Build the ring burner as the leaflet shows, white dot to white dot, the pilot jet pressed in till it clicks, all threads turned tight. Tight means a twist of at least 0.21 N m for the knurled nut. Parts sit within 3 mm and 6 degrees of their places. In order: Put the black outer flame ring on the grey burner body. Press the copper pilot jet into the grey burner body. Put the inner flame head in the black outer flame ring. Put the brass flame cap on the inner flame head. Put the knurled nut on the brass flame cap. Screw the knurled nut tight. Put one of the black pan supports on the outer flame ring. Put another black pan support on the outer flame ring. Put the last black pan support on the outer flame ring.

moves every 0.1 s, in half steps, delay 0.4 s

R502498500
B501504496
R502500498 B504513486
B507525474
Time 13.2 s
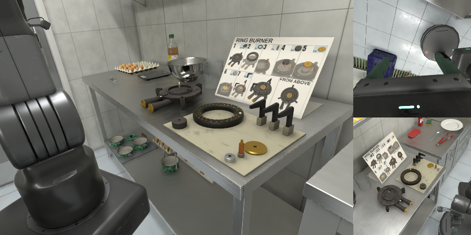C525 R375532426500600500587500451110e417434353

R498502504 B511536462
B514546451
B517553443
B519557438
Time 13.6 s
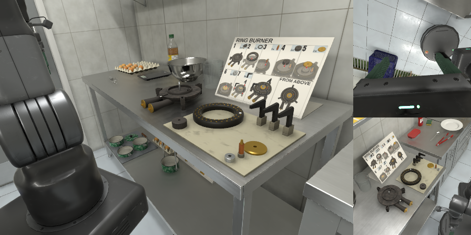C525 R376532431500600500585500447110e414434358

B520559436
B519558437
B518554441
B515548449
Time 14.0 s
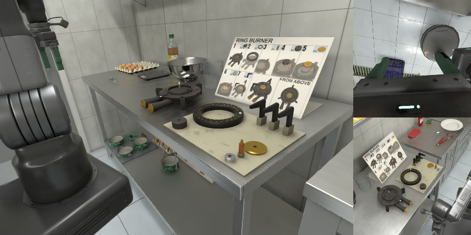C525 R378532453500600500577500436110e407434372

B512539458
B509528469
B505516482
hold
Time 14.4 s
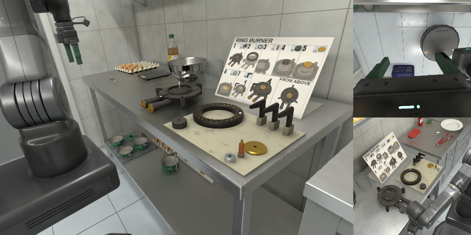C525 R387532481500600500563500423110e401434395

hold
hold
hold
hold
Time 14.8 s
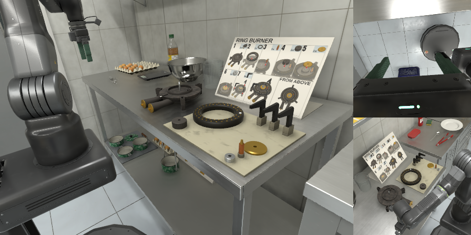C525 R393532491500600500557500418110e399434407

hold
hold
R517502489500494500460
R536504477500486500460
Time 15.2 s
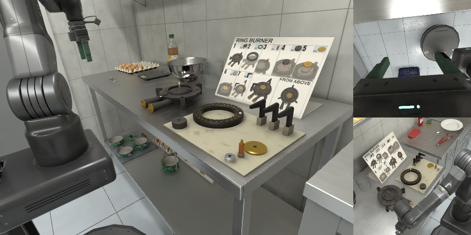C525 R393532491500600500557500418110e399434407

R559506463500478500460
R578510453500472500460
R588512446500468500468
R592514444500464500500
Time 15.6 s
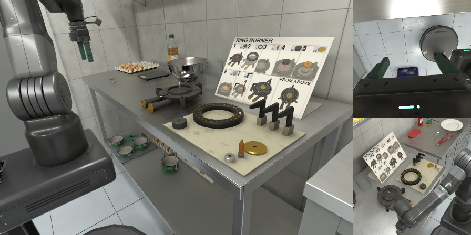C525 R397533489500600500561500421108e400434406

R594514444500464500500
R594514444500464498500
R594514444500464498500
R594516444500464498500
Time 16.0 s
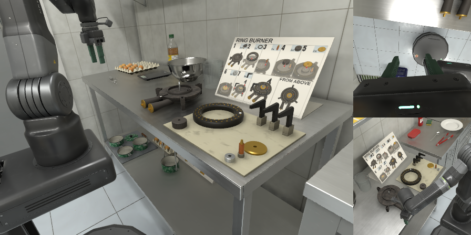C525 R415536478499600500579501438054e405432398

R594518444500466498500
R593518442500466498500
R594518444500464498500
R592520444498464498500
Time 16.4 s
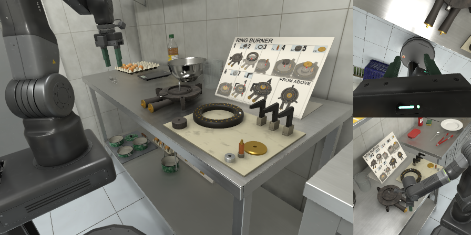C525 R433539467499600500591501459054e408431393

R592520446498464498500
R594522446500464498500
R594524444500466498500
R592524444500466498500
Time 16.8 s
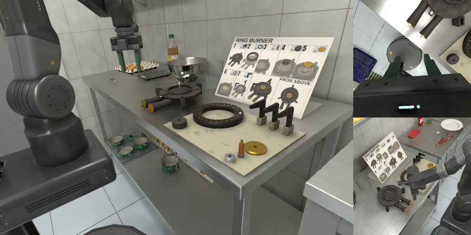C525 R456543454499600500599501488054e412431392

R592524446500464498500
R592528446498464498500
R592532446498466498500
R590532448500466498500
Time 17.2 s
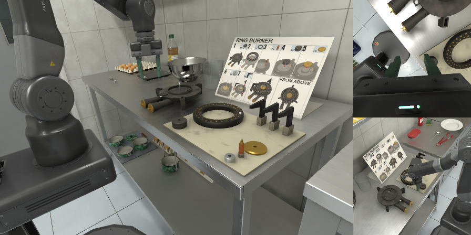C525 R476549442499600501599500515054e420432396

R588536448500466498500
R586542448498468498500
R578550453498472498500
R565554462500476498500
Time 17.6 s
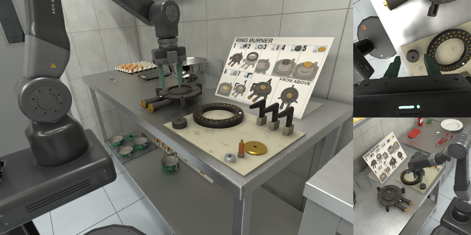C525 R493554431499600500593500537054e429435400

R542550474500482500500
R523538486
R508520495500498498500
hold
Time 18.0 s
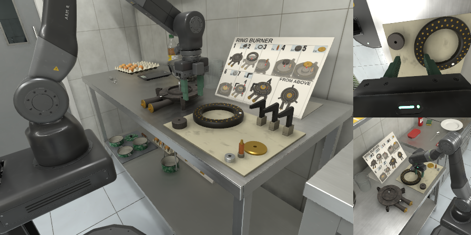C525 R511564421500600500582500558054e446440403

hold
hold
hold
hold
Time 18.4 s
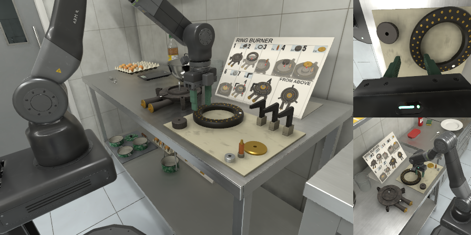C525 R516571418500600500578500563054e455445404

R498498498
hold
R496498498
hold
R498498500
hold
R502504502500498500500
R509514507500494500500
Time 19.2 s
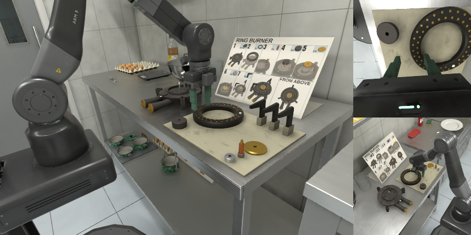C525 R516571418500600500578500563054e454445404

R511530509500494500500
R506550505500496500500
R502558502
R500552500
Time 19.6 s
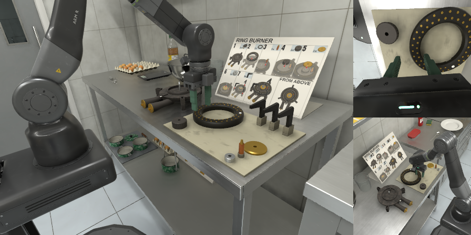C525 R516572419500600500577500564054e455445405

R498538500
R496526498
R496516498
hold
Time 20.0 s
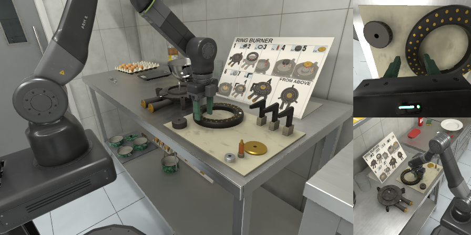C525 R518584420499600500576501566054e464452410

R498500500
R498500500500500500460
R498500500500500500460
R500498498500500500460
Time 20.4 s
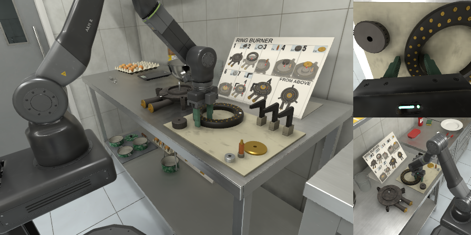C525 R518589420500600500576500565054e466454411

hold
R498498500500500500460
hold
hold
hold
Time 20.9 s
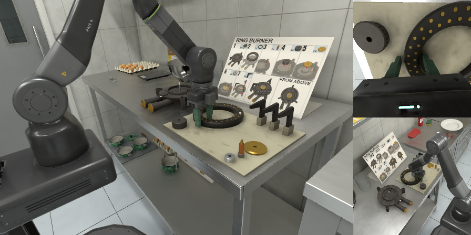C525 R518589420499600500576501566032e466454411

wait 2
R495486506494506504500
R489472515489512513500
R484460527486520519500
R481456538486528521500
R480458548486534521500
R480460552488538521500
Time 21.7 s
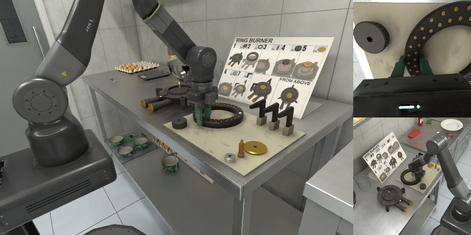C525 R517587421497600497577504564032e465454412

R485462554492538523500
R491464555494538523500
R496464552494538525500
R504462550496536526500
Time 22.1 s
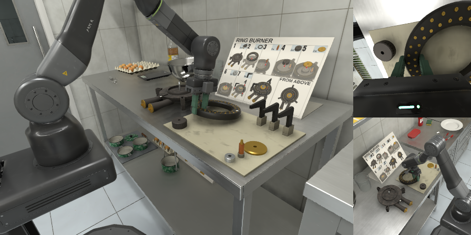C525 R514580428483598490586520547032e464454416

R512456541497530530500
R519446533497524532500
R514434525498520524500
R504426524501518512500
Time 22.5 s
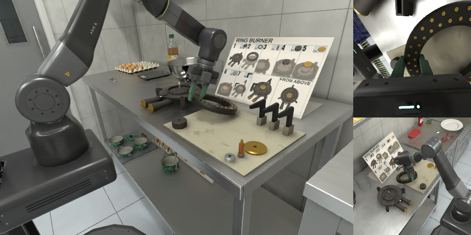C525 R512572442462592493591539516032e468459420

R491420539502528502500
R479428556500540496500
R472448569499548494500
R470462575502552496500
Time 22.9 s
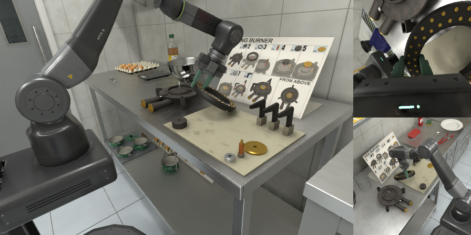C525 R514560449442581500581558499032e473463420

R472468575502552496500
R476472572499552494500
R476478572497552494500
R478480570497552494500
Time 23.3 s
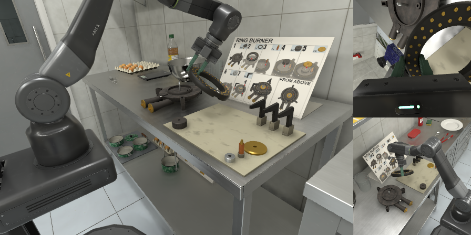C525 R510549460443581515578559477032e467458419

R480482568498552496500
R482486566498554496500
R483490564497554494500
R483492560497552494500
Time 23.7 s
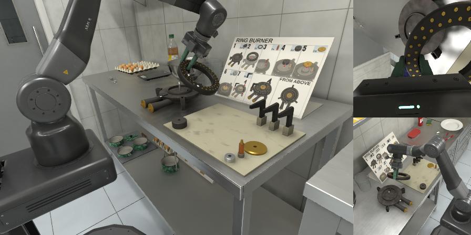C525 R504545479456581539559559445032e456450417

R485496556496548496500
R486500549496544498500
R489506535496534498500
R494508521496522496500
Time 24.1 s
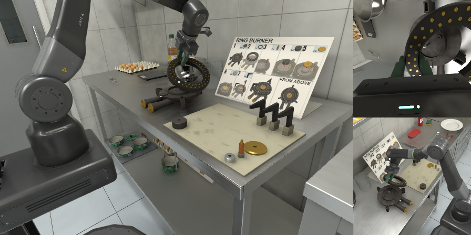C525 R499544494476581554532559426032e446445418

R497504506496510496500
hold
R499492494
hold
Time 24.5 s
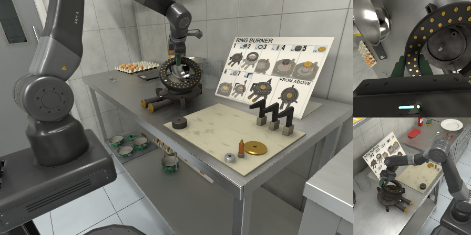C525 R497545504492581558509559420032e442444420

R500492496494500501500
hold
R498502496494500499500
R496516498492500499500
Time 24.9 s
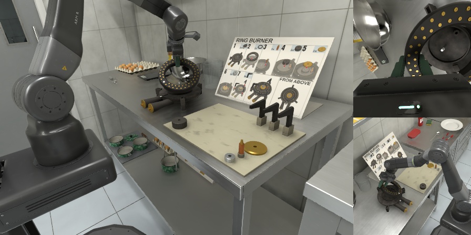C525 R497547505495581558506559419032e441445421

R496524500490502499500
R498524502488502499500
R496522504484500499500
R497524506480500498500
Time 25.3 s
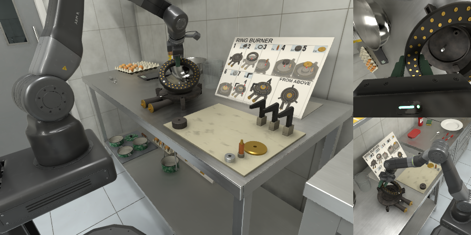C525 R496548506496582557506557418032e441445423

R497526510476500498500
R499530514474500498500
R499534514472500498500
R497536512470500497500
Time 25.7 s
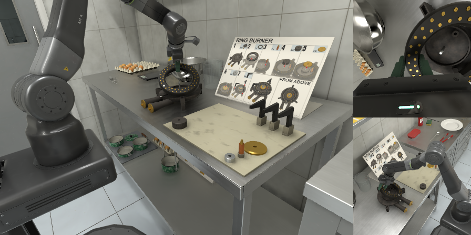C525 R496554507496585552506552415032e442448426

R497534510472500496500
R497530508474498498500
R498526504478500498500
R500520502482500498500
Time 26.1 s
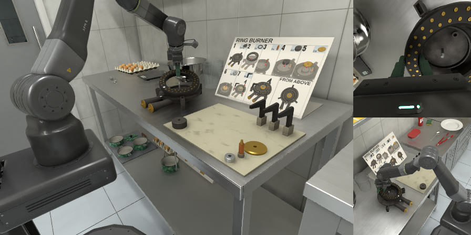C525 R496562510497594534506534406032e443454436

R500514500484500499508
R500508498484500499500
R498504498482498500500
R500500498482500498500
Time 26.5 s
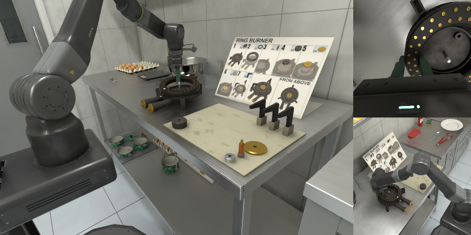C525 R496571513499599515506515401032e444462446

R498500498484500497500
R498498498486500499500
R498504496490500501510
R500506496486500499500
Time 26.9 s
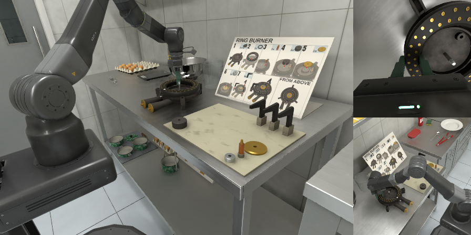C525 R496575514499600501507501400033e445468452

R500506496482500500500
R498504496484500499500
R498500496490500499505
hold
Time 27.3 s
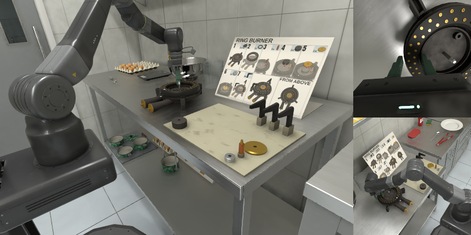C525 R496575514500600494507494400043e445471455

hold
hold
hold
hold
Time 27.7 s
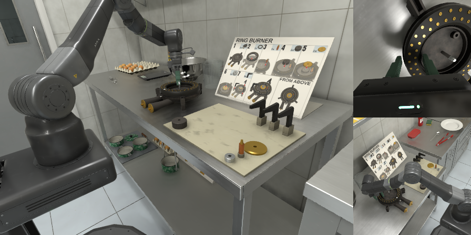C525 R495576514501598482507482402048e445476459

R502498496
hold
hold
hold
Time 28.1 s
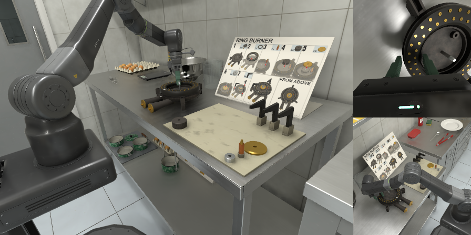C525 R495577514501598482507482402048e445476459

hold
R500480496
R501460492500500500486
R508448471
R514446447502502500500
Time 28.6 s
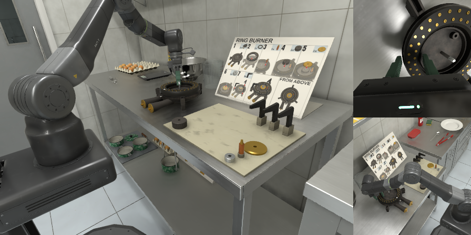C525 R496577513501598482507482402048e445476459

R519452422504504500500
R524464404504504502500
R527474397502504502500
R529480395502504500500
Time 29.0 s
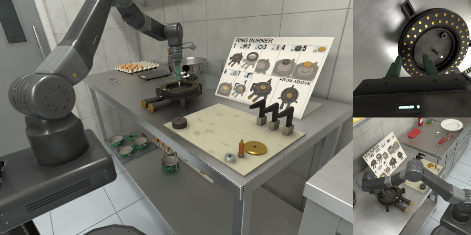C525 R497567508501599483506483402048e445468452

R529484393502504500500
R527488393502504500500
R527492393504506500500
R527494393
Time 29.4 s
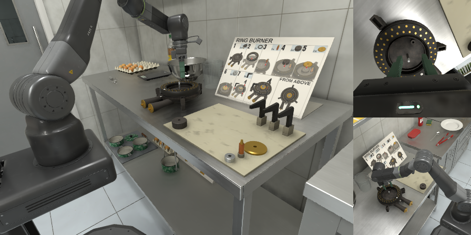C525 R503561486500599486503486401034e446456438

R529494393502504500500
R529496395504504500500
R527498393504504500500
R527500393502506500500
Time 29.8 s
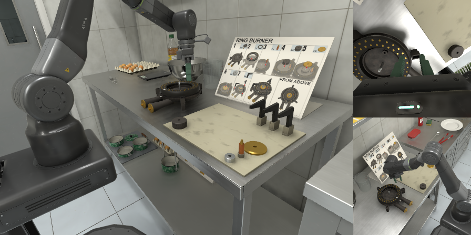C525 R509559465500599488500488401034e447451428

R527502395502506500500
R527504395502504500500
R527504395502504498500
R527504395504504498500
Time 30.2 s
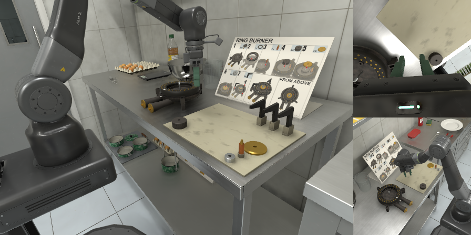C525 R516559439499600492496492400034e450445413

R527506395504504500500
R527510395502504500500
R527512395502504500500
R527512395502504498500
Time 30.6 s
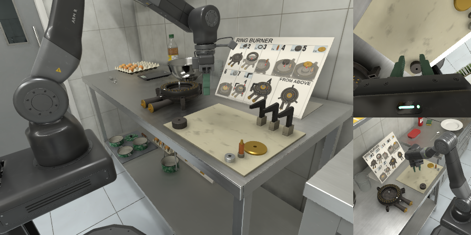C525 R522560419499600494493494400034e452444405

R527514397502506498500
R525518397502504500500
R524524404502504500500
R523528414502504498500
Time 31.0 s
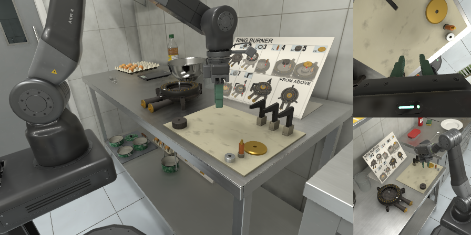C525 R530563393499600497490497401034e459445393

R515530439
R507524465500502500500
R501514486
hold
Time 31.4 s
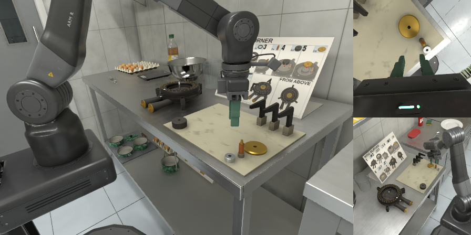C525 R535568374499600499487499401034e465447386

hold
hold
hold
hold
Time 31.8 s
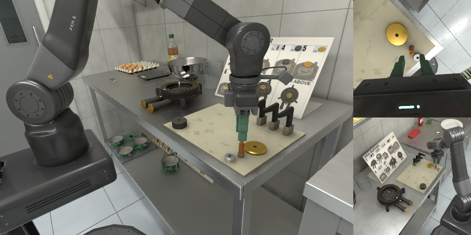C525 R537572367499600500486500401034e470451381

R496498504
R494498504
hold
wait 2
R502512500
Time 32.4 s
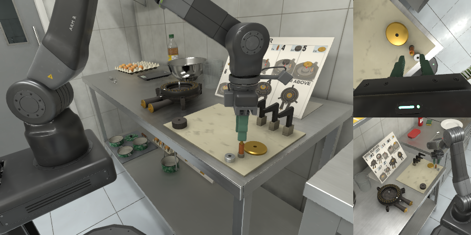C525 R537572367499600500486500401034e470451381

R504526500
R504534498
R500536498
R498532500
R498522500
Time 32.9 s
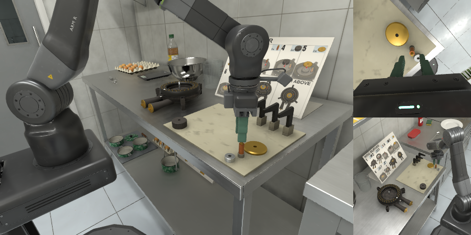C525 R537574367499600500486500401034e471451382

R498510500
hold
hold
R496498500500500498466
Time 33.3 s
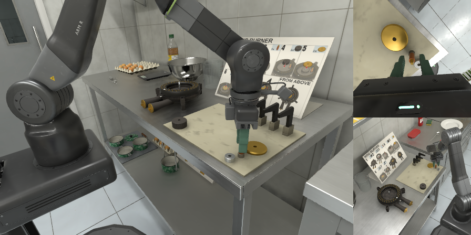C525 R538582367499600500486499401034e476455382

hold
hold
hold
hold
hold
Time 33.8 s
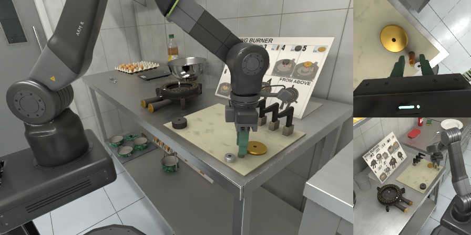C525 R537583367500600500486500401034e477456382

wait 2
R498482502
R498466504
R494456519500502500500
R487454539
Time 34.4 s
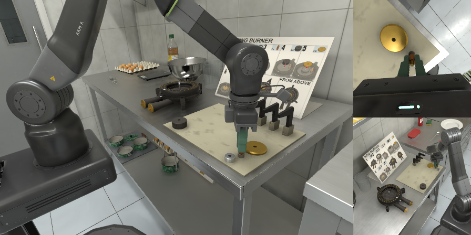C525 R537583367500600500486500401012e477456382

R480454568500504500500
R475460588500506500500
R472466601500508500500
R473472603502508500500
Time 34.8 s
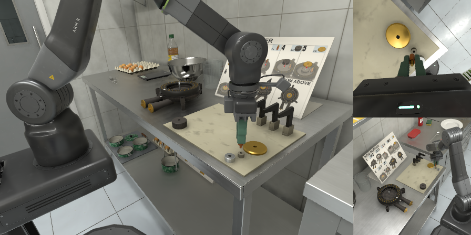C525 R537576370500600500485500401012e473453382

R473476603502508500500
R471480603502508502500
R471482603500508502500
R473484605500508500500
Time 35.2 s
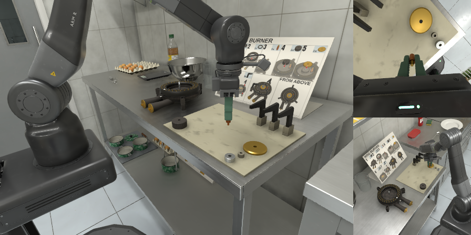C525 R531567392500600499479499402012e462446393

R473486605502508500500
R473488603502506500500
R473490603502506500500
R473492605500508500500
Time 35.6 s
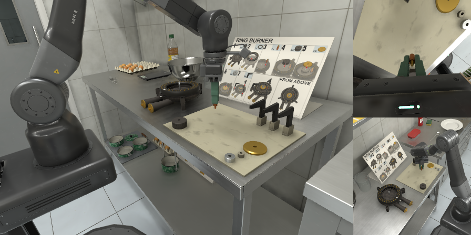C525 R526564412500600499474499403012e457445400

R471492605500508500500
R471494605502508500500
R473496603502508500500
R473500603502508500500
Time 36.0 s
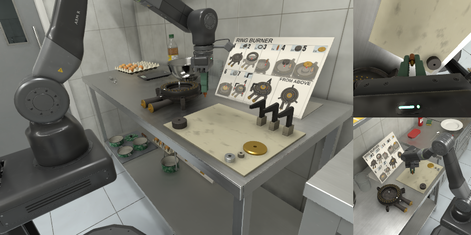C525 R520561439500600499468499405012e452446411

R473502605502508500500
R473506603500508500500
R474514597500508500500
R477520586502506500500
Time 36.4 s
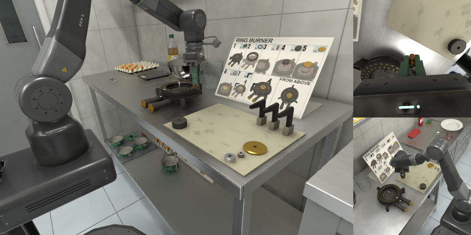C525 R514561459500600499463499407012e450448419

R483522560502504500500
R491522533
R495514512
R498504502
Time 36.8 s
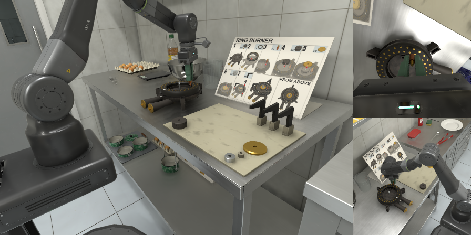C525 R508564484500600499457499410012e449455434

R500498498
hold
hold
hold
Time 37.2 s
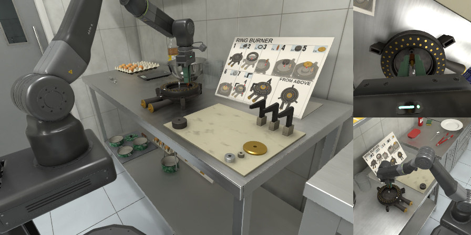C525 R507567489500600500456500410012e449457437

R502498496
R501498494
hold
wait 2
R500506498
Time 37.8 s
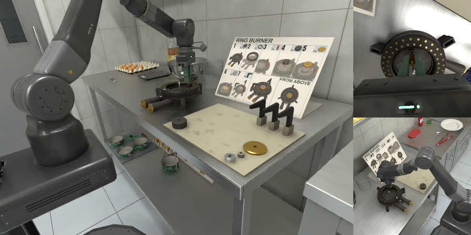C525 R507567488500600500456500410012e449457437

R500514498
R500518498
R498514498
hold
hold
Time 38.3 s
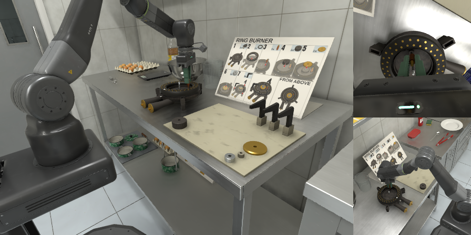C525 R507569488500600500456500410012e450458438

R498502498
R498498498
hold
hold
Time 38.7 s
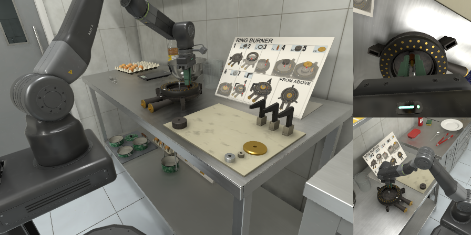C525 R508570488500600500456500410012e450458438

R498502496
R498506496
R498506496
hold
hold
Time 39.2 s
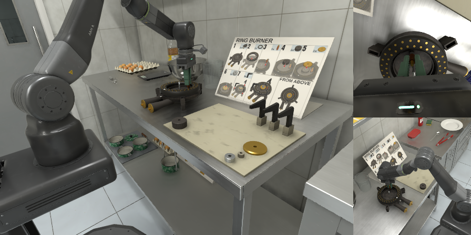C525 R507570488500600500456500410012e450458438

hold
R498504496
R498510496
R498512496
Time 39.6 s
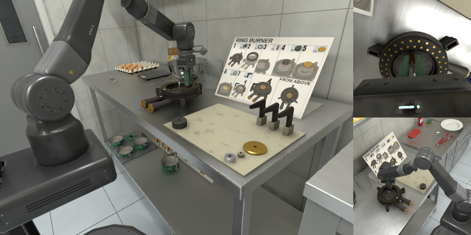C525 R507571488500600500456500410012e450459438

R498512496
R498512496
R498516496
hold
hold
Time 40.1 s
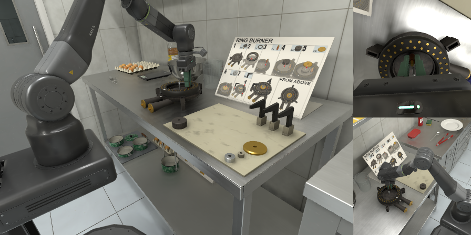C525 R507572488500600500456500410012e451459439

R498508496
R498502496
R498496496
R498492496
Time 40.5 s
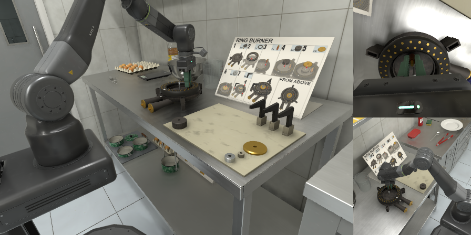C525 R508572489501600500456500410012e451460439

hold
hold
R498492496500500500516
hold
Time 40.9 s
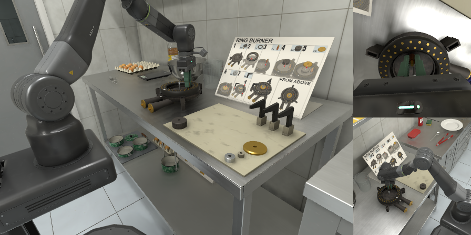C525 R508572489500600500456500410012e451459439

hold
hold
hold
hold
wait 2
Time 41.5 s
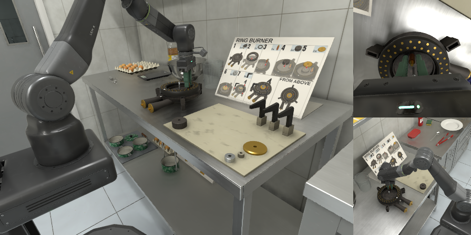C525 R507572488500600500456500410028e450459438

R500480498
R498462496
R497452488
R496452476500500500540
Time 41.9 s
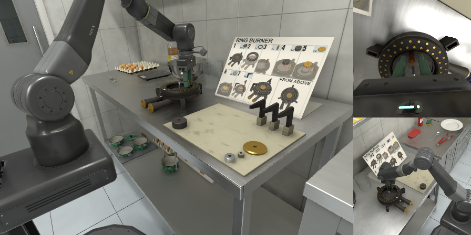C525 R507572488500600500456500410028e450459439

R492462449500500500540
R485474421500500500540
R482486403500500500540
R483498395500500500540
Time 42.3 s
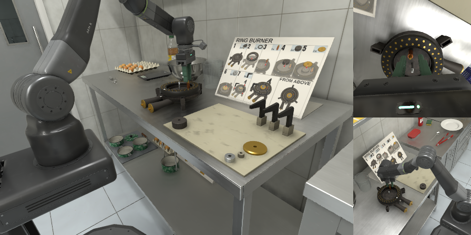C525 R507564487500600500456500410028e449456436

R483504395500500502533
R481508395
R481512395498500500500
R481516397
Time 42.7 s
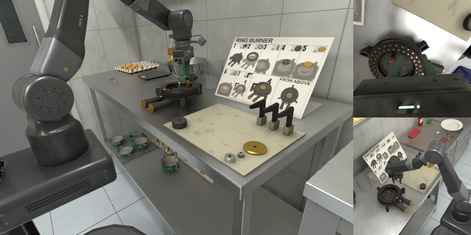C525 R504559466500600500456501410065e444446422

R481520399
R481524399
R482532407
R485536419
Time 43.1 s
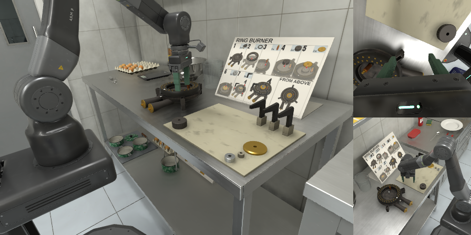C525 R500562443500600500456500410076e441441411

R489534445
R493528470
R497516488
hold
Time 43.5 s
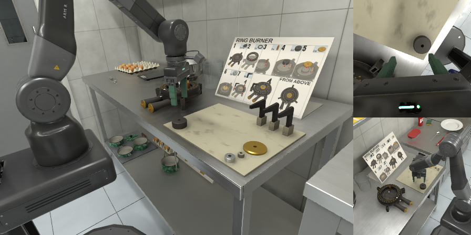C525 R497569423500600500456500410076e441439404

R498500498
hold
hold
hold
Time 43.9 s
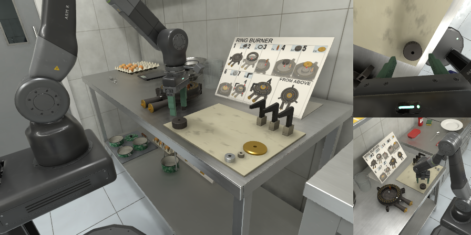C525 R496573419500600500456500410076e444440404

R498500502
hold
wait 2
R498514498
R496532496
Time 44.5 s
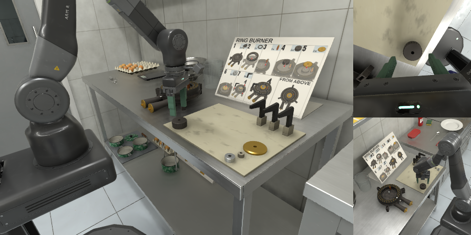C525 R496574420500600500456500410076e444440404

R498542496
R498542498
R498536500
R498524500
R498512498
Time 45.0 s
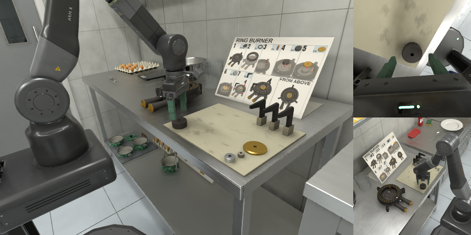C525 R496580419500600500456500410076e448442407

hold
hold
R498498500500500500460
R498498500500500500460
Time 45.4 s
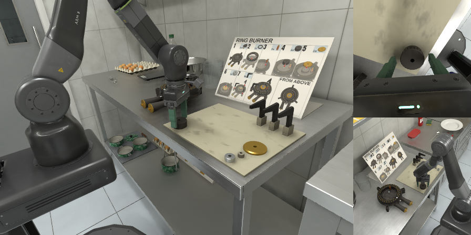C525 R495585419500600500456500410076e452445410

R500498500500500500460
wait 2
R498500498500500500460
R498500498500500500490
R498500498500500500490
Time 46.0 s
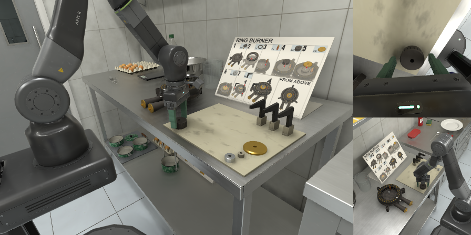C525 R495586419500600500456499410076e453445410

R498500498500500500490
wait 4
R498482502
R499462508
R500438526
R500424548
R500426570
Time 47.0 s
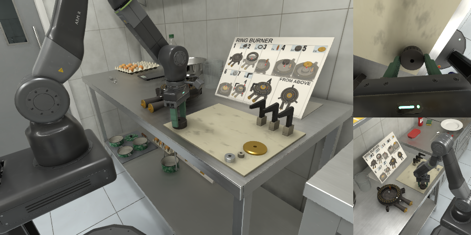C525 R495586419500600500456500410055e453445410

R501436584
R502448592
R502456596
R501462600
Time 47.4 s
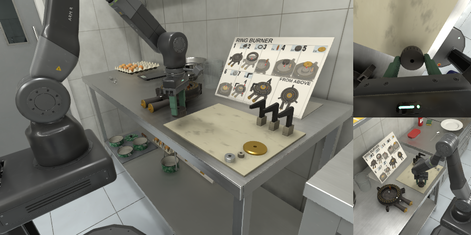C525 R496572427500600500456499410055e442440407

R501466602
R501474602
R503478602502502500500
R503484602
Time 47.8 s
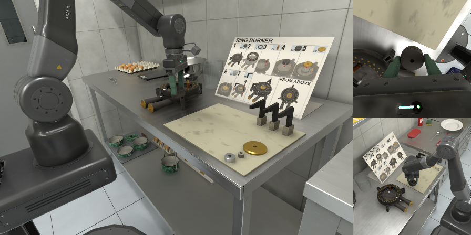C525 R496561448500600499456499410055e438440413

R501492602
R500504596
R501512582
R501520554
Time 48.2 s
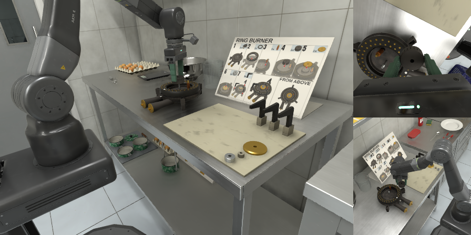C525 R497556471500600500455499411055e439445423

R500522528
R501514510
hold
hold
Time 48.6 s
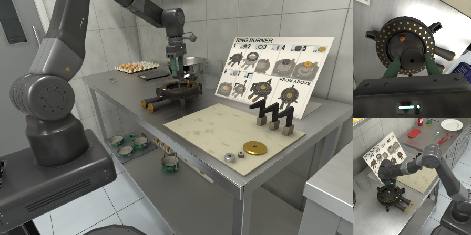C525 R497557490499600499455499411055e441451433

hold
hold
hold
R500496496
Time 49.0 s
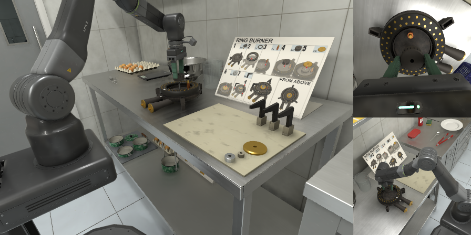C525 R497561494500600500455500411055e442454437

hold
R500496496
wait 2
R498504498
R498512498
R500518498
R500518498
R500516496
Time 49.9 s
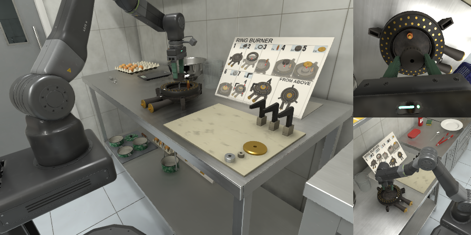C525 R497561493500600500455500411055e443454437

R498512496
R498506498
R500500498
hold
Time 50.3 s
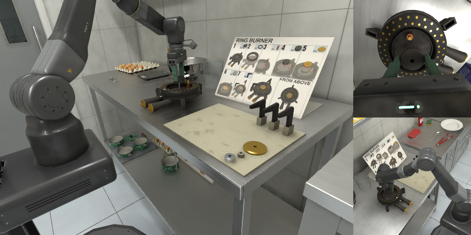C525 R497565493500600500455500411055e443455438

hold
R498508498
R498520498
R500526498
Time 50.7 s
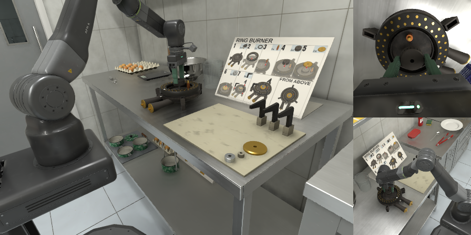C525 R497567493500600500455500411055e444456439

R500524498
R500518496
R500512498500500498514
R500506498
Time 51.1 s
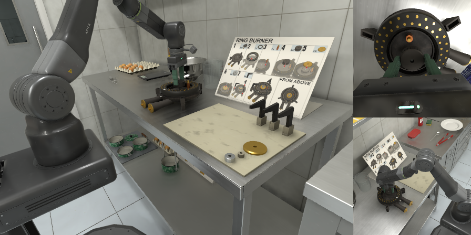C525 R497570493500600500455500411055e445458440

hold
hold
hold
hold
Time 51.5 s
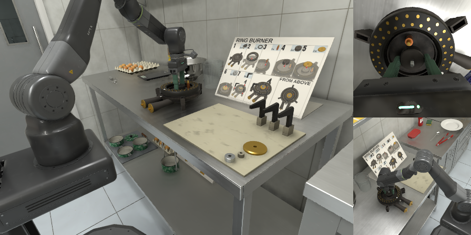C525 R497575493500600500455500411055e446459442

R500478496
R501458492500500500517
R510440473500496500500
R520432450500490500500
R532442425502486500500
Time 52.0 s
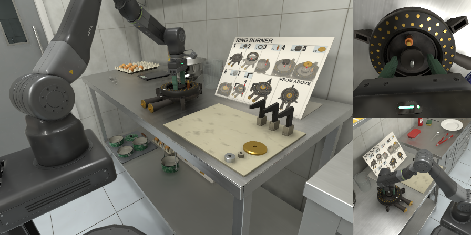C525 R497575493500600499455500411069e445458441

R538460408500482500500
R542476400500482500500
R541484398500480500500
R543490398498480500500
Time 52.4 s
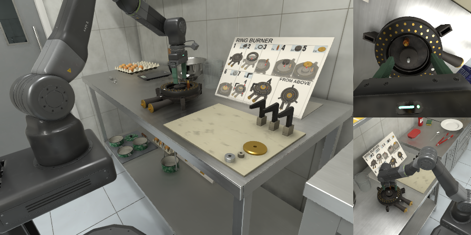C525 R499563488500600500458500409086e444453434

R543496398498480500500
R543502398500480500500
R541502396500480500500
R541504398498482500500
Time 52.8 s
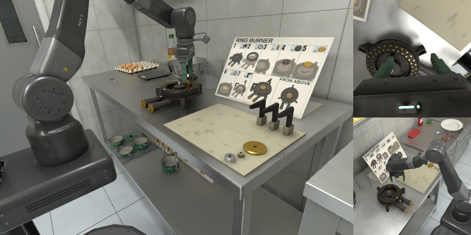C525 R509557467500600501472501404086e446447422

R541508398498482500500
R543512398500480500500
R541512398500480498500
R542514400498480498500
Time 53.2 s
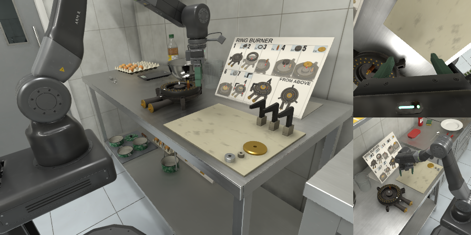C525 R518557444500600501487501401086e450445412

R542516400498480500500
R542518400500482500500
R540518400500482498500
R540520402498480498500
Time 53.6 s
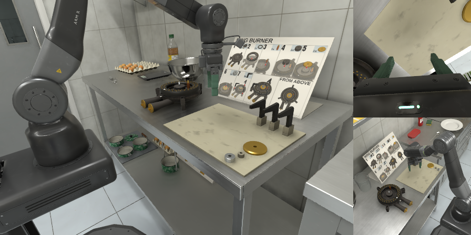C525 R528560422500600501502501400086e456445404

R542524404498480500500
R538528406500482500500
R533530415500484498500
R523528440498488498500
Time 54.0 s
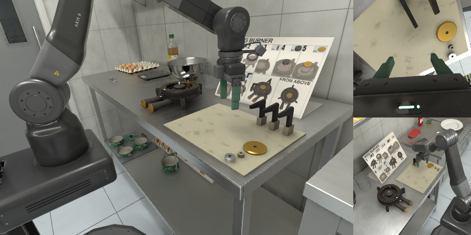C525 R538564400500600501517501401086e465448396

R513522465498494500500
R505512486
hold
R498498500500500498500
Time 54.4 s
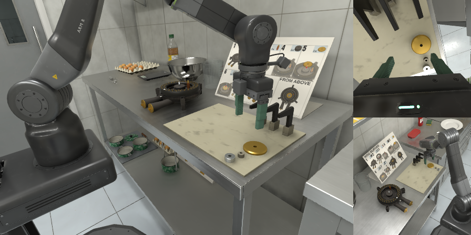C525 R548571378500600500532500405086e476456386

R498498500
hold
hold
hold
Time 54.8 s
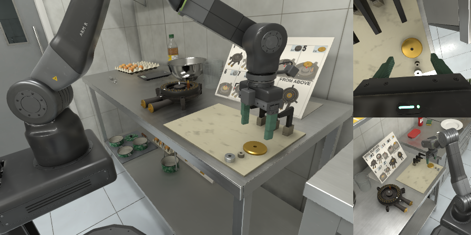C525 R549574375500600500533500406086e478457385

R496498502
R496498504
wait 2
R496498500
hold
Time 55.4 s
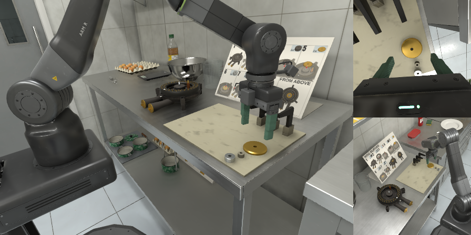C525 R549574375500600500534500406086e477457385

R498508500
R502526500
R504544500
R502556500
R498552500
R496538500
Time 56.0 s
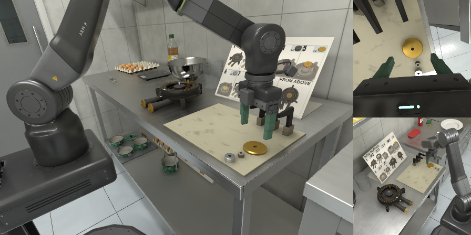C525 R549575375500600500534500406086e479458386

R496520500
R498506500
R498500500
R498498500500500500460
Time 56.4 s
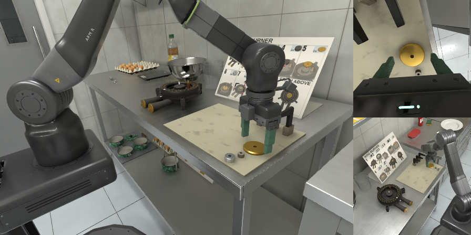C525 R550586375500600500534500406086e484463386

R498498500500500500460
R498498500500500500460
hold
R498498502500500500460
R498498502500500500460
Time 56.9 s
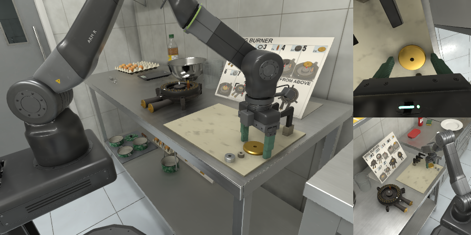C525 R550589375500600500534500406086e485464386

R498498500500500500490
R496498500500500500490
R496498500500500500490
hold
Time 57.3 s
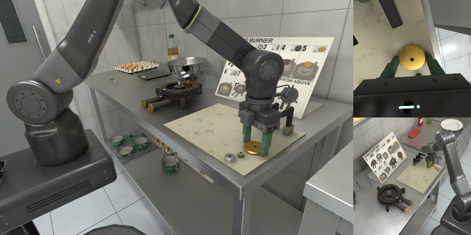C525 R550589375500600500534500406065e485464386

R498498500
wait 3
R496480502
R495460508
R488436523
R481420540
R473420559
R466430571
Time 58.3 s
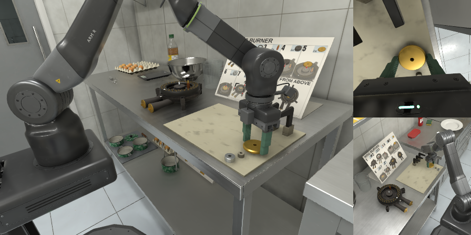C525 R549585376500600500533500406065e483462386

R461442582
R459450588
R458458590
R458462592
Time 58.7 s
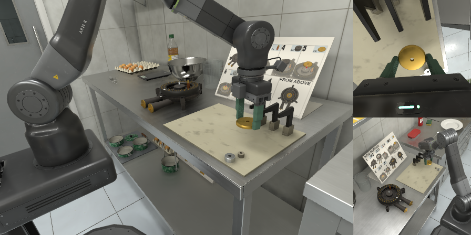C525 R544569388500600500534500406065e471453391

R456468592500502500500
R456472594
R456474596
R456478596
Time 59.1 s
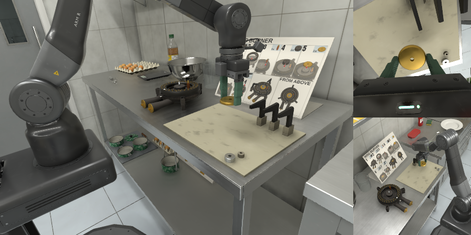C525 R535559407500600500533500406065e461447398

R456482594
R456486596
R456488596
R456492596502502500500
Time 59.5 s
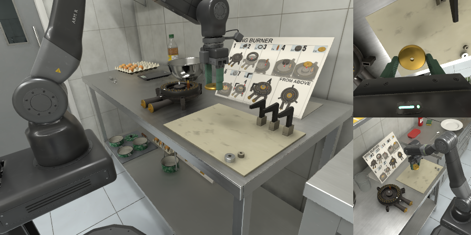C525 R526554428500600499533499405065e452444406

R456494596
R454498596
R454502596
R456506594
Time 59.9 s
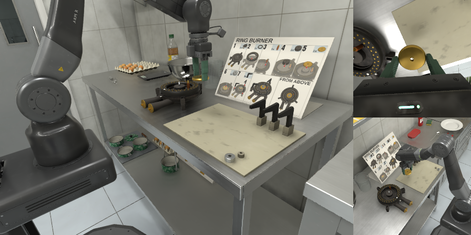C525 R516552450500600499532499405065e447444413

R458510594
R458516592
R461528584
R466536571
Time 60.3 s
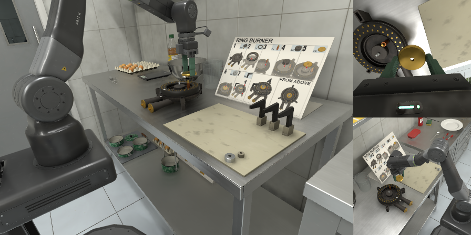C525 R507553469500600500532500405065e444445420

R478536546
R488530521500502500500
R497516506
hold
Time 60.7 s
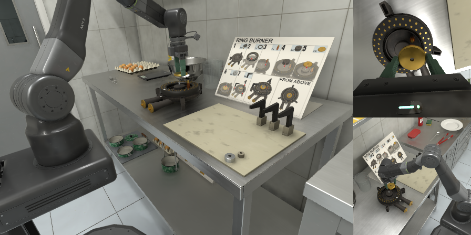C525 R498559491500600500532500405065e442452434

R500498496
hold
hold
hold
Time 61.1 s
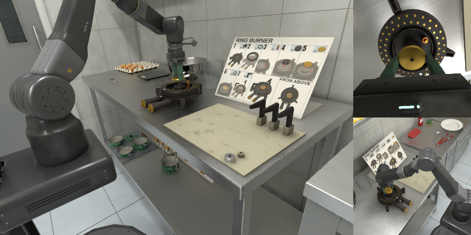C525 R496564494500600499531499405065e443455438

R500496496
R501496494
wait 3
R500506498
R500514498
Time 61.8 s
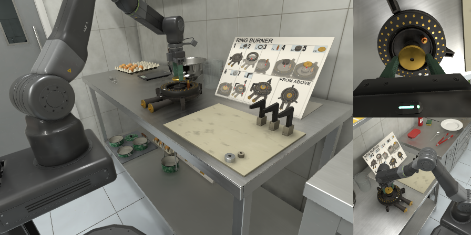C525 R497564493500600499531499405065e443454437

R498518498
R498516498
R500516498
R500514498
R500514498
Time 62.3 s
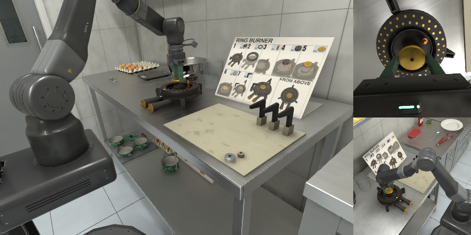C525 R497565493500600499531499405065e443455438

R498512496
R498508496
R500500498
hold
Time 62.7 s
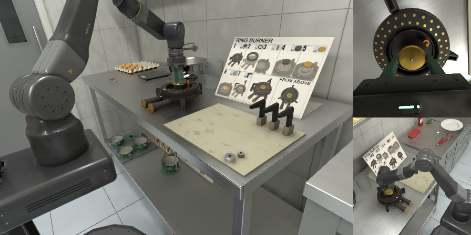C525 R497570493500600499531499405065e444457440

hold
R500500498500500500514
hold
hold
hold
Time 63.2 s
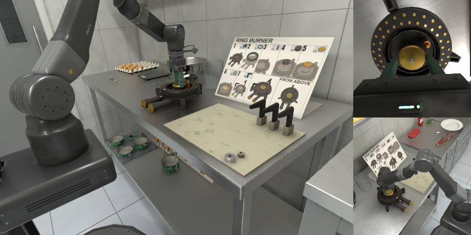C525 R497572493500600500531500405065e445457440

hold
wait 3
R499478494
R503460486502498500469
R508454457502494500500
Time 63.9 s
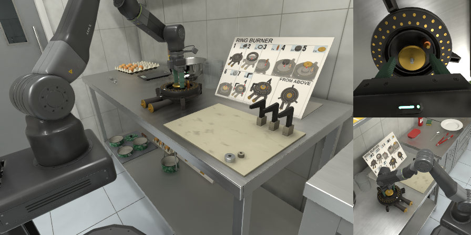C525 R497572493500600499531499405079e445458441

R516456426500490500500
R522466406500486500500
R525478395500486500500
R527486391498486500500
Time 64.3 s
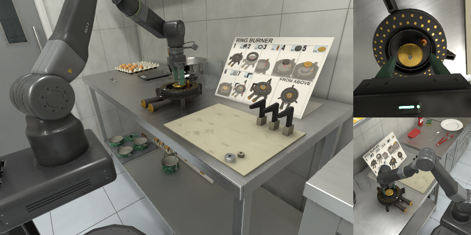C525 R497566491500600500532500405079e444455438

R525490391498484500500
R525496391500484500500
R525498391500486500500
R525500391498486500500
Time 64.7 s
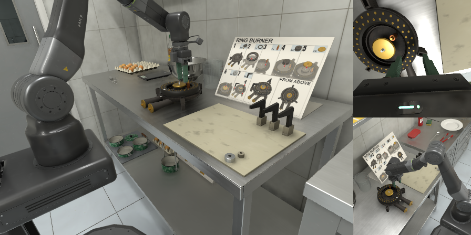C525 R503560470500600501542501409048e443448426

R525502391498484500500
R525504393498484498500
R525506391500486498500
R525508391500486500500
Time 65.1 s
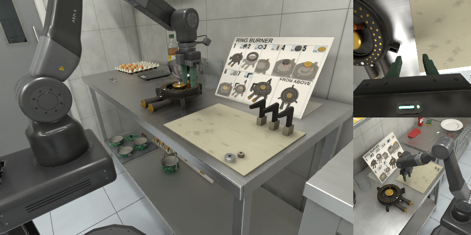C525 R508559447500600501552501415048e445443414

R525508393498484500500
R525510393498484500500
R525512393498486500500
R525514393498486498500
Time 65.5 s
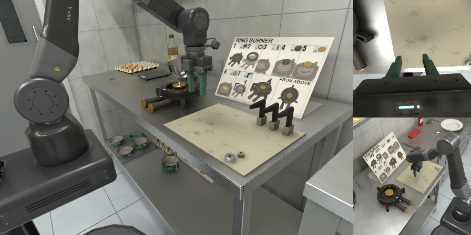C525 R514561423500600501562501421048e447441404

R525516393500484498500
R523518396500484500500
R523520396498486500500
R524524402498486498500
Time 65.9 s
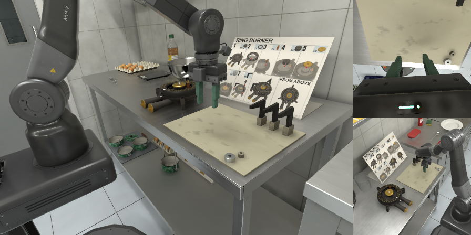C525 R520564399499600500570501429048e452442395

R523526412498488498500
R514524435498492500500
R507520461500494500500
R501512484
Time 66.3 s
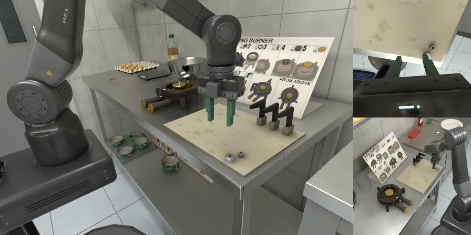C525 R526568376500600500578501438048e460444386

hold
R498500500
hold
hold
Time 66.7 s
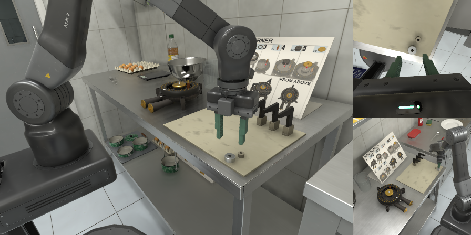C525 R529573363500600501582501443048e467448379

hold
R496498504
hold
R496498504
hold
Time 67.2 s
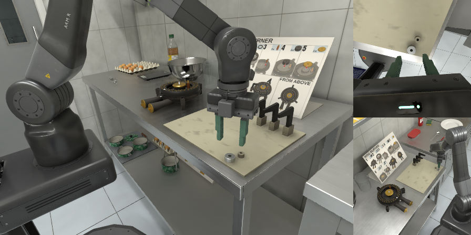C525 R529574363500600500582500443048e467449379

hold
hold
R498516500
R498538500
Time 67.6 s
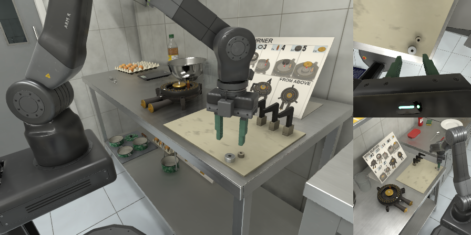C525 R529574364500600500582500443048e467448380

R498552500
R498554502
R498544502
R496530500
R496514500
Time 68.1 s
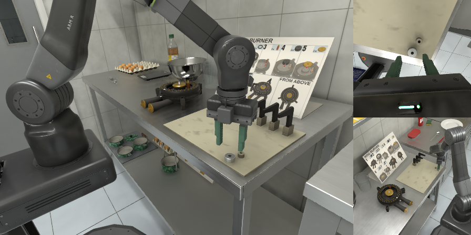C525 R529581364500600500582501443048e472452380

hold
hold
R498496500500500500460
R498498500500500500460
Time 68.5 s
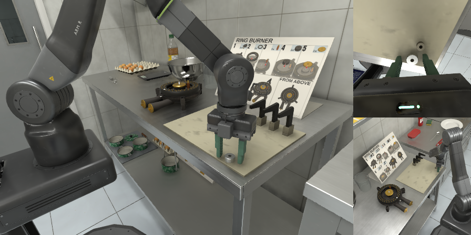C525 R529588364500600500582501443048e476455380

R498498500500500498460
R496498500500500498460
R496498500500500500474
hold
hold
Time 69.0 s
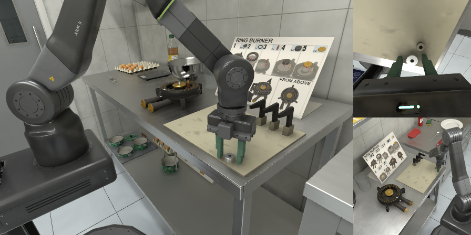C525 R529589364500600500582500443026e476455380

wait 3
R498480504500498500500
R497458508500496500500
R492436521498488500500
R489422535500478500500
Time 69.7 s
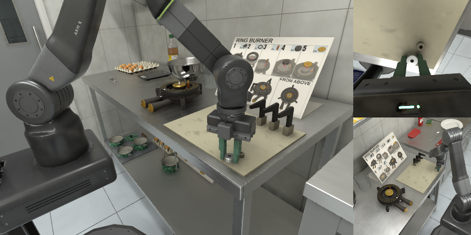C525 R529589364500600500582500443025e476455380

R485420554500464500500
R480428570500454500500
R477440584500446500500
R476452590500442500500
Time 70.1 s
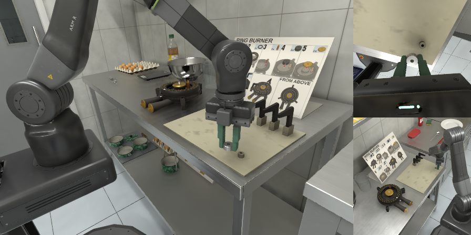C525 R528576368500600500587500451025e467449382

R476462594500440500500
R476470594502438500500
R474478593502438502500
R474482593502440502500
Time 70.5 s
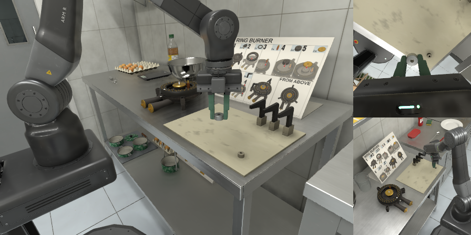C525 R524563386500600499599500489025e455442389

R476484594500440500500
R476486594500440500500
R476490592502440500500
R476494592502440500500
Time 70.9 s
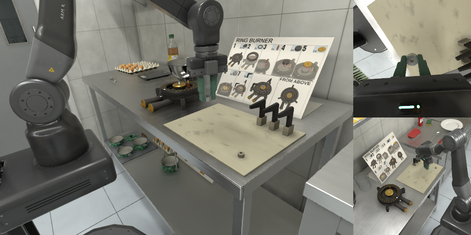C525 R519558404500600500595500530025e449440394

R476496592502440500500
R476498592502440500500
R476500592500440502500
R474502593500440502500
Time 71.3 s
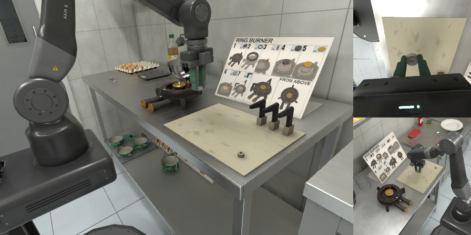C525 R513555428500600499568500574025e444440403

R476502592502440500500
R476504592502440500500
R476506592502438500500
R476508590502438500500
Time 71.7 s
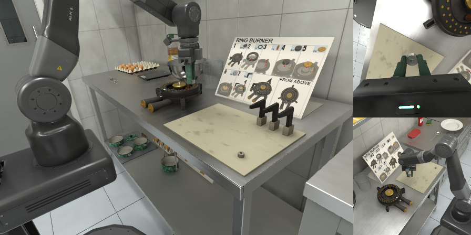C525 R509555446500600499533501595025e443441410

R476510590502440500500
R476514590500442500500
R477518586500444500500
R479518578502448500500
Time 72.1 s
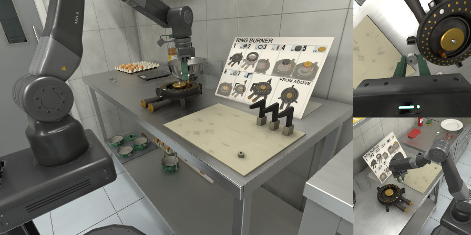C525 R504557467500600500486501599025e443445420

R485518558502460502500
R489516535502476502500
R495510514502490500500
hold
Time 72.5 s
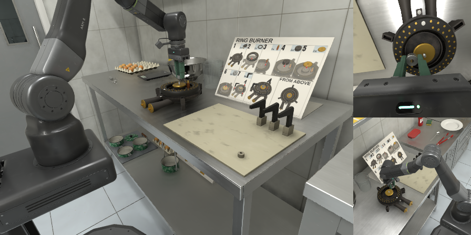C525 R498561487500600499444501583025e442451432

R500498498500500500500
hold
hold
hold
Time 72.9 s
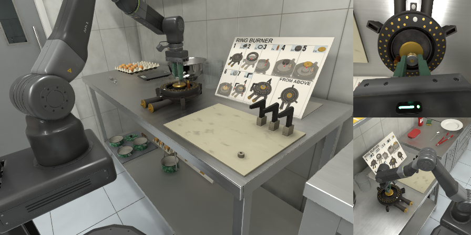C525 R497564494500600500432500573025e443454438

hold
R499498494
R501498494
hold
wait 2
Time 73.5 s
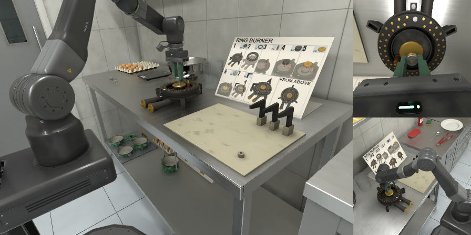C525 R497564494500600500432500573025e443455438

R498504496
R500510498
R500514498
R500512498
R500510498
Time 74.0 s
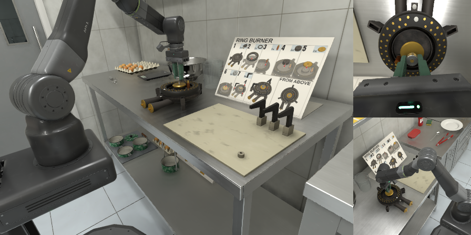C525 R497564493500600500432500573025e443455438

R500510498
hold
R498500496
hold
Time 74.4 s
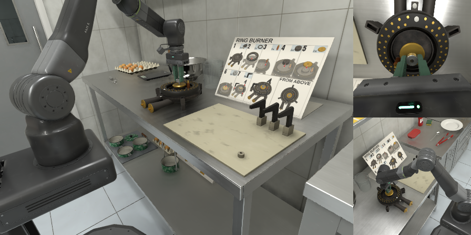C525 R497567493500600500432500573025e444456439

hold
R498500498
R500502498
hold
hold
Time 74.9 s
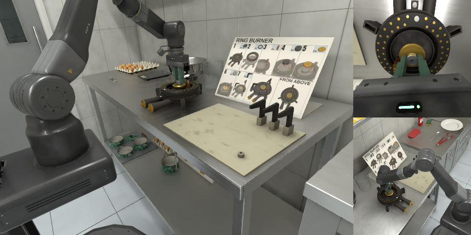C525 R497568493500600500432500573025e444456439

R500502498500532500500
R498502498500570500500
R498502498500594500500
R500502498500608500500
R500502498500614500500
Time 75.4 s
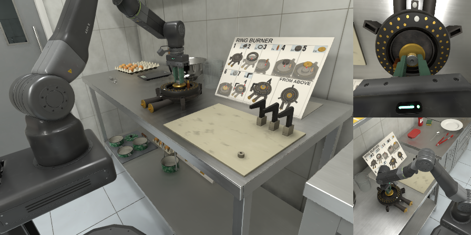C525 R497568493500600500439500579025e444456439

R500502498500614498500
R500500498500614498500
R498500498500616500500
R498500498500616500500
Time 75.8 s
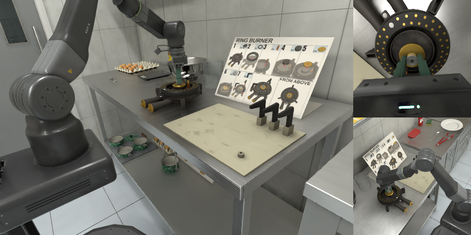C525 R497568493500600500501500600025e444456439

R500500498500614500500
R500500498500614500500
R500500496500614500500
R498500498500614500500
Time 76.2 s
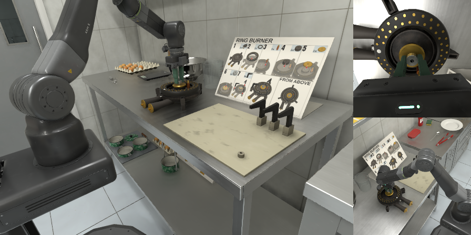C525 R497568493500600500584500554025e444456439

R498498498500614500500
R498498498500614500500
R500498498500612500500
R500498498500612500500
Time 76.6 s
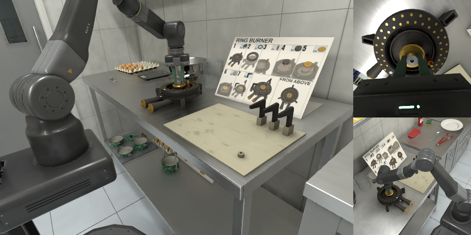C525 R497568493500600500596500471025e444456439

R500498498498614500500
R500498498498614500500
R500496498500614500500
R500496498500614500500
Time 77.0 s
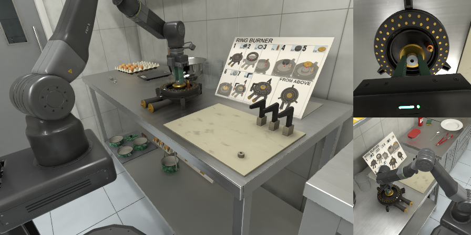C525 R497568493500600500540500408025e444456439

R498496498500614500500
R498496498500614500500
R498496498500614500500
R498496498498614500500
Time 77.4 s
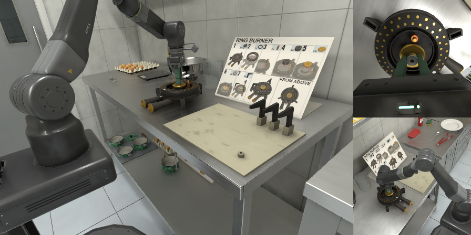C525 R497568493500600500456500410025e444456439

R500496498498610500500
R500494498500594500500
R500496498500572500511
R500496498500540500500
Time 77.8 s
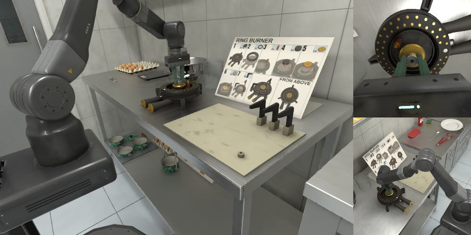C525 R497568493500600500406500466025e444456439

R500494498500514500500
hold
R498500496
hold
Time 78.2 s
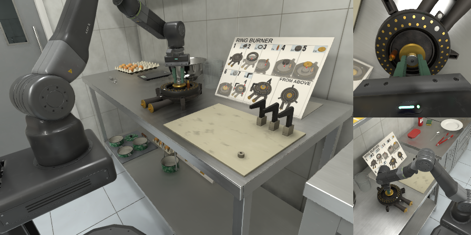C525 R497568493500600500405500530029e444456439

hold
hold
R500498498500468500500
R500498498500434500500
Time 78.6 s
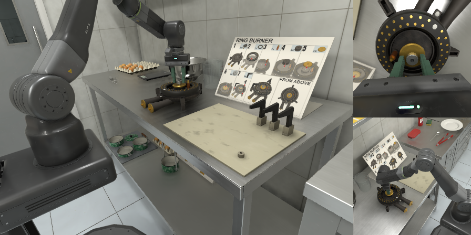C525 R497568493500600500405500531036e444456439

R500498498500412500500
R498498498500398500500
R498498498502392500500
R500498496502392500500
R500498496500392500500
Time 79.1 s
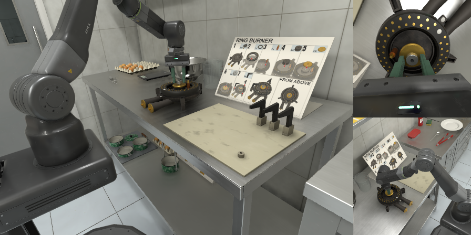C525 R497568493500600500400500507036e444456439

R500498498500392500500
R500498500500392500500
R500498498500392500500
R498498498500392500500
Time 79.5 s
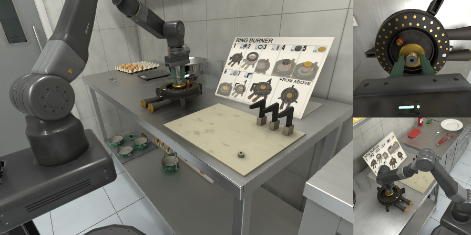C525 R497568493500600500433500426036e444456439

R500498498500392500500
R500498498500392500500
R500500498500392500500
R498500498500392500500
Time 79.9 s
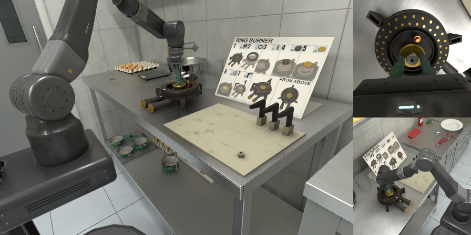C525 R497568493500600500499500400036e444456439

R498498496500392500500
R500498496500392500500
R500498498500392500500
R500498498500392500500
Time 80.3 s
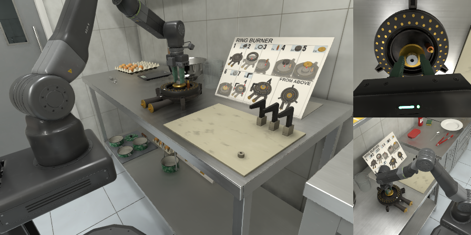C525 R497568493500600500573500432036e444456439

R500498498500392500500
R500498498500392500500
R500498498500392500500
R498498498500392500500
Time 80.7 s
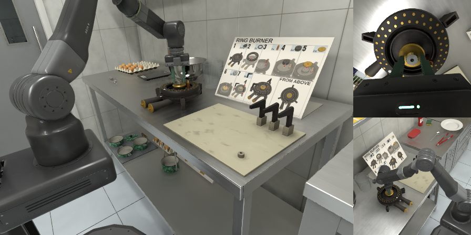C525 R497568493500600500598500518036e444456439

R498498498500392500500
R500498498500392500500
R500500498500396500500
R500500496500412500500
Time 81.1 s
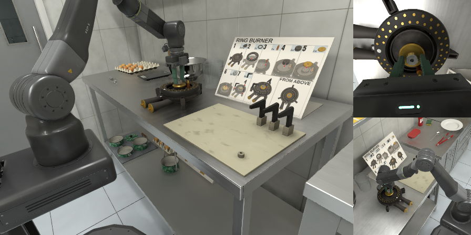C525 R497568493500600500562500578036e444456439

R498498496500432500464
R500498498502462500500
R500498498502486500500
R500498498500498500500
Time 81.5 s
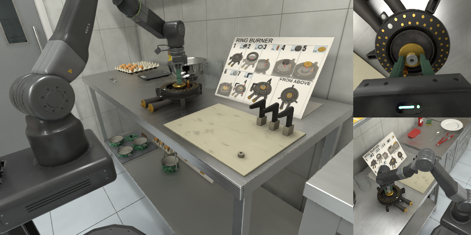C525 R497568493500600500486500599036e444456439

hold
hold
R500498498500532500500
R500498498500568500500
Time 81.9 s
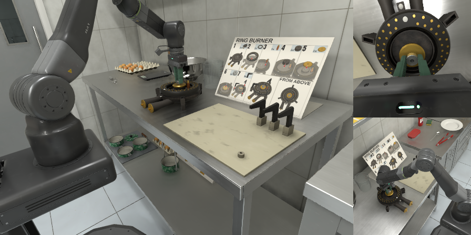C525 R497568493500600500454500589025e444456439

R500498498500590500500
R500498498500600500500
R500498498500606500500
R500498498500608500500
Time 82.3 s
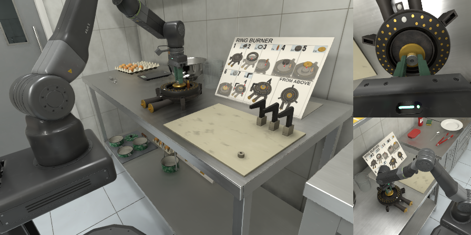C525 R497568493500600500470500595025e444456439

R500498498500608500500
R500498498500608500500
R500498496500608500500
R500498496500608500500
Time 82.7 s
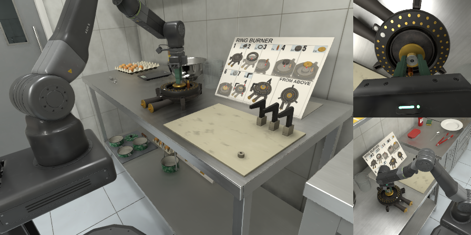C525 R497568493500600500535500594025e444456439

R500498496500608500500
R500498496500608500500
R498498496500608500500
R498498496498608500500
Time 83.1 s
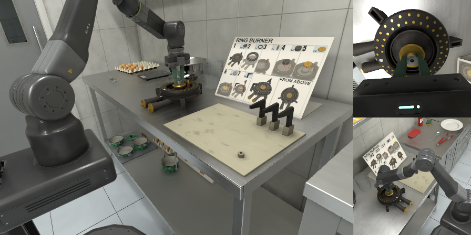C525 R497568493500600500596500528025e444456439

R498498496498608500500
R498498496500608500500
R498498496500608500500
R498498496500608500500
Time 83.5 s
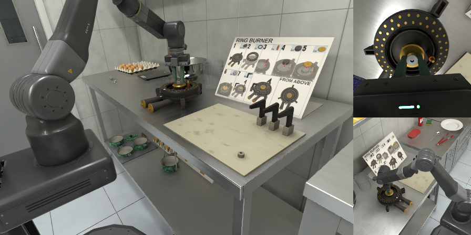C525 R497568493500600500590500457025e444456439

R498498498500608500500
R498498498500608500500
R498498498500608500500
R498498498500608500500
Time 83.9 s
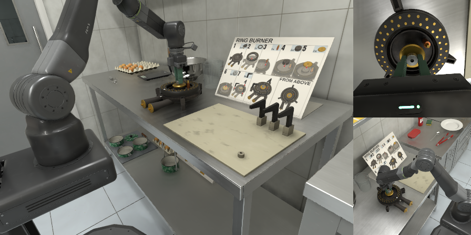C525 R497568493500600500530500404025e444456439

R498498498500608500500
R498498498500608500500
R500498498500610500500
R500498498500606500500
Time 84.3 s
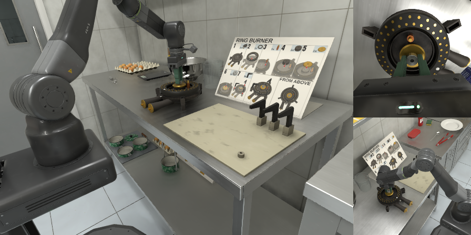C525 R497568493500600500450500414025e444456439

R498498498500590500500
R498498498500568500511
R498498498500538500500
hold
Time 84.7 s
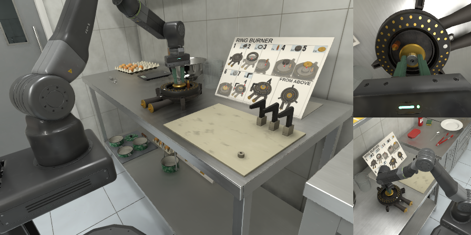C525 R497568493500600500402500479025e444456439

R500498498500502500500
hold
hold
hold
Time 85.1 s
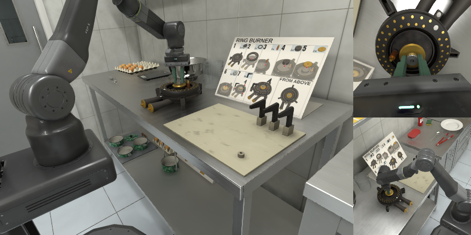C525 R497568493500600500405500530029e444456439

R498498498500468500500
R498498498500434500500
R500498496500410500500
R500498496500398500500
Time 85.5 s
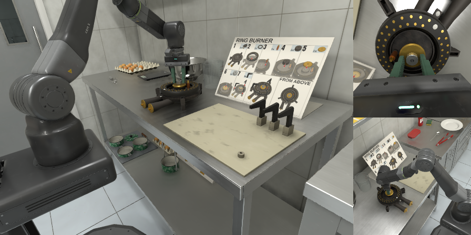C525 R497568493500600500405500531036e444456439

R500498498500394500500
R500498498500392500500
R500498498500392502500
R498498498500392502500
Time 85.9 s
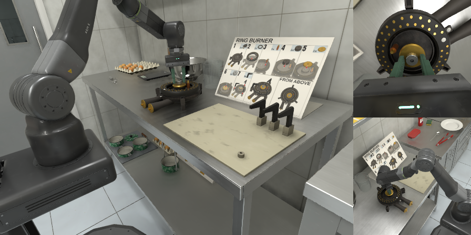C525 R497568493500600500405500469036e444456439

R498498498500392500500
R498498498500392500500
R500498498500392500500
R500500498500392500500
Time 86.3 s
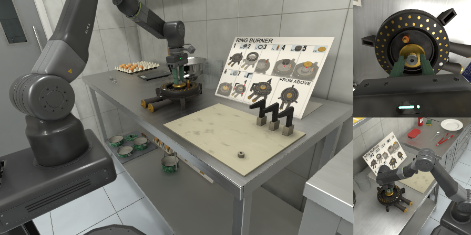C525 R497568493500600500459500409036e444456439

R500500496500392500500
R500498498500392500500
R500498498500392500500
R500498498500392500500
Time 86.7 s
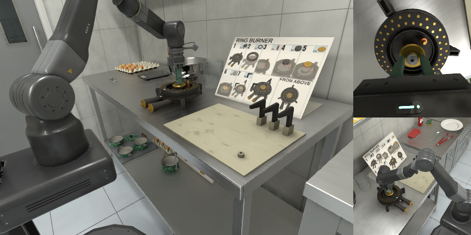C525 R497568493500600500529500404036e444456439

R500498498500392500500
R500498498500392500500
R498498498500392500500
R498498498500392500500
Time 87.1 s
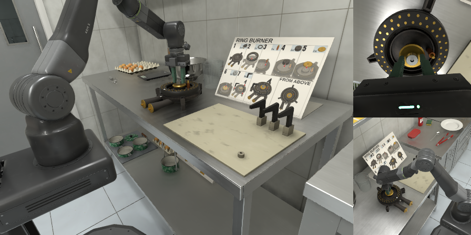C525 R497568493500600500590500457036e444456439

R500498498500392500500
R500498496500392500500
R500498496500392500500
R500498498500392500500
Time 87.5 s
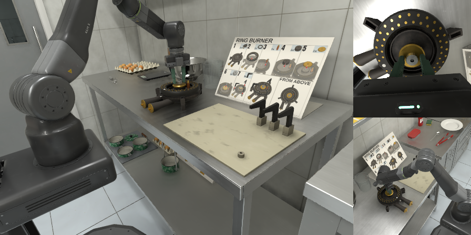C525 R497568493500600500588500547036e444456439

R500498498500392500500
R498500498500396500500
R498498498500412500500
R500498498500432500464
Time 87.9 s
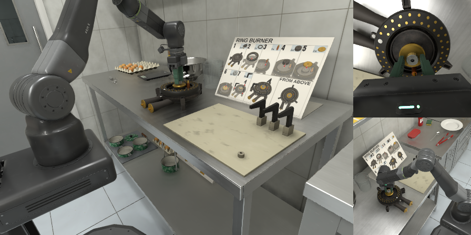C525 R497568493500600500535500594036e444456439

R500498498500460500500
hold
hold
hold
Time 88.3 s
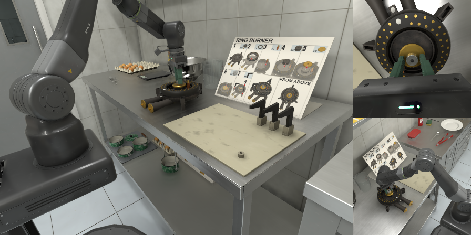C525 R497568493500600500460500591036e444456439

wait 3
R500498498500532500500
R500498498500566500500
R500498498502588500500
R500498498502602500500
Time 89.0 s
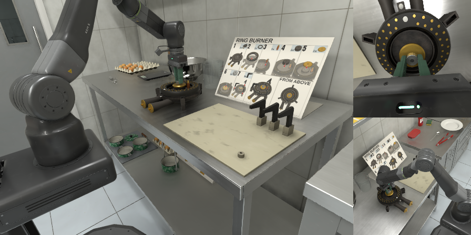C525 R497568493500600500454501589025e444456439

R500498498500608500500
R500498498500608500500
R500498498500608500500
R500498498500608498500
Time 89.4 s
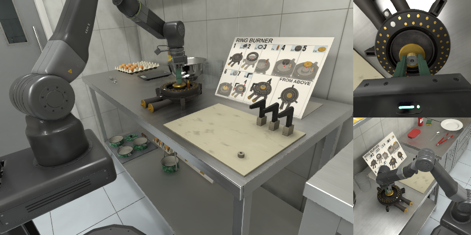C525 R497568493500600500495500600025e444456439

R500498498500608498500
R500498498500608500500
R500498496500608500500
R500498496500608498500
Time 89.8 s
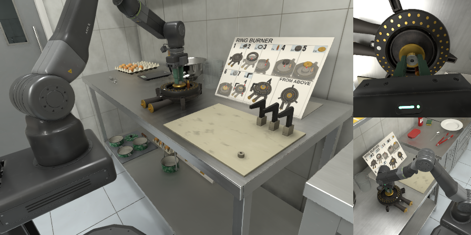C525 R497568493500600500577500564025e444456439

R500498496500608498500
R498498498500608500500
R498498498500608500500
R498498498500608498500
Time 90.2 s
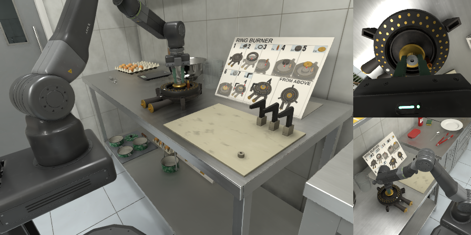C525 R497568493500600500599500486025e444456439

R500498496500608500500
R500498496500608500500
R500498498500608500500
R498498498500608500500
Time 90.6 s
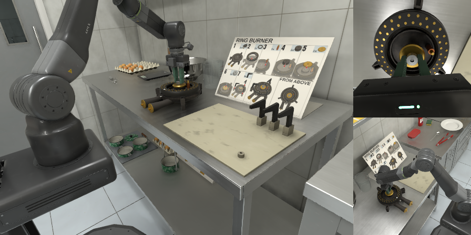C525 R497568493500600500565500424025e444456439

R498498498500608500500
R498498498500608500500
R498498498500608500500
R498498498500608500500
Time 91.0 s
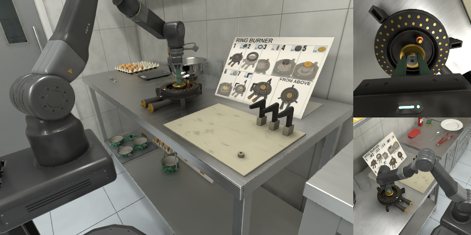C525 R497569493500600500489500401025e444456439

R500498498500608500500
R500498498500606500500
R500498498500590500500
R500498498500570500511
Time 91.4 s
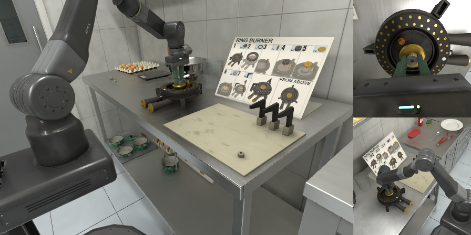C525 R497569493500600500419500441025e444456439

R498498498500538500500
R498498498500512500500
hold
hold
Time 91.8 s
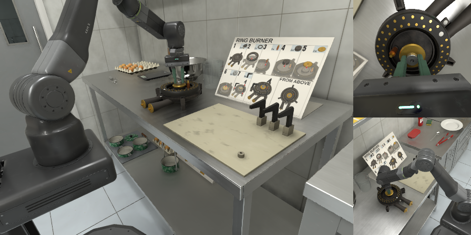C525 R497569493500600500401500514025e444456439

hold
hold
hold
R500500498500468500500
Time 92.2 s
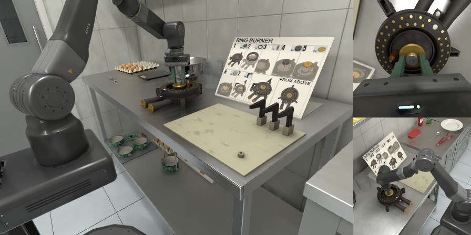C525 R497569493500600500405500531036e444456439

R500498498500434500500
R500498498500412500500
R500498496500398500500
R500498496500392500500
R500498498500392500500
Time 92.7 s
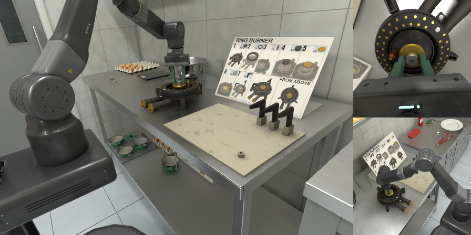C525 R497569494500600500400500507036e444456439

R500498498500392500500
R498498498500392502500
R498498498500392502500
R500500498500392500500
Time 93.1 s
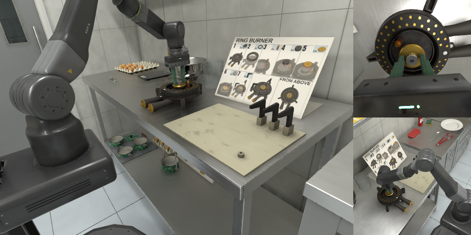C525 R497569493500600500426500433036e444456439

R500500498500392500500
R500498498500392500500
R500498498500392500500
R498498496500392500500
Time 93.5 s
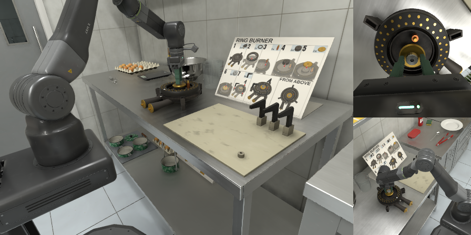C525 R497569493500600500499500400036e444456439

R498498496500392500500
R500498498500392500500
R500498498500392500500
R500498498500394500500
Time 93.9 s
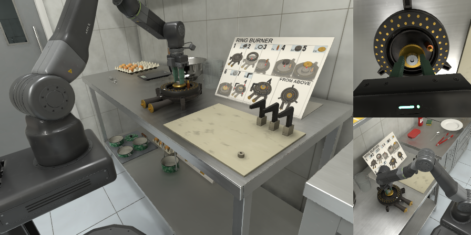C525 R497569493500600500566500425036e444456439

R500498498500394500500
R500498498500392500500
R500498498500392500500
R500498498500392500500
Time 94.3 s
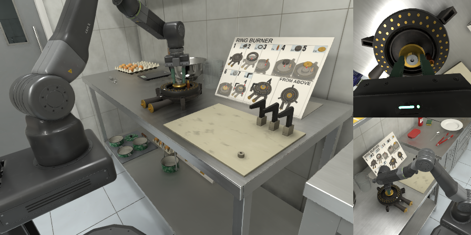C525 R497569493500600500600500507036e444456439

R498498498500392500500
R498500498500392500500
R500498498500392500500
R500498498500394500500
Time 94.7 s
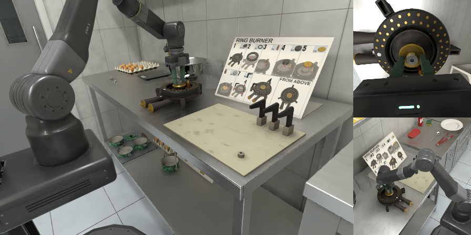C525 R497569493500600500570500571036e444456439

R500498498500410500500
R498498496500432500464
R500498496500462500500
R500498498
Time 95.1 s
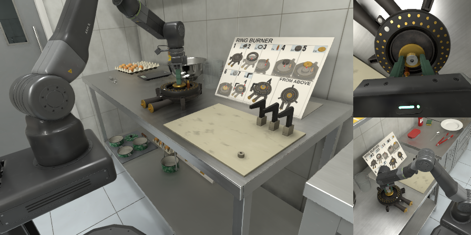C525 R497569493500600500495500600036e444456439

hold
R500500498500500500500
hold
hold
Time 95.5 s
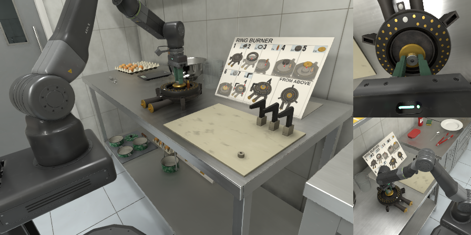C525 R497569493500600500454500589025e444456439

R500500498500532500500
R500500498500566500500
R500500498500590500500
R500500498500602500500
R500500498500606500500
R500500498500608500500
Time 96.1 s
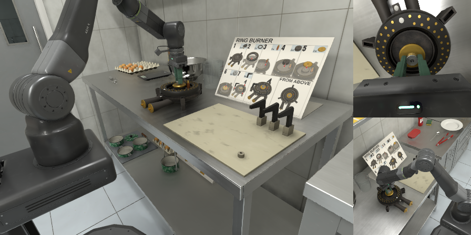C525 R497569493500600500477500597025e444456439

R500500496500608500500
R500500496500608500500
R500500496500608498500
R500500496500608498500
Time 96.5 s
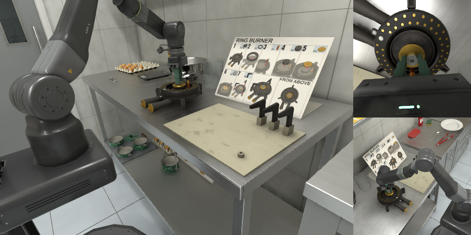C525 R497569493500600500545500589025e444456439

R500500496500608500500
R500500496500608500500
R500500496500608500500
R498500496500608500500
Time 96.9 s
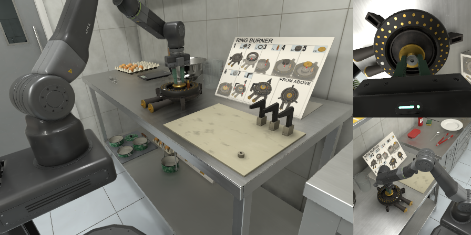C525 R497569494500600500596500527025e444456439

R498500496500608500500
R498500496500608500500
R498500496500608500500
R498500496498608500500
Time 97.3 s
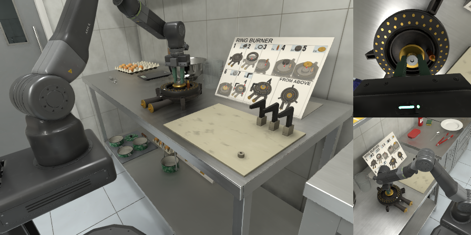C525 R497569494500600500585500448025e444456439

R498500496498608500500
R498500496498608500500
R498500498498608500500
R498500498498608500500
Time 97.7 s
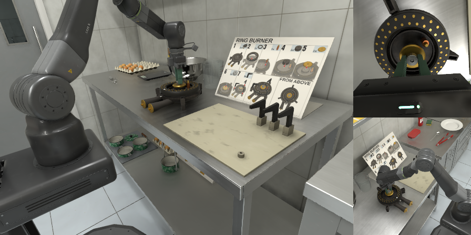C525 R497569493500600500509500400025e444456439

R498500498500608500500
R498500498500608500500
R498500498500608500500
R498500498500606500500
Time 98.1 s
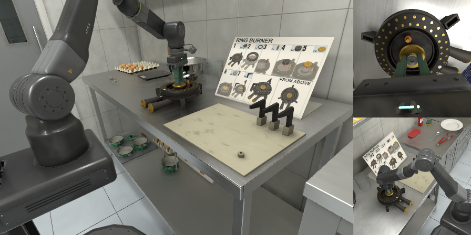C525 R497569493500600500433500426025e444456439

R498500498500590500500
R498500498500568500511
R500500498500538500500
R500500498500514500500
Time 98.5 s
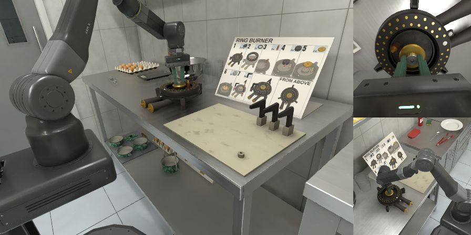C525 R497569493500600500400500498025e444456439

hold
hold
hold
R498496498500466500500
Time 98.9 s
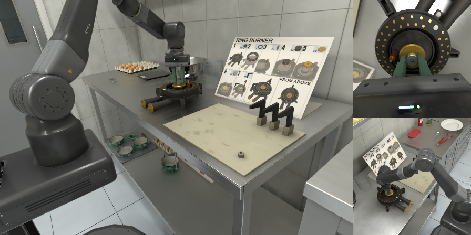C525 R497569493500600500405500531036e444456439

R498496498500432500500
R500498498500410500500
R500500498500396500500
R500498498500390500500
R500498498500390500500
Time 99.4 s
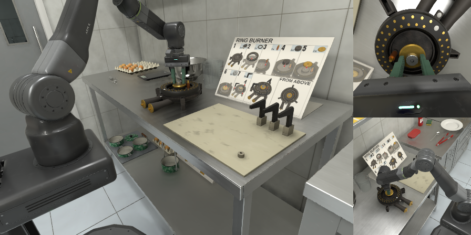C525 R497569493500600500402500521036e444456439

R500498498500390500500
R500498498500390502500
R498498498500390502500
R500500496500390500500
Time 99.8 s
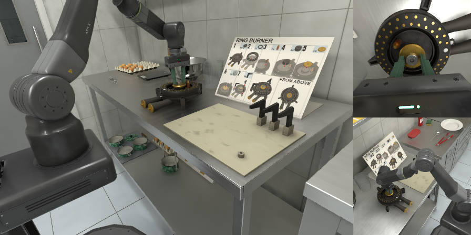C525 R497569493500600500420500440036e444456439

R500500496500390500500
R500498498500390500500
R498498498500388500500
R498498498500388500500
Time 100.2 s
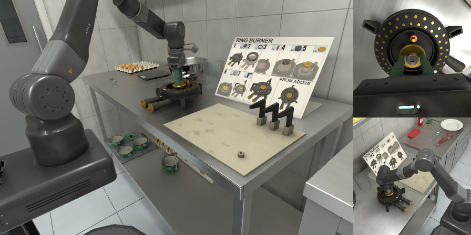C525 R497569493500600500492500400036e444456439

R500498498500390500500
R500498498500390500500
R500498498500390502500
R500498498500394502500
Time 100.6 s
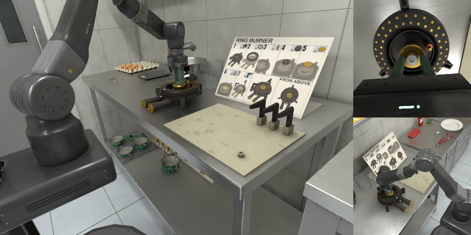C525 R497569493500600500562500421036e444456439

R500498498500408500500
R498498498500430500464
R498498498500460500500
hold
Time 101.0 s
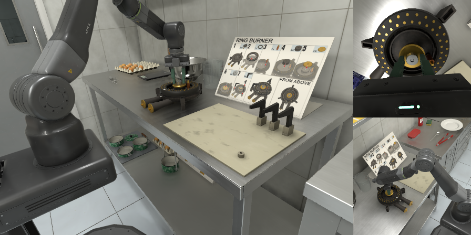C525 R497569493500600500600500504036e444457439

hold
hold
hold
hold
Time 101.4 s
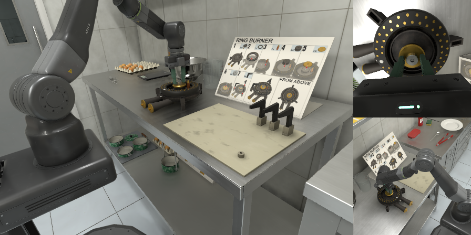C525 R497569493500600500589500546035e444457440

hold
R500500496500534500500
R500500496500568500500
R500500496500590498500
R500500496500604498500
R498500496500610500500
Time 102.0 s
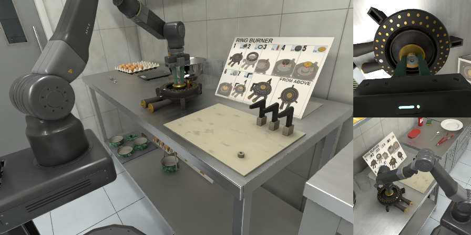C525 R497569493500600500590500543025e444457440

R498500496500610500500
R498500496500610498500
R498500496500610498500
R498500496500610500500
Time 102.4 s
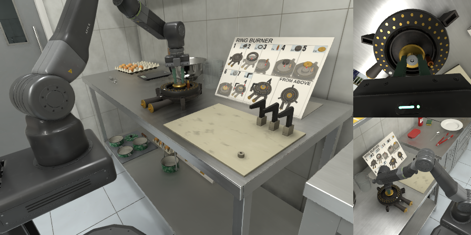C525 R497569494500600500599500483025e444457439

R498500496500610500500
R498500496500610500500
R498500498500610500500
R498500498500610500500
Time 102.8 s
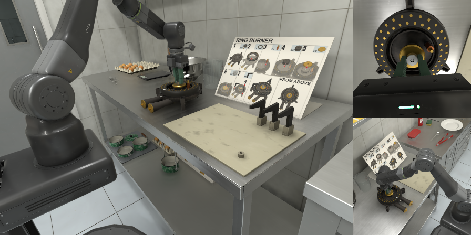C525 R497569493500600500553500415025e444456439

R498500498500608500500
R498500498500592500500
R498500498500572500500
R498500498500556500500
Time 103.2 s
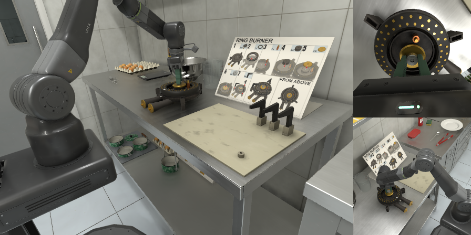C525 R497569493500600500472500404025e444456439

R498500498500544500500
R498500498500526500500
hold
hold
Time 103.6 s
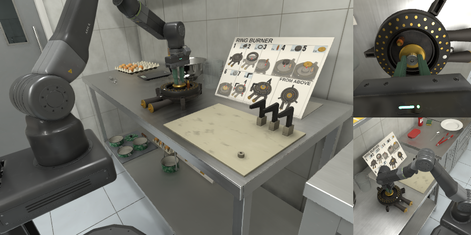C525 R497569493500600500414500448025e444456439

R498500498500502500515
hold
hold
hold
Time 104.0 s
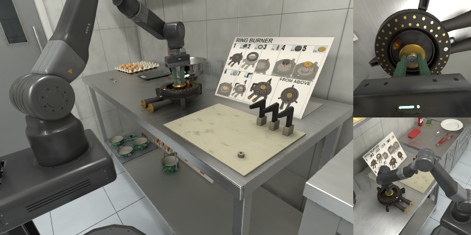C525 R497569493500600500408500461025e444456439

R500498498
hold
hold
R502480496
R505464492500496500486
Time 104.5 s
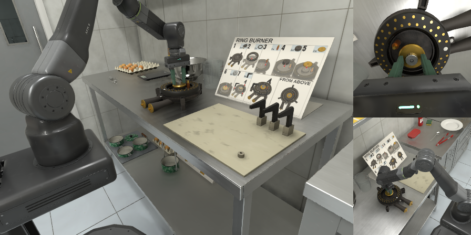C525 R497569493500600500408500462040e444457439

R520462472500484500500
R538468451500472500500
R556474429500460500500
R565478418500452500500
R567484414500450500500
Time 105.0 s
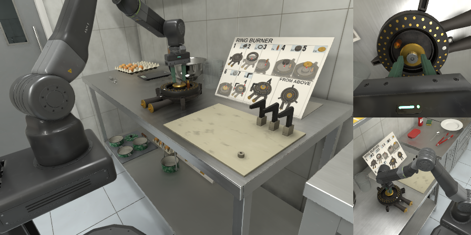C525 R497565493500600500408500461040e444455438

R567486414500448500500
R569490414500448500500
R569492414500448500500
R569494414498448500500
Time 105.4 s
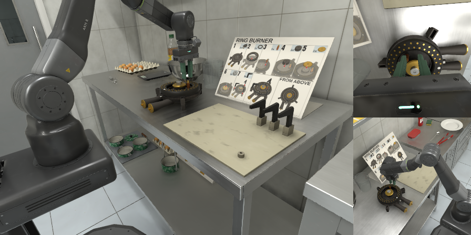C525 R511559477500600500426500433026e449451427

R569494414498448498500
R569498414500448498500
R567498414500448500500
R567500414500448500500
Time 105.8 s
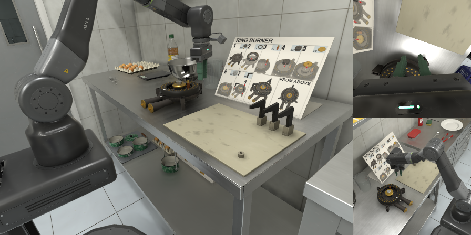C525 R526557458500600500458500409026e457452420

R569502414500448500500
R569502416500448498500
R567506416498448498500
R563508418498450500500
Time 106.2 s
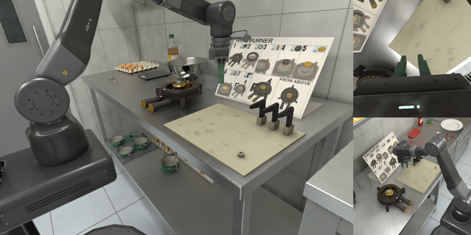C525 R542557439500600500496500400026e466454412

R558512427500454500500
R542516446500466498500
R523516468500480498500
R511508485500490498500
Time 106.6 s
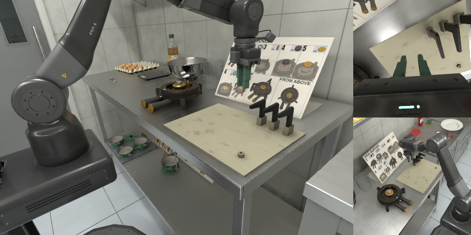C525 R555558423500600500531500405026e474458407

hold
hold
hold
hold
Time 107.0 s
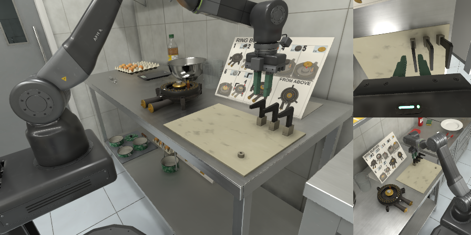C525 R566562410500600500555500417026e482464402

hold
R494498504
hold
hold
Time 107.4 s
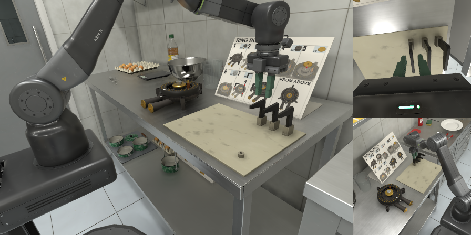C525 R566562410500600500556500417026e482464402

hold
R500512500500498500500
R500528502500496500500
R500536502
R498536500500498500500
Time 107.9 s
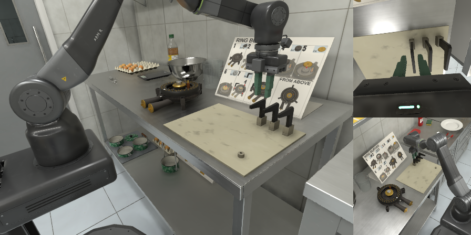C525 R566562410500600500556500417026e482464402

R498530500
R498522500
R498510500
hold
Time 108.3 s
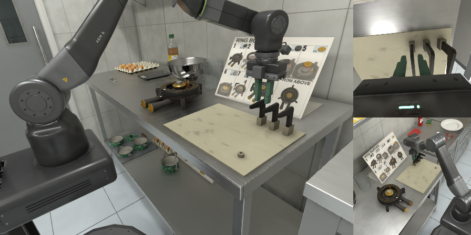C525 R566569410500600500558500418026e485467403

hold
R496498500500500500474
hold
R498498500
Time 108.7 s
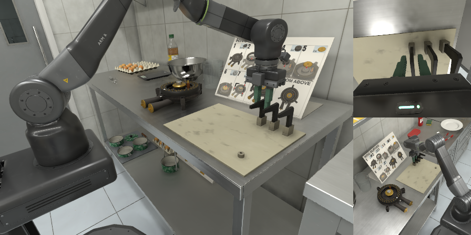C525 R566573410500600500558500418026e486468403

hold
hold
hold
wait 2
R498482500
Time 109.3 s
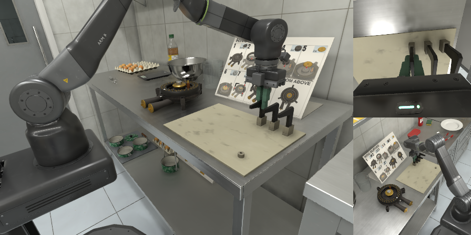C525 R566573410500600500558500418008e486468403

R496464502
R491452507500496500500
R483448515500490500500
R463446537500478500500
R444448555500466500500
R431452566500460500500
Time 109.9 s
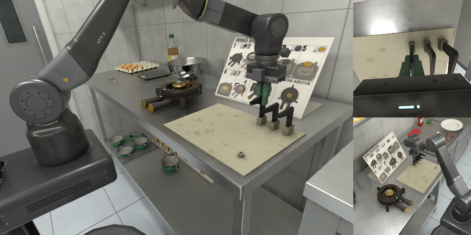C525 R566567411500600500559500419008e483466403

R428458570500458500500
R426462573500456500500
R426466573500454502500
R426468573500454502500
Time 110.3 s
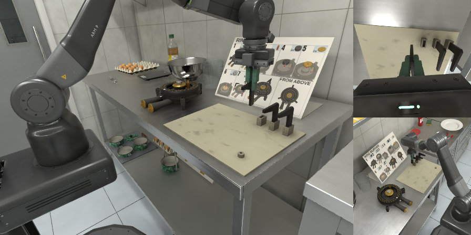C525 R555556422500600500576500435008e473457406

R426472575500454500500
R424474575500454500500
R424474575500454500500
R424476573500454502500
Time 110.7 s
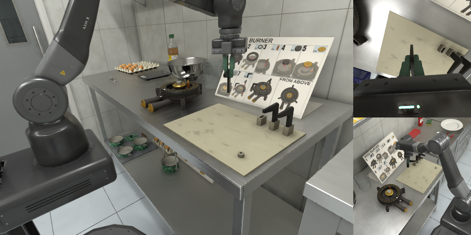C525 R539549438500600500593500464008e460450411

R424480573502454502500
R426482575502454500500
R424484575500454500500
R424488575500454500500
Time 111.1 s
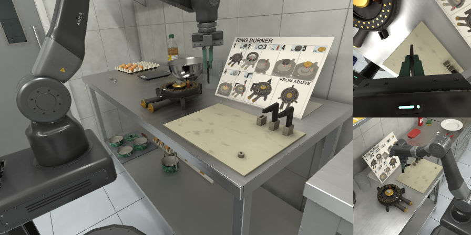C525 R523544455500600499600500499008e449445415

R424492575500452500500
R424496575500452502500
R424498575502454502500
R424504575502454500500
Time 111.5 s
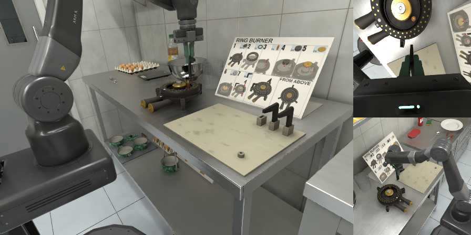C525 R506541471500600499594500535008e440443419

R426512573500454500500
R428524570500456502500
R431538566502458502500
R444552553502466500500
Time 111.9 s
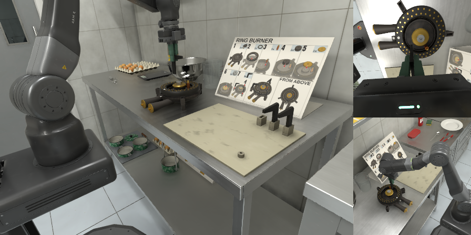C525 R489541488500600500575500566008e433444425

R459560538500474500500
R478554520502486500500
R489538507502494500500
R496518498
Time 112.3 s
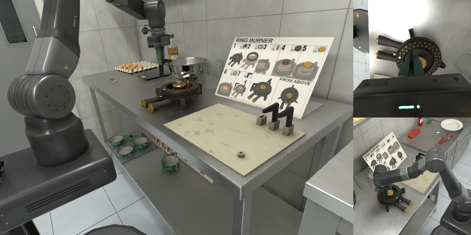C525 R476548502500600500554500584008e430447432

hold
hold
hold
R500496498
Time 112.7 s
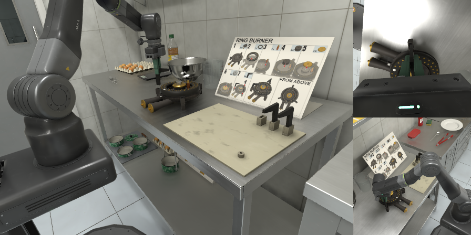C525 R471559506500600500545500589008e429451440

hold
R502496496
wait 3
R500506496
R500516496
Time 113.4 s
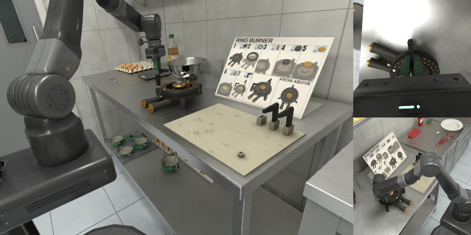C525 R472559506500600500545500589008e429451440

R500520496
R500518496
R500518496
R500526496
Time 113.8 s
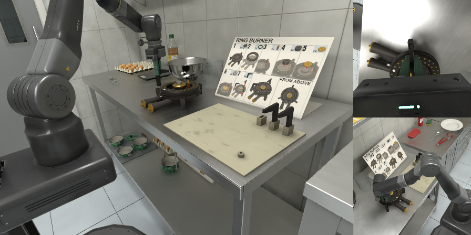C525 R472561506500600500545500589008e430452440

R500534498
R500540498
R500540498
hold
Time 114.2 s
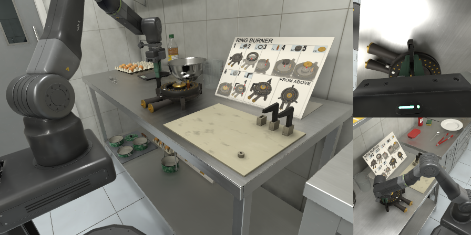C525 R472562506500600500545499589008e430453441

hold
hold
R498514498
R498498498
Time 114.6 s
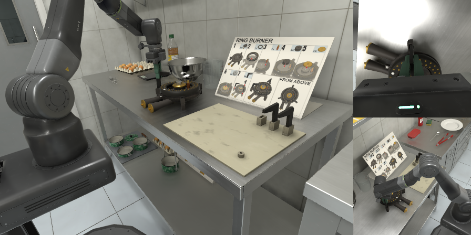C525 R472564506501600500545499589007e430453442

R498496498
hold
R500504498
R500514498
R500522498
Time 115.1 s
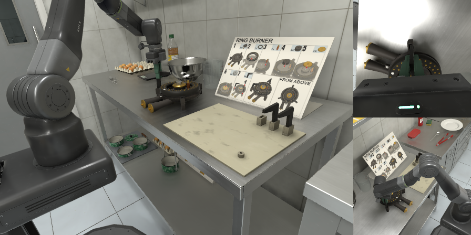C525 R472564506500600500545500589008e430453442

R500530498
hold
hold
R500520498
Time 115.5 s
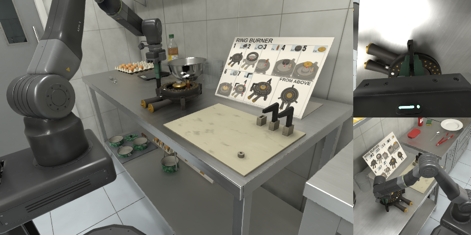C525 R472564506500600500545500589008e430453442

R498510498
R498500498
R498492498
hold
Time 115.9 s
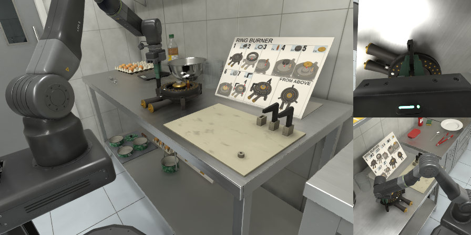C525 R472564506501600500545499589008e430453442

R500492496
hold
hold
hold
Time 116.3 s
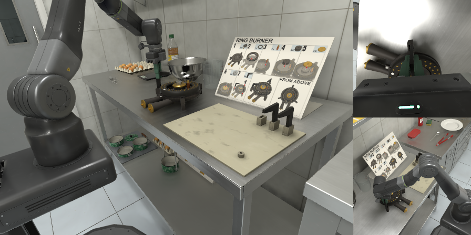C525 R472563506500600500545500589008e430453441

hold
hold
R500500496
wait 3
R500500498
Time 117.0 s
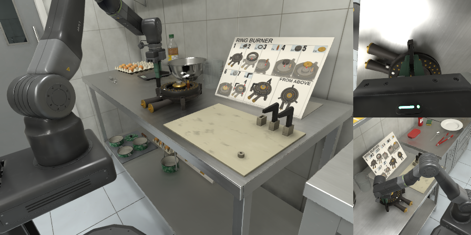C525 R472563506500600500545500589008e430453441

hold
R500502498
R498502498
hold
hold
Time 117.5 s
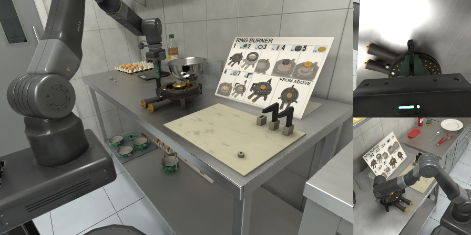C525 R472563506500600500545500589008e430453441

R500500496
R500502496
hold
hold
hold
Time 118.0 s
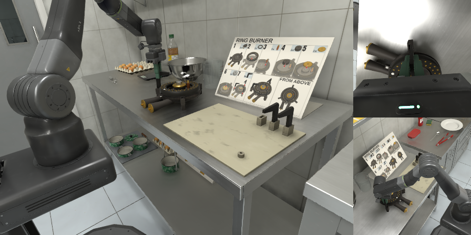C525 R472564506500600500545500589008e430453442

hold
R500502498
hold
hold
R500504498
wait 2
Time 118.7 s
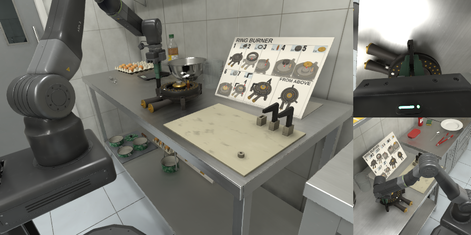C525 R472564506500600500545500589008e430453442

R498504498
hold
hold
R500506496
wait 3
R500500498
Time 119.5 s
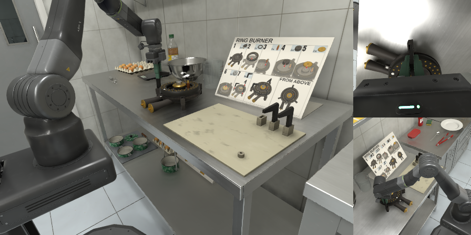C525 R472564506500600500545500589008e430453442

R500494498
R500492496
hold
hold
hold
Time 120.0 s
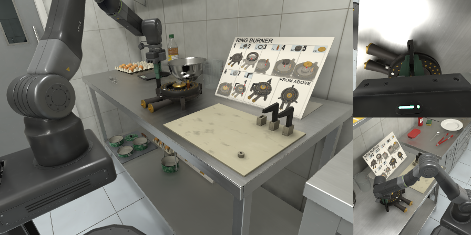C525 R472564506500600500545500589008e430453442

R500500498
hold
R498502498
R498502496
R500500496
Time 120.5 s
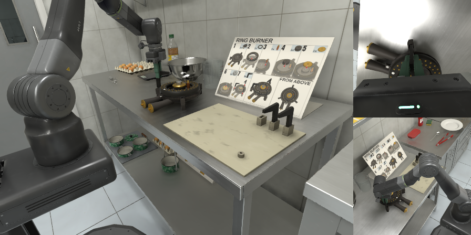C525 R472563506500600500545500589008e430453441

R502500496
hold
hold
R500502498
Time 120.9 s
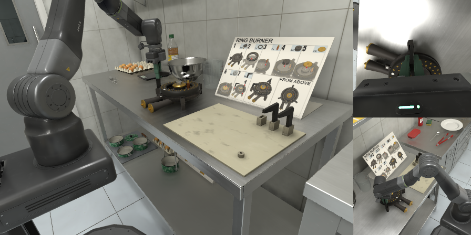C525 R472564506500600500545500589008e430453442

hold
R500502500
hold
R498502500
R498502498
hold
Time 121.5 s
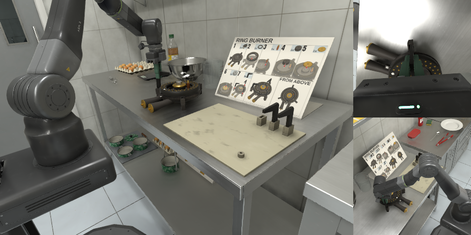C525 R472564506500600500545500589008e430453442

hold
R498502496
R498504496
hold
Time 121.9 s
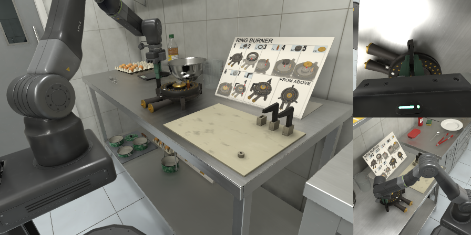C525 R472564506500600500545500589008e430453442

R500504496
hold
R500506498
hold
hold
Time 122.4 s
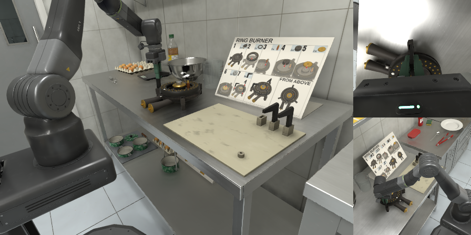C525 R472564506500600500545500589008e430453442

R500500498
R500494498
R500492498
hold
hold
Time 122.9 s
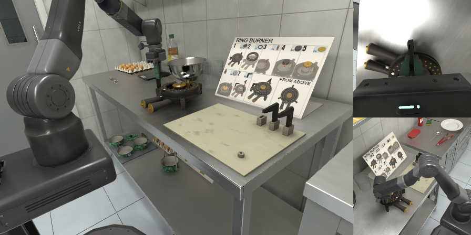C525 R472564506500600500545500589008e430453442

hold
R498500498
R498502498
R500502496
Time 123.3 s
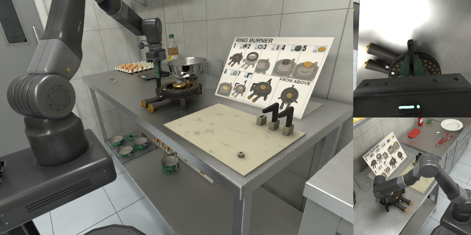C525 R472563506500600500545500589008e430453441

R502500496
R502500498
hold
hold
R498502498
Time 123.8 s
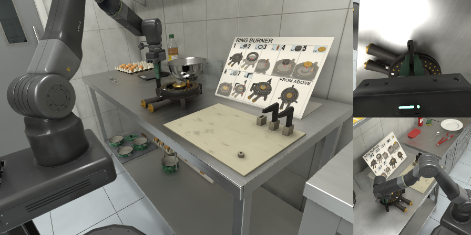C525 R472564506500600500545500589008e430453442

hold
R496502498
hold
R496502496
R498502496
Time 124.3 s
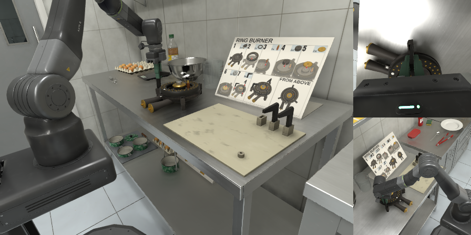C525 R472564506500600500545500589008e430453442

hold
R499502494
hold
R500504496
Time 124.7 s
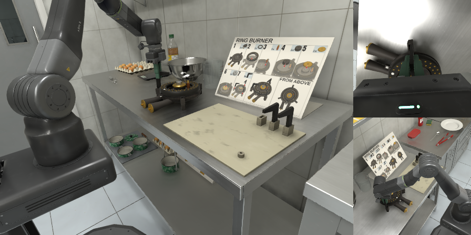C525 R472564506501600500545500589008e430453442

hold
R502504498
hold
R500506498
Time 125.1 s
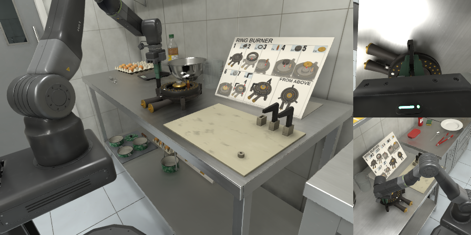C525 R472564506500600501545499589008e430453442

hold
R498506498
hold
hold
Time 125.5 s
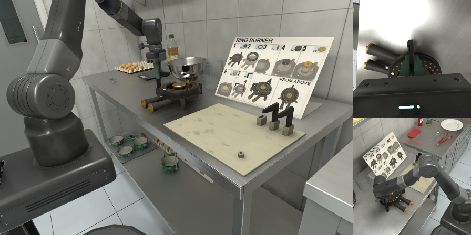C525 R472564506500600500545500589008e430453442

R500500496
R500494496
R500492496
hold
R498496498
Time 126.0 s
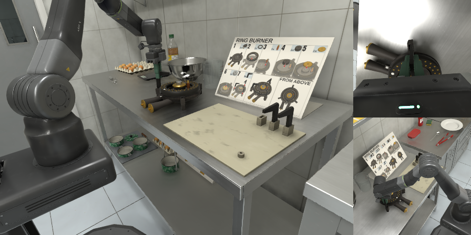C525 R472564506500600500545500589008e430453442

hold
hold
R500500498
hold
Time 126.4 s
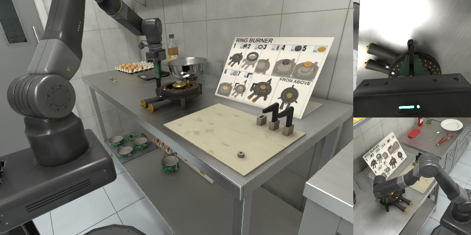C525 R472563506500600500545500589008e430453441

R500502498
R500502500
R498500498
hold
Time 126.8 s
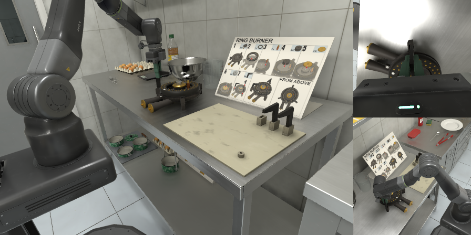C525 R472563506500600500545500589008e430453441

R498500496
R497502494
hold
hold
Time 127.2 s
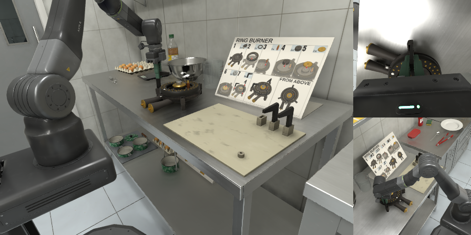C525 R472564506500600500545500589008e430453442

R499502494
R501502494
hold
R502502496
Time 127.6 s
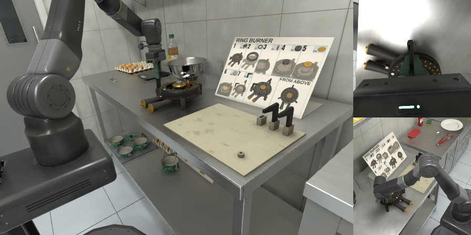C525 R472564506501600500545499589008e430453441

R502502498
hold
R502504500
R500504500
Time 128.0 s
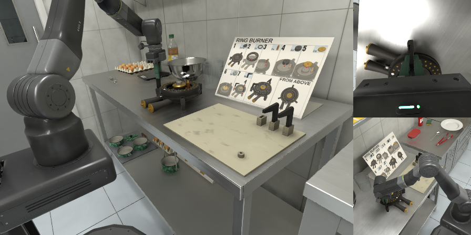C525 R472564506500600500545500589008e430453442

hold
R498504500
R498506498
R500506496
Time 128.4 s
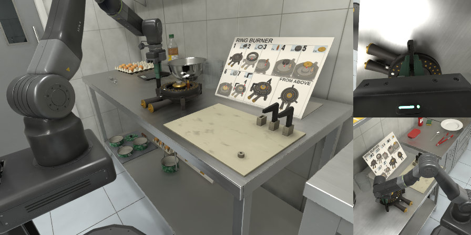C525 R472564506500600499545501589008e430453442

hold
hold
hold
R500500496
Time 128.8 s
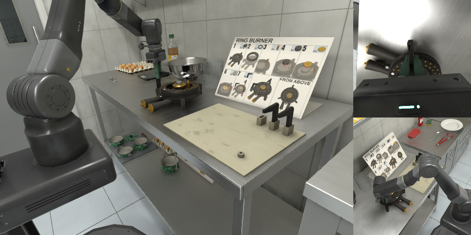C525 R472564506500600500545500589008e430453442

R500494496
R500492496
hold
hold
hold
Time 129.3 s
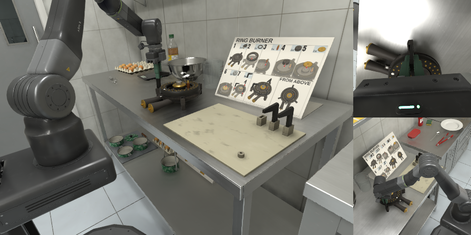C525 R472564506500600500545500589008e430453442

R500500498
R500502498
R498502498
R496500496
R497500494
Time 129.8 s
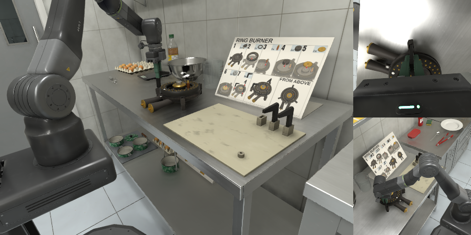C525 R472563506500600500545500589008e430453441

hold
R502500496
R504502496
hold
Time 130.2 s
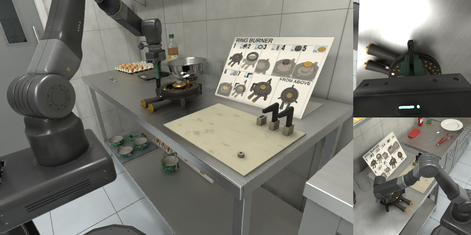C525 R471564506500600500545500589008e430453441

R504502498
R502502500
hold
R500502502
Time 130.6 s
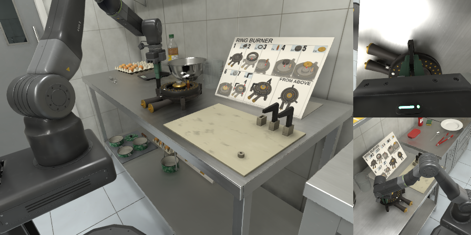C525 R472564506500600500545500589008e430453441

R498502502
hold
R496504500
hold
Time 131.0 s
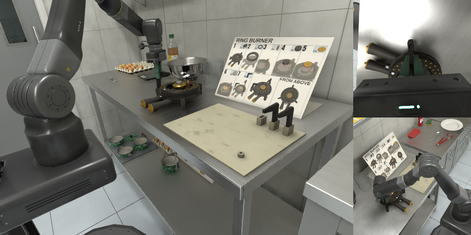C525 R472564506500600499545501589008e430453442

R494504499
hold
R496504496
R498506496
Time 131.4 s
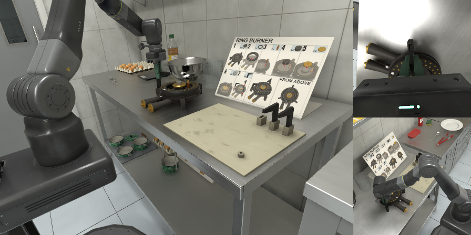C525 R472564506501600499545500589008e430453442

R500506498
R500506498
hold
hold
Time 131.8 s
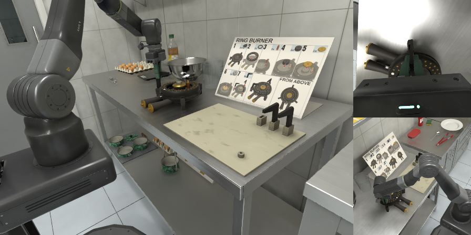C525 R472564506501600500545500589008e430453442

R498500496500498500500
R498496496
R497494494500496502500
R497494492
R497494492500498500500
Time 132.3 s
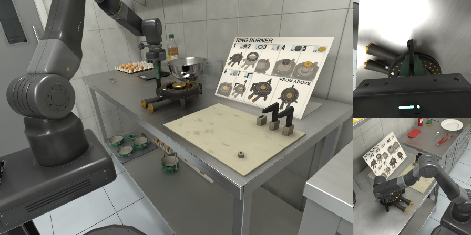C525 R472564506500600500545500589008e430453442

hold
hold
hold
R500504498
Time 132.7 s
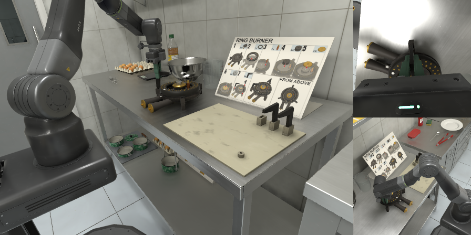C525 R471563505499600500543500590008e430452441

R502510500
R502516500
R500520498
R498522496
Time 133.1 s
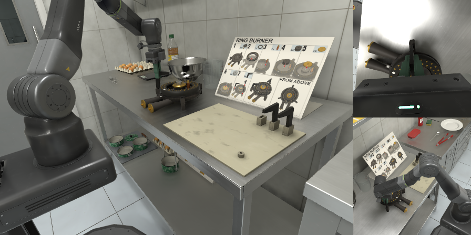C525 R471564505500600500543501590008e430453441

R498518498
R498510498
hold
hold
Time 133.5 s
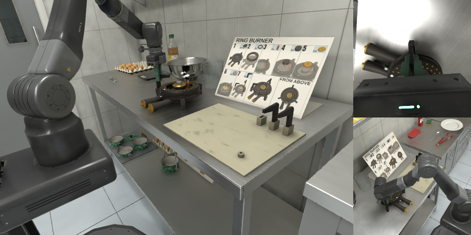C525 R472568505500600499543501590008e431454443

R500502496502500500516
hold
R500500498500500502500
R500500498
hold
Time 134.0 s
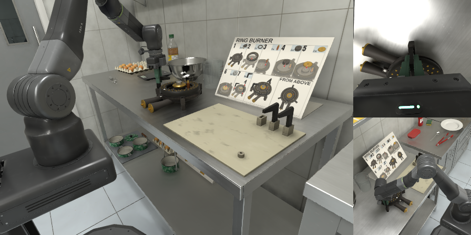C525 R472570506500600499543500590008e431455444

hold
hold
hold
R500482498
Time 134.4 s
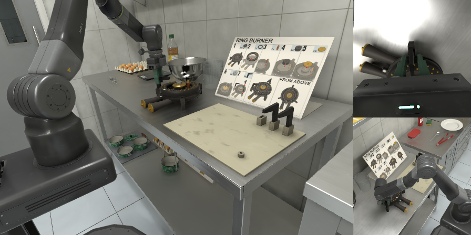C525 R471570506500600500542500591024e431455444

R500464498
R499448494
R501442490500504500522
R508446475500516500500
R515460459500530500500
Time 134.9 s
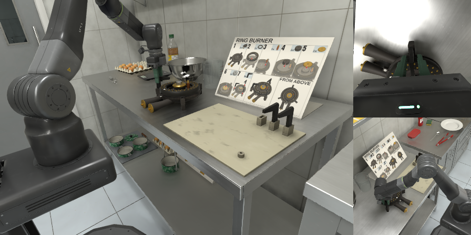C525 R472568506500600500542500591024e431455443

R521484440500542500500
R526508428500548500500
R526528428500548500500
R520538434500544500500
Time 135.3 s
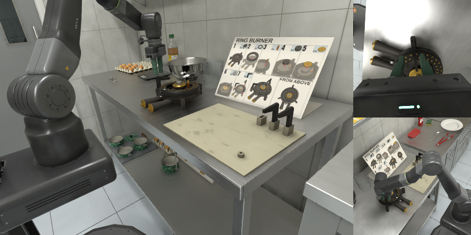C525 R473556502500600500550500587044e429450437

R514534455500530500500
R508524475500516498500
R503514488500508498500
hold
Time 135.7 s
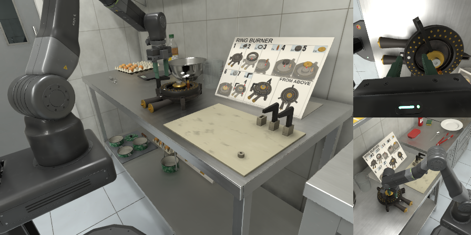C525 R478560487500600500577500564046e431446430

hold
hold
R498512500
R500526500
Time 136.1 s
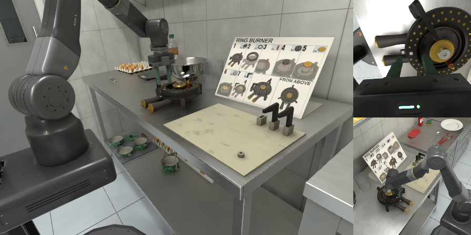C525 R480565483500600500584500554046e433446429

R500532498
R500532496
R498528498
R498522498
R500510498
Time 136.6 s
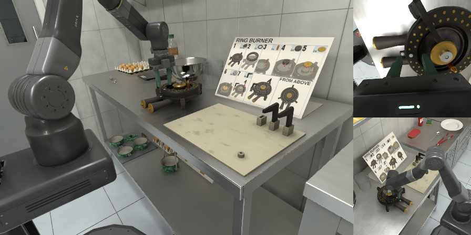C525 R480569483500600500584500554046e434447431

R500502496
hold
R500498498500500500460
R500498498500500500460
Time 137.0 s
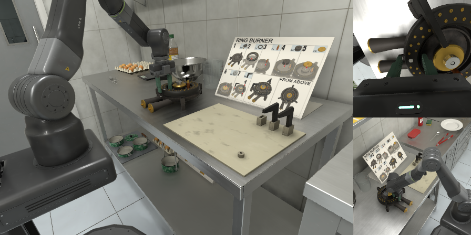C525 R480574483500600500584500554046e436450434

R498498498500500500460
hold
hold
R500498498500500500460
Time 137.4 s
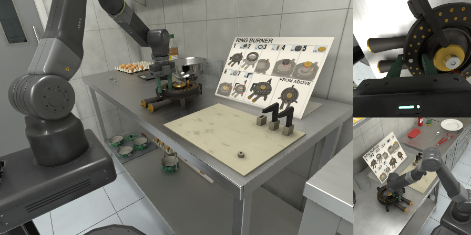C525 R480574483500600500584500554046e436450435

R500498496500500500490
R500498496500500500490
R500498496500500500490
hold
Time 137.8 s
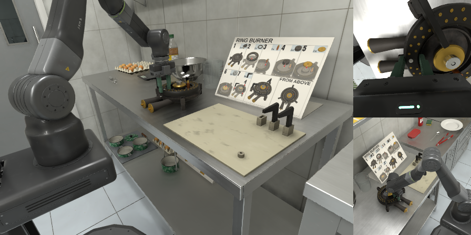C525 R480574483500600500584500554033e436450435

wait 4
R502498496500498500500
R501498494500496500500
R503500492502494498500
R503500494502494498500
R502500496
R500496498
R500498498
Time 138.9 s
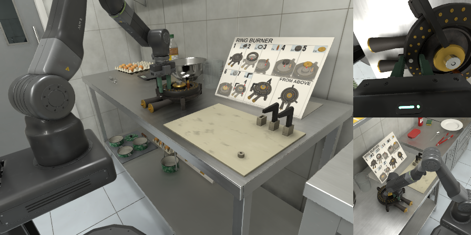C525 R480574483499600499583501555033e436450435

R500500498
hold
hold
R500498498498500500513
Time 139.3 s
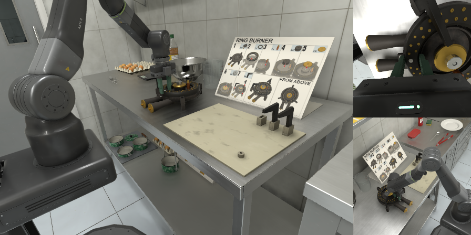C525 R480576482500600500582500557033e436450434

hold
hold
hold
hold
hold
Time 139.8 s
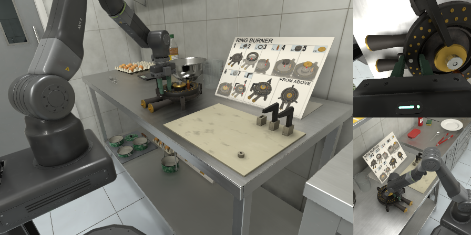C525 R480576482500600500582500557040e436450435

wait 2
R500482498
R503466494500502500480
R518456480500508500500
R537456465500518500500
R556462447500528500500
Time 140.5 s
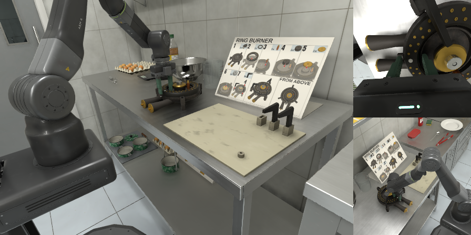C525 R481576482500600500582500557046e437450435

R569470436500534500500
R574476431500536500500
R576480431500536500500
R576484431500538500500
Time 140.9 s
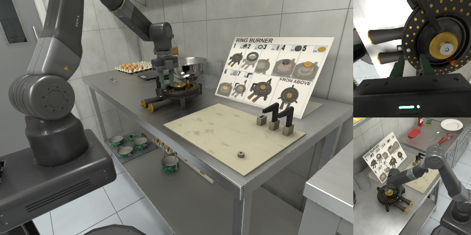C525 R485567478500600500586500551026e436447429

R576486429500538498500
R576488429500538498500
R574490429500538500500
R576492431500538500500
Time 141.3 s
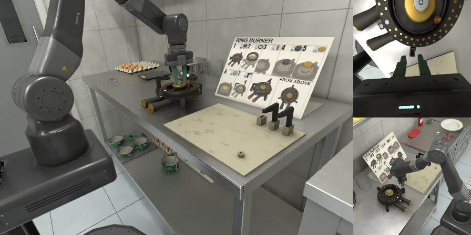C525 R501562464500600500596500527026e443445421

R576492431498538498500
R576494431498538498500
R576494431500536500500
R576496429500536500500
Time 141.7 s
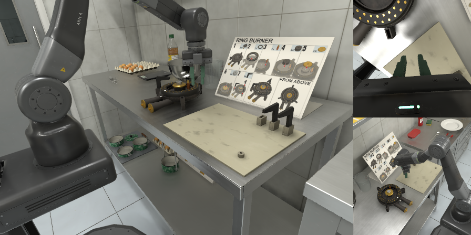C525 R518559449500600501600501497026e451446415

R576498429500538498500
R574500431500538498500
R574500431498538500500
R576502431498538500500
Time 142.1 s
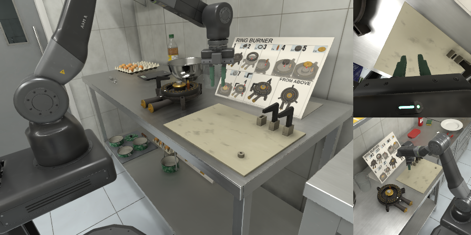C525 R536558434500600500595501469026e461450410

R577504433500538498500
R571506436500536498500
R561510443500532500500
R545512458500522500500
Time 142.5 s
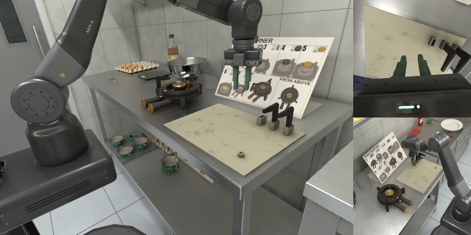C525 R553558418499600500582500442026e472456405

R528512474500514498500
R511508489
R502502498
hold
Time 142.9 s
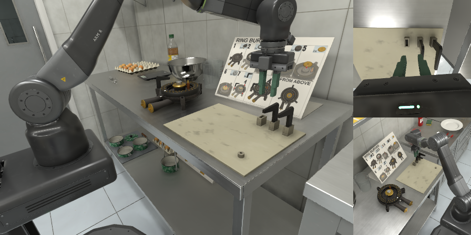C525 R571561403499600500562501421026e486467398

hold
hold
hold
R494496503
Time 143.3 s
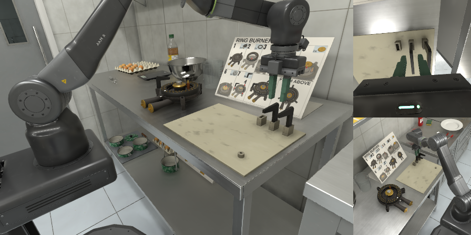C525 R573562400500600500558500419026e487469398

R494496504
hold
hold
hold
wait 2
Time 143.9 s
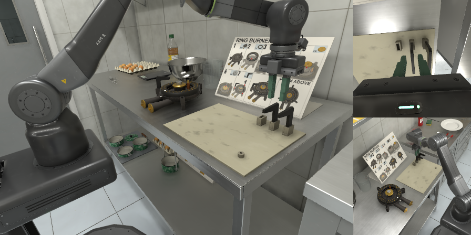C525 R573562401500600500558500419026e487468398

hold
R496512500500502500500
R496528500
R498536500
R498536498
R498530498
R498520500
R496510500
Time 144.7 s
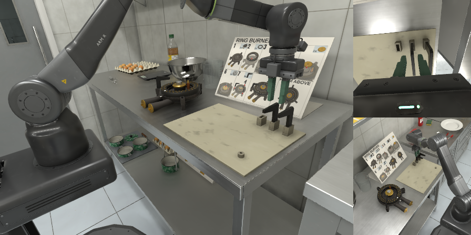C525 R573565401500600500558500418026e488469398

hold
hold
R498498502500500500474
hold
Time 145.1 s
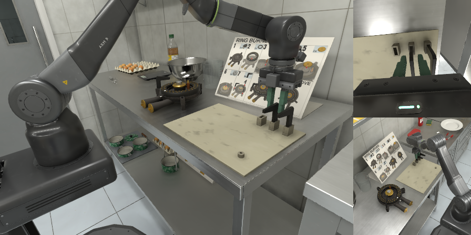C525 R573572401500600500558500418026e490472398

R498498500
hold
hold
hold
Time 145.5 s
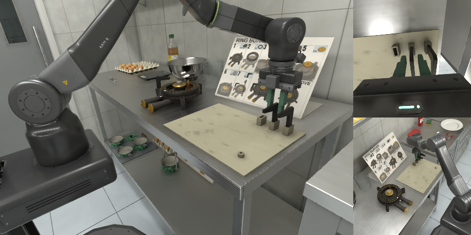C525 R573573401500600500558500418026e490472398

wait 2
R498480500
R496464502
R493454509
R488452521
R474454548
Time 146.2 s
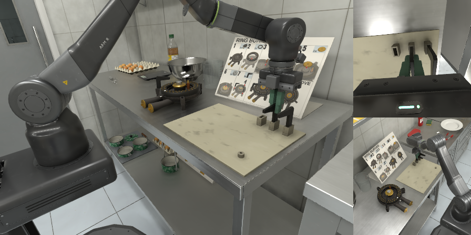C525 R573572401500600500558501418008e490472398

R462460573
R455466588
R454474592
R452478594
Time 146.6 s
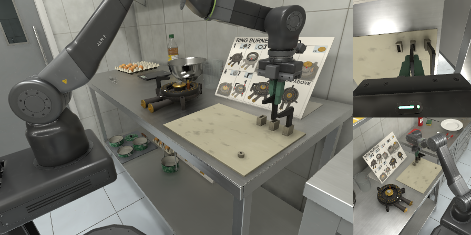C525 R571563404500600500557500418008e485467400

R450480597
R450484597
R452486596500500500500
R452486596
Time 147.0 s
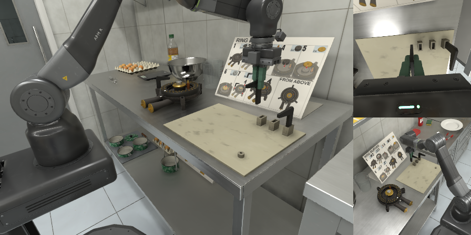C525 R563557421500600500558500418008e479463407

R450488597
R450492597
R452492596
R452494596
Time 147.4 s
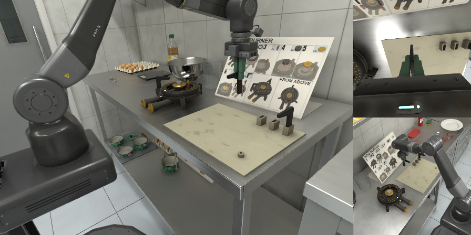C525 R552554445500600500557500418008e470459418

R452496596
R452498596
R452500594
R452504594
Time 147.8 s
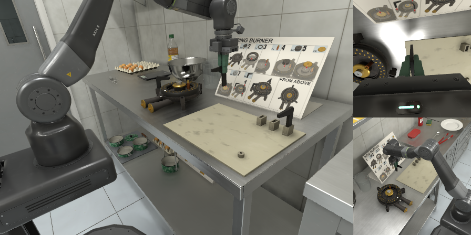C525 R542552464500600500557500418008e465460425

R452506594
R453514588
R459520580
R473524555
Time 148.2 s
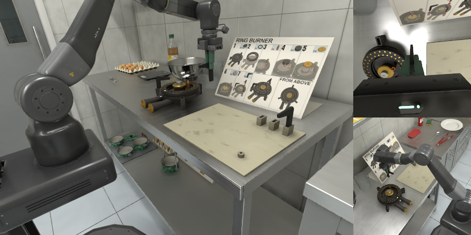C525 R531553488500600500557500418008e459464438

R484522529
R493512511
hold
hold
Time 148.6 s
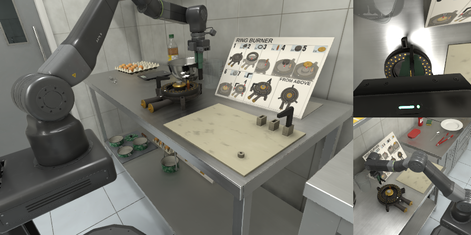C525 R522556506500600500557500418008e457469446

hold
hold
hold
R500498496
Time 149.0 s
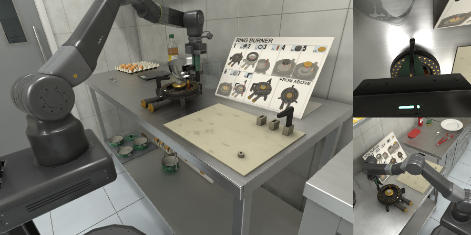C525 R520559510500600500557500418008e456472449

R501498494
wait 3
R500506498
R500514498
R498518498
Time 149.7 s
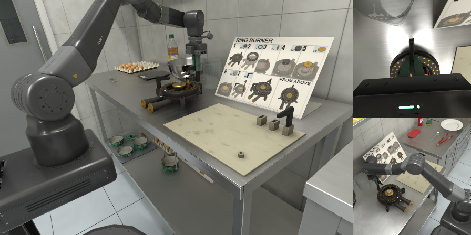C525 R520559510500600500558500418008e456472449

R498518498
R500518498
R500518496
R500516496
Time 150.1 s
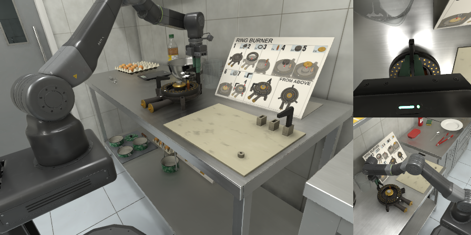C525 R520563510500600500557500418008e457473449

R498514498
R498508498
hold
hold
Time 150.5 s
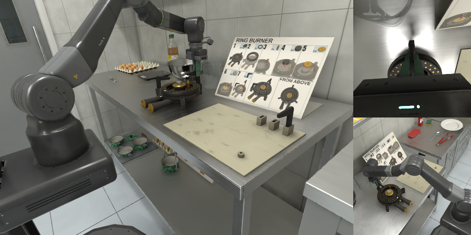C525 R520567510500600500558500418008e457474450

R500500496500500500516
hold
hold
hold
hold
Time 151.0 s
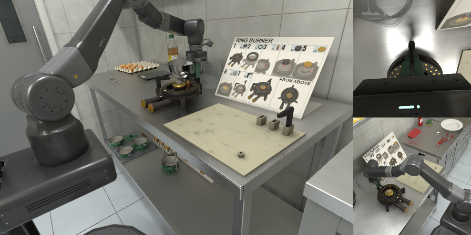C525 R520568510500600500557500418008e458474450

hold
R498478498
R500460496
R503446490
R510442477500500500503
R524446450
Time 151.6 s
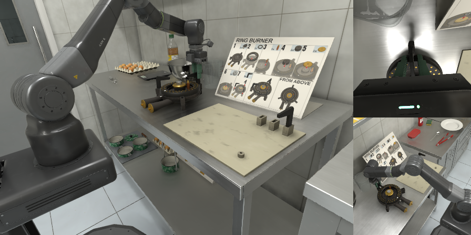C525 R520568510500600500557500418024e458475450

R536456423
R542468408
R546478406
R548488404
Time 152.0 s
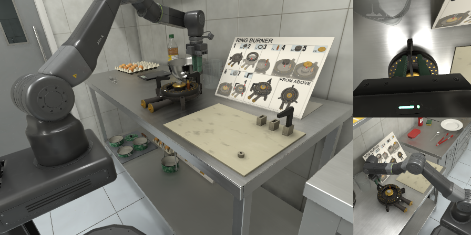C525 R521558508500600500557500418024e457470447

R546492402
R546494402
R546496404
R546500404
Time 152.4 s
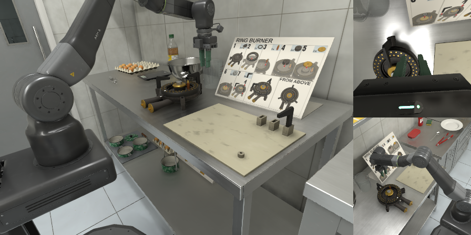C525 R532551487500600500558500418027e461462434

R546502402
R546502402
R546504404
R544506404
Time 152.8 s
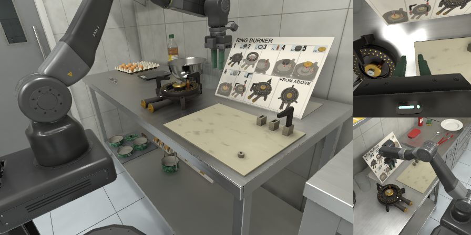C525 R541550468500600500558500418027e464460426

R546508404
R546508406
R546510406
R544510404
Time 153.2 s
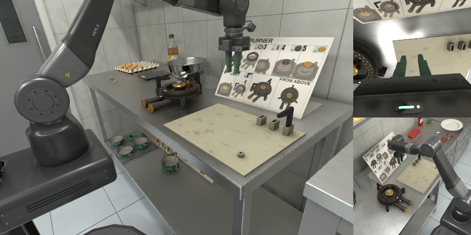C525 R552551447500600500558500418027e470459417

R544512404
R544514406
R544518408
R541520412
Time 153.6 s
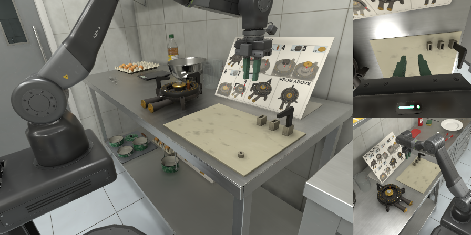C525 R562553425500600500558500418027e477462408

R537522421
R527520441
R515518465
R505510486
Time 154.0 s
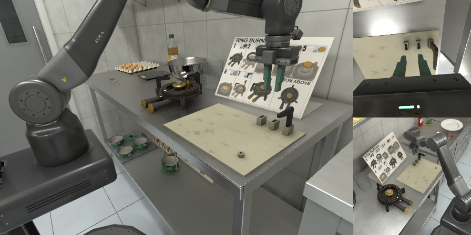C525 R574557402500600500558500418027e488469397

hold
hold
R496496500
hold
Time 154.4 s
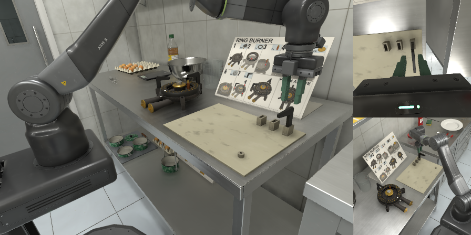C525 R580562391500600500558500418027e492473393

R496496502
hold
R494496503
hold
hold
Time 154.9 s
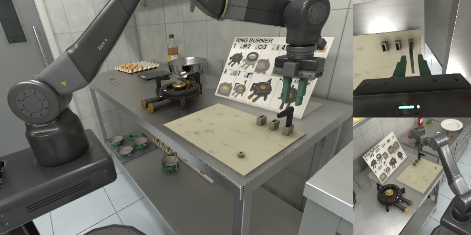C525 R580562390500600500558500418027e492473393

hold
R500514502
R500528502
R500536502
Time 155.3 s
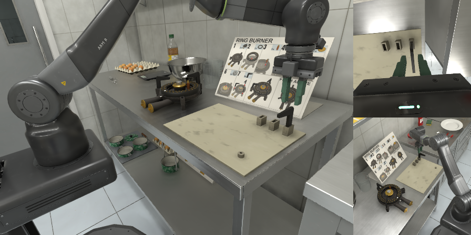C525 R579562391500600500558500418027e491472393

R498536502
R498532502
R498522500
R496510500
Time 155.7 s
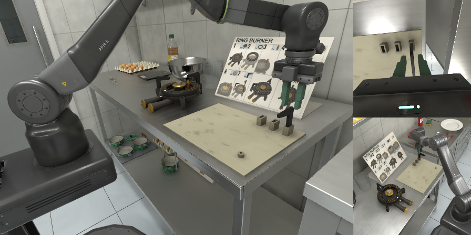C525 R580566391500600500558500418027e492474393

R496502500
hold
R498498500500500500473
hold
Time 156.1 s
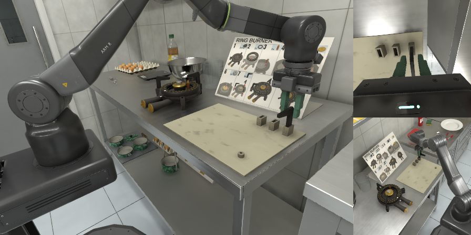C525 R580573391500600500558500418027e494477394

hold
hold
hold
hold
hold
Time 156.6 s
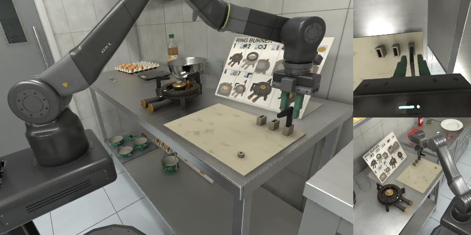C525 R580573391500600500558500418014e495477394

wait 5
R498482500
R498466502
R493454507500504500500
R481452516500512500500
R459454536500526500500
R438460553500542500500
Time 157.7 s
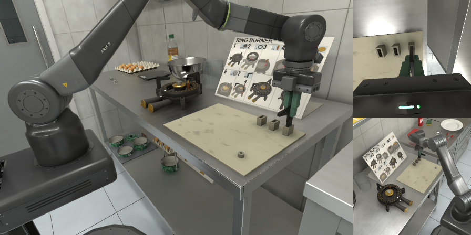C525 R580570391500600500557500418008e494476394

R427468566500552500500
R422476571500558500500
R420482571500560500500
R418486571500558500500
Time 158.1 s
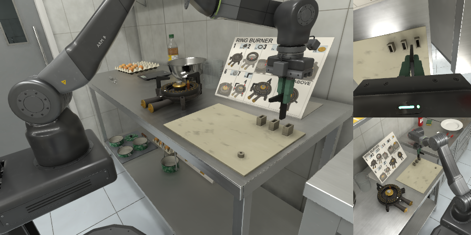C525 R574561397500600500545500411008e489470395

R418488573500558502500
R420488573500560502500
R420490573502560500500
R420492573502560500500
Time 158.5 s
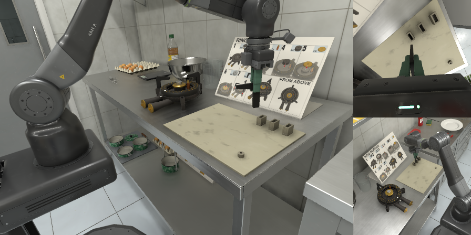C525 R555557414501600500497500400008e473456403

R420494571500560500500
R420496571500560500500
R420498573500558500500
R420498573500558502500
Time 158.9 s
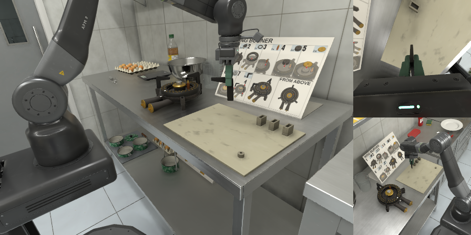C525 R540555429500600500458500409008e464451407

R420500571502560502500
R420502571502560500500
R423508567500556500500
R431510560500552500500
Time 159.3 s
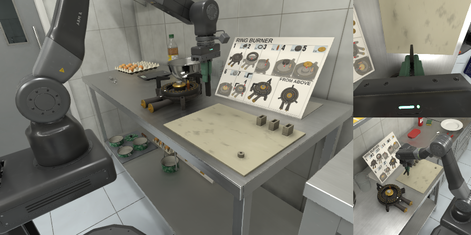C525 R520555447500600499419499441008e450445413

R450512544502538500500
R468514527502524500500
R485510511
hold
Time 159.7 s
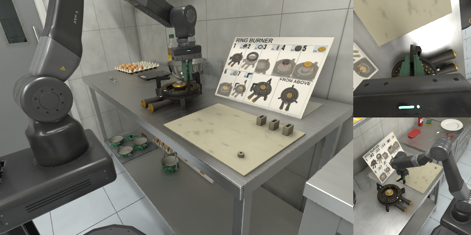C525 R503557462500600500402500480008e442444419

R500496498500500500500
hold
hold
hold
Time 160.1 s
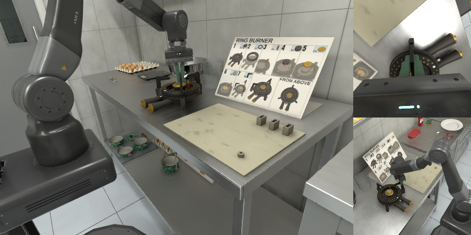C525 R499560466500600500400500491008e441444421

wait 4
R500498496
hold
hold
R500498498
hold
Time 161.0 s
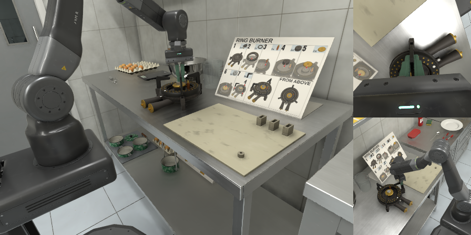C525 R499559466500600500400500491008e441444421

R500500498
R498508498
R498516498
R498518498
R500520498
R500520498
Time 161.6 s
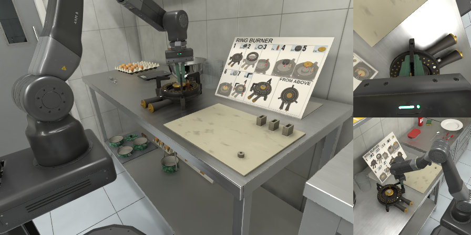C525 R500560465500600500400500491008e441445421

R498518498
R498516498
R498516498
hold
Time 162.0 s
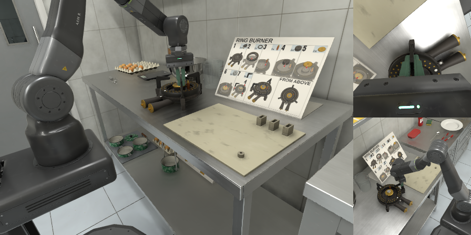C525 R500565465500600500400500491008e443446423

hold
R500500498500500500516
hold
hold
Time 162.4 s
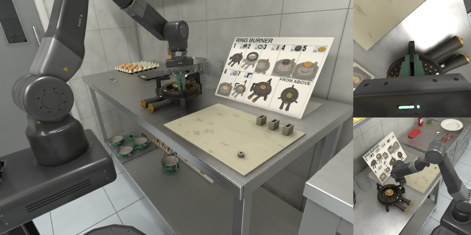C525 R499568465500600500400500491008e444447424

hold
hold
hold
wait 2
R498484500
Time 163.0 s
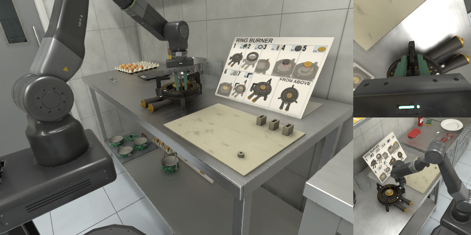C525 R500569465500600500400500491024e444448425

R498468500500500500536
R498452498
R498440496
R494428495
R487422489
R468426477
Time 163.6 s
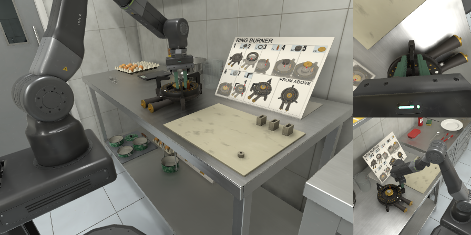C525 R499565465500600500400500491024e443446423

R449436464
R440448459
R444460461
R459472471
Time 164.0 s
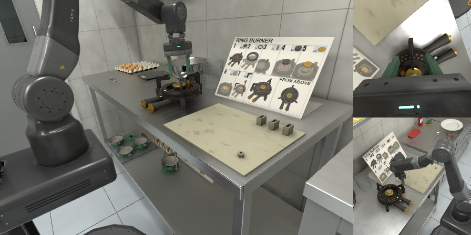C525 R498550464500600500400500491060e437441416

R472482480
R487490491
R496496496
hold
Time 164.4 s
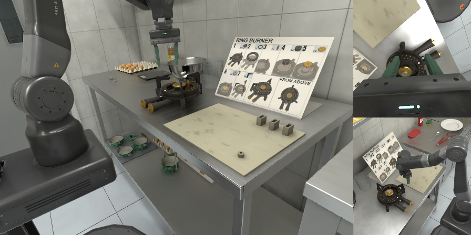C525 R487539456500600500400500491060e425435404

hold
hold
hold
hold
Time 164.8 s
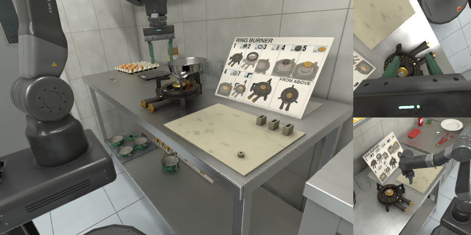C525 R483536454500600500400500491060e422433400

hold
hold
hold
hold
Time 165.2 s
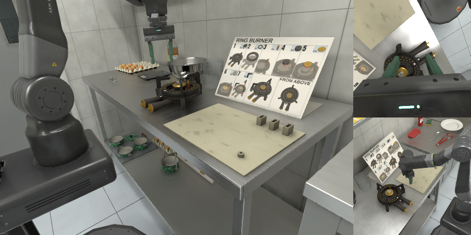C525 R483536454500600500400500491060e422433400

hold
hold
hold
hold
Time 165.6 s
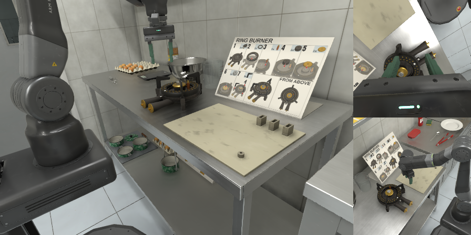C525 R483536454500600500400500491060e422433400

done
